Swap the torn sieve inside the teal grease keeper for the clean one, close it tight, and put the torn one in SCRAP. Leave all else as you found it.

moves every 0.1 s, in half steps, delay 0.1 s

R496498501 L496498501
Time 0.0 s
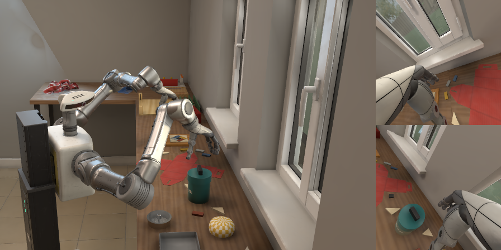C520 R521665624500600500586500551104t509490633i525612635m507613635r489613631e462675558 L483663745500600500414500448104t509510633i525388635m506387635r489387631e404636798

R496494501 L496496501
R498488501e500490500 L498490501e502494499
R498480501e500482500 L498482501e504484499
R496474501e500474500 L496474499e504476499
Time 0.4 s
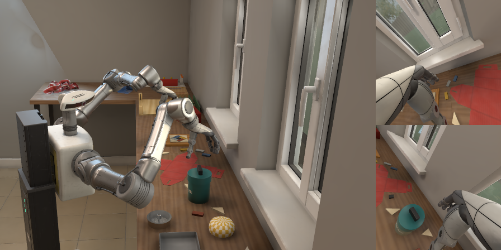C520 R521664624500600500586500551104t509490633i525612635m507613635r489613631e462674558 L483661745500600500415500448104t509510633i525388635m506387635r489387631e403635798

R496466501e500468500 L496466499e502470499
R496458499e500460500 L496458501e502464499
R496450501e498452499 L498452501e502458499
R496446501e498446501 L498446501e503454497
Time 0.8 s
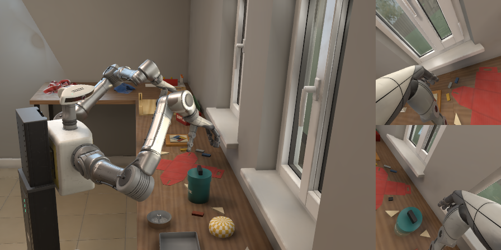C520 R521656624500600500586500551104t509490633i525612635m507613635r489613631e462667558 L483653745500600500415500448104t509510633i525388635m506387635r489387631e404628797

R498448501e498450501 L496448501e503456497
R498456499e500456500 L496456501e502460499
R498458499e500460500 L498460501e502460499
R498458501e500460500 L498458501e502460499
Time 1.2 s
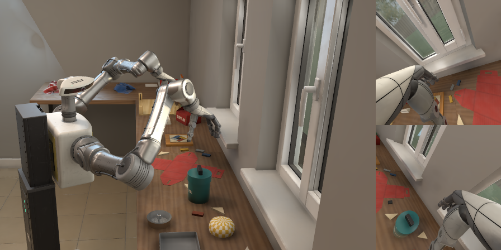C520 R521645624500600500586500551104t509490633i525612635m507613635r489613631e461656559 L483643745500600500415500448104t509510633i525388635m506387635r489387631e403618797

R496456501e500458500 L496456501e504462499
R496454501e498456499 L496456501e504460499
R496454501e498454499 L496456499e503458497
R496456501e500458500 L498456499e503460497
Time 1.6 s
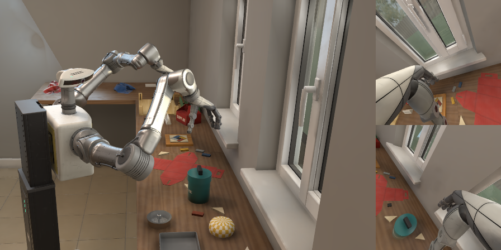C520 R521637624500600500586500551104t509490633i525612635m507613635r489613631e461647559 L483635745500600500415500448104t509510633i525388635m506387635r489387631e403609797

R496460501e500460500 L498460501e504464499
R498460501e500460500 L498462501e504464501
R498456501e500458500 L496458501e502460499
R496456501e500458500 L496456501e502460499
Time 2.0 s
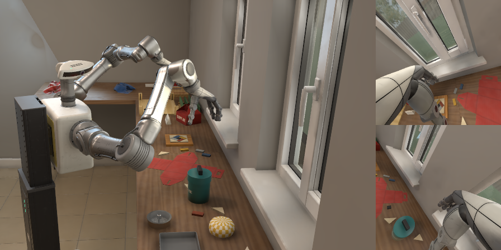C520 R521627624500600500586500551104t509490633i525612635m507613635r489613631e461638559 L483625745500600500414500448104t509510633i525388635m506387635r489387631e404600797

R496460499e500460500 L496458501e504462499
R496458499e500458500 L496458501e504462499
R496454501e500456500 L496456501e502460499
R496456501e500458500 L496458501e502460499
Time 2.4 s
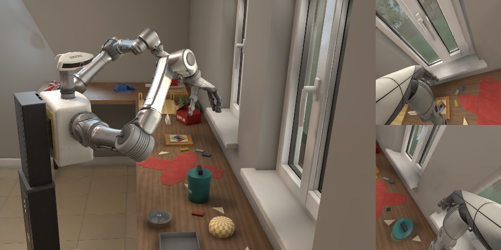C520 R521619624500600500586500551104t509490633i525612635m507613635r489613631e461629559 L483617745500600500415500448104t509510633i525388635m506387635r489387631e404591797

R496458501e500458500 L496458501e502460499
R496458501e500458500 L498458501e504460499
R496456501e500454500 L498456501e504460499
R498454501e498454499 L496454501e504458499
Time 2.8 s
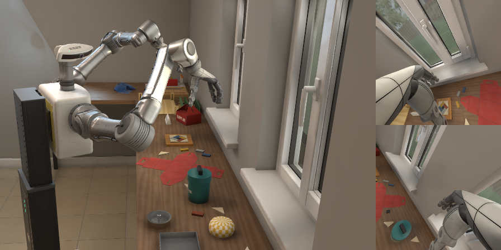C520 R521609624500600500586500551104t509490633i525612635m507613635r489613631e462620559 L483607745500600500414500448104t509510633i525388635m506387635r489387631e403582797

R496452501e500452500 L496452501e503458497
R496454501e500456500 L496456501e503460497
R496458501e500458500 L496460501e502462499
R496460501e500460500 L496460501e504462499
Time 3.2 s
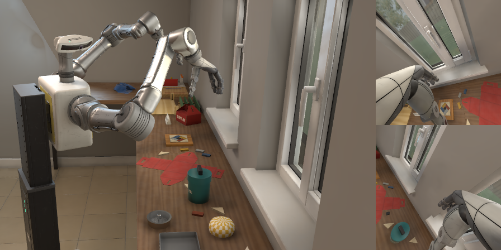C520 R521600624500600500586500551104t509490633i525612635m507613635r489613631e461611559 L483597745500600500414500448104t509510633i525388635m506387635r489387631e403572797

R496460501e500460500 L496460501e504462499
R496464501e501464498 L496466499e504464499
R496472501e502472499 L496472501e504470501
R496480501e502482501 L496480501e504480501
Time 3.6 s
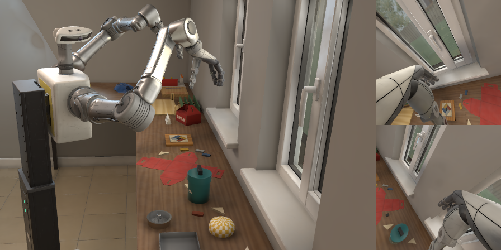C520 R521593624500600500586500551104t509490633i525612635m507613635r489613631e461602558 L483590745500600500414500448104t509510633i525388635m506387635r489387631e403564797

Re500488500
hold
hold
hold
L496496501 B500498496
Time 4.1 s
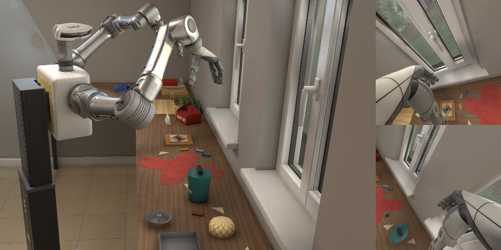C520 R521591624500600500586500551104t509490633i525612635m507613635r489613631e462600558 L483588745500600500414500448104t509510633i525388635m506387635r489387631e403561798

R496496501 B499493487
B499487474
B498480461
B497475449
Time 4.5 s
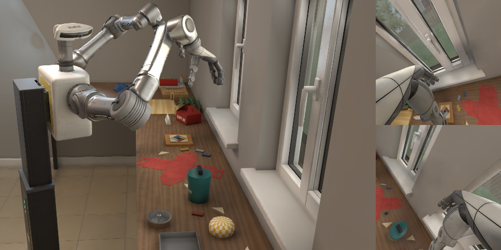C520 R519590616500600500588500548104t509490633i525612635m507613635r489613631e458600552 L486588739500600499412500452104t509510633i525388635m506387635r489387631e410561793

B496470440
B495466433
B495464428
B495463426
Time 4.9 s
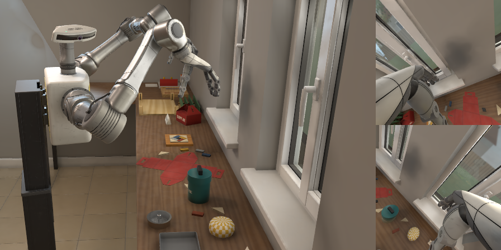C520 R512591576500600500595500532104t509490633i525612635m507613635r489613631e439601524 L501588702500600500405500468104t509510633i525388635m506387635r489387631e434561771

B495463426
B495465429
B495468434
B496471441
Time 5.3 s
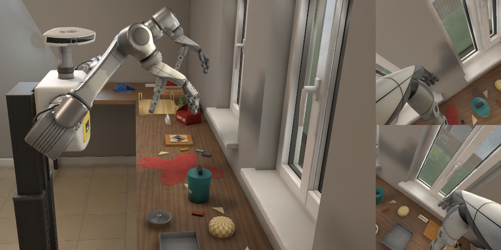C520 R491591529500600501600500510104t509490633i525612635m507613635r489613631e410600496 L509588655500600500401500490104t509510633i525388635m507387635r489387631e459561737

B497475451
B498481463
B499488475
B499495488
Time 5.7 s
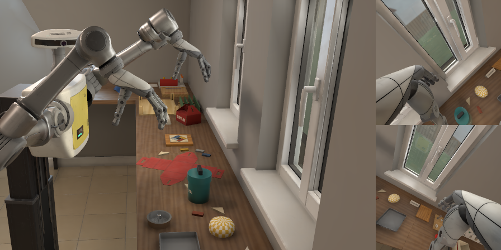C520 R473591503500600501600500496104t509490633i525612635m507613635r489613631e386600480 L508588625500600501400500504104t509510633i525388635m507387635r489387631e471561712

hold
hold
hold
hold
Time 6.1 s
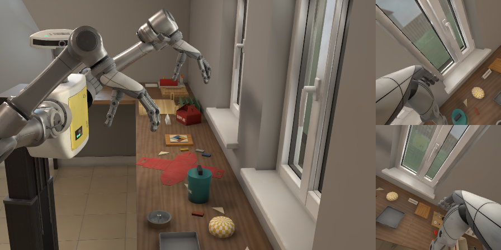C520 R468590499500600500600500493104t509490633i525612635m507613635r489613631e382600479 L507588620500600500400500507104t509510633i525388635m506387635r489387631e472561709

hold
hold
hold
hold
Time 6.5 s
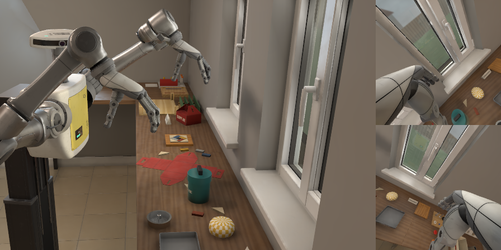C520 R468591497500600501600500493104t509490633i525612635m507613635r489613631e382600479 L507588618500600500400500507104t509510633i525388635m507387635r489387631e472561708

hold
hold
L501502498
L509510496499500496500e501502496
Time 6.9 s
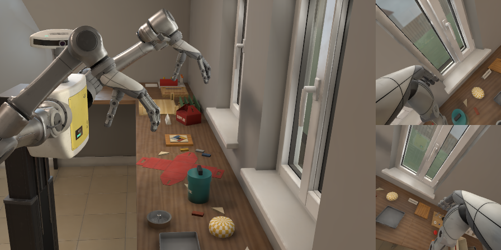C520 R468590499500600500600500493104t509490633i525612635m507613635r489613631e382600479 L507588620500600500400500507104t509510633i525388635m506387635r489387631e472561708

L522524494498498493500e501500498
L537540494495498488500e502502499
L548556490496500484500e502502499
L558572493497502482500e502502499
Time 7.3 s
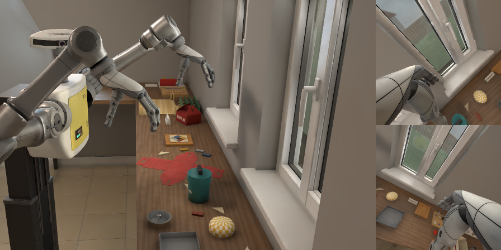C520 R468590498500600500600500493104t509490633i525612635m507613635r489613631e382600479 L513593617505600499400505506104t509510633i525388635m506387635r489387631e472561708

L561586496497504482500e501504502
L557600503496508484500e501506504
L550612514497514487500e500504508
L538620527499518489500e501504511
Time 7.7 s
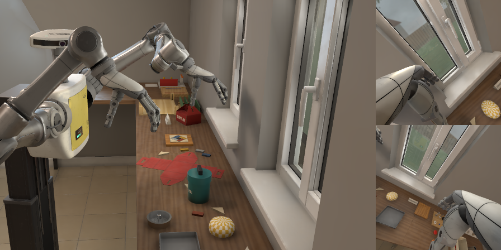C520 R468591498500600500600500493104t509490633i525612635m507613635r489613631e382600479 L526612616516599497402516509104t509510633i525388635m507387635r489387631e472561708

L522626539501522496500e501504511
L507630550503524503500e499504510
L490628558506522510500e499504510
L474620563506520516500e499504510
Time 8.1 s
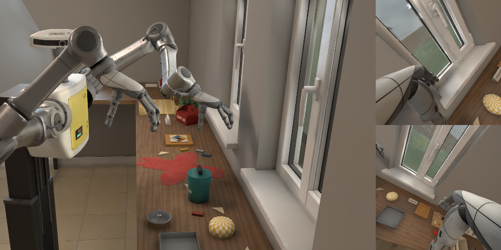C520 R468590498500600500600500493104t509490633i525612635m507613635r489613631e382600479 L533639623519598496405519524104t509510633i525388635m507387635r489387631e472561711

L467604566505518518500e497500510
L464586563505516518500e498500508
L465566553504512516500e499500504
L470544540503506513500e498496499
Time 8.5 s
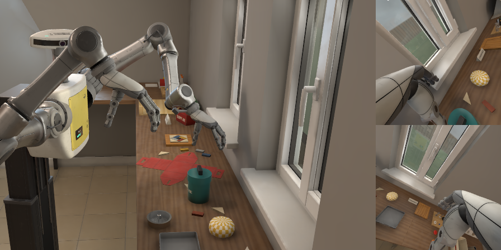C520 R468590498500600500600500493104t509490633i525612635m507613635r489613631e382600479 L528661634508600498407508537104t509510633i525388635m507387635r489387631e471562714

L483522524e499498498
L493508511501500502500
hold
hold
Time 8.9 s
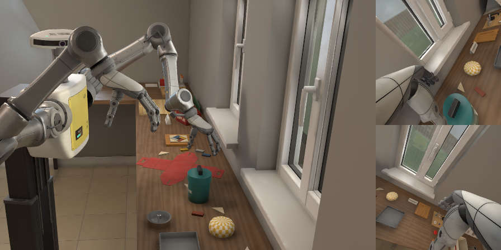C520 R468590498500600500600500493104t509490633i525612635m507613635r489613631e382600479 L522669641500600500409500541104t509510633i525388635m506387635r489387631e471561714

hold
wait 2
L497496503
L495496503
hold
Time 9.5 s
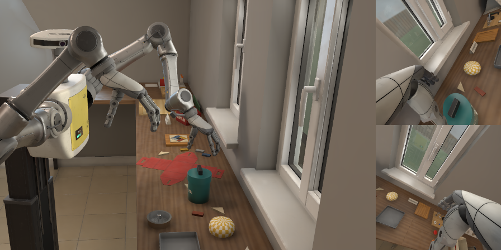C520 R468590498500600500600500493104t509490633i525612635m507613635r489613631e382600479 L522669641500600500409500541104t509510633i525388635m506387635r489387631e471561714

L497498503
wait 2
Rt500498500i500503499m500501500
Rt499491496i500512494m500507496r500503499
Rt498481490i500521487m500513491r500512493
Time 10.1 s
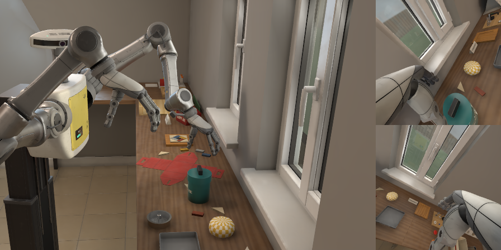C520 R468590498500600500600500493104t509489633i525613635m507613635r489613631e382600479 L522669642500600500409500541104t509510633i525388635m506387635r489387631e471561714

Rt498477486i500524482m500520485r500522485
Rt498480487i500519482m500520484r500523483
Rt499488491i500511488r500518484
Rm500510491
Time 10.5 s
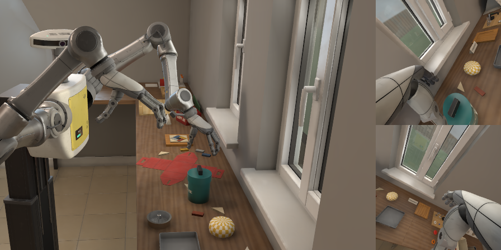C520 R468590498500600500600500493104t506466619i525638618m507633621r489634618e382600479 L522669642500600500409500541104t509510633i525388635m506387635r489387631e471561714

hold
Rm500503497
R500504508502500501500t500500499i500496504m500496505r500496504 L498498501500508500500t500497501i500503501m500503500r500503500
R505514520506500500500t500504502i500492507m500491509r500492507 L497498503500522500500t501494501i500507501m500507500r500507500e504516524
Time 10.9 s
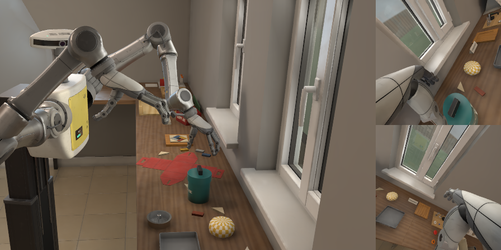C520 R468590498500600500600500493104t506462616i525642612m507642612r489643609e382600479 L522669642500600500409500541104t509510633i525388635m506387635r489387631e471561714

R515528537510498501500t501507505i500490509m500489510r500490510 L499500504500542500500t501491500i500509500m500510500r500509500e504530545
R525548559516498500500t500507507i500495505m500495504r500495504 L499500504498568499500t502490500i500510499m500510500r500510500
R532562573523498500500i500495504m500496503r500495504 L499500504498588501500t502491499i500509499m500510500r500510500
R535570578527498501500t500502504i500497503 L499498502498598499500t502491500i500510500m500511500r500511500
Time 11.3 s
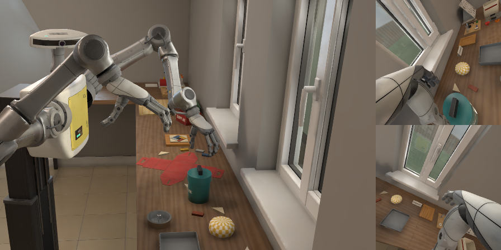C520 R472597506500600508600501494104t506468620i525633621m507632622r489634618e383602478 L522669642500600500426500568086t510500634i525398635m506397635r489397631e471565721

R537576578529498502500t500503502i500498501m500499500 L499496498498602499500t502490500i500510500m500511500r500511500e517500453
R538576581529498500500t499508504i500496502m500498501r500499501 L499496498500604500500t502489500i500511500m500511500r500511500e531530463
R537574583529496500500t500499499i500499500m500499501 L497500503500604500500t502489500i500511500m500511500r500511500e543564481
R539574585529496500500t499502501i500497502m500499501 L498504508501604502500t502489500i500511500m500511500r500511500e549590487
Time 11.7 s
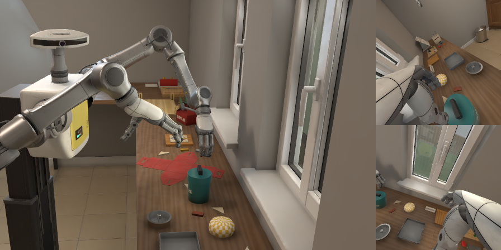C520 R481613523498596527600503496104t507473625i525630623m507631623r489631619e384604478 L522669640501600499493501600061t512488634i525411635m506411635r489411631e474566715

R538574587529498500500t499507503i500495503m500498501 L498504508501604502500i500505500m500505500r500505500e551604479
R537574583529500500500t499511505i500493503m500497501e538524498 L498502508501602502500t500498500i500504500m500504500r500504500e547590451
R536574580529500500500t500496498i500503499m500501500e562578494 L499502504501602502500t500498500
R538576581529498500500i500506497 L497502497502604501500t500496500i500503500m500502500
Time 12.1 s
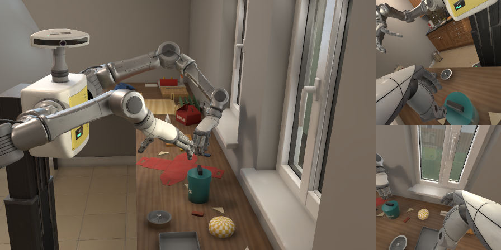C520 R489627540496590544600505499104t507478628i525625626m507629624r489630620e388604478 L522669642501600499558500582041t514478634i525420635m506420635r489420631e483584711

R538576581529498500500 L495500495502604501500t500501500i500501500e523550409
R537576585529498500500 L496502501502604501500t500499500
R538576589529498500500 L497502503502602499500t500501500i500499500m500499500
R538576589527498499500 L497500503502602499500
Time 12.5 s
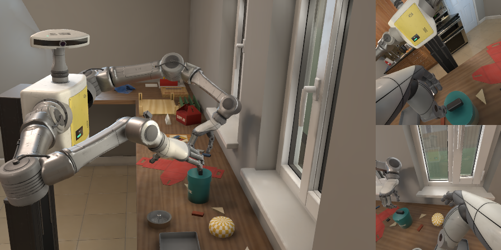C520 R498646560494576564600506502104t507472625i525630623m507630624r489630620e403626479 L522670641500600498600500508038t514477634i525423635m506422635r489421631e488592693

R538576587527498499500 L496500501504604499500
R539578585529498500500 L496500499502604499500
R539578583529498500500 L496502499502604499500e485464450
R539578585527498501500 L498502501502604499500
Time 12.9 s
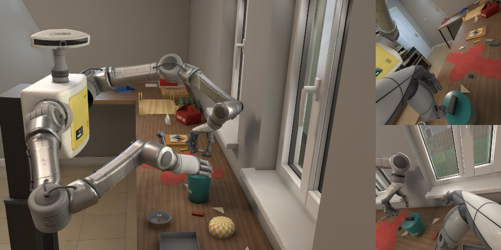C520 R507662579491561579600506506104t507472625i525630623m507630624r489630620e414651488 L522671641499600498577499436039t514477634i525422635m506421635r489422631e487590680

R538578587527500501500 L497500503502604499500
R540578590527500501500 L498500501501604498500
R538580587527500501500 L498500501501604498500e480448505
R537580585525500501500 L498500499501604498500
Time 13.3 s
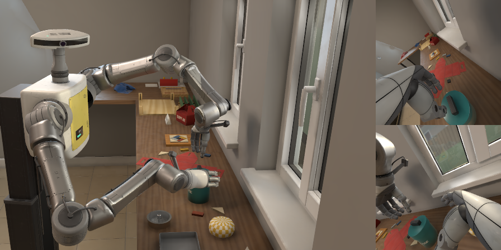C520 R515676595489546588599506509104t507472625i525630623m507630624r489630620e422672503 L522672641499600499519500402039t514477634i525422635m506421635r489422631e483579677

R532580579523500500500 L498502499501602498500
R524576573516500500500 L498502499499602498500
R512574563508500500500 L496502501498600499500e486468550
R500568554502502499500 L496502501500596500500
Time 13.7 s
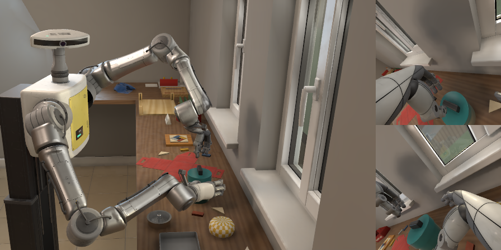C520 R523695615487527595599505512104t507472625i525630623m507630624r489630620e428685519 L523673641500600500436500423039t514477634i525422635m506421635r489422631e479568684

R495556542 L496502501500582500500
R495540528 L498500501498558499500
R498522516 L499500502498532499500
R498510508500500500500 L499498502498514499500
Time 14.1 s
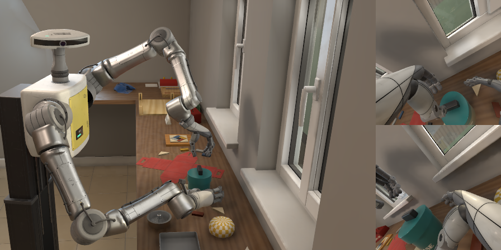C520 R523706623487526596599504512104t507472625i525630623m507630624r489630620e428691527 L522673641499600501405499470039t514477634i525422635m506421635r489422631e476564695

L498498501
hold
hold
hold
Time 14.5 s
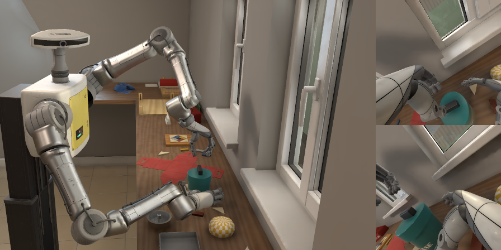C520 R523709625487526596599504512104t507472625i525630623m507630624r489630620e428692528 L522673641499600500402499480039t514477634i525422635m506421635r489422631e476564697

hold
hold
R495496503
hold
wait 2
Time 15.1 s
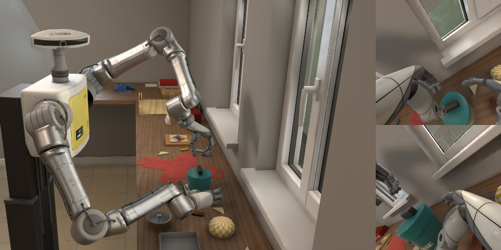C520 R523708625487526596599504512104t507472625i525630623m507630624r489630620e428692528 L522673641499600500402499480039t514477634i525422635m506421635r489422631e476564697

R497500510t500503501i500497503m500496503r500497502
R497504520t501505501i500495504m500495504r500496504
R495508534t501505501i500494504m500495504r500496504
R492510545499500502500t500504501i500497501m500498501r500496503
R491512547t500507503i500495503m500497501
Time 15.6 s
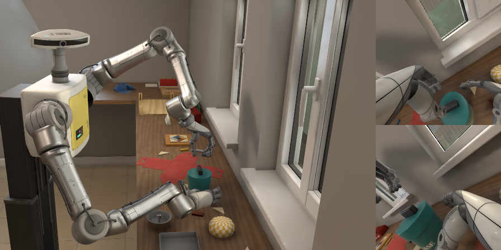C520 R523710629487526596599504512104t507477626i525625627m507626628r489627623e428693531 L522673641499600500402499480039t514477634i525422635m506421635r489422631e476564697

R492510545t500501501i500499501m500498501
R493508542t500504501i500499500
R494508538t499510503i500496501m500497501
R492508535t499515504i500493502m500496501
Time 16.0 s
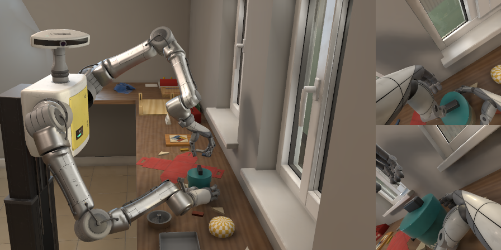C520 R522712638487526596599505512104t508481628i525622629m507623629r489624625e428697538 L522673641499600500402499480039t514477634i525422635m506421635r489422631e476564697

R493506531t499496498i500502500m500501500
R496504524
R496502514
R496500507
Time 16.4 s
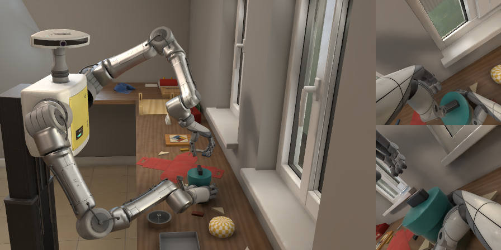C520 R521714645487526596599505512104t508483629i525622629m507623629r489624625e428699544 L522673641499600500402499480039t514477634i525422635m506421635r489422631e476564697

hold
hold
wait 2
R498500501t500503502i500496502m500496502r500497502 L498500499
R498500499501500498500t500505503i500494503m500495503r500495503 L498502499501502498500
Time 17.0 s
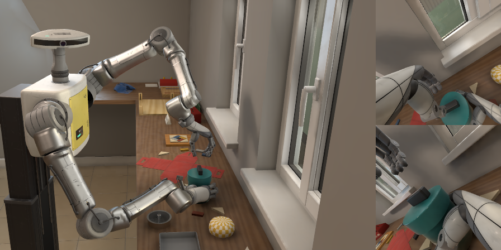C520 R521714646487526596599505512104t508480627i525623629m507624629r489624625e428700545 L522673641499600500402499480039t514477634i525422635m506421635r489422631e476564697

Ri500495503m500495503r500495503 L498506501
Rt500500499i500496503m500495503r500495503 L496510501500502500500
R498498501i500496503m500495503r500496503 L498510499500504500500
Rt500498499i500501499m500495502r500496503 L498510499
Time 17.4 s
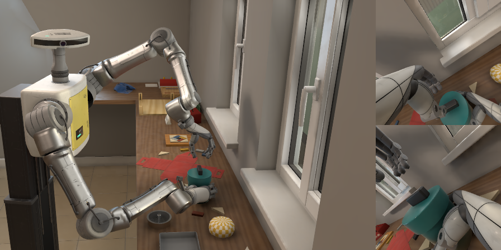C520 R521715645487526596599504512104t508484629i525618632m507617633r489618629e428699544 L522675641500600500402500482039t514477634i525422635m506421635r489422631e477565697

Rt500503503i500501499m500495502r500495502 L498510501500502500500
Ri500501499m500495501r500494501 L498510501500504500500
Ri500502498r500494500 L498510501
Rt500500499i500503498m500495500r500495500 L498512499500502500500
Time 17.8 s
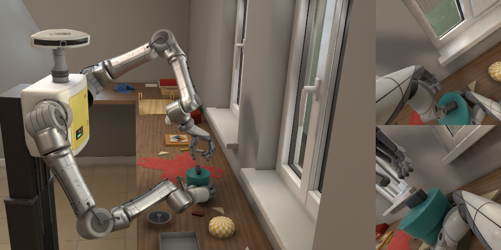C520 R521715646487526596599504512104t508483630i525616633m506610635r489611631e428699544 L523678641500600500401500484039t514477634i525422635m506421635r489422631e478567697

Ri500503498m500495500r500494500 L498512499500504500500
Ri500503498m500495500r500494500 L498510499
Ri500503498m500495500r500494500 L496510501500502500500
R498498501i500503498m500495500r500494500 L496510501501504498500e504506493
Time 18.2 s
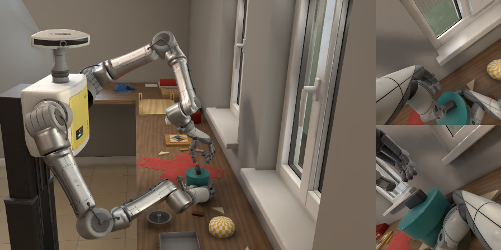C520 R521715646487526596599504512104t508483629i524616634m506605635r489605631e428699544 L523681641500600500401500486039t514477634i525422635m506421635r489422631e479569696

Ri501504497m500495500r500494500 L498510499
Ri501504497m500495500r500499500 L498510499500502500500
Rm500495500 L498510499500502500500
Ri500504497m500495500 L499510502498504499500
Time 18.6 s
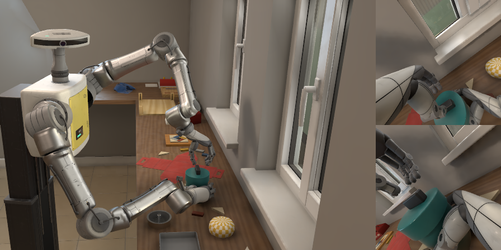C520 R521715646487526596599504512104t508483629i525615634m506599635r489601631e428699545 L522683640500600501401500488039t514477634i525422635m506421635r489422631e479570695

Rt500516504i500489504r500498501 L498508501
Rt500534505i499479505m500491499r500496501 L498504501
Rt501547502i499472504m500486498r500494500
Rt500541501m500484498r500492500
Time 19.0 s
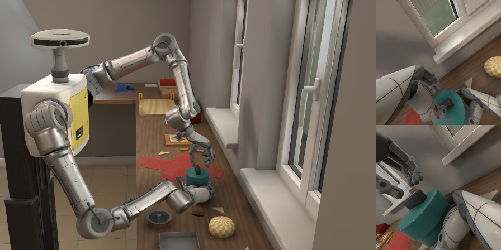C520 R521715646487526596599504512096t509491632i525609636m507598636r489601632e428699544 L523685640500600500401500490039t514477634i525422635m506421635r489422631e480571695

Rt499539501r500491500
Rt499538501m499483498r500490500
Rt499538500
Rt499539500
Rt498538500 L495500503t500499500i500501500m500502500r500502500
Rt498538500 L490500506502496501500t501496500i500505500m500505500r500505500
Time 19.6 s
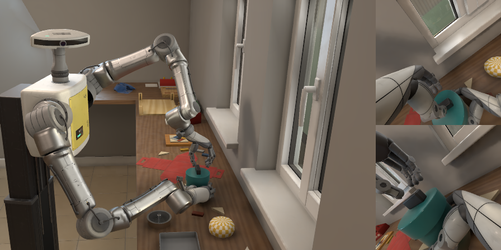C520 R521715646487526596599504512095t509492632i525610636m507599636r489601631e428699544 L523685640500600500401500490039t514477634i525422635m506421635r489422631e480571695

Rt498538500 L485502508502494499500m500505500r500505500
Rt498538500 L486508505501496498500t501496500i500505500m500505500r500505500
Rt498538500 L493516502500498500500t500497500i500505500m500505500r500505500
Rt497538500 L498522501t500497500i500505500m500505500r500505500
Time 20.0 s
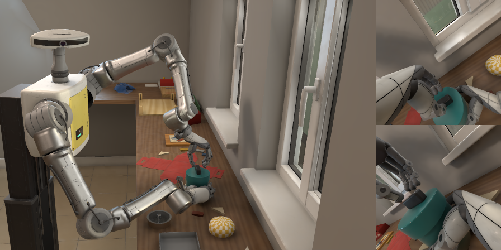C520 R521715645487526596599504512095t509492632i525610636m506599636r489601631e428699544 L521687641501600500401501487029t515473634i525428635m506428635r489428631e480571694

Rt497538500 L498524501t500497500i500505500m500505500r500505500
Rt497537500 L498518501t501497500i500505500m500505500r500505500
Rt497537500 L498512501t501496500i500505500m500505500r500505500
Rt496537500 L498504501500498500500i500505500m500505500r500505500
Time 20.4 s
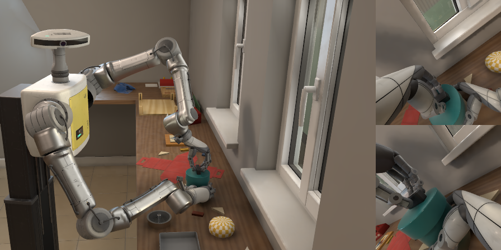C520 R521715646487526596599504512096t509492632i525610636m506599636r489601631e428699544 L521691641500600501401500487020t515470634i525433635m506433635r489433631e482575693

Rt496537500 L498500501500496500500t501496500i500505500m500505500r500505500
Rt496537500 L498498501500496500500t500499500i500501500m500501500r500501500
Rt496537500 L498500501500494500500t502483495i499508497m500504498r500503499
Rt496537500m500483498 L498500501500486500500t504467487i497516493m500508495r500506498
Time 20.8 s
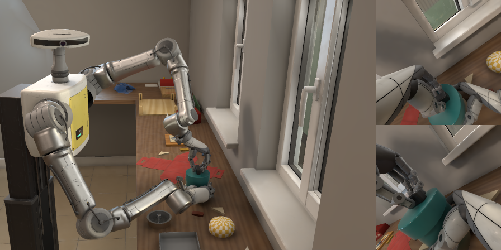C520 R521715646487526596599504512096t509492632i525610636m506599636r489601631e428699544 L521692642500600501401500484015t515469634i525437636m507437636r489437632e482576693

Rt495537500 L498500501500478500500t506457479i496522489m499513493r500508497
Rt495537500 L498502501498468499500t505458480
Rt495536500 L499504502499460498500t506457479i495521490m499514494r500510496
Rt495536500 L499504504501452498500t506456478i491517492m499513494e507520467
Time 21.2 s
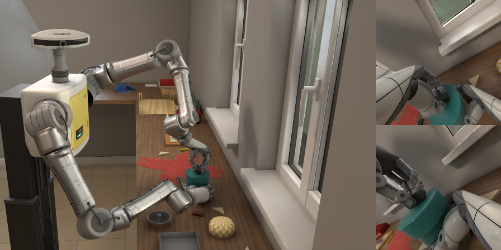C520 R521715645487526596599504513096t509492632i525610636m507599636r489601631e428699544 L521692642500600500405500469011t516467634i531442634m506437635r489435632e483577690

Rt495536500 L499506504500446500500t506456478
Rt494536500 L499506504500438500500t506455478i497515493r499513495
Rt494536500 L499504504498430499500t507454477i494512494
Rt494536500 L499504504498418499500t507454477
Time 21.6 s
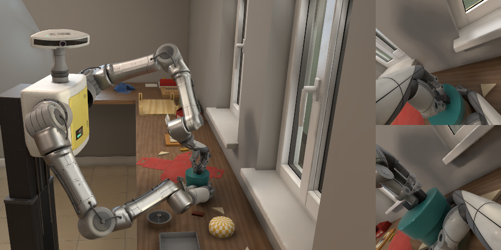C520 R520715646484525595599504515095t509492632i525610636m507598636r489601631e430698543 L521692642500600501426501433013t515469635i527444633m506437636r490431633e484580684

Rt494536500r500490501 L496504505501408498500t507455477i496514493
Rt494536500 L496502505501396498500t506457479i497519491r500509496
Rt494536500 L495500505500386500500t506457479i497520491e513560477
Rt493535500r500491500 L495500505498382501500t506458479
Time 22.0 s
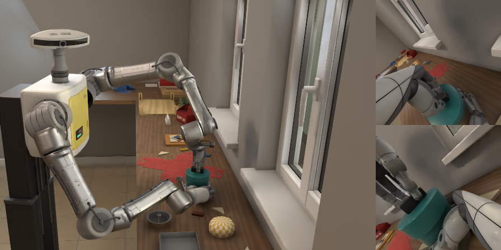C520 R520715646486525596599504513095t509492632i525609636m507599636r489601632e429699544 L521692643501600501476501403012t516466634i523440635m505437635r488435632e486589679

Rt493535500 L493498504498382499500t506458479i500522490
Rt493535500 L489498503498382499500t505459479i503523489r500505498
Rt493535500 L489498501498382499500t505459479i500523489
Rt493535500 L491498502498382499500t505458479i495521490
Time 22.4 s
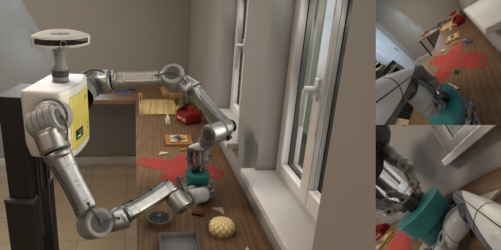C520 R521715645487525596599503512095t509492632i525609636m507599636r490601632e428699544 L520692644501600501568500427011t516466634i525439635m505437635r489436631e489601680

Rt493535500 L492498500498382499500t505458479
Rt493535500 L492498500496382499500t505458479e502524577
Rt493535499 L492500498496384499500t505457479i491518492e497512588
Rt492535499 L495498496498384499500t505457479e490506597
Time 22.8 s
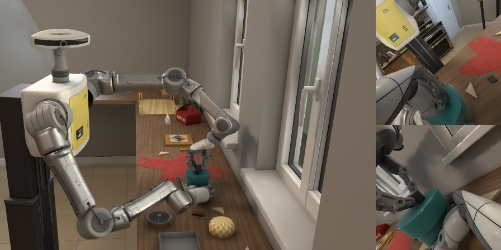C520 R521715645487525596599504512096t509492632i525610636m507599636r490601632e428699544 L519691644501600501600499495011t516467634i531442634m506437635r489435631e490608694

Rt492534499 L495498496498382499500t506457479i491519491
Rt492534499 L495500495496382499500t505458479i493521490
Rt492534499m499482498 L498498493497384497500t505458479e470478595
Rt492534499 L500498494499384498500t505458479
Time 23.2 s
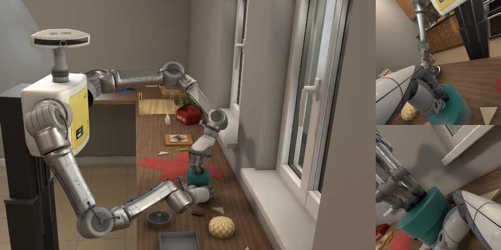C520 R521715646487525596599504512095t509493632i525610635m507599636r490601632e428699544 L518691643500600502559499581012t516466634i524439635m505438635r488437631e486606717

Rt492534499 L502498492497384497500t505458479
Rt492534499 L502498492497384497500t505458479
Rt492534499i500473504 L502498492499384498500t505458479
Rt492534499 L503498490498384499500t505458479
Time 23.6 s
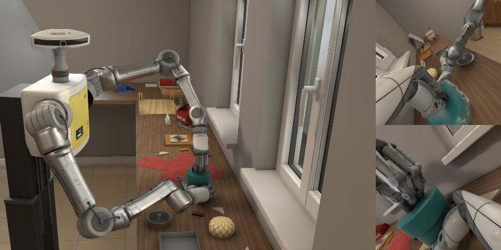C520 R521715646487525596599505512095t509493632i525610635m507599636r489601632e429699544 L518691642500600502486498599012t516466634i523439635m505438635r488437631e480594728

Rt492534499 L505496489497384497500t505458479e500388371
Rt492534499 L508494494499384496500t505458479e500428380
Rt492534499r500490501 L508496502503382497500t504458479e506472408
Rt492534499 L507498506503382497500t504458479e518516443
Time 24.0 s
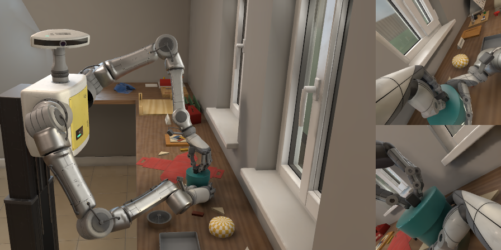C520 R521715645487525596599504512095t509493632i526610635m507599636r490601632e428699544 L520691640499600498410500543012t516466634i523439635m505438635r488438630e479572707

Rt492534499 L504498507504386499500t504458479e527552468
Rt492534499 L500498506504402499500t504458479e529568483
Rt492534499r500491501 L498498501502420499500t504458479e527566487
Rt492534499 L496498499502442501500t504458479m501513494
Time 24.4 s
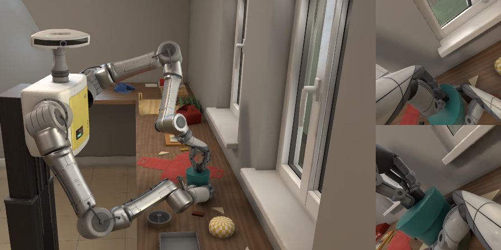C520 R521715646487526596599505513095t509493632i527610636m507599636r490601632e429699545 L521691642501600500406500467012t516466634i523439635m505438635r488437631e483580700

Rt492534499i497473504 L496498499502462501500t503458479
R498498499500502500500t492534499 L497498497502482501500t503458479i498523489
Rt492534499 L497498497500494500500t503458479
Rt492534499 Lt503458479
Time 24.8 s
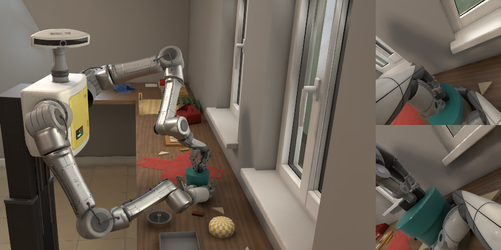C520 R521715646488526596599504512095t509493632i526610636m507599636r490602632e428699545 L521691642500600501417501445011t516466634i525439635m507438635r488437631e485585697

Rt492534499 Lt503458479
Rt493534499 Lt501468487i496517492m499510495r500505498
Rt493534499 Lt500488497i498506498m499503499r500502499
Rt493534499 L499496498t500501500i500499500m500499500r500499500
Rt493534499 L499492498
Rt493534499 L499486498i501499500r500499500
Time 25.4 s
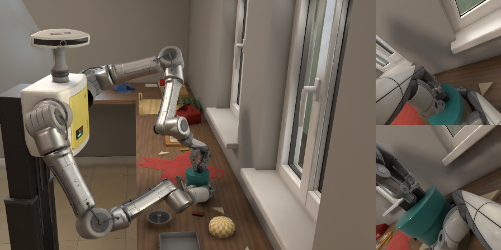C520 R521715646488526596599503512095t509493632i526610636m507599636r490602632e428700545 L521691642501600501417501444014t516468634i525438636m507437636r488436631e485585696

Rt493534499 L499472498500504500500t500500499m500500499r500499500
Rt493534499r500492500 L496460499500508500500t500502499i500498499m500498499r500497500
Rt493534499 L496462499500526500500t499505499i500492499m500492499r500494500
Rt493534499 L496476499500548500500t499507501i499489500m500490500r500491500
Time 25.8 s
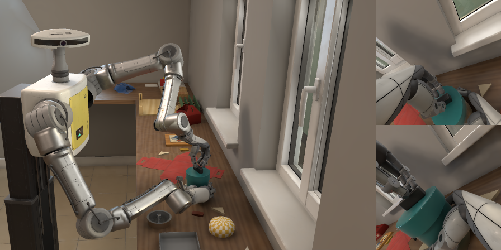C520 R521715646488526596599504512095t509493632i526610636m507599636r490601632e428699545 L521687642501600501416501446016t516468633i526436636m507435635r488434631e484581698

R498498501t493534499r500491501 L499488498500576500500t499508501i499488501m499489501r500489500e486494565
Rt493534499 L499496498499598502500t499505501r500493500e482504588
Rt493534499m499482498 L494498498498610501500t500502500m499496500e477512599
Rt493534499r500492500 L494500500498612501500
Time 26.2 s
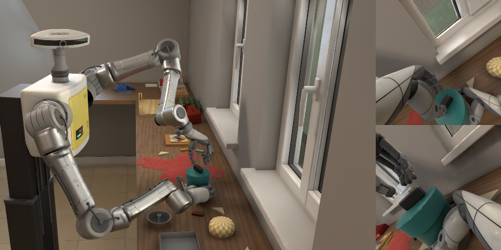C520 R521715645488526596599504512095t509493632i525610635m507599636r490601632e428700545 L521682641500600501400500497038t514477634i525423636m507423636r488422631e481579711

Rt493534499 L491500502498612501500e477506568
Rt493534499 L494498500496612501500e482492535
Rt493534499r500491501 L494498500496612501500
Rt493534499 L494498500498612499500
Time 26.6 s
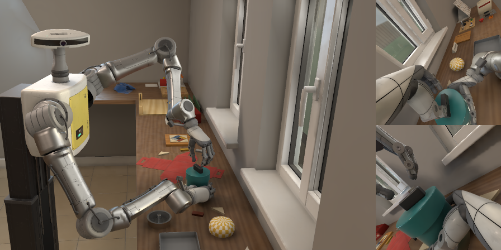C520 R521715646488526596599504512095t509493632i525610635m507599636r490602632e428700545 L520682641500600500431500572039t514477634i525422636m506422635r488422631e476579725

Rt493534499 L496496501498612499500e519488437
Rt493534499r500492500 L496496501498612501500e530522444
Rt493534499 L493498504499612502500e538560461
Rt493534499 L494502507501612502500e540588467
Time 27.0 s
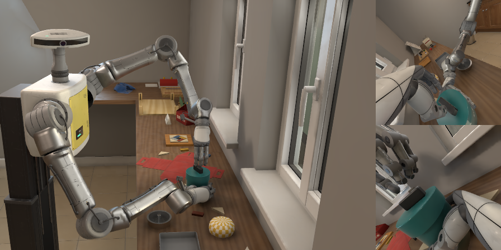C520 R521715646488526596599504512095t509493632i525610635m507599636r490601632e428699545 L519682641501600499508501600039t514477634i525422636m506422635r488422631e479576716

Rt493534499m500483498 L497502510504612501500e541598457
Rt493534499 L499502510504610501500e536578431
Rt493535499 L498500506501610502500
Rt493535499 L498500501501610502500
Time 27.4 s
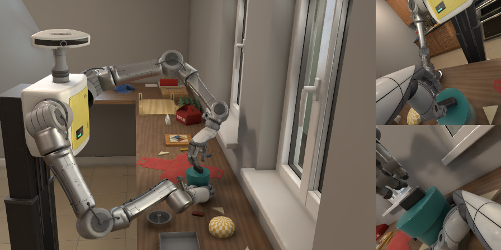C520 R521715646488526596599504512095t509493632i525610635m508599636r490602632e428700545 L519682643501600499580500560039t514477634i525422636m506422635r488422631e486592707

Rt493535499 L499498502502612501500
Rt493535499 L499498502502612499500
Rt493535499 L500498500502612499500e497492404
Rt493535499 L502498501502612499500
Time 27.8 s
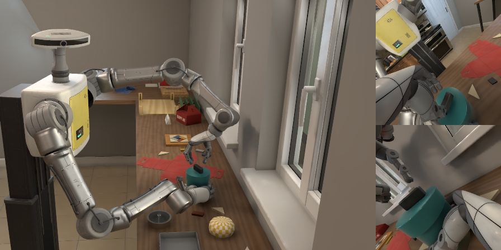C520 R521715646488526596599504512095t509493632i526610635m508599636r490602632e428700545 L519682644500600498598500481039t514477634i525422636m506422635r488422631e489597689

Rt493535499 L502496499502612499500
Rt493535499 L502498499502610499500
Rt493535499 L502498499502612499500
Rt493535499m499483499 L501498498502612499500
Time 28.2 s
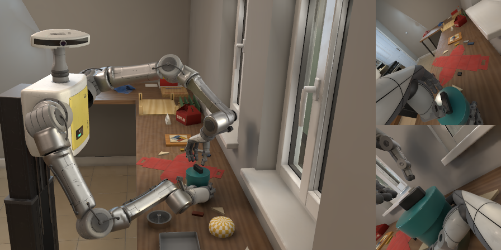C520 R521715645488526596599504512095t509493632i526610635m508599636r490602632e428699545 L521682643499600499552499415039t514477634i525422636m506422635r488422631e486589676

Rt493535499 L501498496501612498500e480446490
Rt493535499 L501498496501612498500
Rt493535499 L499498496501612498500
Rt493535499 L497502495500606500500
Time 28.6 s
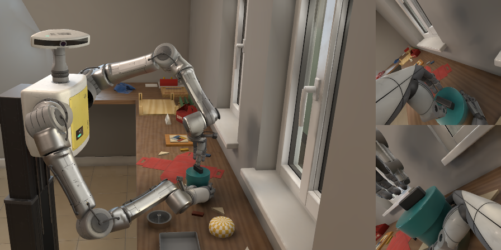C520 R521715645488526596599504512095t509493632i526610635m507599636r490602632e428700545 L521683643500600500471500404039t514477634i525422636m506422635r488422631e482577675

Rt493535499 L495506496500588500500
Rt493535499 L496506499500566500500e494482521
Rt493535499 L496504499500536500500
Rt494535499 L496500499
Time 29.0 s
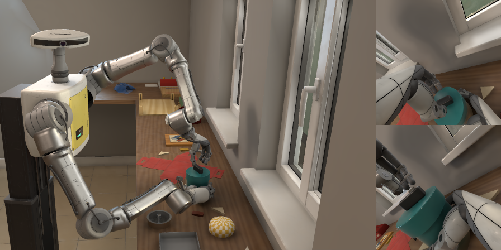C520 R521715646488526596599504512095t509493632i526610635m507599636r490602632e428700545 L521684642499600500421499439039t514477634i525422636m506422635r488422631e479569681

Rt494535499
Rt494535499
Rt494535499 L498498501499500498500t500498500i500503499m500502500r500502500
Rt494535499 L498500506t501495500i500507499m500505500r500505500
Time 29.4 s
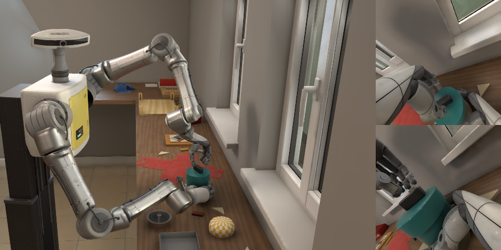C520 R521715645488526596599504512095t509493632i526610635m507599636r490602632e428699545 L521684641499600500415499447039t514477634i525422636m506422635r488422631e479569682

Rt494535499 L500504508i500506500
Rt494535499 L500510506t501496500m500505500r500505500
Rt494535499 L499514504t500497500i500504500m500505500r500505500
Rt494535499 L498520501t500497500i500505500m500505500r500505500
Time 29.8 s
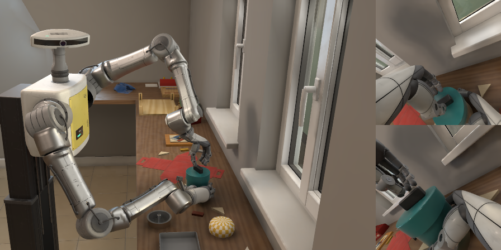C520 R521715646488526596599504512095t509493632i526610635m507599636r490602632e428699545 L522685642500600500415500447028t515472634i525428635m506427635r488427631e479570682

Rt494535499 L498522499t500497500i500505500m500505500r500505500
Rt494535499 L498518499t501497500i500505500m500505500r500505500
Rt494535499 L498512501t500501500i500505500m500505500r500505500
Rt494535499 L498504501499498498500i500505500m500505500r500505500
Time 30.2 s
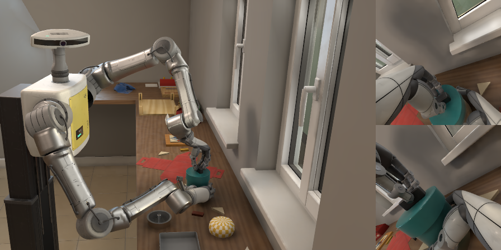C520 R521715645488526596599504512095t509493632i526610635m507599636r490602632e428699545 L522690642500600500415500447019t515469634i525434635m506433635r488433631e481573681

Rt494535499 L498500501i500505500m500505500r500505500
Rt494535499 L498498501500496500500i500506500m500505500r500505500
Rt494535499 L498498501500492500500t500499500i499502499m500500499r500501500
Rt494535499 L498500501500484500500t502482495i498509496m500504497r500503499
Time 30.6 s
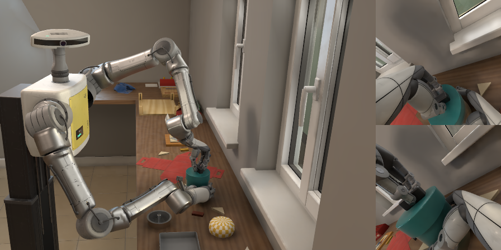C520 R521715646488526596599504512095t509493632i526610636m507599636r490602632e428699545 L522691642501600500416500446016t515471634i526439636m506438636r488438632e481574680

Rt494535499 L496500501500472500500t504466488i497516492m500508496r501506498
Rt494535499 L497498503500452500500t506456480i496522489m499512494r501508497
Rt494535499 L499498504500434500500t505458480r500509496
Rt494535499 L499498504500412500500t505457480i495523489m499513494
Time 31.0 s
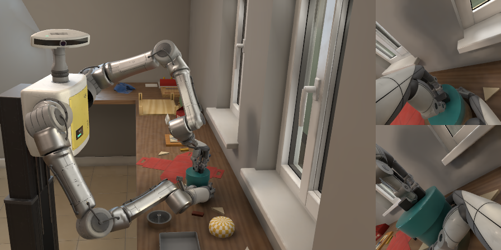C520 R521715646488526596599504512095t509493632i526610635m507599636r490602632e428699545 L522691643501600500430500428012t515468634i526441635m506439635r489438632e482576678

Rt494535499 L496498505498398499500t505458480e517556478
Rt494535499 L496498505498392501500t505458480i496524488
Rt494535499 L495498505498390501500t505458480
Rt494535499r500492501 L495500505498390501500t505458480
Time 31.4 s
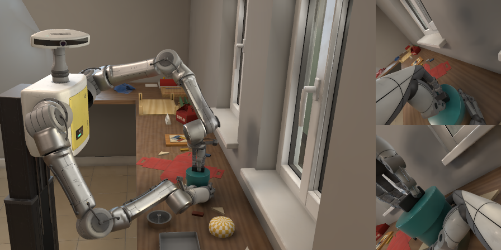C520 R521715645487525596599504512095t509493632i525610635m507599636r490602632e428699544 L522690644501600500495500400012t516468634i524440635m505439635r488439631e485586674

Rt494535499 L493500504498390501500t505458480e515560512
Rt494535499 L493500502498390499500t505458480
Rt494535499r500493501 L493500502498390499500t504458480
Rt494535499 L494500500498390501500t504458480
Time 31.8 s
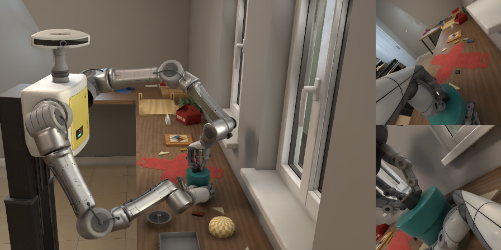C520 R521715645487525596599504512095t509493633i525610635m508599637r490602632e428699544 L521690644501600500570499428012t516468634i524441635m505439635r488438632e488597678

Rt494535499 L494500500498388501500t504458480
Rt494535499r500494500 L496500499498388499500t504458480
Rt494535499i499472504 L496500499496390499500t504458480e497504588
Rt494535499 L497500497496390499500t504458480
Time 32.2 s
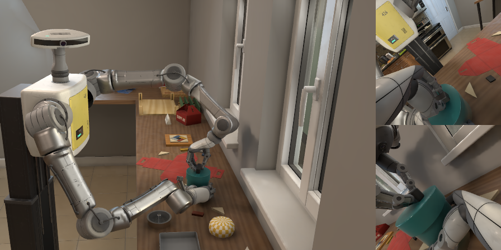C520 R521715645487525596599505512095t509493633i525611635m508599637r490602633e428699544 L519690644501600501600499492012t516468634i524441635m505439635r488438632e489603693

Rt494535499r500493501 L499500498496388499500t504458480
Rt494535499 L501498496496388499500t504458480
Rt494535499 L501498496496388499500t503458480e471474590
Rt494535499r500494500 L501498496496388499500t503458480
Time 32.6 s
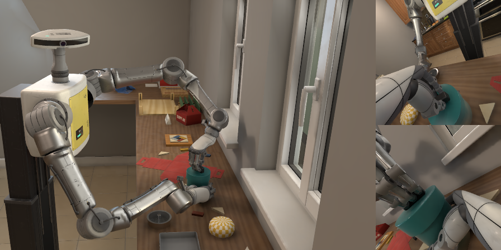C520 R521715646487526596599505512095t509493633i525611635m507599637r490602632e428699544 L519690643500600501566499575012t516468634i524441635m505439635r488438632e486599714

Rt494535499 L504498495497388497500t503458480
Rt494535499 L505498495499388498500t503458480
Rt494535499i499471504r500493501 L505498497499388498500t503458480
Rt494535499 L505498497499390498500t503458480
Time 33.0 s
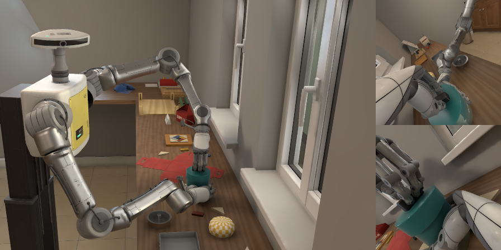C520 R521715646487526596599505512095t509493633i526611635m507600637r490602632e428699544 L519690642499600501489499599012t516468634i524441635m505439635r488439632e480589725

Rt494535499 L505498495499392498500t503458480
Rt494535499 L507496498499392498500t503458480i496523489e506458433
Rt494535499m499483498r500494500 L506496500499390498500t503458480e514494450
Rt494535499 L505496504501390498500t503457480m500512495e522530467
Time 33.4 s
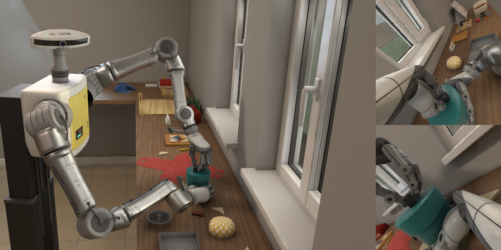C520 R521715646487526596599505512095t509493633i526611635m507600637r490602633e428699545 L520690641499600499426500567012t515468634i524441635m505440635r488439631e479577715

Rt494535499 L503498505502390499500t503457480e528546460
Rt494535499r500493501 L501498504504392499500t502457479i495522489
Rt494535499 L499498502502394501500t502457479
Rt494535499 L500496500502406501500t502457479e514510419
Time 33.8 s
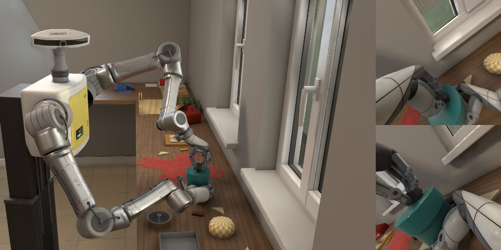C520 R521715646487526596599505512095t509493633i526611635m507600637r490602632e428699545 L521690642500600498400500491011t515468634i525441635m505440635r488439631e483582706

Rt494535499 L498494499502422501500t502457479
Rt494535499 L498492501502442499500t502457480
Rt494535499 L496492501502462501500t502457480
Rt494535499r500494500 L496492499500482500500t502457480
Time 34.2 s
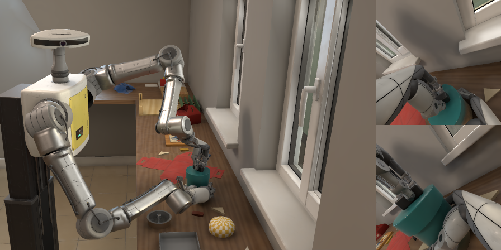C520 R521715645488526596599504512095t509493633i527611635m508600637r490602632e428700545 L522689643501600499430500429011t515468634i526441635m505440635r488439631e485584693

Rt494535499i497471504 L498496499t502457479
Rt494535499 Lt502457479
Rt494535499r500493501 Lt502457479
Rt494535499 Lt502457480
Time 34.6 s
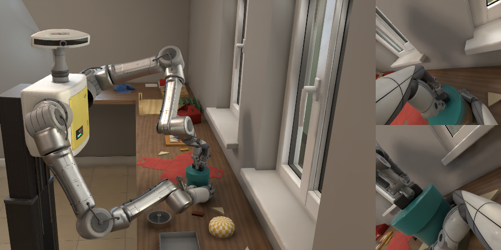C520 R521715646488526596599504512095t509493633i526611635m507600637r490602632e428700545 L522688643501600499436500423011t515468634i526441635m505440635r488439631e485584691

Rt494535499 Lt502457480
Rt494535499 L498496499t502457479
Rt494535499r500494500 Lt501457479e500500492
Rt494535499i498470504 Lt501457479
Rt494535499 Lt501457479
Rt494535499r500493501 Lt501457479
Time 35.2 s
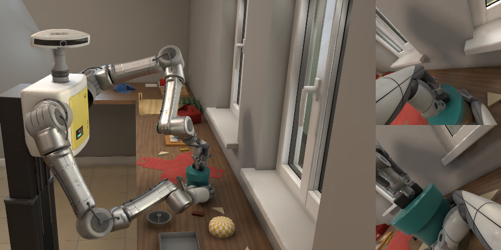C520 R521715646488526596599504512095t509493633i526611635m507600637r490602632e428699545 L522688643501600499436500423011t515468634i526441635m505440635r488439631e485583691

Rt494535499 Lt501457479
Rt497518501i499485503m499491499r500496500 L498496501t499464484i496518491m501510495r501507497
Rt500501500i500501500m500499500r500500499 L498492501t498469488i496515493m501508496r501506497
R496498499t500499500m500501500r500501500 L498484501t497472490i496513495m500507497
Ri501500500 L498476501t497474491i496510496m499505498r500505498
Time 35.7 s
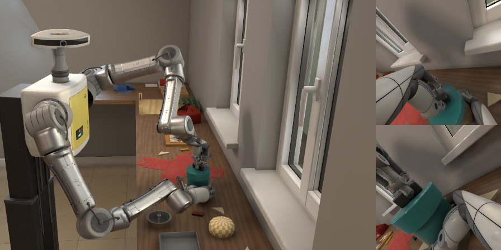C520 R521715646488526596599504512097t509493633i526612635m507601636r490603632e428699545 L522688643501600499436500423012t515469634i527442635m507440635r489439631e485583691

R499498498t500499500i500499500m500500501r500500501 L498468499t496477492
R499498498i500500499m500501500r500501500 L498458499t496478493i498511496m500505498r500504498
R499498498t499496500i500504497m500504500r500505500 L498454506t496480494i498510496r500504498
R497498495t499494499i499508494m500512498r499510498 L500458515500502500500t496480494
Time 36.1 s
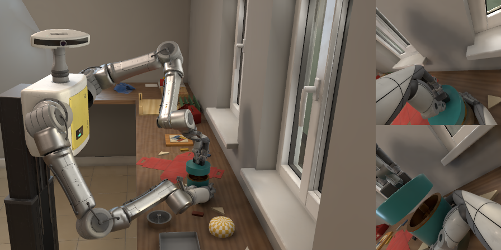C520 R521715645488526596599504512102t509489632i526614634m507603637r490605632e428699544 L522680643501600499436500423013t515469634i525441636m506439636r489439631e484579692

R499498489t499493497i499510492m499515496r499513496 L507456535500508500500t496481494i498509496m500504498r500503499e484470535
R501498482t499495497i499513490m499512496r499510496 L512448561500512500500t496481494e477464562
R500492477t500499498i500506496m499506497 L517450588500514500500t495481494i499508497e472470588
R498486477t500502500i500501501 L522464608500516500500t495481494e468482603
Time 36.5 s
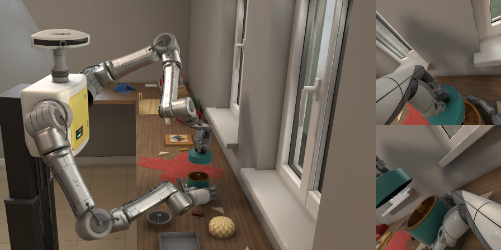C520 R521715642488526596599504512104t508480629i525626625m507618633r489618628e428698542 L524670652501600499431500428013t515469634i525440635m507439635r489439631e480571701

R498478468i500496503 L527474619500518500500t495482494e464496610
R500466454498498499500t500501500i500496503 L529478622500518500500t495482494r500504498e457500611
R501454451488498497500i500496502 L525480619500518500500t495482494e453504603
R501440459477496494500i500497502 L525480613500516500500t495482495e450506592
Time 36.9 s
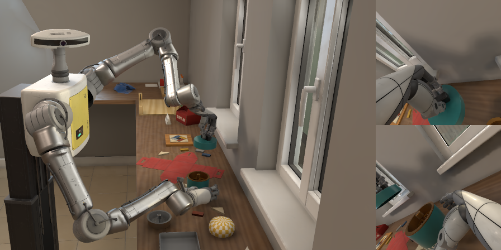C520 R522709633488528595599504512104t508483629i525623628m506619632r489619628e428696535 L531665678500600499422500438013t515469634i526440635m507439635r489438631e471569726

R499430475466494489500i500497502 L520482595500514500500t495482495r500503499e458514576
R498424491454494485500 L513486566501510498500t495482495e471524559
R497426503447494483500i500498501 L506492537t495482494i498508497e488528536
R497430510445494483500 L502496515t495482494e498516514
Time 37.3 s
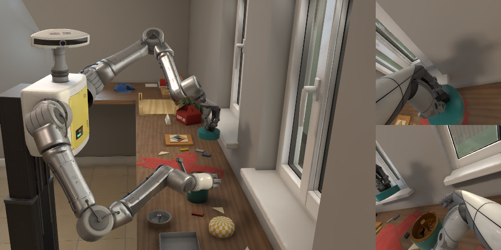C520 R522696628488555582599499515104t508483630i525620631m506619632r489619628e432689529 L535662696500600499416500445013t515469634i526441635m507439635r488438631e461571744

R497438518445494483500 L499498502t495482494e502502499
R494450529442492484500 Lt495482494e503500497
R491460541442492484500 Lt495482495r500504498
R491468547445492483500 Lt495482495
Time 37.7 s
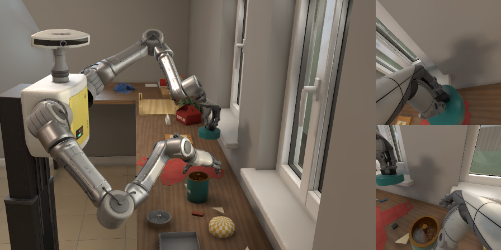C520 R522686631493583556598495519104t508483630i525619631m506619632r489619628e448677531 L536662697500600499416500445013t515469634i525440635m507439635r488438631e460573746

R490474551444492485500 Lt495482495
R489476549446494485500 Lt495482494r500503499
R489480539456494488500 Lt495482494
R493484525469496492500 Lt495482494
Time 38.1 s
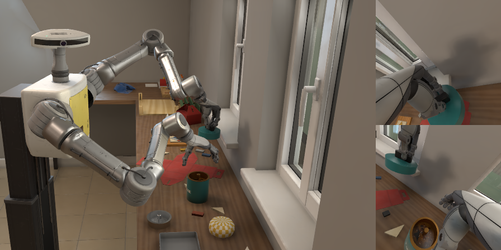C520 R520680641503599513596493527104t508483630i525619631m506619632r489619628e465663545 L536662697501600499416500445013t515469634i525440635m507439635r488438631e460573746

R494490513483498495500 Lt495482495
Lt495482495
Lt495482495
Lt495482494
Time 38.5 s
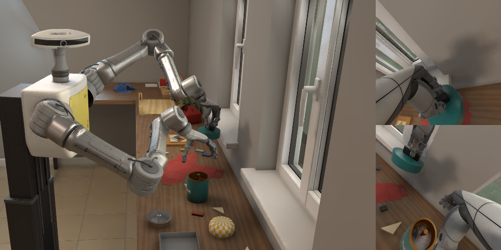C520 R520679643506600502595494529104t508483630i525619631m506619632r489619628e470657552 L536662697501600499416500445013t515469634i525440635m507439635r488438631e461573746

Lt494482494
Lt494482494
Lt494482495
Lt494482495
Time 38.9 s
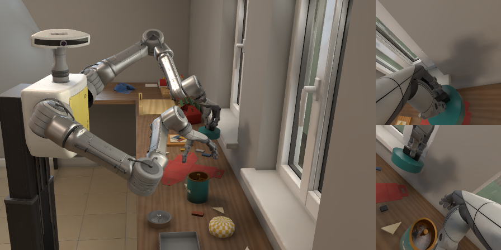C520 R520679643506600502595494529104t508483630i525619631m506619632r489619628e470657552 L536662697501600499416500445013t515469634i525440635m507439635r488438631e460573746

Lt494482495
Lt494482494
Lt494482494
R497498495 L497496495t494482494
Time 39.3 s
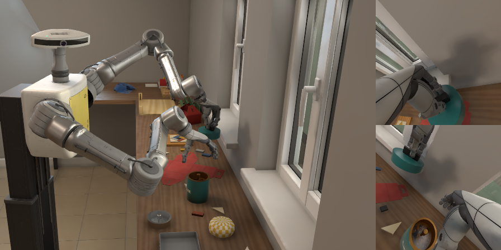C520 R520679643506600502595494529104t508483630i525619631m506619632r489619628e470657552 L536662697501600499416500445013t515469634i525440635m507439635r488438631e460573746

Lt494482495
Lt494482495
Lt494482495
Lt494482494i499507497
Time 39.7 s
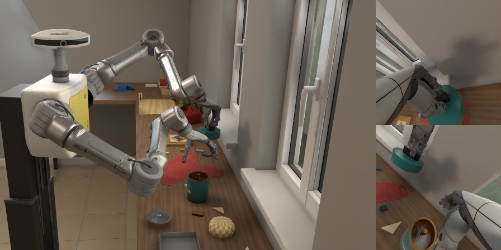C520 R520679643506600502595494529104t508483630i525619631m506619632r489619628e470657552 L536662697501600499416500445013t515469634i525440635m507439635r488438631e461573746

Rt500502501m500498501r500498501 Lt494482494
R497502497t501505503i500496503m500494503r500495503 Lt494482494
R499508498t501508504i500493504m500491503r500491503 Lt494482495
R499518498t501510503i500490504m500489502r500490502 Lt494482495
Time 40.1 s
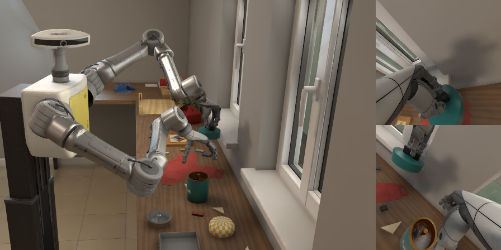C520 R520680643506600502595494529104t508486631i525618632m506615634r489616630e470657552 L536662697501600499416500445013t515469634i525440635m507439635r488438631e461573746

R499524498t502511502i500489502m500489501r499489501 Lt494482495
R499528498t501509500i500490500m500489500r499490500 Lt494482495
R499530498t501504500i500491500m500490500r500490500 Lt494482495
R499528496t501504500i500491500m500490500r500490500 Lt494482495
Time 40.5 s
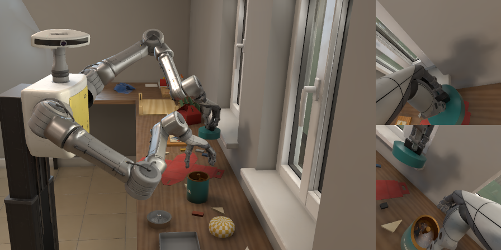C520 R520685643506600502595494529089t510498634i525604635m506603635r488604631e469660552 L536662697501600499416500445013t515469634i525440635m507439635r488438631e461573746

R499522496t501506500i500490500m500489500r500489500 Lt494482494
R499518498t502510500i500489500m500489500r500489500e497504497 Lt494482494
R497514497t502511500i500489500m500489500r500489500 Lt494482494
R497512497t502511500i500489500m500489500r500489500 Lt494482495
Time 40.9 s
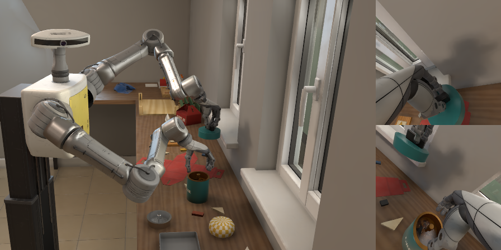C520 R521690643506600502595494529069t511505634i525592635m506589635r489590631e467663551 L536662697501600499416500445013t515469634i525440635m507439635r488438631e461573746

R496512499t502511500i500489500m500490500r500489500 Lt494482495
R498510499t502511500i500494500m500495500r500495500 Lt494482495
R499510498t502510500i500495500m500497500r500496500 Lt494482494
R499512498t499500500i500499500 Lt494482494
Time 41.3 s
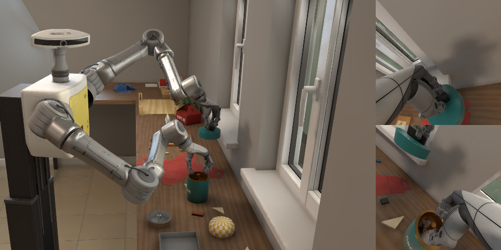C520 R521694643506600502595494529041t514521634i525579635m506577635r489577631e466664551 L536662697501600499416500445013t515469634i525440635m507439635r488438631e461573746

R499512498t500504499i500495499m500497499r500499500 Lt494482494
R497510497t500501500i500498500m500499500 Lt494482495
R496508499t500501500i501500500 Lt494482495
R496506499t500506499i500498500m500498500 Lt494482495i499507498
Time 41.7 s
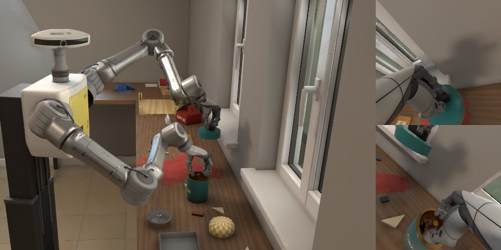C520 R521696642506600502595494529035t514524634i525575635m506575635r489576631e465666551 L536662697501600499416500445013t515469634i525440635m507439635r488438631e461573746

R498504499t500500501i500500501m500501500 Lt494482494
R499502498t500501500i500499500m501500500 Lt494482494
Rt500499501i500501500m500501500 Lt494482494
R497498497 Lt494482494
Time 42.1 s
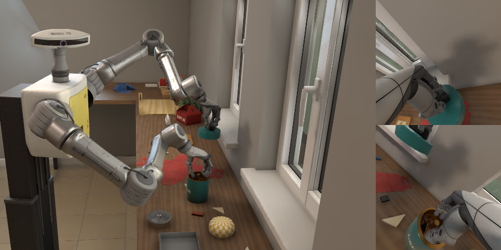C520 R521698643506600502595494529033t514525634i525575635m507575635r489576631e465666551 L536662697501600499416500445013t515469634i526440636m507439635r488438631e461573746

Lt494482494
Lt494482494i498508497
Lt494482494
Rt500503500i500499500m500499500r500498500 Lt494483494
R498498499499500498500t501506500i500496500m500495500r500495500 Lt494482494
R496500499 Lt494482495
Rt501505500i500495500m500495500r500495500 Lt494482495
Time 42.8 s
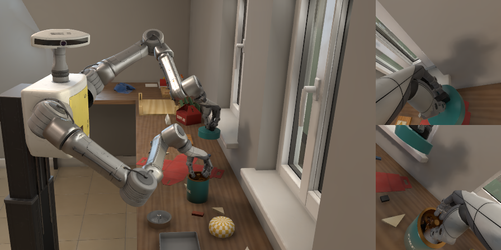C520 R521697643506600502595494529031t515527634i525575635m506574635r489575631e465666551 L536662697501600499416500445013t515469634i525440636m507439635r488438631e461573746

R497500497t501504500i500495500m500495500r500495500 Lt494482495
R499502498t501504500i500495500m500495500r500495500 Lt494482494
Rt501504500i500495500m500495500r500495500 Lt494482494
Rt501504500i500495500m500495500r500495500 Lt494482494
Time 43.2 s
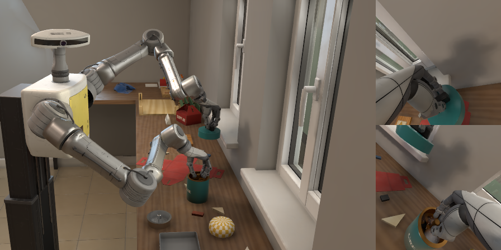C520 R521698643507600501595493529017t516534634i525568635m506567635r489568631e465667551 L536662697501600499416500445013t515469634i525440636m507439635r488438631e461573746

Rt501504500i500495500m500495500r500495500 Lt494482494
Rt500499500i500495500m500495500r500495500 Lt494482494
Rt500499500m501500500r500495500 Lt494482495
Rt501509498i499497499m500499499r500496500 Lt494482495
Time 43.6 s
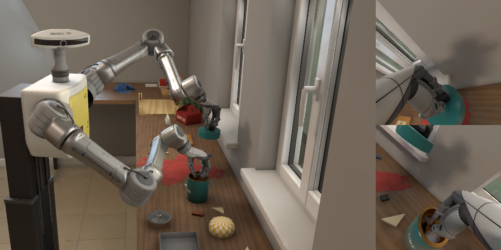C520 R521698643507600501595493529010t516536635i525563636m506562636r489561631e465667551 L536662697501600499416500445013t515469634i525440636m507439635r488438631e461573746

Rt502518494i499495497m500498498 Lt494482495
Rt502520493i499493497m500496498 Lt494482494
Rt501514495i499493497 Lt494482494
R499494498t501512496i498491497m500495498r500499500 Lt494482494
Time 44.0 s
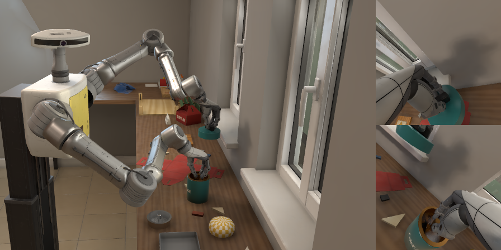C520 R521698643507600501595493529007t517539634i525563635m506562635r489558631e465667551 L536662697501600499416500445013t515469634i525440636m507439635r488438631e461573746

R499490498t501512496 Lt494482494
R496484499t501512496 Lt494482494
R496476499t501512496 Lt494482495
R496468499t501512496 Lt494483495
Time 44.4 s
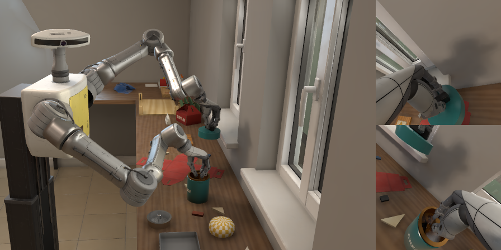C520 R521697643507600501595493529007t517539634i525563635m507562635r489557631e465666551 L536662697501600499416500445013t515469634i525440636m507439635r488438631e461573746

R499464498t501513496 Lt494482495
R499460498t501515496i499490497m500494498e515474500 Lt494482494
R495458496500498500500t501517494i498489496 Lt494482494
R485464494500490500500t502519493i498488495m499493497 Lt494482494
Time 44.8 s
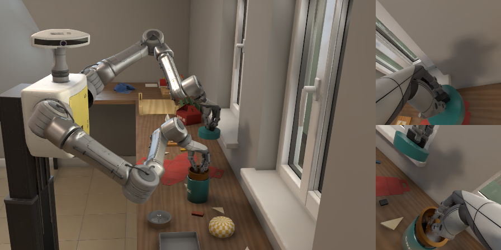C520 R521691643507600501595493529007t517539634i525563635m507562635r489557631e467662551 L536662697501600499416500445013t515469634i525440636m507439635r488438631e461573746

R472468488500480500500t502518493 Lt494482495
R451468476500466500500t501518493 Lt494482495
R428466466499452502500t501518494i498488496 Lt494482495
R416478460499444502500t501518494 Lt494482494
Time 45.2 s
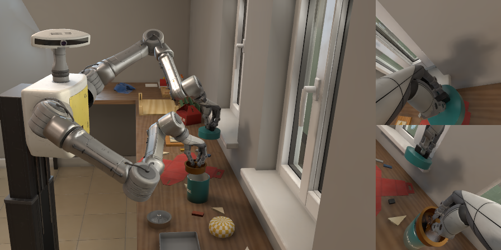C520 R517683641507600502592493539006t517540634i525563635m506561635r489557631e467659544 L536662697500600499416500445013t515469634i525440636m507439635r488438631e461573746

R410496459501440502500t501518493 Lt494482494
R408522458501440502500t501518493 Lt494482494
R411544461499440502500t501518493i498488495e452494418 Lt494482494
R418568465499440502500t501517493e453498431 Lt494482495
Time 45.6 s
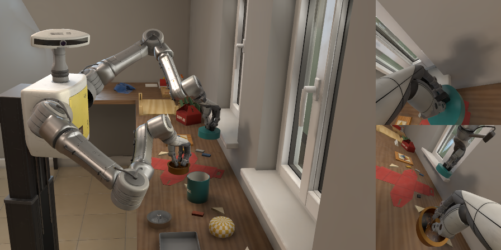C520 R496682632506600504563493577006t517540634i525563636m506561635r489557631e459656526 L536662697501600499416500445013t515469634i525440636m507439635r488438631e461573746

R430586468501444502500t501517493e453506444 Lt494482495
R443598474501452502500t501518493 Lt494482495i499507498
R458600480499458502500t501518494 Lt494482494
R473592486499472502500t501518494 Lt494482494
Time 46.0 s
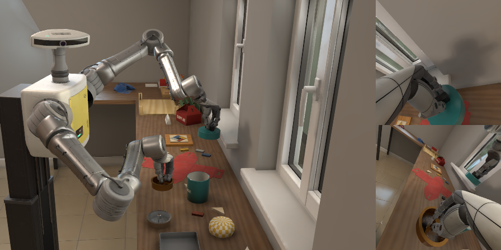C520 R481699626503600506527493596006t517539634i525562635m506561635r489557631e449658514 L536662697501600499416500445013t515469634i526440636m507439635r488438631e461573746

R485576494501484502500t501518494 Lt494482494
R492554498t501518494 Lt494483494
R494536498500498500500t501518493 L496498499t494483494
R496518499t500518493 Lt494483495r501504499
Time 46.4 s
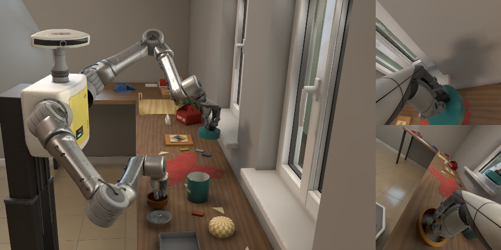C520 R477716624501600506513494599006t517539634i525562635m506561635r489557631e446662513 L536662697501600499416500445013t515469634i526440636m507439635r488438631e461573746

R498506499t500518493 Lt494483495
Rt500518493 Lt494483495
R498500499t500518494 Lt494482495
Rt500518494 Lt494482494
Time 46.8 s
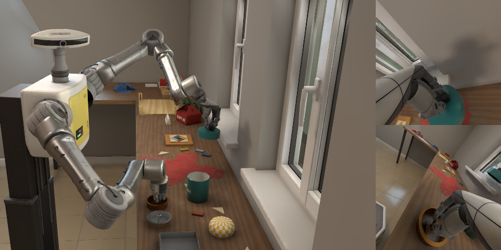C520 R477719624501600506512494599006t517539634i525562635m506561635r489557631e445664514 L535662696501600499416500445013t515469634i526440636m507439635r489438632e461573746

Rt500518494 Lt494482494
Rt500518493 Lt494482494r500505498
Rt500518493 Lt494483495
Rt500518493 Lt494483495
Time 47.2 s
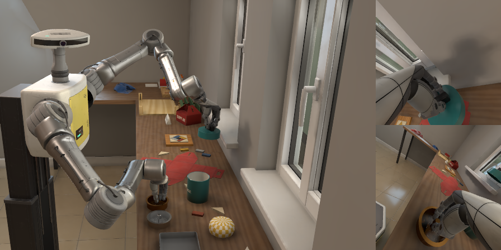C520 R477719624501600506513494599006t517539634i525562635m506561635r489557631e445664514 L536662697501600499416500445013t515469634i526440636m507439635r489438632e461573746

Rt500518494 Lt494483495
Rt500518494 Lt494482495
Rt500518494 Lt494482494r500504498
Rt500509497i499494498m500497499 Lt494482494
Rt500500499i500499500m500499500 Lt494482494
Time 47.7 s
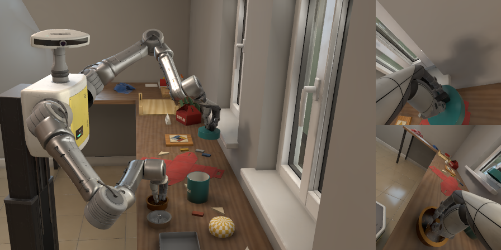C520 R477719624501600506513494599006t517539634i525562635m506561635r489557631e445664514 L536662697501600499416500445013t515469634i526440636m507439635r489438631e461573746

R498498499t500499500i500501500m500501500r500501500 Lt494483495
R498496499 Lt494483495
R498490499t500500499i500501500m500501500r500502500 Lt494483495
R498482499t500500499i500501500m500502500r500502500 Lt494482495
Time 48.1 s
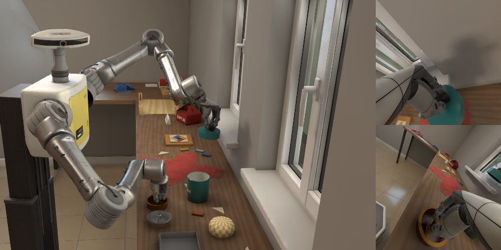C520 R477719624501600506513494599010t516537634i525564636m506562635r489557631e445664514 L536662697501600499416500445013t515469634i526440636m507439635r489438631e461573746

R498472499t499496500i500505500m500506500r500506500 Lt494482494
R498462499t499492501i499508500m500509500r500510500 Lt494482494
R498460493t498489501i500511500m500511500r500514500 Lt494482494
R498466485500498500500t499492500i500507500r500511500 Lt494483495
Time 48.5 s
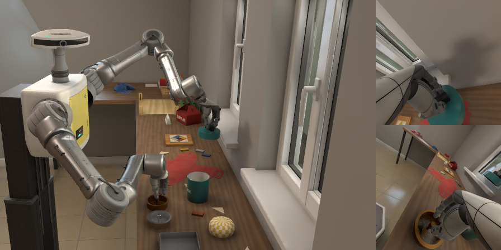C520 R478712624502600506513494599022t515532634i525570636m506570635r489566631e446661513 L536662697501600499416500445013t515469634i526440636m507439635r489438631e461573746

R501466467500496500500m501504500r500508500 Lt494483495i498508497
R504460447500494500500 Lt494483495
R507456429500492500500 Lt494482495r500503499
R508460417499492502500 Lt494482494
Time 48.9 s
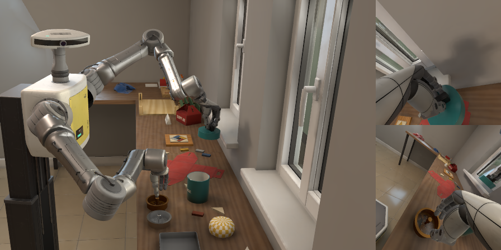C520 R478704615502600506509494599033t515526634i525576636m507575635r489576631e445652506 L536662697501600499416500445013t515469634i525440636m507439635r489438631e461573746

R507472413499492502500 Lt494482494
R507486413501490502500 Lt494482494
R507496427499490502500 Lt494483494r500504498
R506502450500492500500 Lt494483495
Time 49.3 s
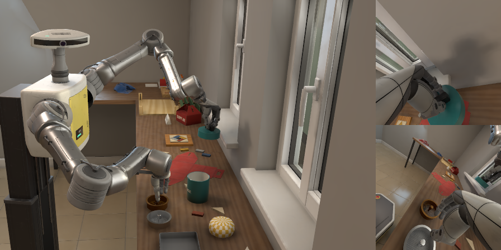C520 R480700596500600507502493600033t515526634i525576636m507575635r489576631e438636495 L535662696501600499416500445013t515469634i525440636m507439635r489438631e461573746

R504504472 Lt494483495
R499502487 Lt494482495r500503499
Lt494482495
Lt494482495
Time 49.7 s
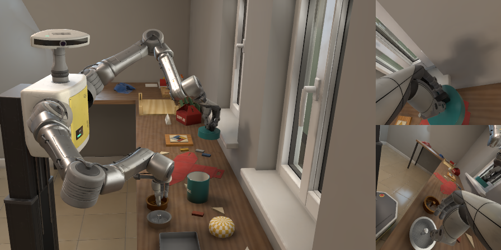C520 R481700591500600507500493600033t515526634i525576636m507575635r489576631e434633492 L536662696501600499416500445013t515469634i525440636m507439635r489438631e461573746

R498498501 Lt494482494
Lt494482494i499507497
Lt494482494
Lt494483495
Lt494483495
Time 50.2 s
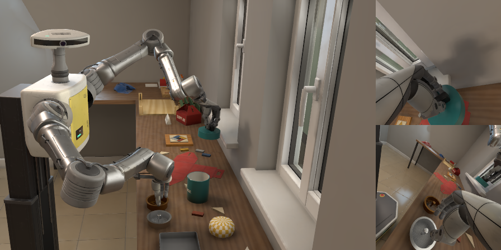C520 R481700591500600507500493600033t515526634i525576636m507575635r489576631e434633492 L536662696501600499416500445013t515469634i526440636m507439635r489438631e461573746

Lt494483495
Lt494483495
R497498503 Lt494483495
Lt494482495
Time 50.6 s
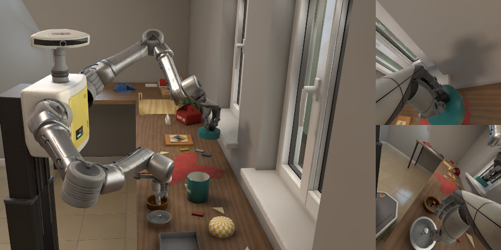C520 R481700591500600507500493600033t515526634i525576636m507575635r489576631e435633492 L536662696501600499416500445013t515469634i526440636m507439635r489438631e461573746

Lt494482495
Lt494482495
Lt494482495
R500502500 Lt494482495
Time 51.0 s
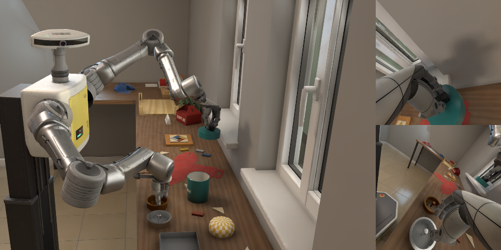C520 R481700591500600507500493600033t515526634i525576636m507575635r489576631e435633492 L536662696501600499416500445013t515469634i526440636m507439635r489438631e461573746

R499510502 Lt494482495
R499522502 Lt494482494
R499538502 Lt494482494
R499550504 Lt494482494
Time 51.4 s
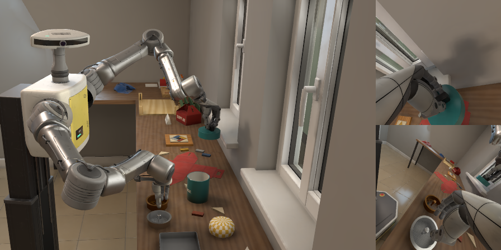C520 R481704591500600507500493600033t515526634i525576636m507575635r489576631e435635493 L536662696501600499416500445013t515469634i526440636m507439635r489438631e461573746

R499548502498500499500 Lt494483495
R500540500 Lt494483495
R498532501500500500500 Lt494483495
R496526501 Lt494482495
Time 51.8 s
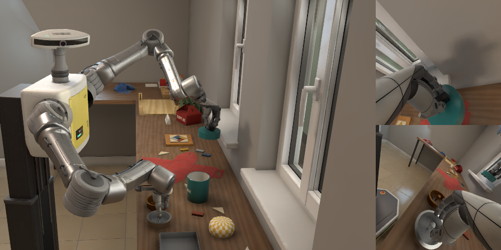C520 R482714592500600506500494600033t515526634i525576636m507575635r489576631e435641495 L536662696501600499416500445013t515469634i526440636m507439635r489438631e461573746

R496518501 Lt494482495
R498510499 Lt494482495
R500504500 Lt494482494
Lt494482494
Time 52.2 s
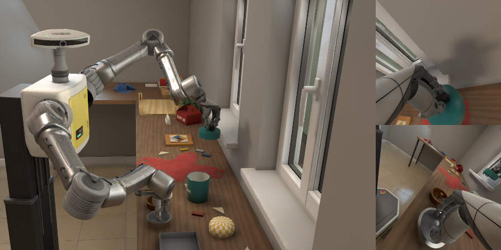C520 R482718592500600506500494600033t515526634i525576636m507575635r489576631e435644495 L535662696501600499416500445013t515469634i526440636m507439635r489438631e461573746

R498500501 Lt494482494
Lt494482495
Lt494483495
Lt494482495
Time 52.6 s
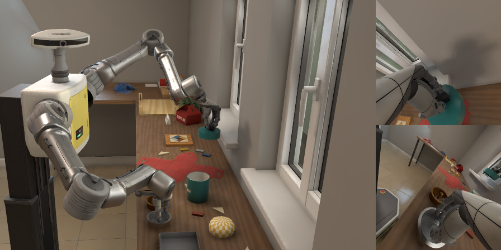C520 R482718592500600506500494600033t515526634i525576636m507575635r489576631e435644496 L536662696501600499416500445013t515469634i526440636m507439635r489438631e461573746

Lt494482495
Lt494482495
Rt500502500i500498500m500498500r500498500 Lt495482494
Rt501505500i500494500m500495500r500495500 Lt495482494
Rm500495500 Lt495482494
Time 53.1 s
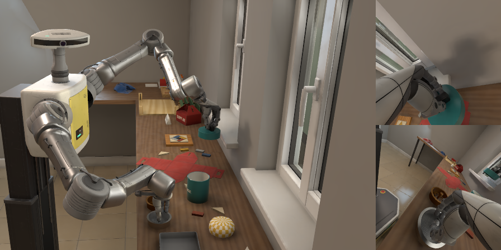C520 R482718592500600506500494600033t515526634i525575636m507575635r489576631e435644496 L536662696501600499416500445013t515469634i526440636m507439635r489438631e461573746

R496500499t501504500i500494500m500495500r500495500 Lt495482495
R496502499t501503500i500494500m500495500r500495500 Lt495482495
R498502499t500503500i500494500m500495500r500495500 Lt495482495
R498502501t500503500i500494500m500495500r500495500 Lt495482494
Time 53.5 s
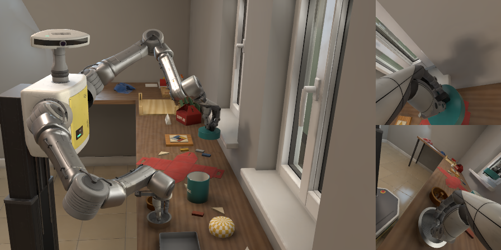C520 R481719592500600506500494600020t515531634i525568636m507569635r489569631e435644495 L536662696501600499416500445013t515469634i526440636m507439635r489438631e461573746

R498500501t501503500i500494500m500495500r500495500 Lt495482494
Rt501504500i500494500m500495500r500495500 Lt495482494
Ri500494500m500495500r500495500 Lt495482495
Rt500499500r500495500 Lt495482495
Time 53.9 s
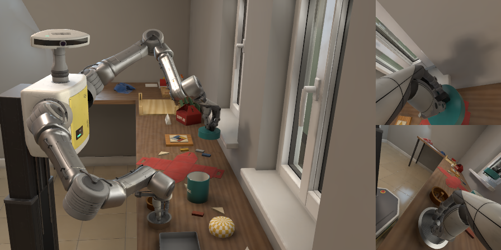C520 R481719592500600506500494600011t516534634i525561636m507563636r489564631e435645496 L536662696501600499416500445013t515469634i526440636m507439635r489438631e461573746

Rt501507498i499495498m500498499r500493500 Lt495482495
Rt502516495i498493496m500497497 Lt495482494
Rt502522492i497491495m499496497 Lt495482494
Rt502520493m499495497 Lt495482494
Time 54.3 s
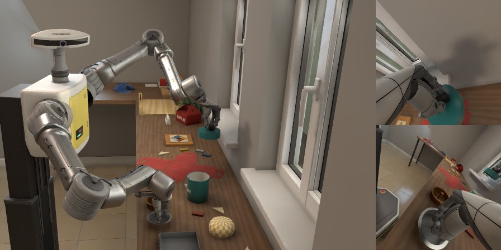C520 R481719592500600506500494600008t516535634i525557636m507561636r489556632e435645496 L536662696501600499416500445013t515469634i526440636m507439635r489438631e461573746

R498494501t501518494i498488496m500493497 Lt495482495
R498490501t500511497i499491497m500494498 Lt495482495
R498484499t500511497 Lt495482495
R498476499t500511497 Lt495482494
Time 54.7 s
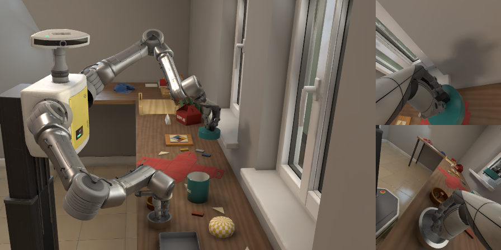C520 R481718592500600506500494600005t517538633i526557635m506562635r489554631e435644495 L536662696501600499416500445013t515469634i526440636m507439635r489438631e461573746

R498468499t500512496i498493497 Lt495482494
R499464502t500512496e507478498 Lt495482494i498507498
R504464509500504500500t500512496e510480501 Lt495482495
R510462517500510500500t500512496e513488506 Lt495482495
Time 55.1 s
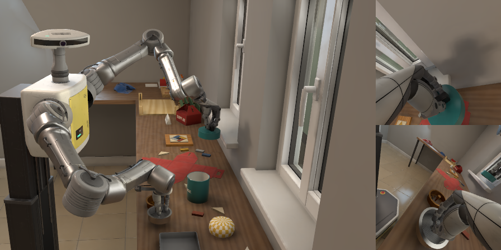C520 R482712592500600506500494600006t516537634i526557635m506561636r489554631e435640494 L536662696501600499416500445013t515468634i526440636m507439635r489438631e461573746

R521446531500518500500t500512496e520488510 Lt495483494i499508497
R531428546501524498500t500512496 Lt495483494
R540420557501528498500t500512496 Lt495483494
R545422564500532500500t500512496 Lt495482495
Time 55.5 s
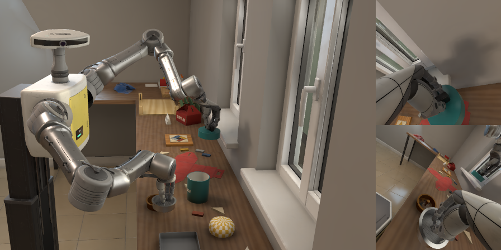C520 R487701598501600506512494599006t516537634i526557635m506561636r489554631e439637496 L536662696501600499416500445013t515469634i526440636m507439635r489438631e461573746

R549426570500534500500t500512496 Lt495482495i498507498
R553434573500536500500t500513496 Lt495482495
R555444577501538498500t500515495i498492497m500494497 Lt495482494
R558454582501540498500t500517494i497491496m500493496 Lt495482494i499508497
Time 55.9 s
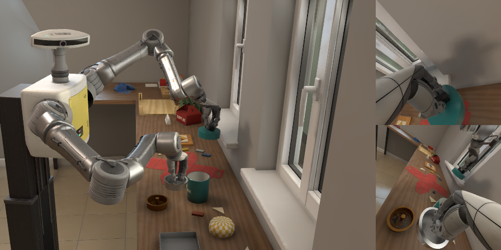C520 R498685613502600505537494593006t516537634i526557635m506561636r489554631e451637506 L536662696501600499416500445013t515468634i525440636m507439636r489438631e461573746

R560464585501544498500t500518494i497490496 Lt495482495
R562474585501548498500t500518494m500492497r500499500 Lt495483495
R557484578501548498500t500518494i498489496 Lt495482494i498507497
R548494567501546498500t500518494 Lt495482494
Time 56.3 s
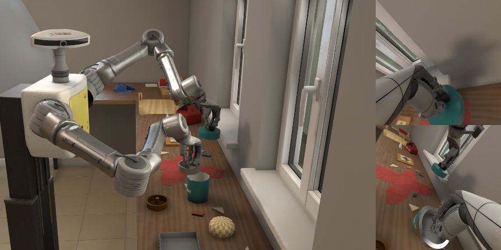C520 R512677631503600505565494576005t516538634i525558635m506561635r489554631e465641526 L536662696501600499416500445013t515469634i526440636m507439636r489438631e461573746

R532500548499536498500t500518494 Lt495482494
R517502528499524498500t500518494 Lt495483494
R508502510501512498500t500518494 Lt495483494i499508497
R500502500501504498500t500518494 Lt495483495
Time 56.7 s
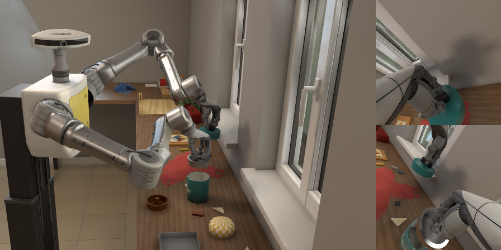C520 R520676642505600503583494556005t516538634i525557636m506561636r489553631e472644541 L536662697501600499416500445013t516468634i525439636m507439636r489438631e461573746

R497500497t499518494 Lt495483495
R497498497501500498500t499518494 Lt495482495i498507498
Rt499518494 Lt495482495
Rt499518494m500491496 Lt495482495
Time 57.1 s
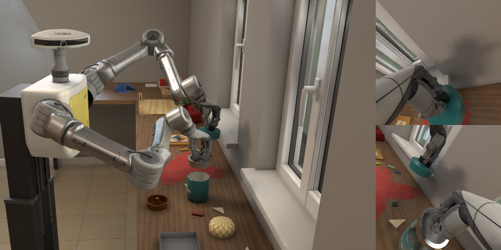C520 R521676642506600504584493554005t516538634i525557636m506561636r489553631e472645542 L536662697501600499416500445013t515469634i526440636m507439636r489438631e461573746

Rt499518494 Lt495483495i499508497
Rt499518494 Lt495483495
Rt499518494 Lt495483495
Rt499518493 Lt495482494
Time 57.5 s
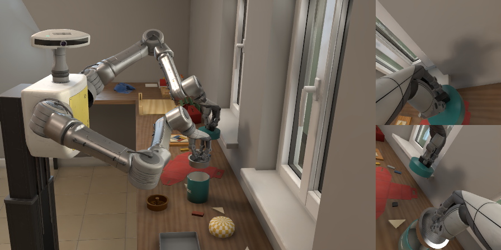C520 R521677643506600504584493554005t516538634i525557636m507561636r489553631e472645542 L536662697501600499416500445013t515468634i526440636m507439636r489438631e461573746

Rt499518493 Lt495482494
R497498495t499518493 Lt495482494
Rt499518494 Lt495482495
Rt499518494 Lt495482495
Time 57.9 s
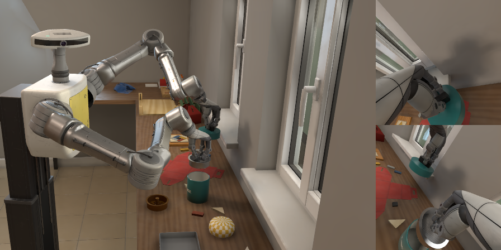C520 R521677642506600504584493554005t516538634i525557636m507561636r489553631e472645542 L536662697501600499416500445013t515468634i526440636m507439636r489438631e461573746

Rt499518494i498490496 Lt495482495
Rt499518494 Lt495482494
R496504499499500496500t499518494 Lt495482494
R496514501499500487500t498518494 Lt495482494
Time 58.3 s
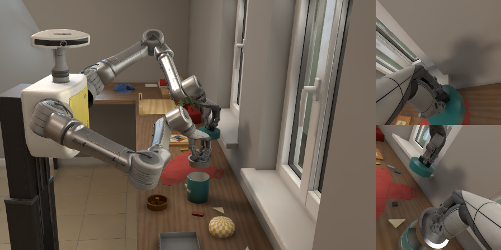C520 R521677642506600504584493554005t516538634i526557635m507561636r489553631e472645542 L536662697501600499416500445013t515469634i526440636m507439636r489438631e461573746

R493528502501500482500t498518494 Lt495482494
R491538502500500477500t498518493 Lt495482494
R491536502501500480500t498518493 Lt495482495
R494524500501500488500t498518493 Lt495482495
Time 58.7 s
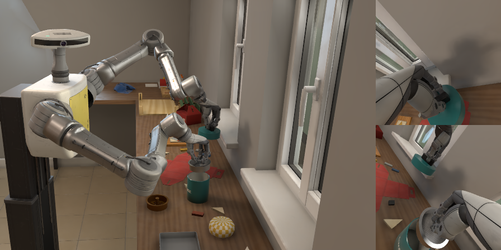C520 R520682643518598503582483554005t516538634i526557635m507561636r489553631e469652542 L536662697501600499416500445013t515468634i526440636m507439636r489438631e461573746

R496512499t498517494 Lt495482495
Rt498517494 Lt495482494
R499500498t498517494 Lt495482494
R499498498t498518494 Lt495482494
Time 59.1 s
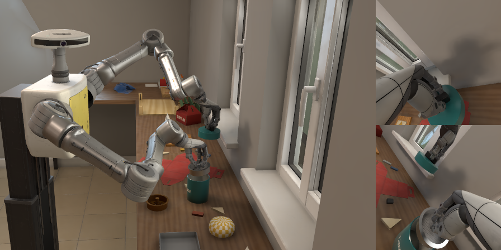C520 R520686643523597504581478554005t516538634i526557635m507561636r489553631e467656542 L536662697501600499416500445013t515469634i526440636m507439636r489438631e461573746

Rt498518494 Lt495482494
Rt498518494 Lt495482495
Rt498518493 Lt495482495
Rt498518493m500491495 Lt495482495
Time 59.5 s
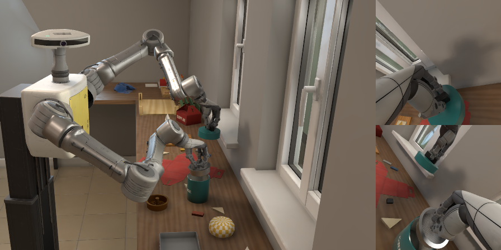C520 R520686643523597504581478554005t516538634i526557635m507561636r489553631e467656541 L536662697501600499416500445013t515469634i526440636m507439636r489438631e461573746

Rt498518493 Lt495482494
Rt498517494 Lt495482494
Rt498517494 Lt495482494
R498504499t498517494 Lt495482494
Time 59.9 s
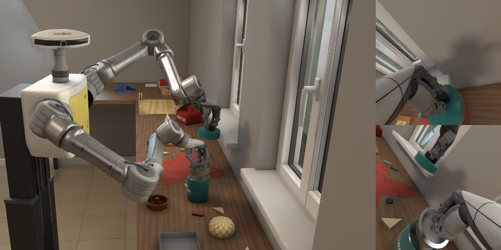C520 R520686643523597504581479554005t516538634i526557635m507562635r489553631e467656541 L536662697501600499416500445013t515468634i526440636m507439636r489438631e461573746

R498514499t498518494m499491496 Lt495482494
R496518499t498518494e496506499 Lt495482495
R497518497t498518494i497491496 Lt495482495
R497512497t498518494 Lt495482495
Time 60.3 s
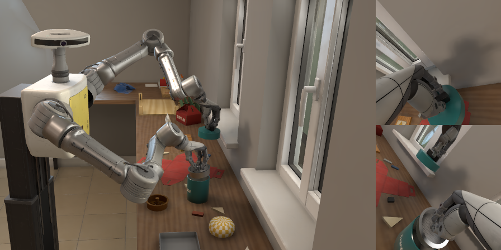C520 R520689643523597504581479554005t516538634i526557635m507562635r489553631e467658542 L536662697501600499416500445013t515468634i526440636m507439636r489438631e461573746

R492506498t498518494 Lt495482494
R490502499499500502500t498518494 Lt495482494
R490500499t498518494 Lt495482494
R492500500501500504500t498518494 Lt495482494
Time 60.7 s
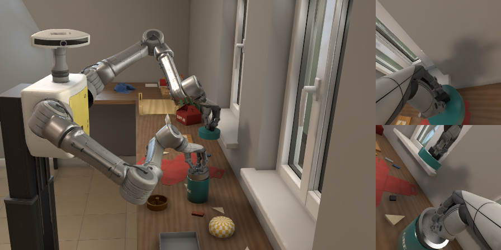C520 R519691643523597503582479554005t516538634i525557635m507562636r489553631e466659541 L536662697501600499416500445013t515468634i526440636m507439636r489438631e461573746

R494504498501500504500t498518493 Lt495482494
R497506497500500506500t498518493 Lt495482495
R499510498500500508500t498518493 Lt495482495
R501512498499500510500t498517494 Lt495482495
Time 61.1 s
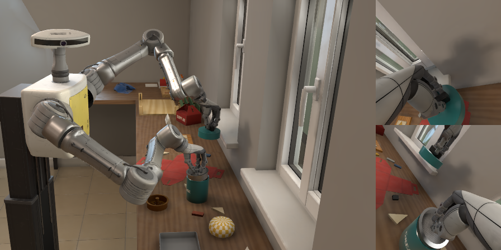C520 R519693643518598504582483554005t517538634i525557635m507562636r489553631e466659542 L536662697501600499416500445013t515469634i526440636m507439636r489438631e461573746

R502516499499500510500t498517494 Lt495482494
R504518499501500511500t498517494m499490495 Lt495482494
R502518499t498517494 Lt495482494
R501512498499500502500t497517494 Lt495482494
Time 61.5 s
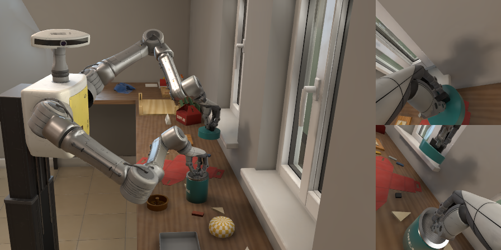C520 R519696643511599503583489554005t516538634i525557635m507561635r489553631e466659542 L536662697501600499416500445013t515468634i526440636m507439636r489438631e461573746

R499504498t497517494 Lt495482494
Rt497517494 Lt495482495
Rt497517494 Lt495482495
Rt497517494 Lt495482495
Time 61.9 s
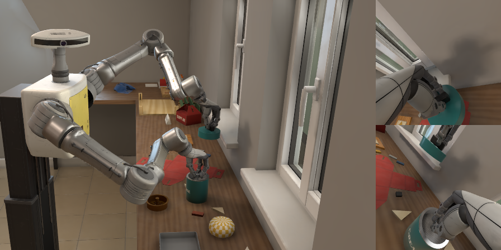C520 R520698643510599503583490554005t516538634i525557635m506561635r489553631e466659543 L536662697501600499416500445013t515468634i526440636m507439636r489438631e461573746

Rt497517494 Lt495482494
Rt497517494 Lt495482494
Rt497517494 Lt495482494
Rt497517494 Lt495482494
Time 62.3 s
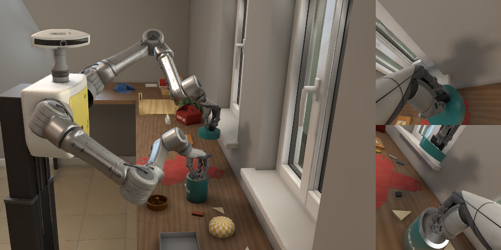C520 R520698643510599503583490554005t516538634i525557635m506561635r489553631e466659543 L536662697501600499416500445013t515468634i526440636m507439636r489438631e461573746

Rt498509497i499495498m500495498 Lt495482494
Rt500499500i500499500m500499500 Lt495482495
Ri500501500m500501500r500501500 Lt495482495
R498496499 Lt495482495
R496490499t500500499i500501500m500501500r500502500 Lt495482494
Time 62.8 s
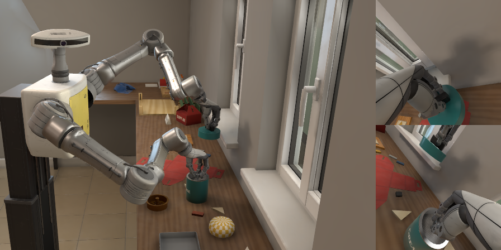C520 R520698643510599503583490554008t516536634i526558636m506562636r489553631e466659543 L536662697501600499416500445013t515469634i526440636m507439636r489438631e461573746

R497482497t500499500i500501500m500501500r500502500 Lt495482494
R499470498t499496500i500506500m500505500r500506500 Lt495482494
R499456498t499492500i499512499m500509499r500512500e515470500 Lt495482494
R500452494504502501500t498490501i499515500m500510500r500517500 Lt495482494
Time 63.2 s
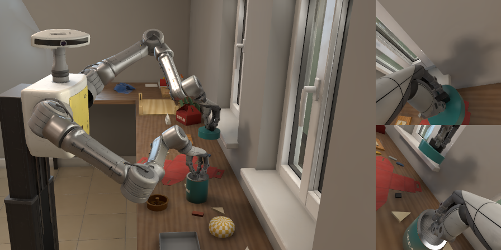C520 R520695643510599503583490554012t516534634i525560636m506565636r489557631e467657543 L536662697501600499416500445013t515468634i526440636m507439636r489438631e461573746

R501458488511504505500t498489500i500514500m500511500r500518500 Lt495482495
R503468474522506512500t498489500i500512500m500510500 Lt495482495
R506470462535508516500t498489500i500511500m500511500r500513500 Lt495482495
R508482455544512520500t498489500i500511500m500511500r500513500 Lt495482494
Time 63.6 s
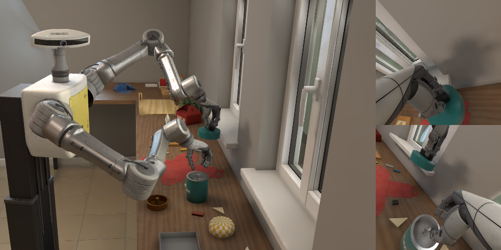C520 R520686641506599511585489551040t514522634i525578635m506578635r489577631e467654538 L536662697501600499416500445013t515469634i526440636m507439636r489438631e461573746

R507500452548514523500t498489500i500511500m500511500r500513500 Lt495482494
R505514452549514524500t498489500i500511500m500511500r500512500 Lt495482494
R505520452550514522500t498489500i500511500m500511500r500511500 Lt495482494
R506528456550516522500t498489500i500511500m500511500r500511500 Lt495482494
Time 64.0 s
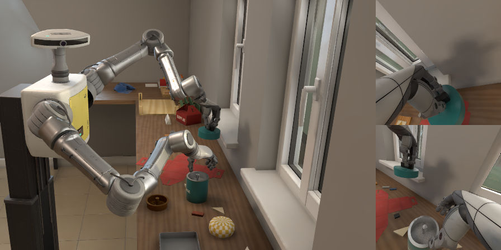C520 R521685633493589545592488538068t512508634i525592635m506592635r489592631e456662525 L536662696501600499416500445013t515468634i526440636m507439636r489438631e461573746

R504538464549516524500t498489500i500510500m500511500r500511500e441548473 Lt495482495
R501550475549514524500t498490499i500508501m500511500r500511500 Lt495482495
R498562483550514522500t499491497i500507500m500511499r500510499 Lt495482495
R496570491550514522500t499489496i500510497m500510498r500510497 Lt495482494
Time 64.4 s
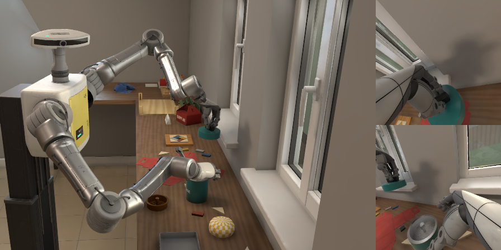C520 R522692626486564575597493524097t509493634i525606636m506606636r489607632e442673519 L535662696501600499416500445013t515469634i526440636m507439636r489438631e461573746

R495570495546514523500t499489494i500512494m500510495r500511496 Lt495482494
R497558497536512518500t499488494i500516492m500511494r500511494 Lt495482494
R497540497526508511500t499493496i500514493m500508495r500508495 Lt495482494
R496522499514506508500t500498498i500511493r500504497 Lt495482494
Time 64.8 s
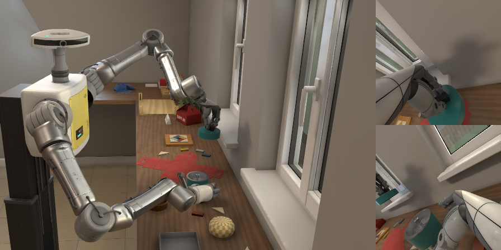C520 R522705625486533593599502514104t508480628i525616633m506620631r488621627e434682520 L536662696501600499416500445013t515468634i526440636m507439636r489438631e461573746

R496508499505502504500t500501500 Lt495482495
R496500501502500501500 Lt495482495
Ri500499500 Lt495482495
Lt495482494
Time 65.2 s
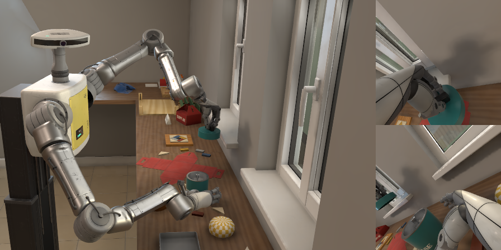C520 R522708625487525596599504512104t508479627i525627627m506624628r488624624e433682520 L536662696501600499416500445013t515469634i526440636m507439636r489438631e461573746

Lt495482494
Ri500499500 Lt495482494
Lt495482494
R498498499 Lt495482494
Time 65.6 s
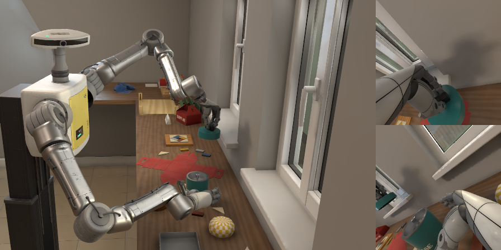C520 R522708625487525596599504512104t507479627i525624628m506624628r488624624e433682520 L536662696501600499416500445013t515468634i526440636m507439636r489438631e461573746

Lt495482495
Lt495482495
R496498505i500499500r500498502 L494500490500502500500t496475491i497512495m500506497r500504498
R494500513t500506502i500497501m500498500 L491502473t497472490i497513495m500507497r500505498
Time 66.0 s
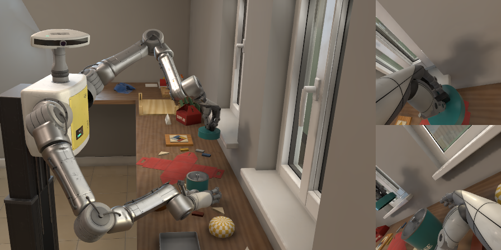C520 R522708625487525596599504512104t507479627i525624628m506624628r488624624e434682520 L536662696501600499416500445013t515469634i526440636m507439636r489438631e461573746

R493506525t500501501i500499501m500499501r500499501 L484508446500504500500t497471489i497514495m499508497
R492510537t500504501i500499500r500499500 L478514415500508500500t497471489m499508497e540502447
R490512545498500499500t499512503i500494502m500496501 L473520395500508500500t497471489i497515494e548502430
R490512545t500499500i500501500m500499500 L470522384500508500500t497471490e553506421
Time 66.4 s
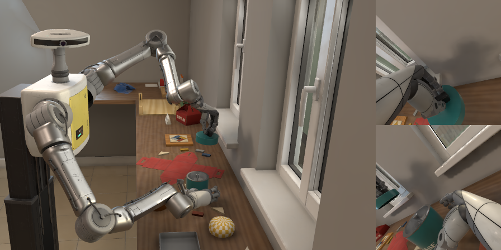C520 R521710632487526596599504512104t508482628i525622629m506623629r488622626e433686524 L532665682501600499414500449012t516468634i526440636m506439636r489438631e465573739

R491510541t499504502i500498502m500498501 L468524381500510500500t497471489e550510414
R491508539t499493498i500504499m500501501 L468526383500510500500t497471489e547514411
R492508535i500500501 L469528392500510500500t497471489i496514494e542520414
R493506533i500501500 L475536404498508499500t497471489e538528421
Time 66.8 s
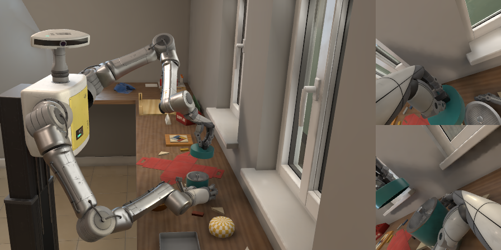C520 R520713641487526596599504512104t508484629i525621629m506621630r488622626e432692533 L526671657501600500411500455012t516468634i526440636m506439636r489438631e476574721

R495506528 L479542426498506501500t497471489e533534434
R494504521 L485544450t497471489i497515493e525536453
R496500514 L491536473498502499500t497472489e518532472
L494524490t497472489
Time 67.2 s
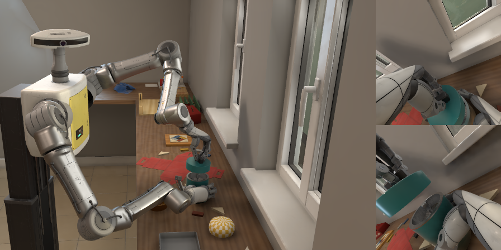C520 R519715646487526596599504512104t508481628i525621630m506622630r488622626e431695539 L522680642500600499409499458012t516468634i524440636m506439636r489438631e483580707

L496512499t497472489i498516494
Lt496472490
Lt496472490
Lt496472489m500509496
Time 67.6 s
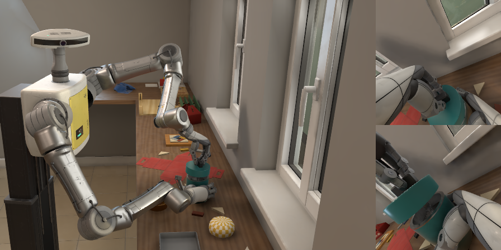C520 R519715646487526596599504512104t508481628i525621630m506622630r488622626e431695540 L522683642500600499409500458012t516468634i525440636m506439636r489438631e484583705

Lt496472489i497515494
Lt496471489
Lt496471489
Lt496471489
Lt496472489
Lt496472489
Lt496471489
R497498503 L497500503t496471489
Lt496472489
R497498503 Lt496472489
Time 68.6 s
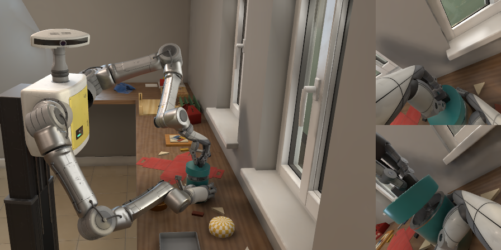C520 R519715646487526596599504512104t508481628i525621630m506622630r488622626e431695540 L522683642500600499409500458012t516468634i525440636m507439636r489438631e484583705

Lt496472489
Lt496472489
Rt500503501i500497501m500498501r500499501 Lt496472489
Rt501506503i500494503m500495503r500496503 Lt496472489
Rm500495503 Lt496472489
Rt500499500i500496503m500495503r500495503 Lt496472489r500504499
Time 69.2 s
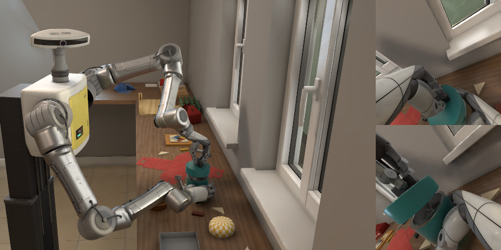C520 R519715647487526596599504512104t508483629i525619631m506620632r489621627e431696540 L522683642500600498409500458012t516468634i525440636m507439636r489438631e484583706

Ri500501500m500495503r500494503 Lt496472489
Ri500501499m500495501r500494502 Lt496472489
Rm500494501r500495501 Lt496472489r500505498
Rm500495500r500496500 Lt496472489
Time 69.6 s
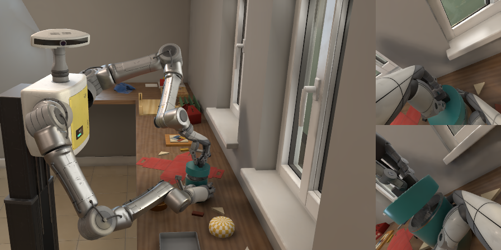C520 R519714647487526596599504512104t508482629i525617633m506614635r489615631e431696540 L522683642500600499409500458012t516468634i525440636m507439636r488438632e484583706

Rm500494500r500494500 Lt496472489
Rm500495500r500494500 Lt496472489
Rm500495500r500494500 Lt496472489
Rm500495500r500494500 Lt496472489
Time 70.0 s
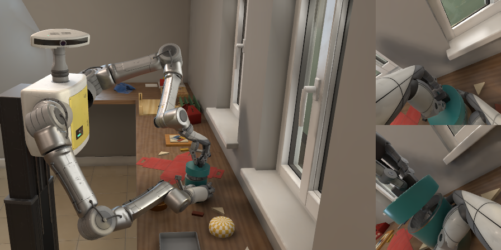C520 R519715647487526596599504512104t508482629i524615634m506607635r489608631e431696540 L522683642500600499409500458012t516468634i525440636m507439636r488438632e484583706

Rm500495500r500494500 Lt496472489
Rm500495500r500494500 Lt496472489
Rm500495500r500499501 Lt496472489
Rm500495500 Lt496472490
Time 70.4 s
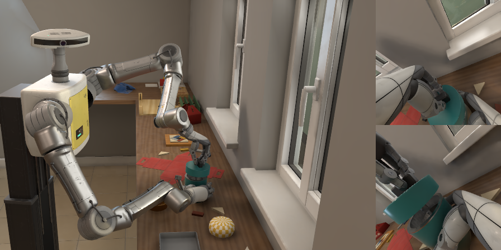C520 R519715647487526596599504512104t508481629i524614634m506600635r489601631e431696540 L522683642500600499409500458012t516468634i525440636m507439636r488438632e484583706

Rt500509503i500495502m500498500r500499500 Lt495472490
Rt500527505i500484504m500493499r500497500 Lt495472489
Rt501543504i499476505m500488499r500494500 Lt495472489
Rt500543501i499474504m500483498r500491500 Lt495472489
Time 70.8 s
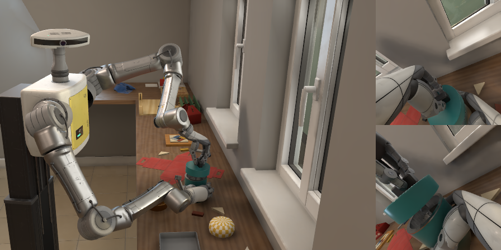C520 R519715647487526596599504512099t509488631i524610636m506599635r489601631e431696540 L522683642500600499409500458012t516468634i525440636m507439636r488438632e484583706

Rt499539501m500482498r500490500 Lt495472489
Rt499538500 Lt495472490
Rt498538500 Lt495472490
Rt498538500i499477503 Lt495472490
Rt498537500 Lt495472489
Rt498537500r500489501 L497498503t495472489
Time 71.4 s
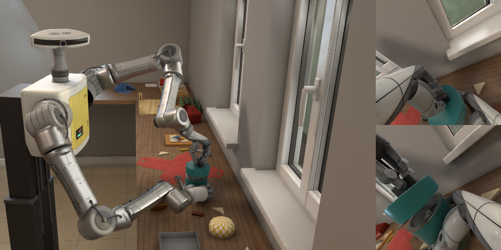C520 R519715647487526596599504512093t509494633i524606637m507600635r489602631e431696540 L522683642500600499409500458012t516468634i525440636m507439636r488438632e484583706

Rt497537500i499479503m499480498r500488501 L493504509497500497500t495472489m499509496
Rt497537500 L490512514493500494500t495472489
Rt497537500r500489501 L492514512492500498500t495472490
Rt496536500 L497512510491500502500t495472490
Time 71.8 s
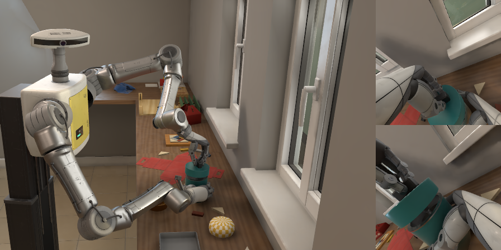C520 R519715647487526596599504512093t509494633i524607636m506600635r489602631e431696540 L521685644503600496409500459012t516468634i525440636m507439636r488438632e484585708

Rt496536499 L501510504t495472490
Rt496536499 L498508499t495472489
Rt495536499m500480498 L495504496t495472489
Rt495535499i500478503 L493500494t495472489
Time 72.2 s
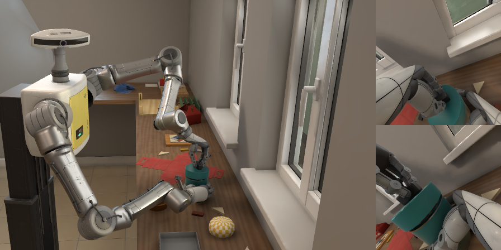C520 R519715647487526596599504512093t510495633i524607636m506600636r489602632e431696540 L521688644502600492409498459012t516468634i525440636m507439636r488438632e484588711

Rt495535499 L493500494502500499500t495472489
Rt494535499r500489501 L495502495507500496500t495472490
Rt494535499i499479503 L495504495507500496500t495472490
Rt494535499 L495506496507500496500t495472490e505502474
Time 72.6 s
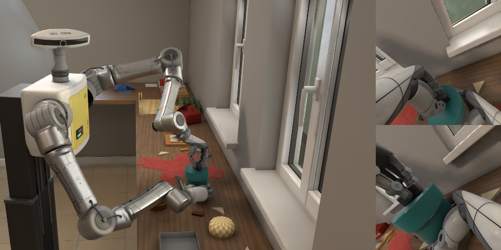C520 R519715647487526596599504512092t510495633i525606636m507601636r489603632e431696540 L520688643504600496409501459012t516468634i525440636m507439636r488438631e485588708

Rt494535499 L496506499507500496500t495472489
Rt493534499 L498506501t495471489i498514494
Rt493534499 Lt495471489
Rt493534499 L498502501500500500500t495472489
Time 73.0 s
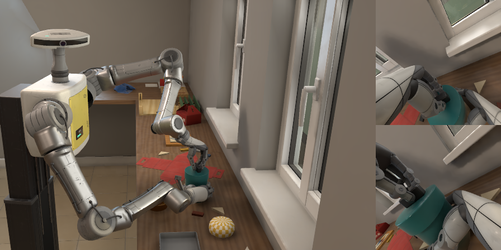C520 R519715647487526596599504512092t510495633i525607636m507601636r489603632e431696540 L520690643506600499409505459012t516468634i526440636m507439636r488438631e486589704

Rt493534499 Lt495472489i496513495
Rt492534499 Lt495472489i496512495
Rt492534499 Lt495472490i496513495
Rt492534499r500489501 Lt495472490
Rt492534499 Lt495472490
Rt491534499 Lt495472490i497514494
Rt491534499 L496502499500502500500t496467487i496517493m499510495r501505498
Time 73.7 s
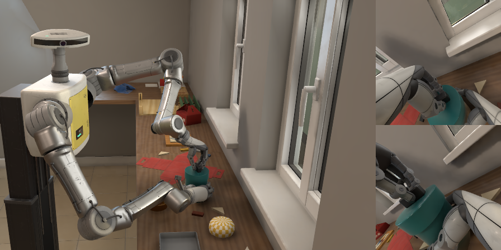C520 R519715647487526596599504512092t510495633i525607636m507601636r489603632e431696540 L520690643506600500409505459012t516468634i526440636m507439636r488438631e486589704

Rt491533499 L496502499500512500500t498459481i495522490m499513494r501507498
Rt491533498 L494502498500526500500t498458480i495523489m499513493
Rt490533498 L494502500500548500500t499457479i495525488m499514493
Rt491533498i500479503 L494502500500568500500t499457480i494524489r500507497e485500562
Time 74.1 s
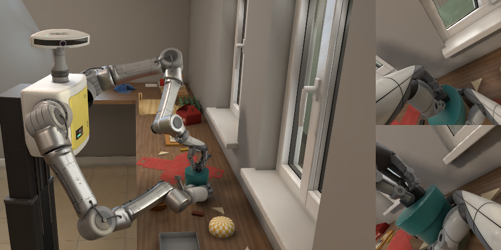C520 R519715647487526596599504512092t510495633i525607636m507601636r489603632e431696540 L520690643506600499404506472011t516467633i526440636m506439635r489439632e485589707

Rt491533498 L494502500500590500500t499457480
Rt491533498 L492502500498606501500t498457479e471506592
Rt491533498r500489501 L491502502498612501500t499457479e468506585
Rt491533498 L491502504498614499500t498457480e475508562
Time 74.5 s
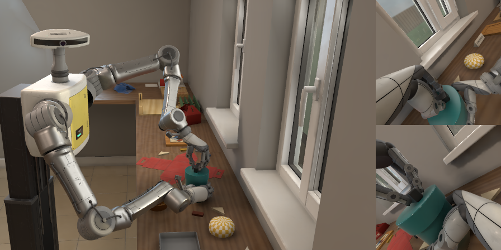C520 R519715647488526596599504512092t510496633i525607636m507601636r490603632e431696540 L519690642504600496408505539011t516468634i527440636m505440635r489440631e481588723

Rt491533498 L493502502498614499500t498457479r500506498
Rt491533498 L493502502499614502500t498457479
Rt491533498 L495502505499614502500t498456479
Rt491533498 L496502505498614499500t498456479
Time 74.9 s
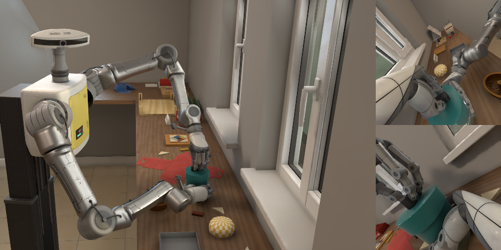C520 R519715647488526596599504512092t510496633i525607636m507601636r490603632e431696540 L518690643499600495468505595011t516468634i527440636m505440635r489440631e477588730

Rt491533498 L497502503498614499500t498457479e535540439
Rt491533498 L499502504500614500500t498457479e541556426
Rt491533498 L498502506502614501500t498457479r500507497e541568418
Rt491533498 L500502506502614501500t498457479
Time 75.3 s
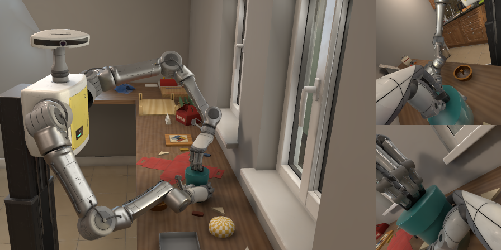C520 R519715647488526596599505512092t510496633i525607636m507601636r490603632e431696540 L517690644495600496550506586011t516468634i527440636m505440635r489440632e483594719

Rt491533498 L501502504502614501500t498457479
Rt491533498 L502502501500614500500t498457479e522552388
Rt491533498 L504502501502614501500t498457479
Rt491533498 L504502501502614501500t498457479i493524488
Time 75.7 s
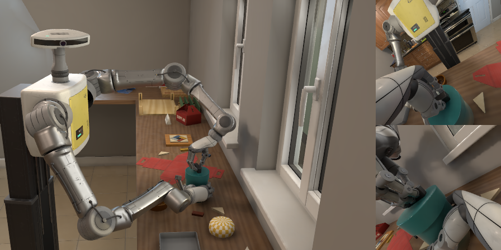C520 R519715646487526596599505512092t510496633i525607636m507601636r490604632e431696540 L518690645494600500598506519011t516467634i527440636m505440636r489440632e489604699

Rt491533498 L502502499502614499500t498457479
Rt491533498i499479503 L502502499502614499500t498457479i493524488
Rt491533498 L502502499502614501500t498457480i493523489
Rt491533498 L503502497500614500500t498457479e486456444
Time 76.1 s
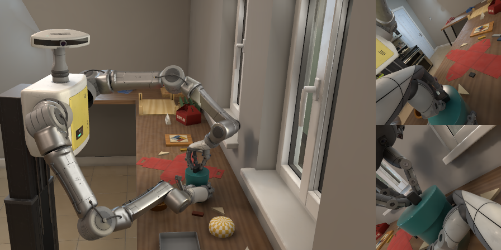C520 R519715646487526596599504512092t510496633i525607636m507601636r490604632e431696540 L519690645497600505580505440011t516468634i527440636m505440635r489440632e489603680

Rt491533498m499478498 L501502496501614498500t498457480i494525488
Rt491533498 L499502496501614498500t498457480i495526487
Rt491533498 L498502493500616500500t497457480i495527487r500506498
Rt491533498 L497502495502614501500t497457479e481440493
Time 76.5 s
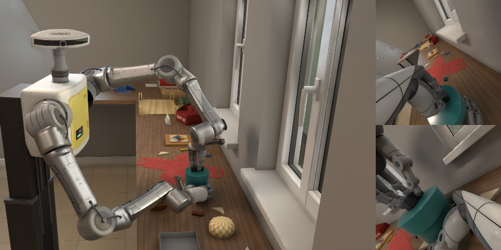C520 R519715646487526596599504512092t510496633i525607636m507601636r490604632e431696540 L520691645502600505508505400011t516467634i525439636m505440635r489440631e486590673

Rt491533498 L497500495502614501500t497458479
Rt491533498 L495500495500614500500t497457480
Rt491533498 L495500496500614500500t497457480
Rt491533498 L492502498499614502500t497457480e494468561
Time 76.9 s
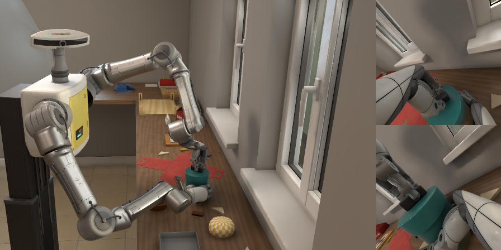C520 R519715646487526596599504512092t510496633i525607636m507601636r490604632e431696540 L521691643506600502430506429011t516467634i525440636m505440635r488440632e482577675

Rt491533498 L490500497499614502500t497457480e498482582
Rt491533498i500480503 L492500498498614499500t497457479
Rt491533498 L490502499498614499500t497457479e496496598
Rt491533498 L487502501500612500500t496457480e496518619
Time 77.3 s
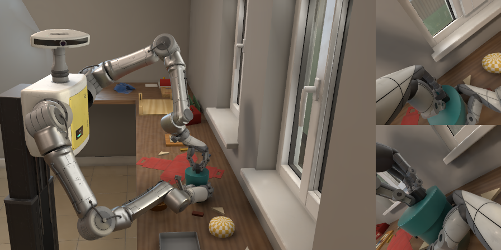C520 R519715647488526596599504512092t510496633i525607636m507601636r490604632e431696540 L520691642505600498400505494011t516468634i525440636m505440635r488440632e480570690

Rt491533498 L489500501500598500500t496457480e497524603
Rt491533498 L493500504498580499500t496457480e495512555
Rt491533498 L495500503498560499500t496457479
Rt491533498 L494500500498540501500t496457479
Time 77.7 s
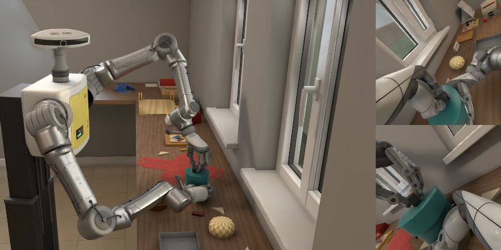C520 R519715647488526596599504512092t510496633i526607636m507601636r490604632e431696540 L519691642502600495425505566011t516467634i525440636m505440635r488440632e479572708

Rt492533498 L496500501499520502500t496457479
Rt492533498 L495500503500508500500t496457479
Rt492533498 Lt496457479
Rt492533498 L497500503t496457479
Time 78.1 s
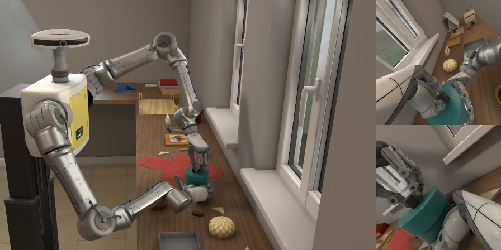C520 R519715647488526596599504512092t510496633i526607636m507601636r490604632e431696540 L518691642501600494435505576011t516467634i525440636m505440635r488440632e478571707

Rt492533498 Lt498468488i496521491m501511495r500505498
Rt492533498i499481503 Lt498488497i499507498m501504499r500502499
Rt492533498 L498498501t500501500i499500500m499500500r500499500
Rt492533498r500489501 L498494501i499499500m499499500
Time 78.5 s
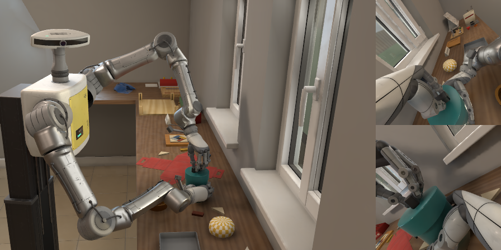C520 R519715647488526596599504512092t510496633i526607636m507601636r490604632e431696540 L518691642501600494435505576013t515469634i526439637m506439636r488440632e478571708

Rt492533498 L498488501r500499500
Rt492533498 L498472501500496500500t500500499i500499499m500499499
Rt492533498 L496460499500492500500t500502499i500498499m500498499r500497500
Rt492533498 L496462499500476500500t499505500i500493499m500492499r500492499
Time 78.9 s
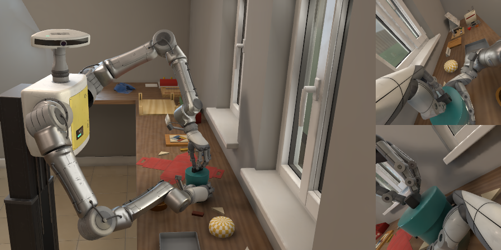C520 R519715647487526596599504512092t510496633i526607636m507601636r490604632e431696540 L519687643501600494433505574016t515470633i525437636m504437636r488438632e477568707

Rt492533498 L500476500500452500500t499506501i500488500m501489500r500490499
Rt492533498 L504488499502424501500t499507501i500488500m501488500r500487500e508512494
Rt492533498 L504496501502402501500t499506500i500491499m502491500r500490500e517520467
Rt492533498 L502500501502392501500t500503500m501495500
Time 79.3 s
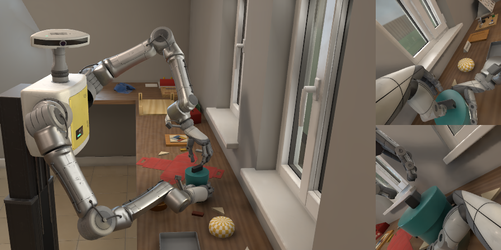C520 R519715647487526596599504512092t510496633i525607636m507602636r490604632e431696540 L520683643503600495408504539036t514477634i525425636m505425635r488425631e475565707

Rt492533498 L502500499502390501500t500499500i500498500e521520417
Rt492533498 L502500501501388502500
Rt492533498 L501498502502390501500
Rt492533498 L499500504502390501500e520540429
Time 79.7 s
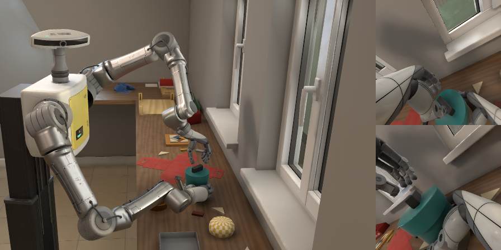C520 R519715647487526596599504512092t510496633i525607636m507602636r490604632e431696540 L521683643504600498406503467039t514477634i525422635m506422635r488421631e479569692

Rt492533498 L499500504501390502500
Rt492533498 L498500506499388502500
Rt492533498 L498500506499388502500
Rt492533498 L496500507499390502500
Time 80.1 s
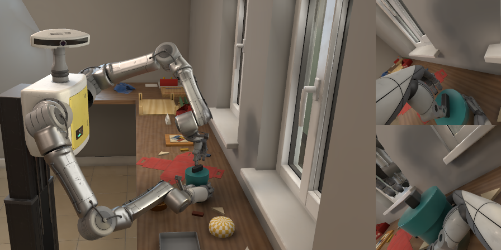C520 R519715647487526596599504512092t510496633i525607636m507602636r490604632e431696540 L521682644503600502461503408039t514477634i525422636m506422635r488421631e483578681

Rt492533498 L494502507498390501500e517562490
Rt492533498 L495502505498390499500
Rt492533498 L495500505498390499500
Rt492533498 L495500505498390501500
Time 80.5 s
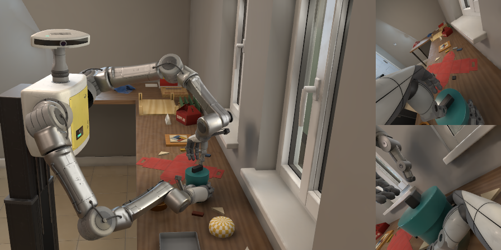C520 R519715647487526596599504512092t510496633i525607636m507602636r490604632e431696540 L520683645500600503551502414039t514477634i525422636m506422635r488421631e487590679

Rt492533498 L495500505498388501500
Rt492533498 L493502502498388499500
Rt492533498 L493502502499388498500e503524571
Rt492533498 L493500502498388499500
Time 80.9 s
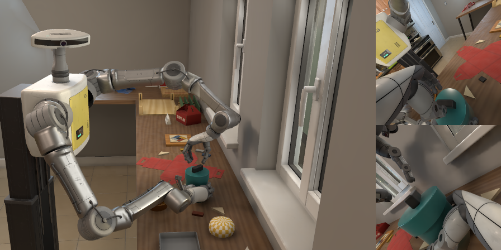C520 R519715647487526596599504512092t510496633i525607636m507602636r490604632e431696540 L518683645499600501598502480039t514477634i525422636m506422635r488421631e489600689

Rt492533498 L494498498496388499500
Rt492533498 L496500499497388497500
Rt492533498 L497498497499388498500e475482597
Rt492533498 L497498495498388499500
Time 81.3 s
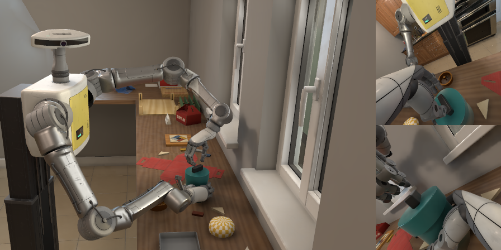C520 R519715647487526596599504512092t510496633i525607636m507602636r490604632e431696540 L518683645499600501580500559039t514477634i525422636m506422635r488421631e487599710

Rt492533498 L499498496498388499500
Rt492533498 L501498496499388498500
Rt492533498 L502498494499388498500
Rt492533498 L502502494499388498500
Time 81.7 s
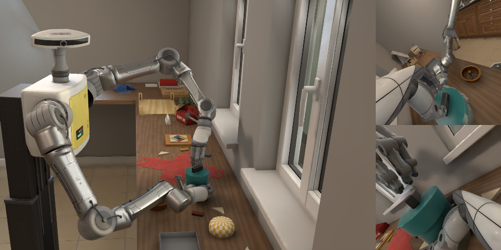C520 R519715647487526596599504512092t510496633i525607636m507602636r490604632e431696540 L518683644499600501510499600039t514477634i525422636m506422635r488421631e480592727

Rt492533498 L502504494499392498500
Rt492533498 L503504497499410498500
Rt492533498 L502504499501434496500
Rt492533498 L502504501501464496500
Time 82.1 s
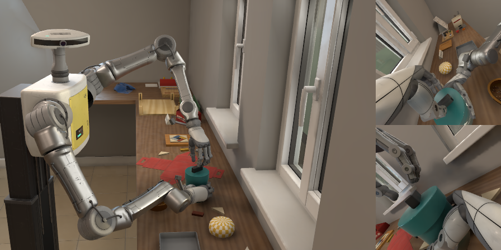C520 R519715647487526596599504512092t510496633i525607636m507602636r490604632e431696540 L518684643498600499441500581039t514477634i525422636m506422635r488421631e476576722

Rt492533498 L501500502501488496500
Rt492533498
Rt492533498 L498498501
Rt492533498 L498500499t500498500i500502500m500502500r500502500
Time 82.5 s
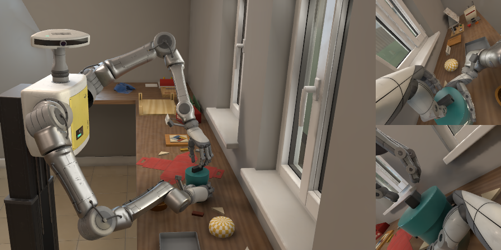C520 R519715647487526596599504512092t510496633i525607636m507602636r490604632e431696540 L519685643500600499433500574039t514477634i525422636m506422635r488421631e476572717

Rt492533498 L499508498t501495500i500506500m500505500r500505500
Rt492533498 L501516498
Rt492533498 L501522498t501496500i500506500m500505500r500505500
Rt492533498 L498522499t501496500i500506500m500505500r500505500
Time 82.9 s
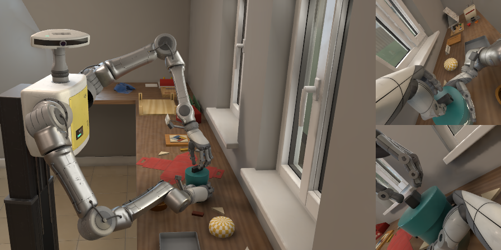C520 R519715647487526596599504512092t510496633i525607636m507602636r490604632e431696540 L519687643500600500433500575029t515472634i525427636m506426635r488426631e477573717

Rt492533498 L496518499i500506500m500505500r500505500
Rt492533498 L496512499t501496500i500506500m500505500r500505500
Rt492533498 L498504499t500501500i500506500m500505500r500505500
Rt492533498 L498500499500502500500i500506500m500505500r500505500
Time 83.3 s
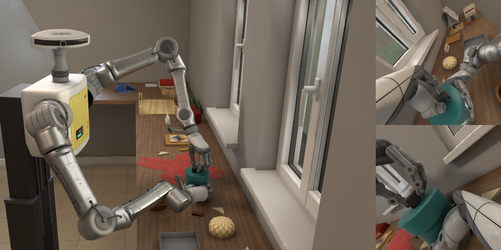C520 R519715647487526596599504512092t510496633i525607636m507602636r490604632e431696540 L519691643500600500434500575020t515470634i525435636m506433635r488432631e479577717

Rt492533498 L498498499500504500500i500506500m500505500r500505500
Rt492533498 L498498499500508500500i499507500m500505500r500505500
Rt492533498 L498500501500516500500i499501499m500505500r500505500
Rt492533498 L496500501500528500500m500505500r500505500
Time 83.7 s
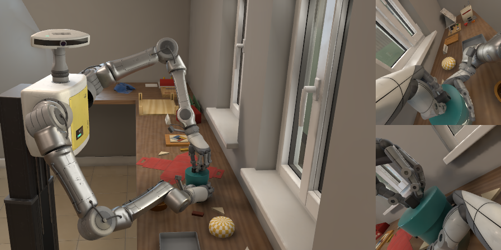C520 R519715647487526596599504512092t510496633i525607636m507602636r490604632e431696540 L519691642500600500437500578016t515472634i525439637m506439636r488438631e479578718

Rt492533498 L493500502500548500500m500505500r500505500
Rt492533498 L493500502500568500500t502482496i498514496m500504498r500506500
Rt492533498 L495500505500590500500t504466488i496524491m500507495
Rt492533498 L494500507500606500500t506455479i494531485m500510493
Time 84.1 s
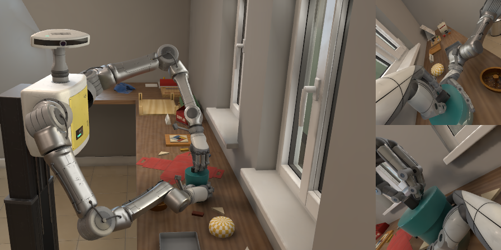C520 R519715647488527596599504512092t510496633i526607636m507602636r490604632e431696540 L518691642500600500474500597014t515471634i525438636m506442636r488445632e479587726

Rt492533498 L495500509500612500500t506456479i492529485r501507497
Rt492533498 L496500507499614502500t506455479i490528487m499512494r501510495e533554439
Rt492533498 L496500505499614502500t506456480i491530486
Rt492533498 L499500504502614501500t506456480i492531485
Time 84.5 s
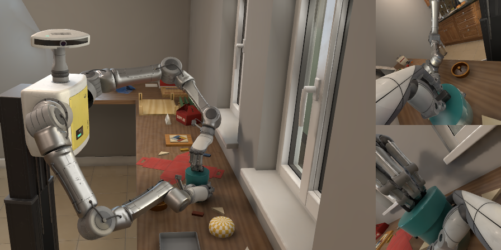C520 R520715647488527596599504512092t510496633i526607636m507602636r490604632e431697541 L518691644500600499554501584012t515469634i526439637m507442635r489445632e483602723

Rt492533498 L500502506502616499500t506456479i493532484
Rt492533498 L503502505502616499500t506456479
Rt492533498 L505502504502614499500t506457479
Rt492533498 L505502504503614497500t506457479e509498392
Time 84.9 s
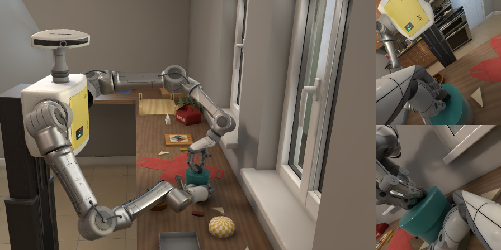C520 R520715647487527596599505512092t510497633i525608636m507602636r490604632e431696541 L518691645499600499599501514012t515469634i526439637m507442635r489445632e489608703

Rt492533498i500479503r500489501 L506500502501614496500t506457479
Rt492533498 L506500502501616498500t506457479
Rt492533498 L506500500502616499500t506457479
Rt492533498 L505500497501614496500t506457479
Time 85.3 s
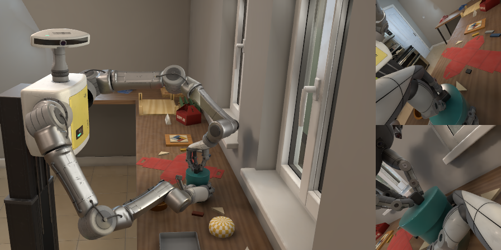C520 R520715647487526596599505512091t510497633i525607636m507602636r490604632e431695540 L519691645499600499575500434012t515469634i525439637m507442635r489445632e490604685

Rt492533498 L505500495501614498500t506457480e487446465
Rt492533498 L505500495501616498500t506457480
Rt492533498 L504502495501616498500t506457479
Rt492533498 L502502494498616499500t506456479
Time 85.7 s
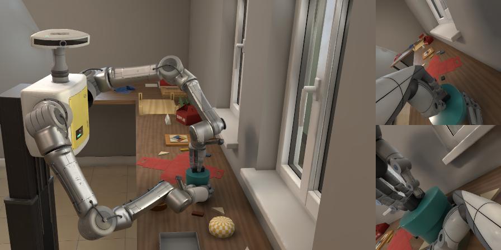C520 R520714646487526596599505512091t510497633i525607636m507602636r490604632e431696540 L521692645500600500500500400012t515469634i525439637m507442635r489445632e487592678

Rt492533498 L500502494498614499500t506456479r500508496
Rt491533498 L498502493500614500500t506456479
Rt491533498 L496502493500604500500t506456479e489462534
Rt491533498 L493504494500592500500t506456479
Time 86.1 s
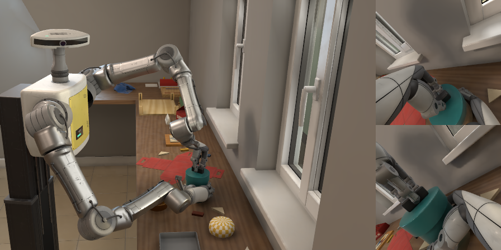C520 R520715646487526596599505512091t510497633i525607636m507602636r490604632e431696540 L521692644500600500432500427012t515469634i525439637m507442635r488446631e484581683

Rt491533498 L493504494500582500500t506456479
Rt491533498 L493506496499572502500t506456479i493533483r501506497
Rt491533498 L491506495499564502500t506456479m499511495r501504498e495492534
Rt491533498 L490508497499560502500t506456479i494533484e496494530
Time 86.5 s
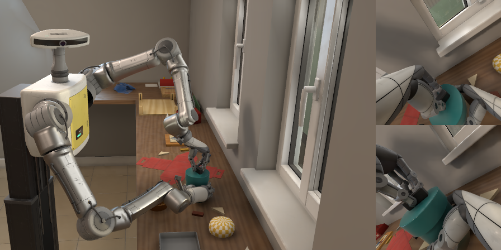C520 R520715646489526596599504511091t510497633i525607636m507602636r490604632e430697541 L521692643501600500401501483013t515469634i525437638m507443635r489449630e482575692

Rt491533498 L491508495499556502500t506456479r500502499
Rt491533498 L490510497499554502500t506456479
Rt491533498 L490510499499550502500t506456479
Rt491533498 L490510499501548502500t506456479i495536483
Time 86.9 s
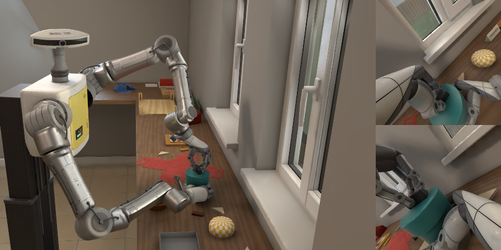C520 R520715646491526596600504509091t510497633i525607636m507602636r490604632e428698542 L521692643501600500401501514014t515469634i524435638m506443635r489449630e481573698

Rt491533498 L490510499501542502500t505457480m500510495r500502499
Rt491533498 L490510499499536502500t505458480m500510494
Rt491533498 L490510499499528504500t505458480i497539482m500511494
Rt491533498 Lt505459481
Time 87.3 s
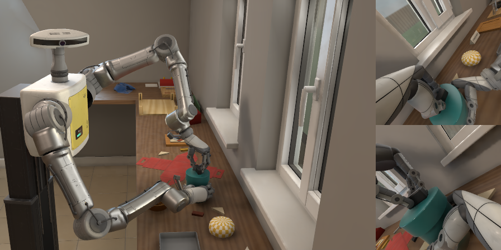C520 R520715646493526596600504506091t510497633i525607636m507602636r490604632e426700544 L520692643502600500406502535015t516468634i521431639m506441636r489451629e480573702

Rt491533498 Lt504459481
Rt491533498 Lt504459481
Rt493524500i500485503m500483499r500492501 L492510500501514504500t502468488i499534487m500509495
R495496505t497508500i500495501m500494500r500497500 L492508500501506504500t501489497i501511497m500503498
Rt500499500i500500501m500500501r500501500 L494506500501494504500t500501500i500499500m500499500r500499500
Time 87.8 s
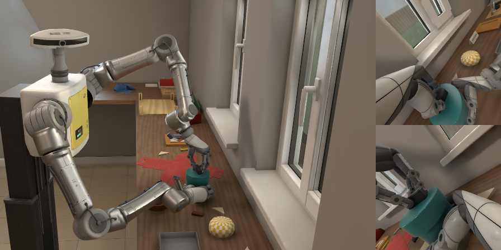C520 R520715646493526596600504506093t510496633i526608636m507603636r490605632e426700544 L520692643502600500407502536016t516468634i522431639m506441636r489451629e480573703

R495496505m499500500 L494502498501484504500i499499500e502498478
R493496502i500499501m499500500 L494498498501478502500t500501500i499499500m500499500r500499500
Rt500501500i500498501r500501500 L496492501502474501500i499499500r500499500
R494496500t500499500i500499500m500503500r500503500 L496486501500474500500t500502500i499497500m500497500r500497500
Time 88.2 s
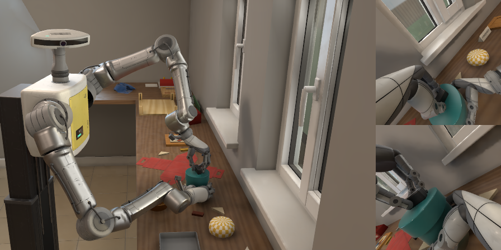C520 R520715646489526596599504511099t509493633i526613635m507604636r490606632e429697541 L520692643501600500402500520020t515470634i521429639m506439636r489449629e481573699

R497496497t499495500i499503498m500508500r500507499 L498476501500478500500t499504500i500495499m500492500r500490501
R498496493t499491498i499510494m500511498r499510497 L498464501500482500500t499506500i502494498m500489500r500483501
R500494485t499489496i499512493m500511496r499512495 L498452499500488500500t499507500i503495498m500489500r500483500
R500492477t499493496i500507496r499508497 L496450499502492501500t499506500i503495498m500490499r500485501e482466497
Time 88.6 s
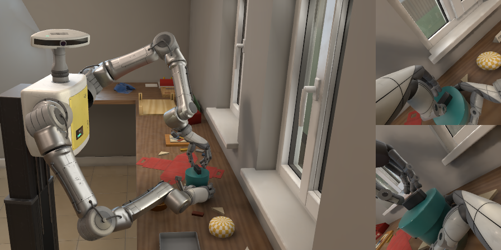C520 R520715645487526596599504512104t508488632i525616633m507612636r490613631e431695539 L520687643501600500400501505030t514474634i521425638m506432636r489439630e479570697

R502486463t500498499i500501500m500504498r500503499 L483466495502494501500t500503500i502498499r500489501e487474488
R504482449t500502500i500498502 L464486488500494500500t500501500r500493501e495486482
R506474441i500497502r500499500 L436498476501490498500t500498500i501501500
R504466439i500497502 L413504468501486498500t500497500
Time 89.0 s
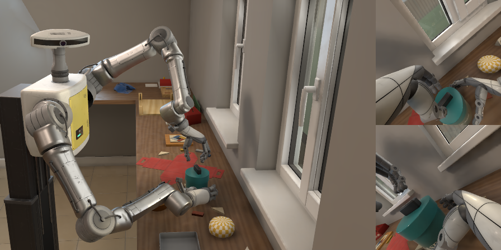C520 R521712635487526596599504512104t508483629i525622630m507619632r489620628e432691531 L515680641501600501400501498042t514479634i524421636m506422635r489422631e476564696

R497464449i500498501 L400514464501486498500
R488462461 L397526466501486498500e505516421
R477446456 L401540469501486498500
R466428441 L407550468501486498500
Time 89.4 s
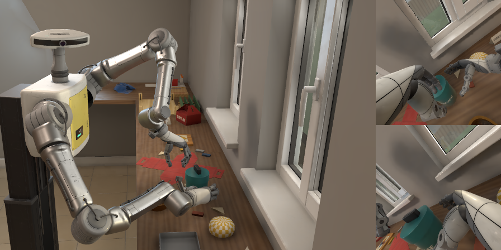C520 R520705626487526596599504512104t508484629i525619631m507619632r489619628e431684520 L497683634503600501401503489039t514477634i525422636m506422635r489422631e476564682

R459412439 L416560473501486498500
R455404446 L429566478501486498500
R452400464 L452556487501490498500
R451406482 L472538495500494500500e509552474
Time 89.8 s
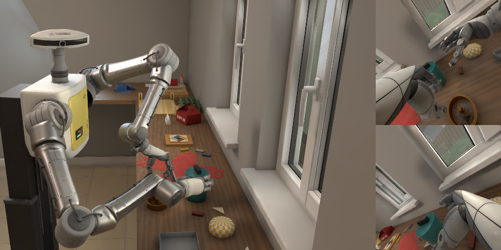C520 R511685611488527596599504511104t508484629i525619631m507619632r489619628e423677507 L478697628505600502403505477038t514477634i525422636m506422635r489422631e479577662

R460426495 L485518500e509530496
R473452501 Le505512504
R485474502 L499500502500500500500
hold
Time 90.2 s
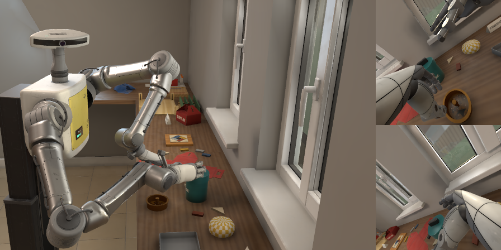C520 R504671609488527596599504512104t508484629i525619631m507619632r489619628e418673501 L475701627504600502403505475038t514477634i525422636m506422635r489422631e480584659

R498496501
hold
hold
hold
hold
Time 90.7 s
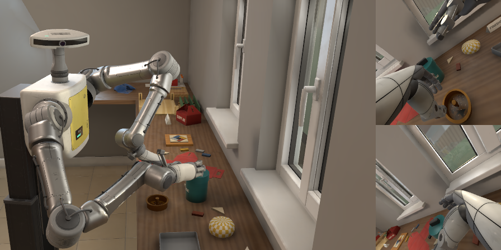C520 R504671609487526596599504512104t508484629i525619631m507619632r489619628e418673501 L476701627504600502403505475038t514477634i525422636m506422635r489422631e480584658

hold
R499498504 L499498504
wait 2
R497500503
hold
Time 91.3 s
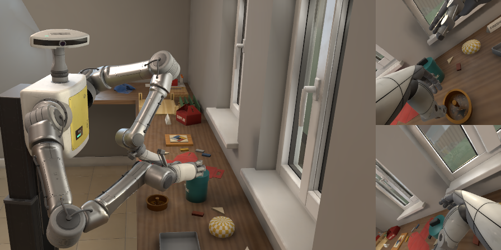C520 R504671609487526596599504512104t508484629i525619631m507619632r489619628e418673501 L476701627504600502403505475038t514477634i525422636m506422635r489422631e480584659

L498500501t500498500i500503499m500501500r500502500
L499510498t500499500i500502499m500499500r500503500
L502522494501500498500t501492499i500506499m500502500
L505536489t500499500i500500501m500501500r500501500e512550495
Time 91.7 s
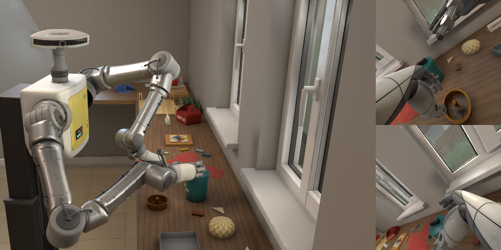C520 R504671609487526596599504512104t508484629i525619631m507619632r489619628e418673501 L476702627504600502403505475036t514475634i525424635m506422635r489423631e480585658

L504546486499500498500t500499500i500499500m501500500e519568505
L503546490t501490498i500505499m500503499e514562502
L501538496499500498500t500501500i501500500m500502500e507546496
L498532499i500499501e509548507
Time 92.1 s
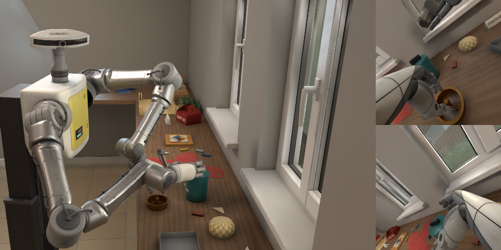C520 R504671609487526596599504512104t508484629i525619631m507619632r489619628e418673501 L477711624506600502403506475030t515471634i525426635m507423635r489424631e483597657

Re505494497 L496526501t499506501i500497501e513550520
L498518501e510536517
L499510502
L497506503
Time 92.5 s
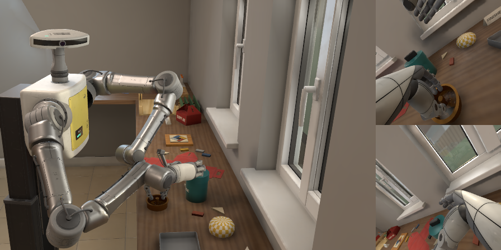C520 R504671609487526596599504512104t508484629i525619631m507619632r489619628e418672501 L477717623507600502403507475032t515473634i525425636m506425635r489424631e485606660

L498502501
hold
hold
hold
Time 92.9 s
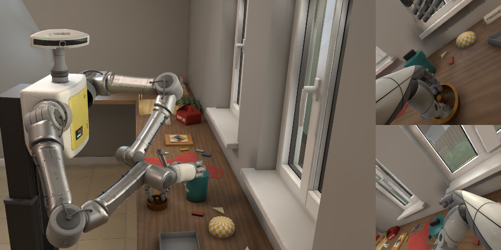C520 R504671609487526596599504512104t508484629i525619631m507619632r489619628e418672501 L477718623507600502403507475032t515473634i525425636m506425635r489424631e485607659

L499502504t500497500i500505499m500503500r500503500
L499504502t501495500i500506499m500504500r500505500
L498504501i500505500m500504500
L498504501t501496500i500504500m500504500r500505500
Lt500497500i500504500m500504500r500505500
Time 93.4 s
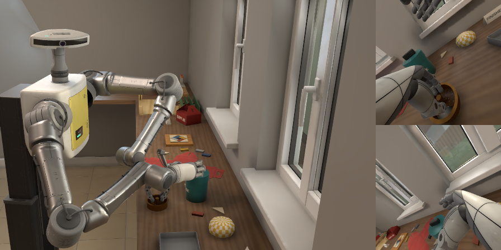C520 R504671609487526596599504512104t508484629i525619631m507619632r489619628e418672501 L477719624506600502403507475023t515469634i525431635m506428635r489429631e485608659

L499502502t500497500i500505500m500504500r500505500
Lt500497500i500504500m500504500r500505500
L497500503t501497500i500504500m500504500r500505500
Lt501497500i500505500m500504500r500505500
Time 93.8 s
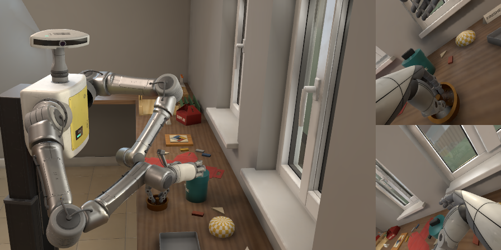C520 R504671609487526596599504512104t508484629i525619631m507619632r489619628e418672501 L477720623507600502403507475015t516466634i525436635m506433635r489435631e485608659

Lt501497500m500504500r500505500
Lt500499500i500505500m500505500r500505500
Lt500501500m500499500r500505500
Lt501493498i499503499m500501499r500503500
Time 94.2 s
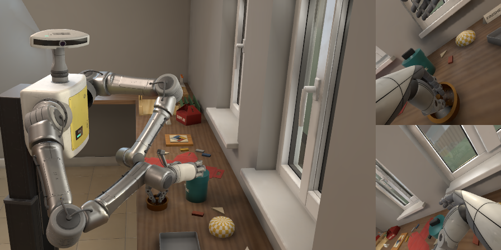C520 R504671609487526596599504512104t508484629i525619631m507619632r489619628e418672501 L477720624507600502403507475009t516464634i525440636m506437636r489441631e485608659

Lt502484495i498506497m500503498r500501500
L498494501t501485495
L499490502t501487496m500505498
L499482502t501488497i499507498m500506498
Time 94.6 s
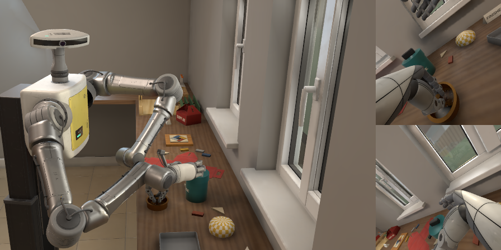C520 R504671609487526596599504512104t508484629i525619631m507619632r489619628e418672501 L477720624506600502403507475006t517461633i525441635m506436635r489444631e485608659

L498476501t500489497
L498470501t500489496i499507497
L498464501t500489496
L497460503t501486495i498507497m500507497
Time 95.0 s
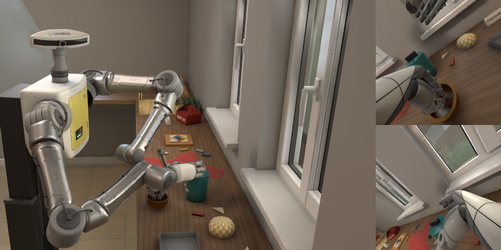C520 R504671609487526596599504512104t508484629i525619631m507619632r489619628e418672501 L477715624507600502403507475006t517461634i525442635m506436636r489444631e485604660

L499458504t501484495i498507497
L501458502t501483494i498508497m500508496
L507454504500502500500t501483494
L515432506499504502500t501483494i499509496m500509496r500501500
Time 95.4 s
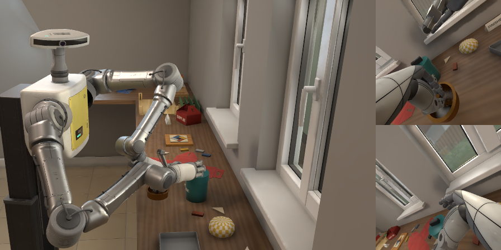C520 R504671609487526596599504512104t508484629i525619631m507619632r489619628e418672501 L478706624507600502403507475005t517461634i524442635m506436636r489444631e485596663

L525406509500506500500t501483494
L530392512500508500500t501483494i498509497
L534388513500508500500t501483494i498507498
L540390513500510500500t501483494
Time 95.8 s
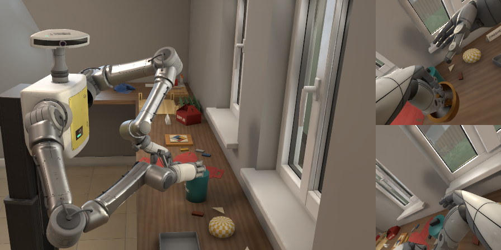C520 R504671609487526596599504512104t508484629i525619631m507619632r489619628e418672501 L482691625506600501403507479004t517461634i525444634m507436636r489444631e482579673

L548394515500512500500t501482494i498508497m499510496r500501500e467422582
L559400518500512500500t501482494e466434586
L567408520500514500500t500483494
L577426523498518499500t500483494
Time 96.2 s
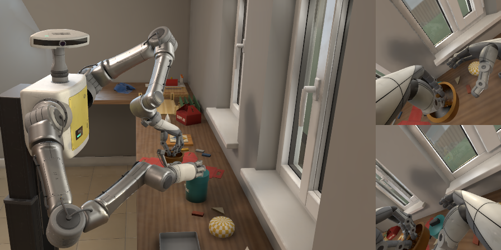C520 R504671609487526596599504512104t508484629i525619631m507619632r489619628e418672501 L492668627506600501401507487004t517460634i525443635m506436636r489445631e475562691

L579446524498522499500t500483494
L565470522500520500500t500483494
L543488516501514498500t500483494
L519496507t500483494
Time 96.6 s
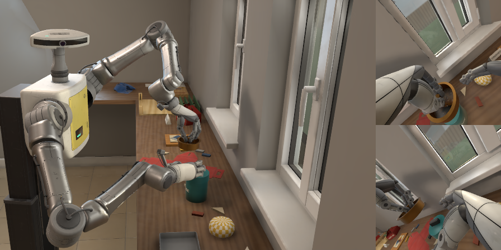C520 R504671609487526596599504512104t508484629i525619631m507619632r489619628e418672501 L510653632506600500400506502004t517460634i524443635m506436636r489445631e472559707

L504498501t500483494
Lt500483494
Lt500483494
L497498503t499483494m500511495
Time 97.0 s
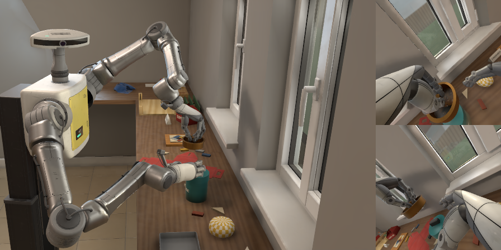C520 R504671609487526596599504512104t508484629i525619631m507619632r489619628e418672501 L513653633507600500400507505004t517460634i524443635m506436636r489445631e472560709

Lt499483494
Lt499483494i499508497
Lt499483494
Lt499483494
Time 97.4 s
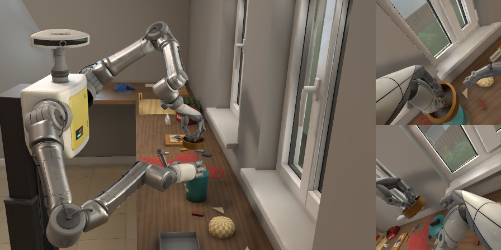C520 R504671609487526596599504512104t508484629i525619631m507619632r489619628e418672501 L513653633507600500400507505004t517460634i524443635m506436636r489445631e472560709

Lt499483494i498507497
Lt499483493 B500497498
Lt499483493 B500488493
Lt499483494 B501476487
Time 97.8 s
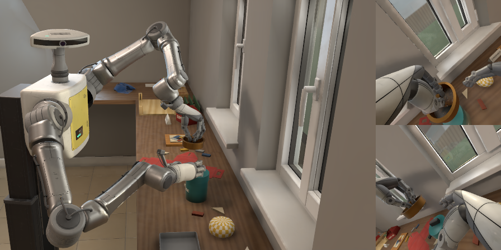C520 R504671609487526596599504512104t508484629i525619631m507619632r489619628e418672500 L513653633507600500400507505004t517460634i525444635m506436636r489445631e472560708

Lt499483494 B502464481
Lt498489497i500503499m500509496 B502454475
Lt498489497 B501447470
Lt497488496 B501443468
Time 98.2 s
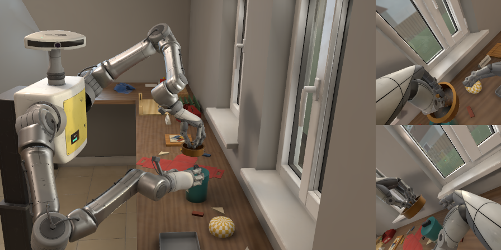C520 R502671587493527596600504506104t508484629i525619631m507619632r489619628e410672483 L512653610507600499401507510004t517461634i525444635m506436636r489445631e475560688

Lt498488496 B501442468
Lt497488496 B501443469
Lt497488496 B501448471
Lt497488496 B501456475
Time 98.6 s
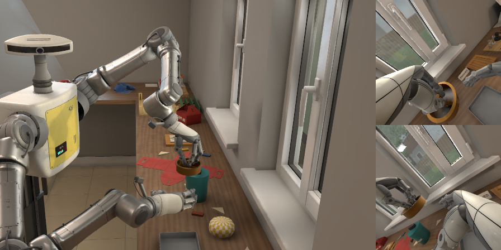C520 R495671548502526597600504497104t508484629i525619631m507619632r489619628e393672455 L507653570507600499402507520005t517461634i525444635m506436636r489445631e478560652

Lt497488496 B501466480
Lt497488496 B501478487
Lt497488496 B500491495
L501498511498502501500t497488496
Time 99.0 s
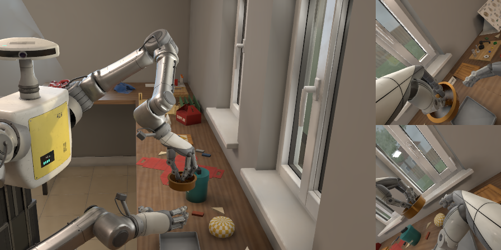C520 R488671525508526596599504491104t508484629i525619631m507619632r489619628e382673438 L502653546507600499404507526005t517461634i525444635m506436636r489445631e479560631

Lt497488496
Lt497488496
Lt497488496
Lt497488496
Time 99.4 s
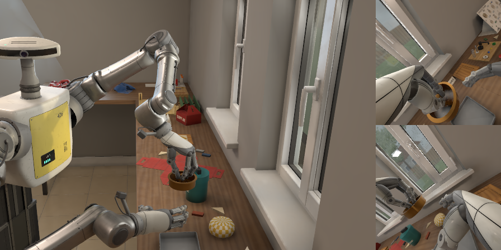C520 R489671527508527596599504491104t508484629i525619631m507619632r489619628e382672438 L502653548506600497404506527005t517461634i525444635m506436636r489445631e479560631

Lt497488496m500510495
Lt497488496
Lt497488496
Lt497488496
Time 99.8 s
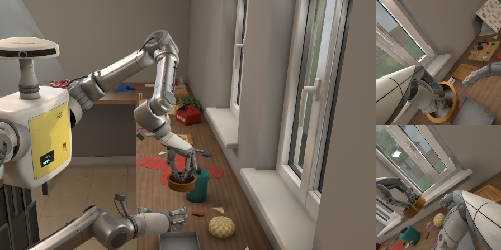C520 R488671525508526596599504490104t508484629i525619631m507619632r489619628e381672438 L502653546506600498404506527005t517461634i525444635m506436636r489445631e479560630

L498500501t497488496
L498512499t497488496i499502499
L498526501t497488496
L497550503t497488496
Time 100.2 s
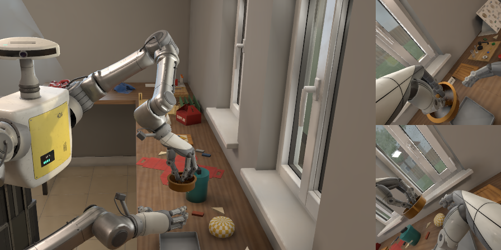C520 R488671525508526596599504491104t508484629i525619631m507619632r489619628e381672438 L502654546506600498404506527005t517461634i525444635m506436636r489445631e479561630

L498574501t497488496i499503499
L498588501t497488496
L496592501501500498500t497487496
L496592501t497485495i499504499m500511495e525560461
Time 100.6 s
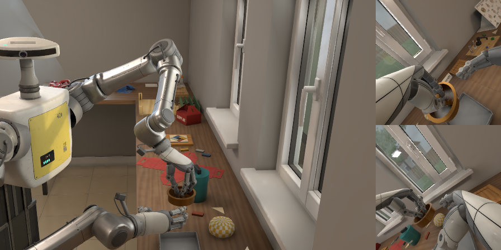C520 R488671525508526596599504490104t508484629i525619631m507619632r489619628e381672438 L502669546506600498404506527005t517461634i525443635m506436636r489445631e484570625

L496592501t497483494i499505498e523562463
L496592501t497482493i499506497
L496592501t497482493m499512494
L496592501t497483493i499505498
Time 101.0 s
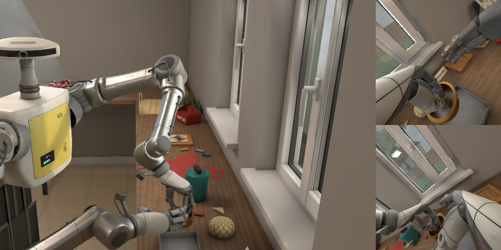C520 R488671525508526596599504490104t508484629i525619631m507619632r489619628e381672438 L501690546506600498404507527004t517461634i525444635m507436636r489445631e489583617

L498588501t497483493
L497578503t497483494
L497566503t497483494
L497550503t497483494
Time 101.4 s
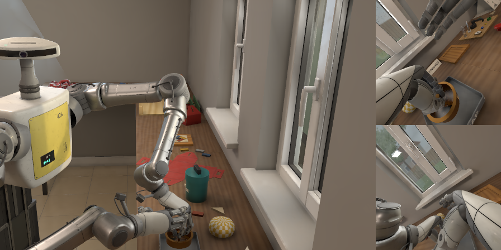C520 R489671525508526596599504490104t508484629i525619631m507619632r489619628e381672438 L501709545506600498404506527004t517460634i526444635m507436635r489445631e492599612

L497534503t497483494i498504499
L498518501t497483494
L499508502t497483494
Lt497485495
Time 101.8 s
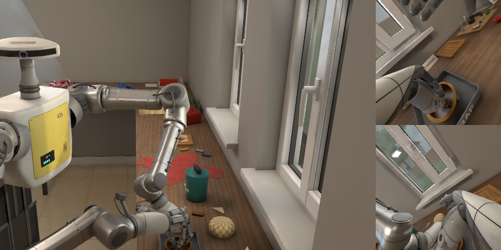C520 R488671525508526596599504490104t508484629i525619631m507619632r489619628e381672438 L501718545506600498404507527004t517460634i525444635m506436635r489445631e493606610

Lt496489496i500502499m500510495
Lt496489496
Lt496488496
Lt497490497i499501500m499508497
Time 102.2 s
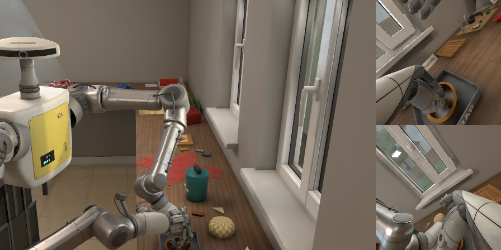C520 R488671525508526596599504490104t508484629i525619631m507619632r489619628e381672438 L501718545507600498404507527005t517461634i525444635m507436635r489445631e493607610

Lt499496499m500503499
Lt500501500i500499500m500499500
L498494501r500499500
L498492501i500499500r500498500
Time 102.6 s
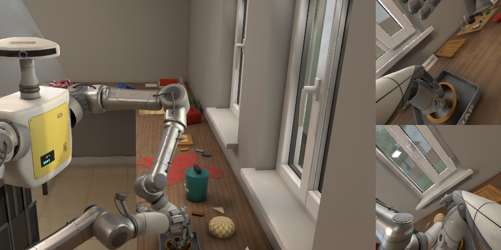C520 R488671525508526596599504491104t508484629i525619631m507619632r489619628e381672438 L501718545507600498404507527007t516462634i525443635m507435636r489445631e493607610

L499488504t500501500i500498500m500499500
L499480504t500502500i500497500m500498500r500497500
L498468501t499506500i500492500m500494500r500492500
L498458501t499509499i500487500m500491499r500488500e496464501
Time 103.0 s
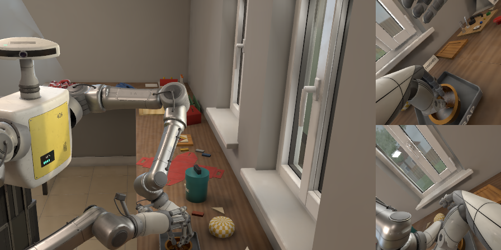C520 R488671525508526596599504491104t508484629i525619631m507619632r489619628e381672438 L501716545507600498404507527010t516464634i525441635m507434636r489443631e493605611

L498456501t498510500i500485501m500490500r500484500
L497454503t498511500i500486500m500490500r500483500
L490438506t498511500i500488500m500489500r500485500
L481418507t498510500i500490500m500490500r500488500
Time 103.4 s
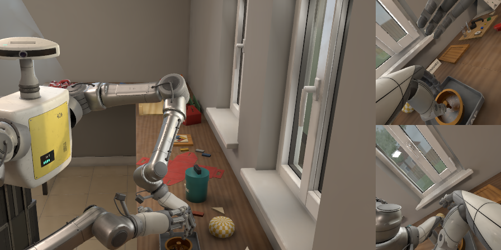C520 R488671525508526596599504491104t508484629i525619631m507619632r489619628e381672438 L501708545507600498404507527032t515473634i525427636m507424635r489429631e492596612

L468410510t499506500i500493500m500495500
L458414511
L462434510
L471456507
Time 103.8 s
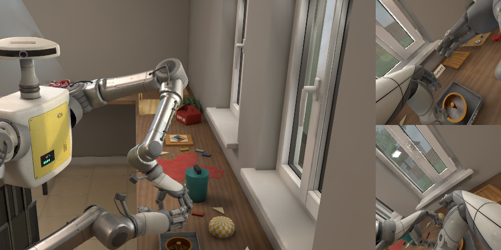C520 R488671525508526596599504491104t508484629i525619631m507619632r489619628e381672438 L495689547507600498404507527054t513484634i525415635m507414635r489414631e488582616

L484480506
L495494503
L499498502
hold
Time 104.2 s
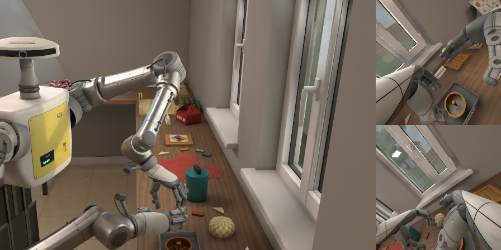C520 R488671525508526596599504491104t508484629i525619631m507619632r489619628e381672438 L491683548507600498404507527054t513485634i525414635m507414635r489414631e487578617

hold
hold
hold
hold
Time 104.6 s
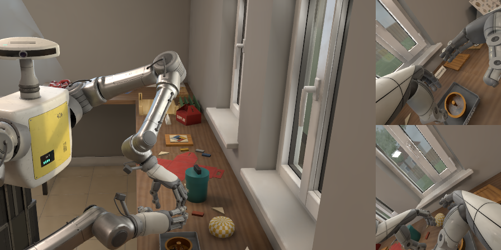C520 R488671525508526596599504491104t508484629i525619631m507619632r489619628e381672438 L491683548507600498404507527054t513485634i525414635m507414635r489414631e487578617

hold
hold
hold
hold
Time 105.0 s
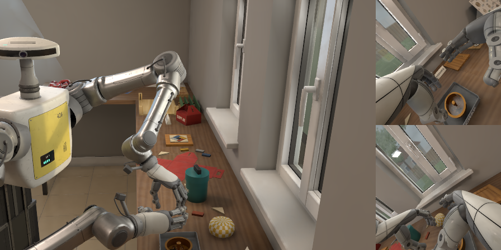C520 R488671525508526596599504490104t508484629i525619631m507619632r489619628e381672438 L491683548507600498404507527054t513485634i525414635m507414635r489414631e487578617

hold
hold
hold
hold
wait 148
done
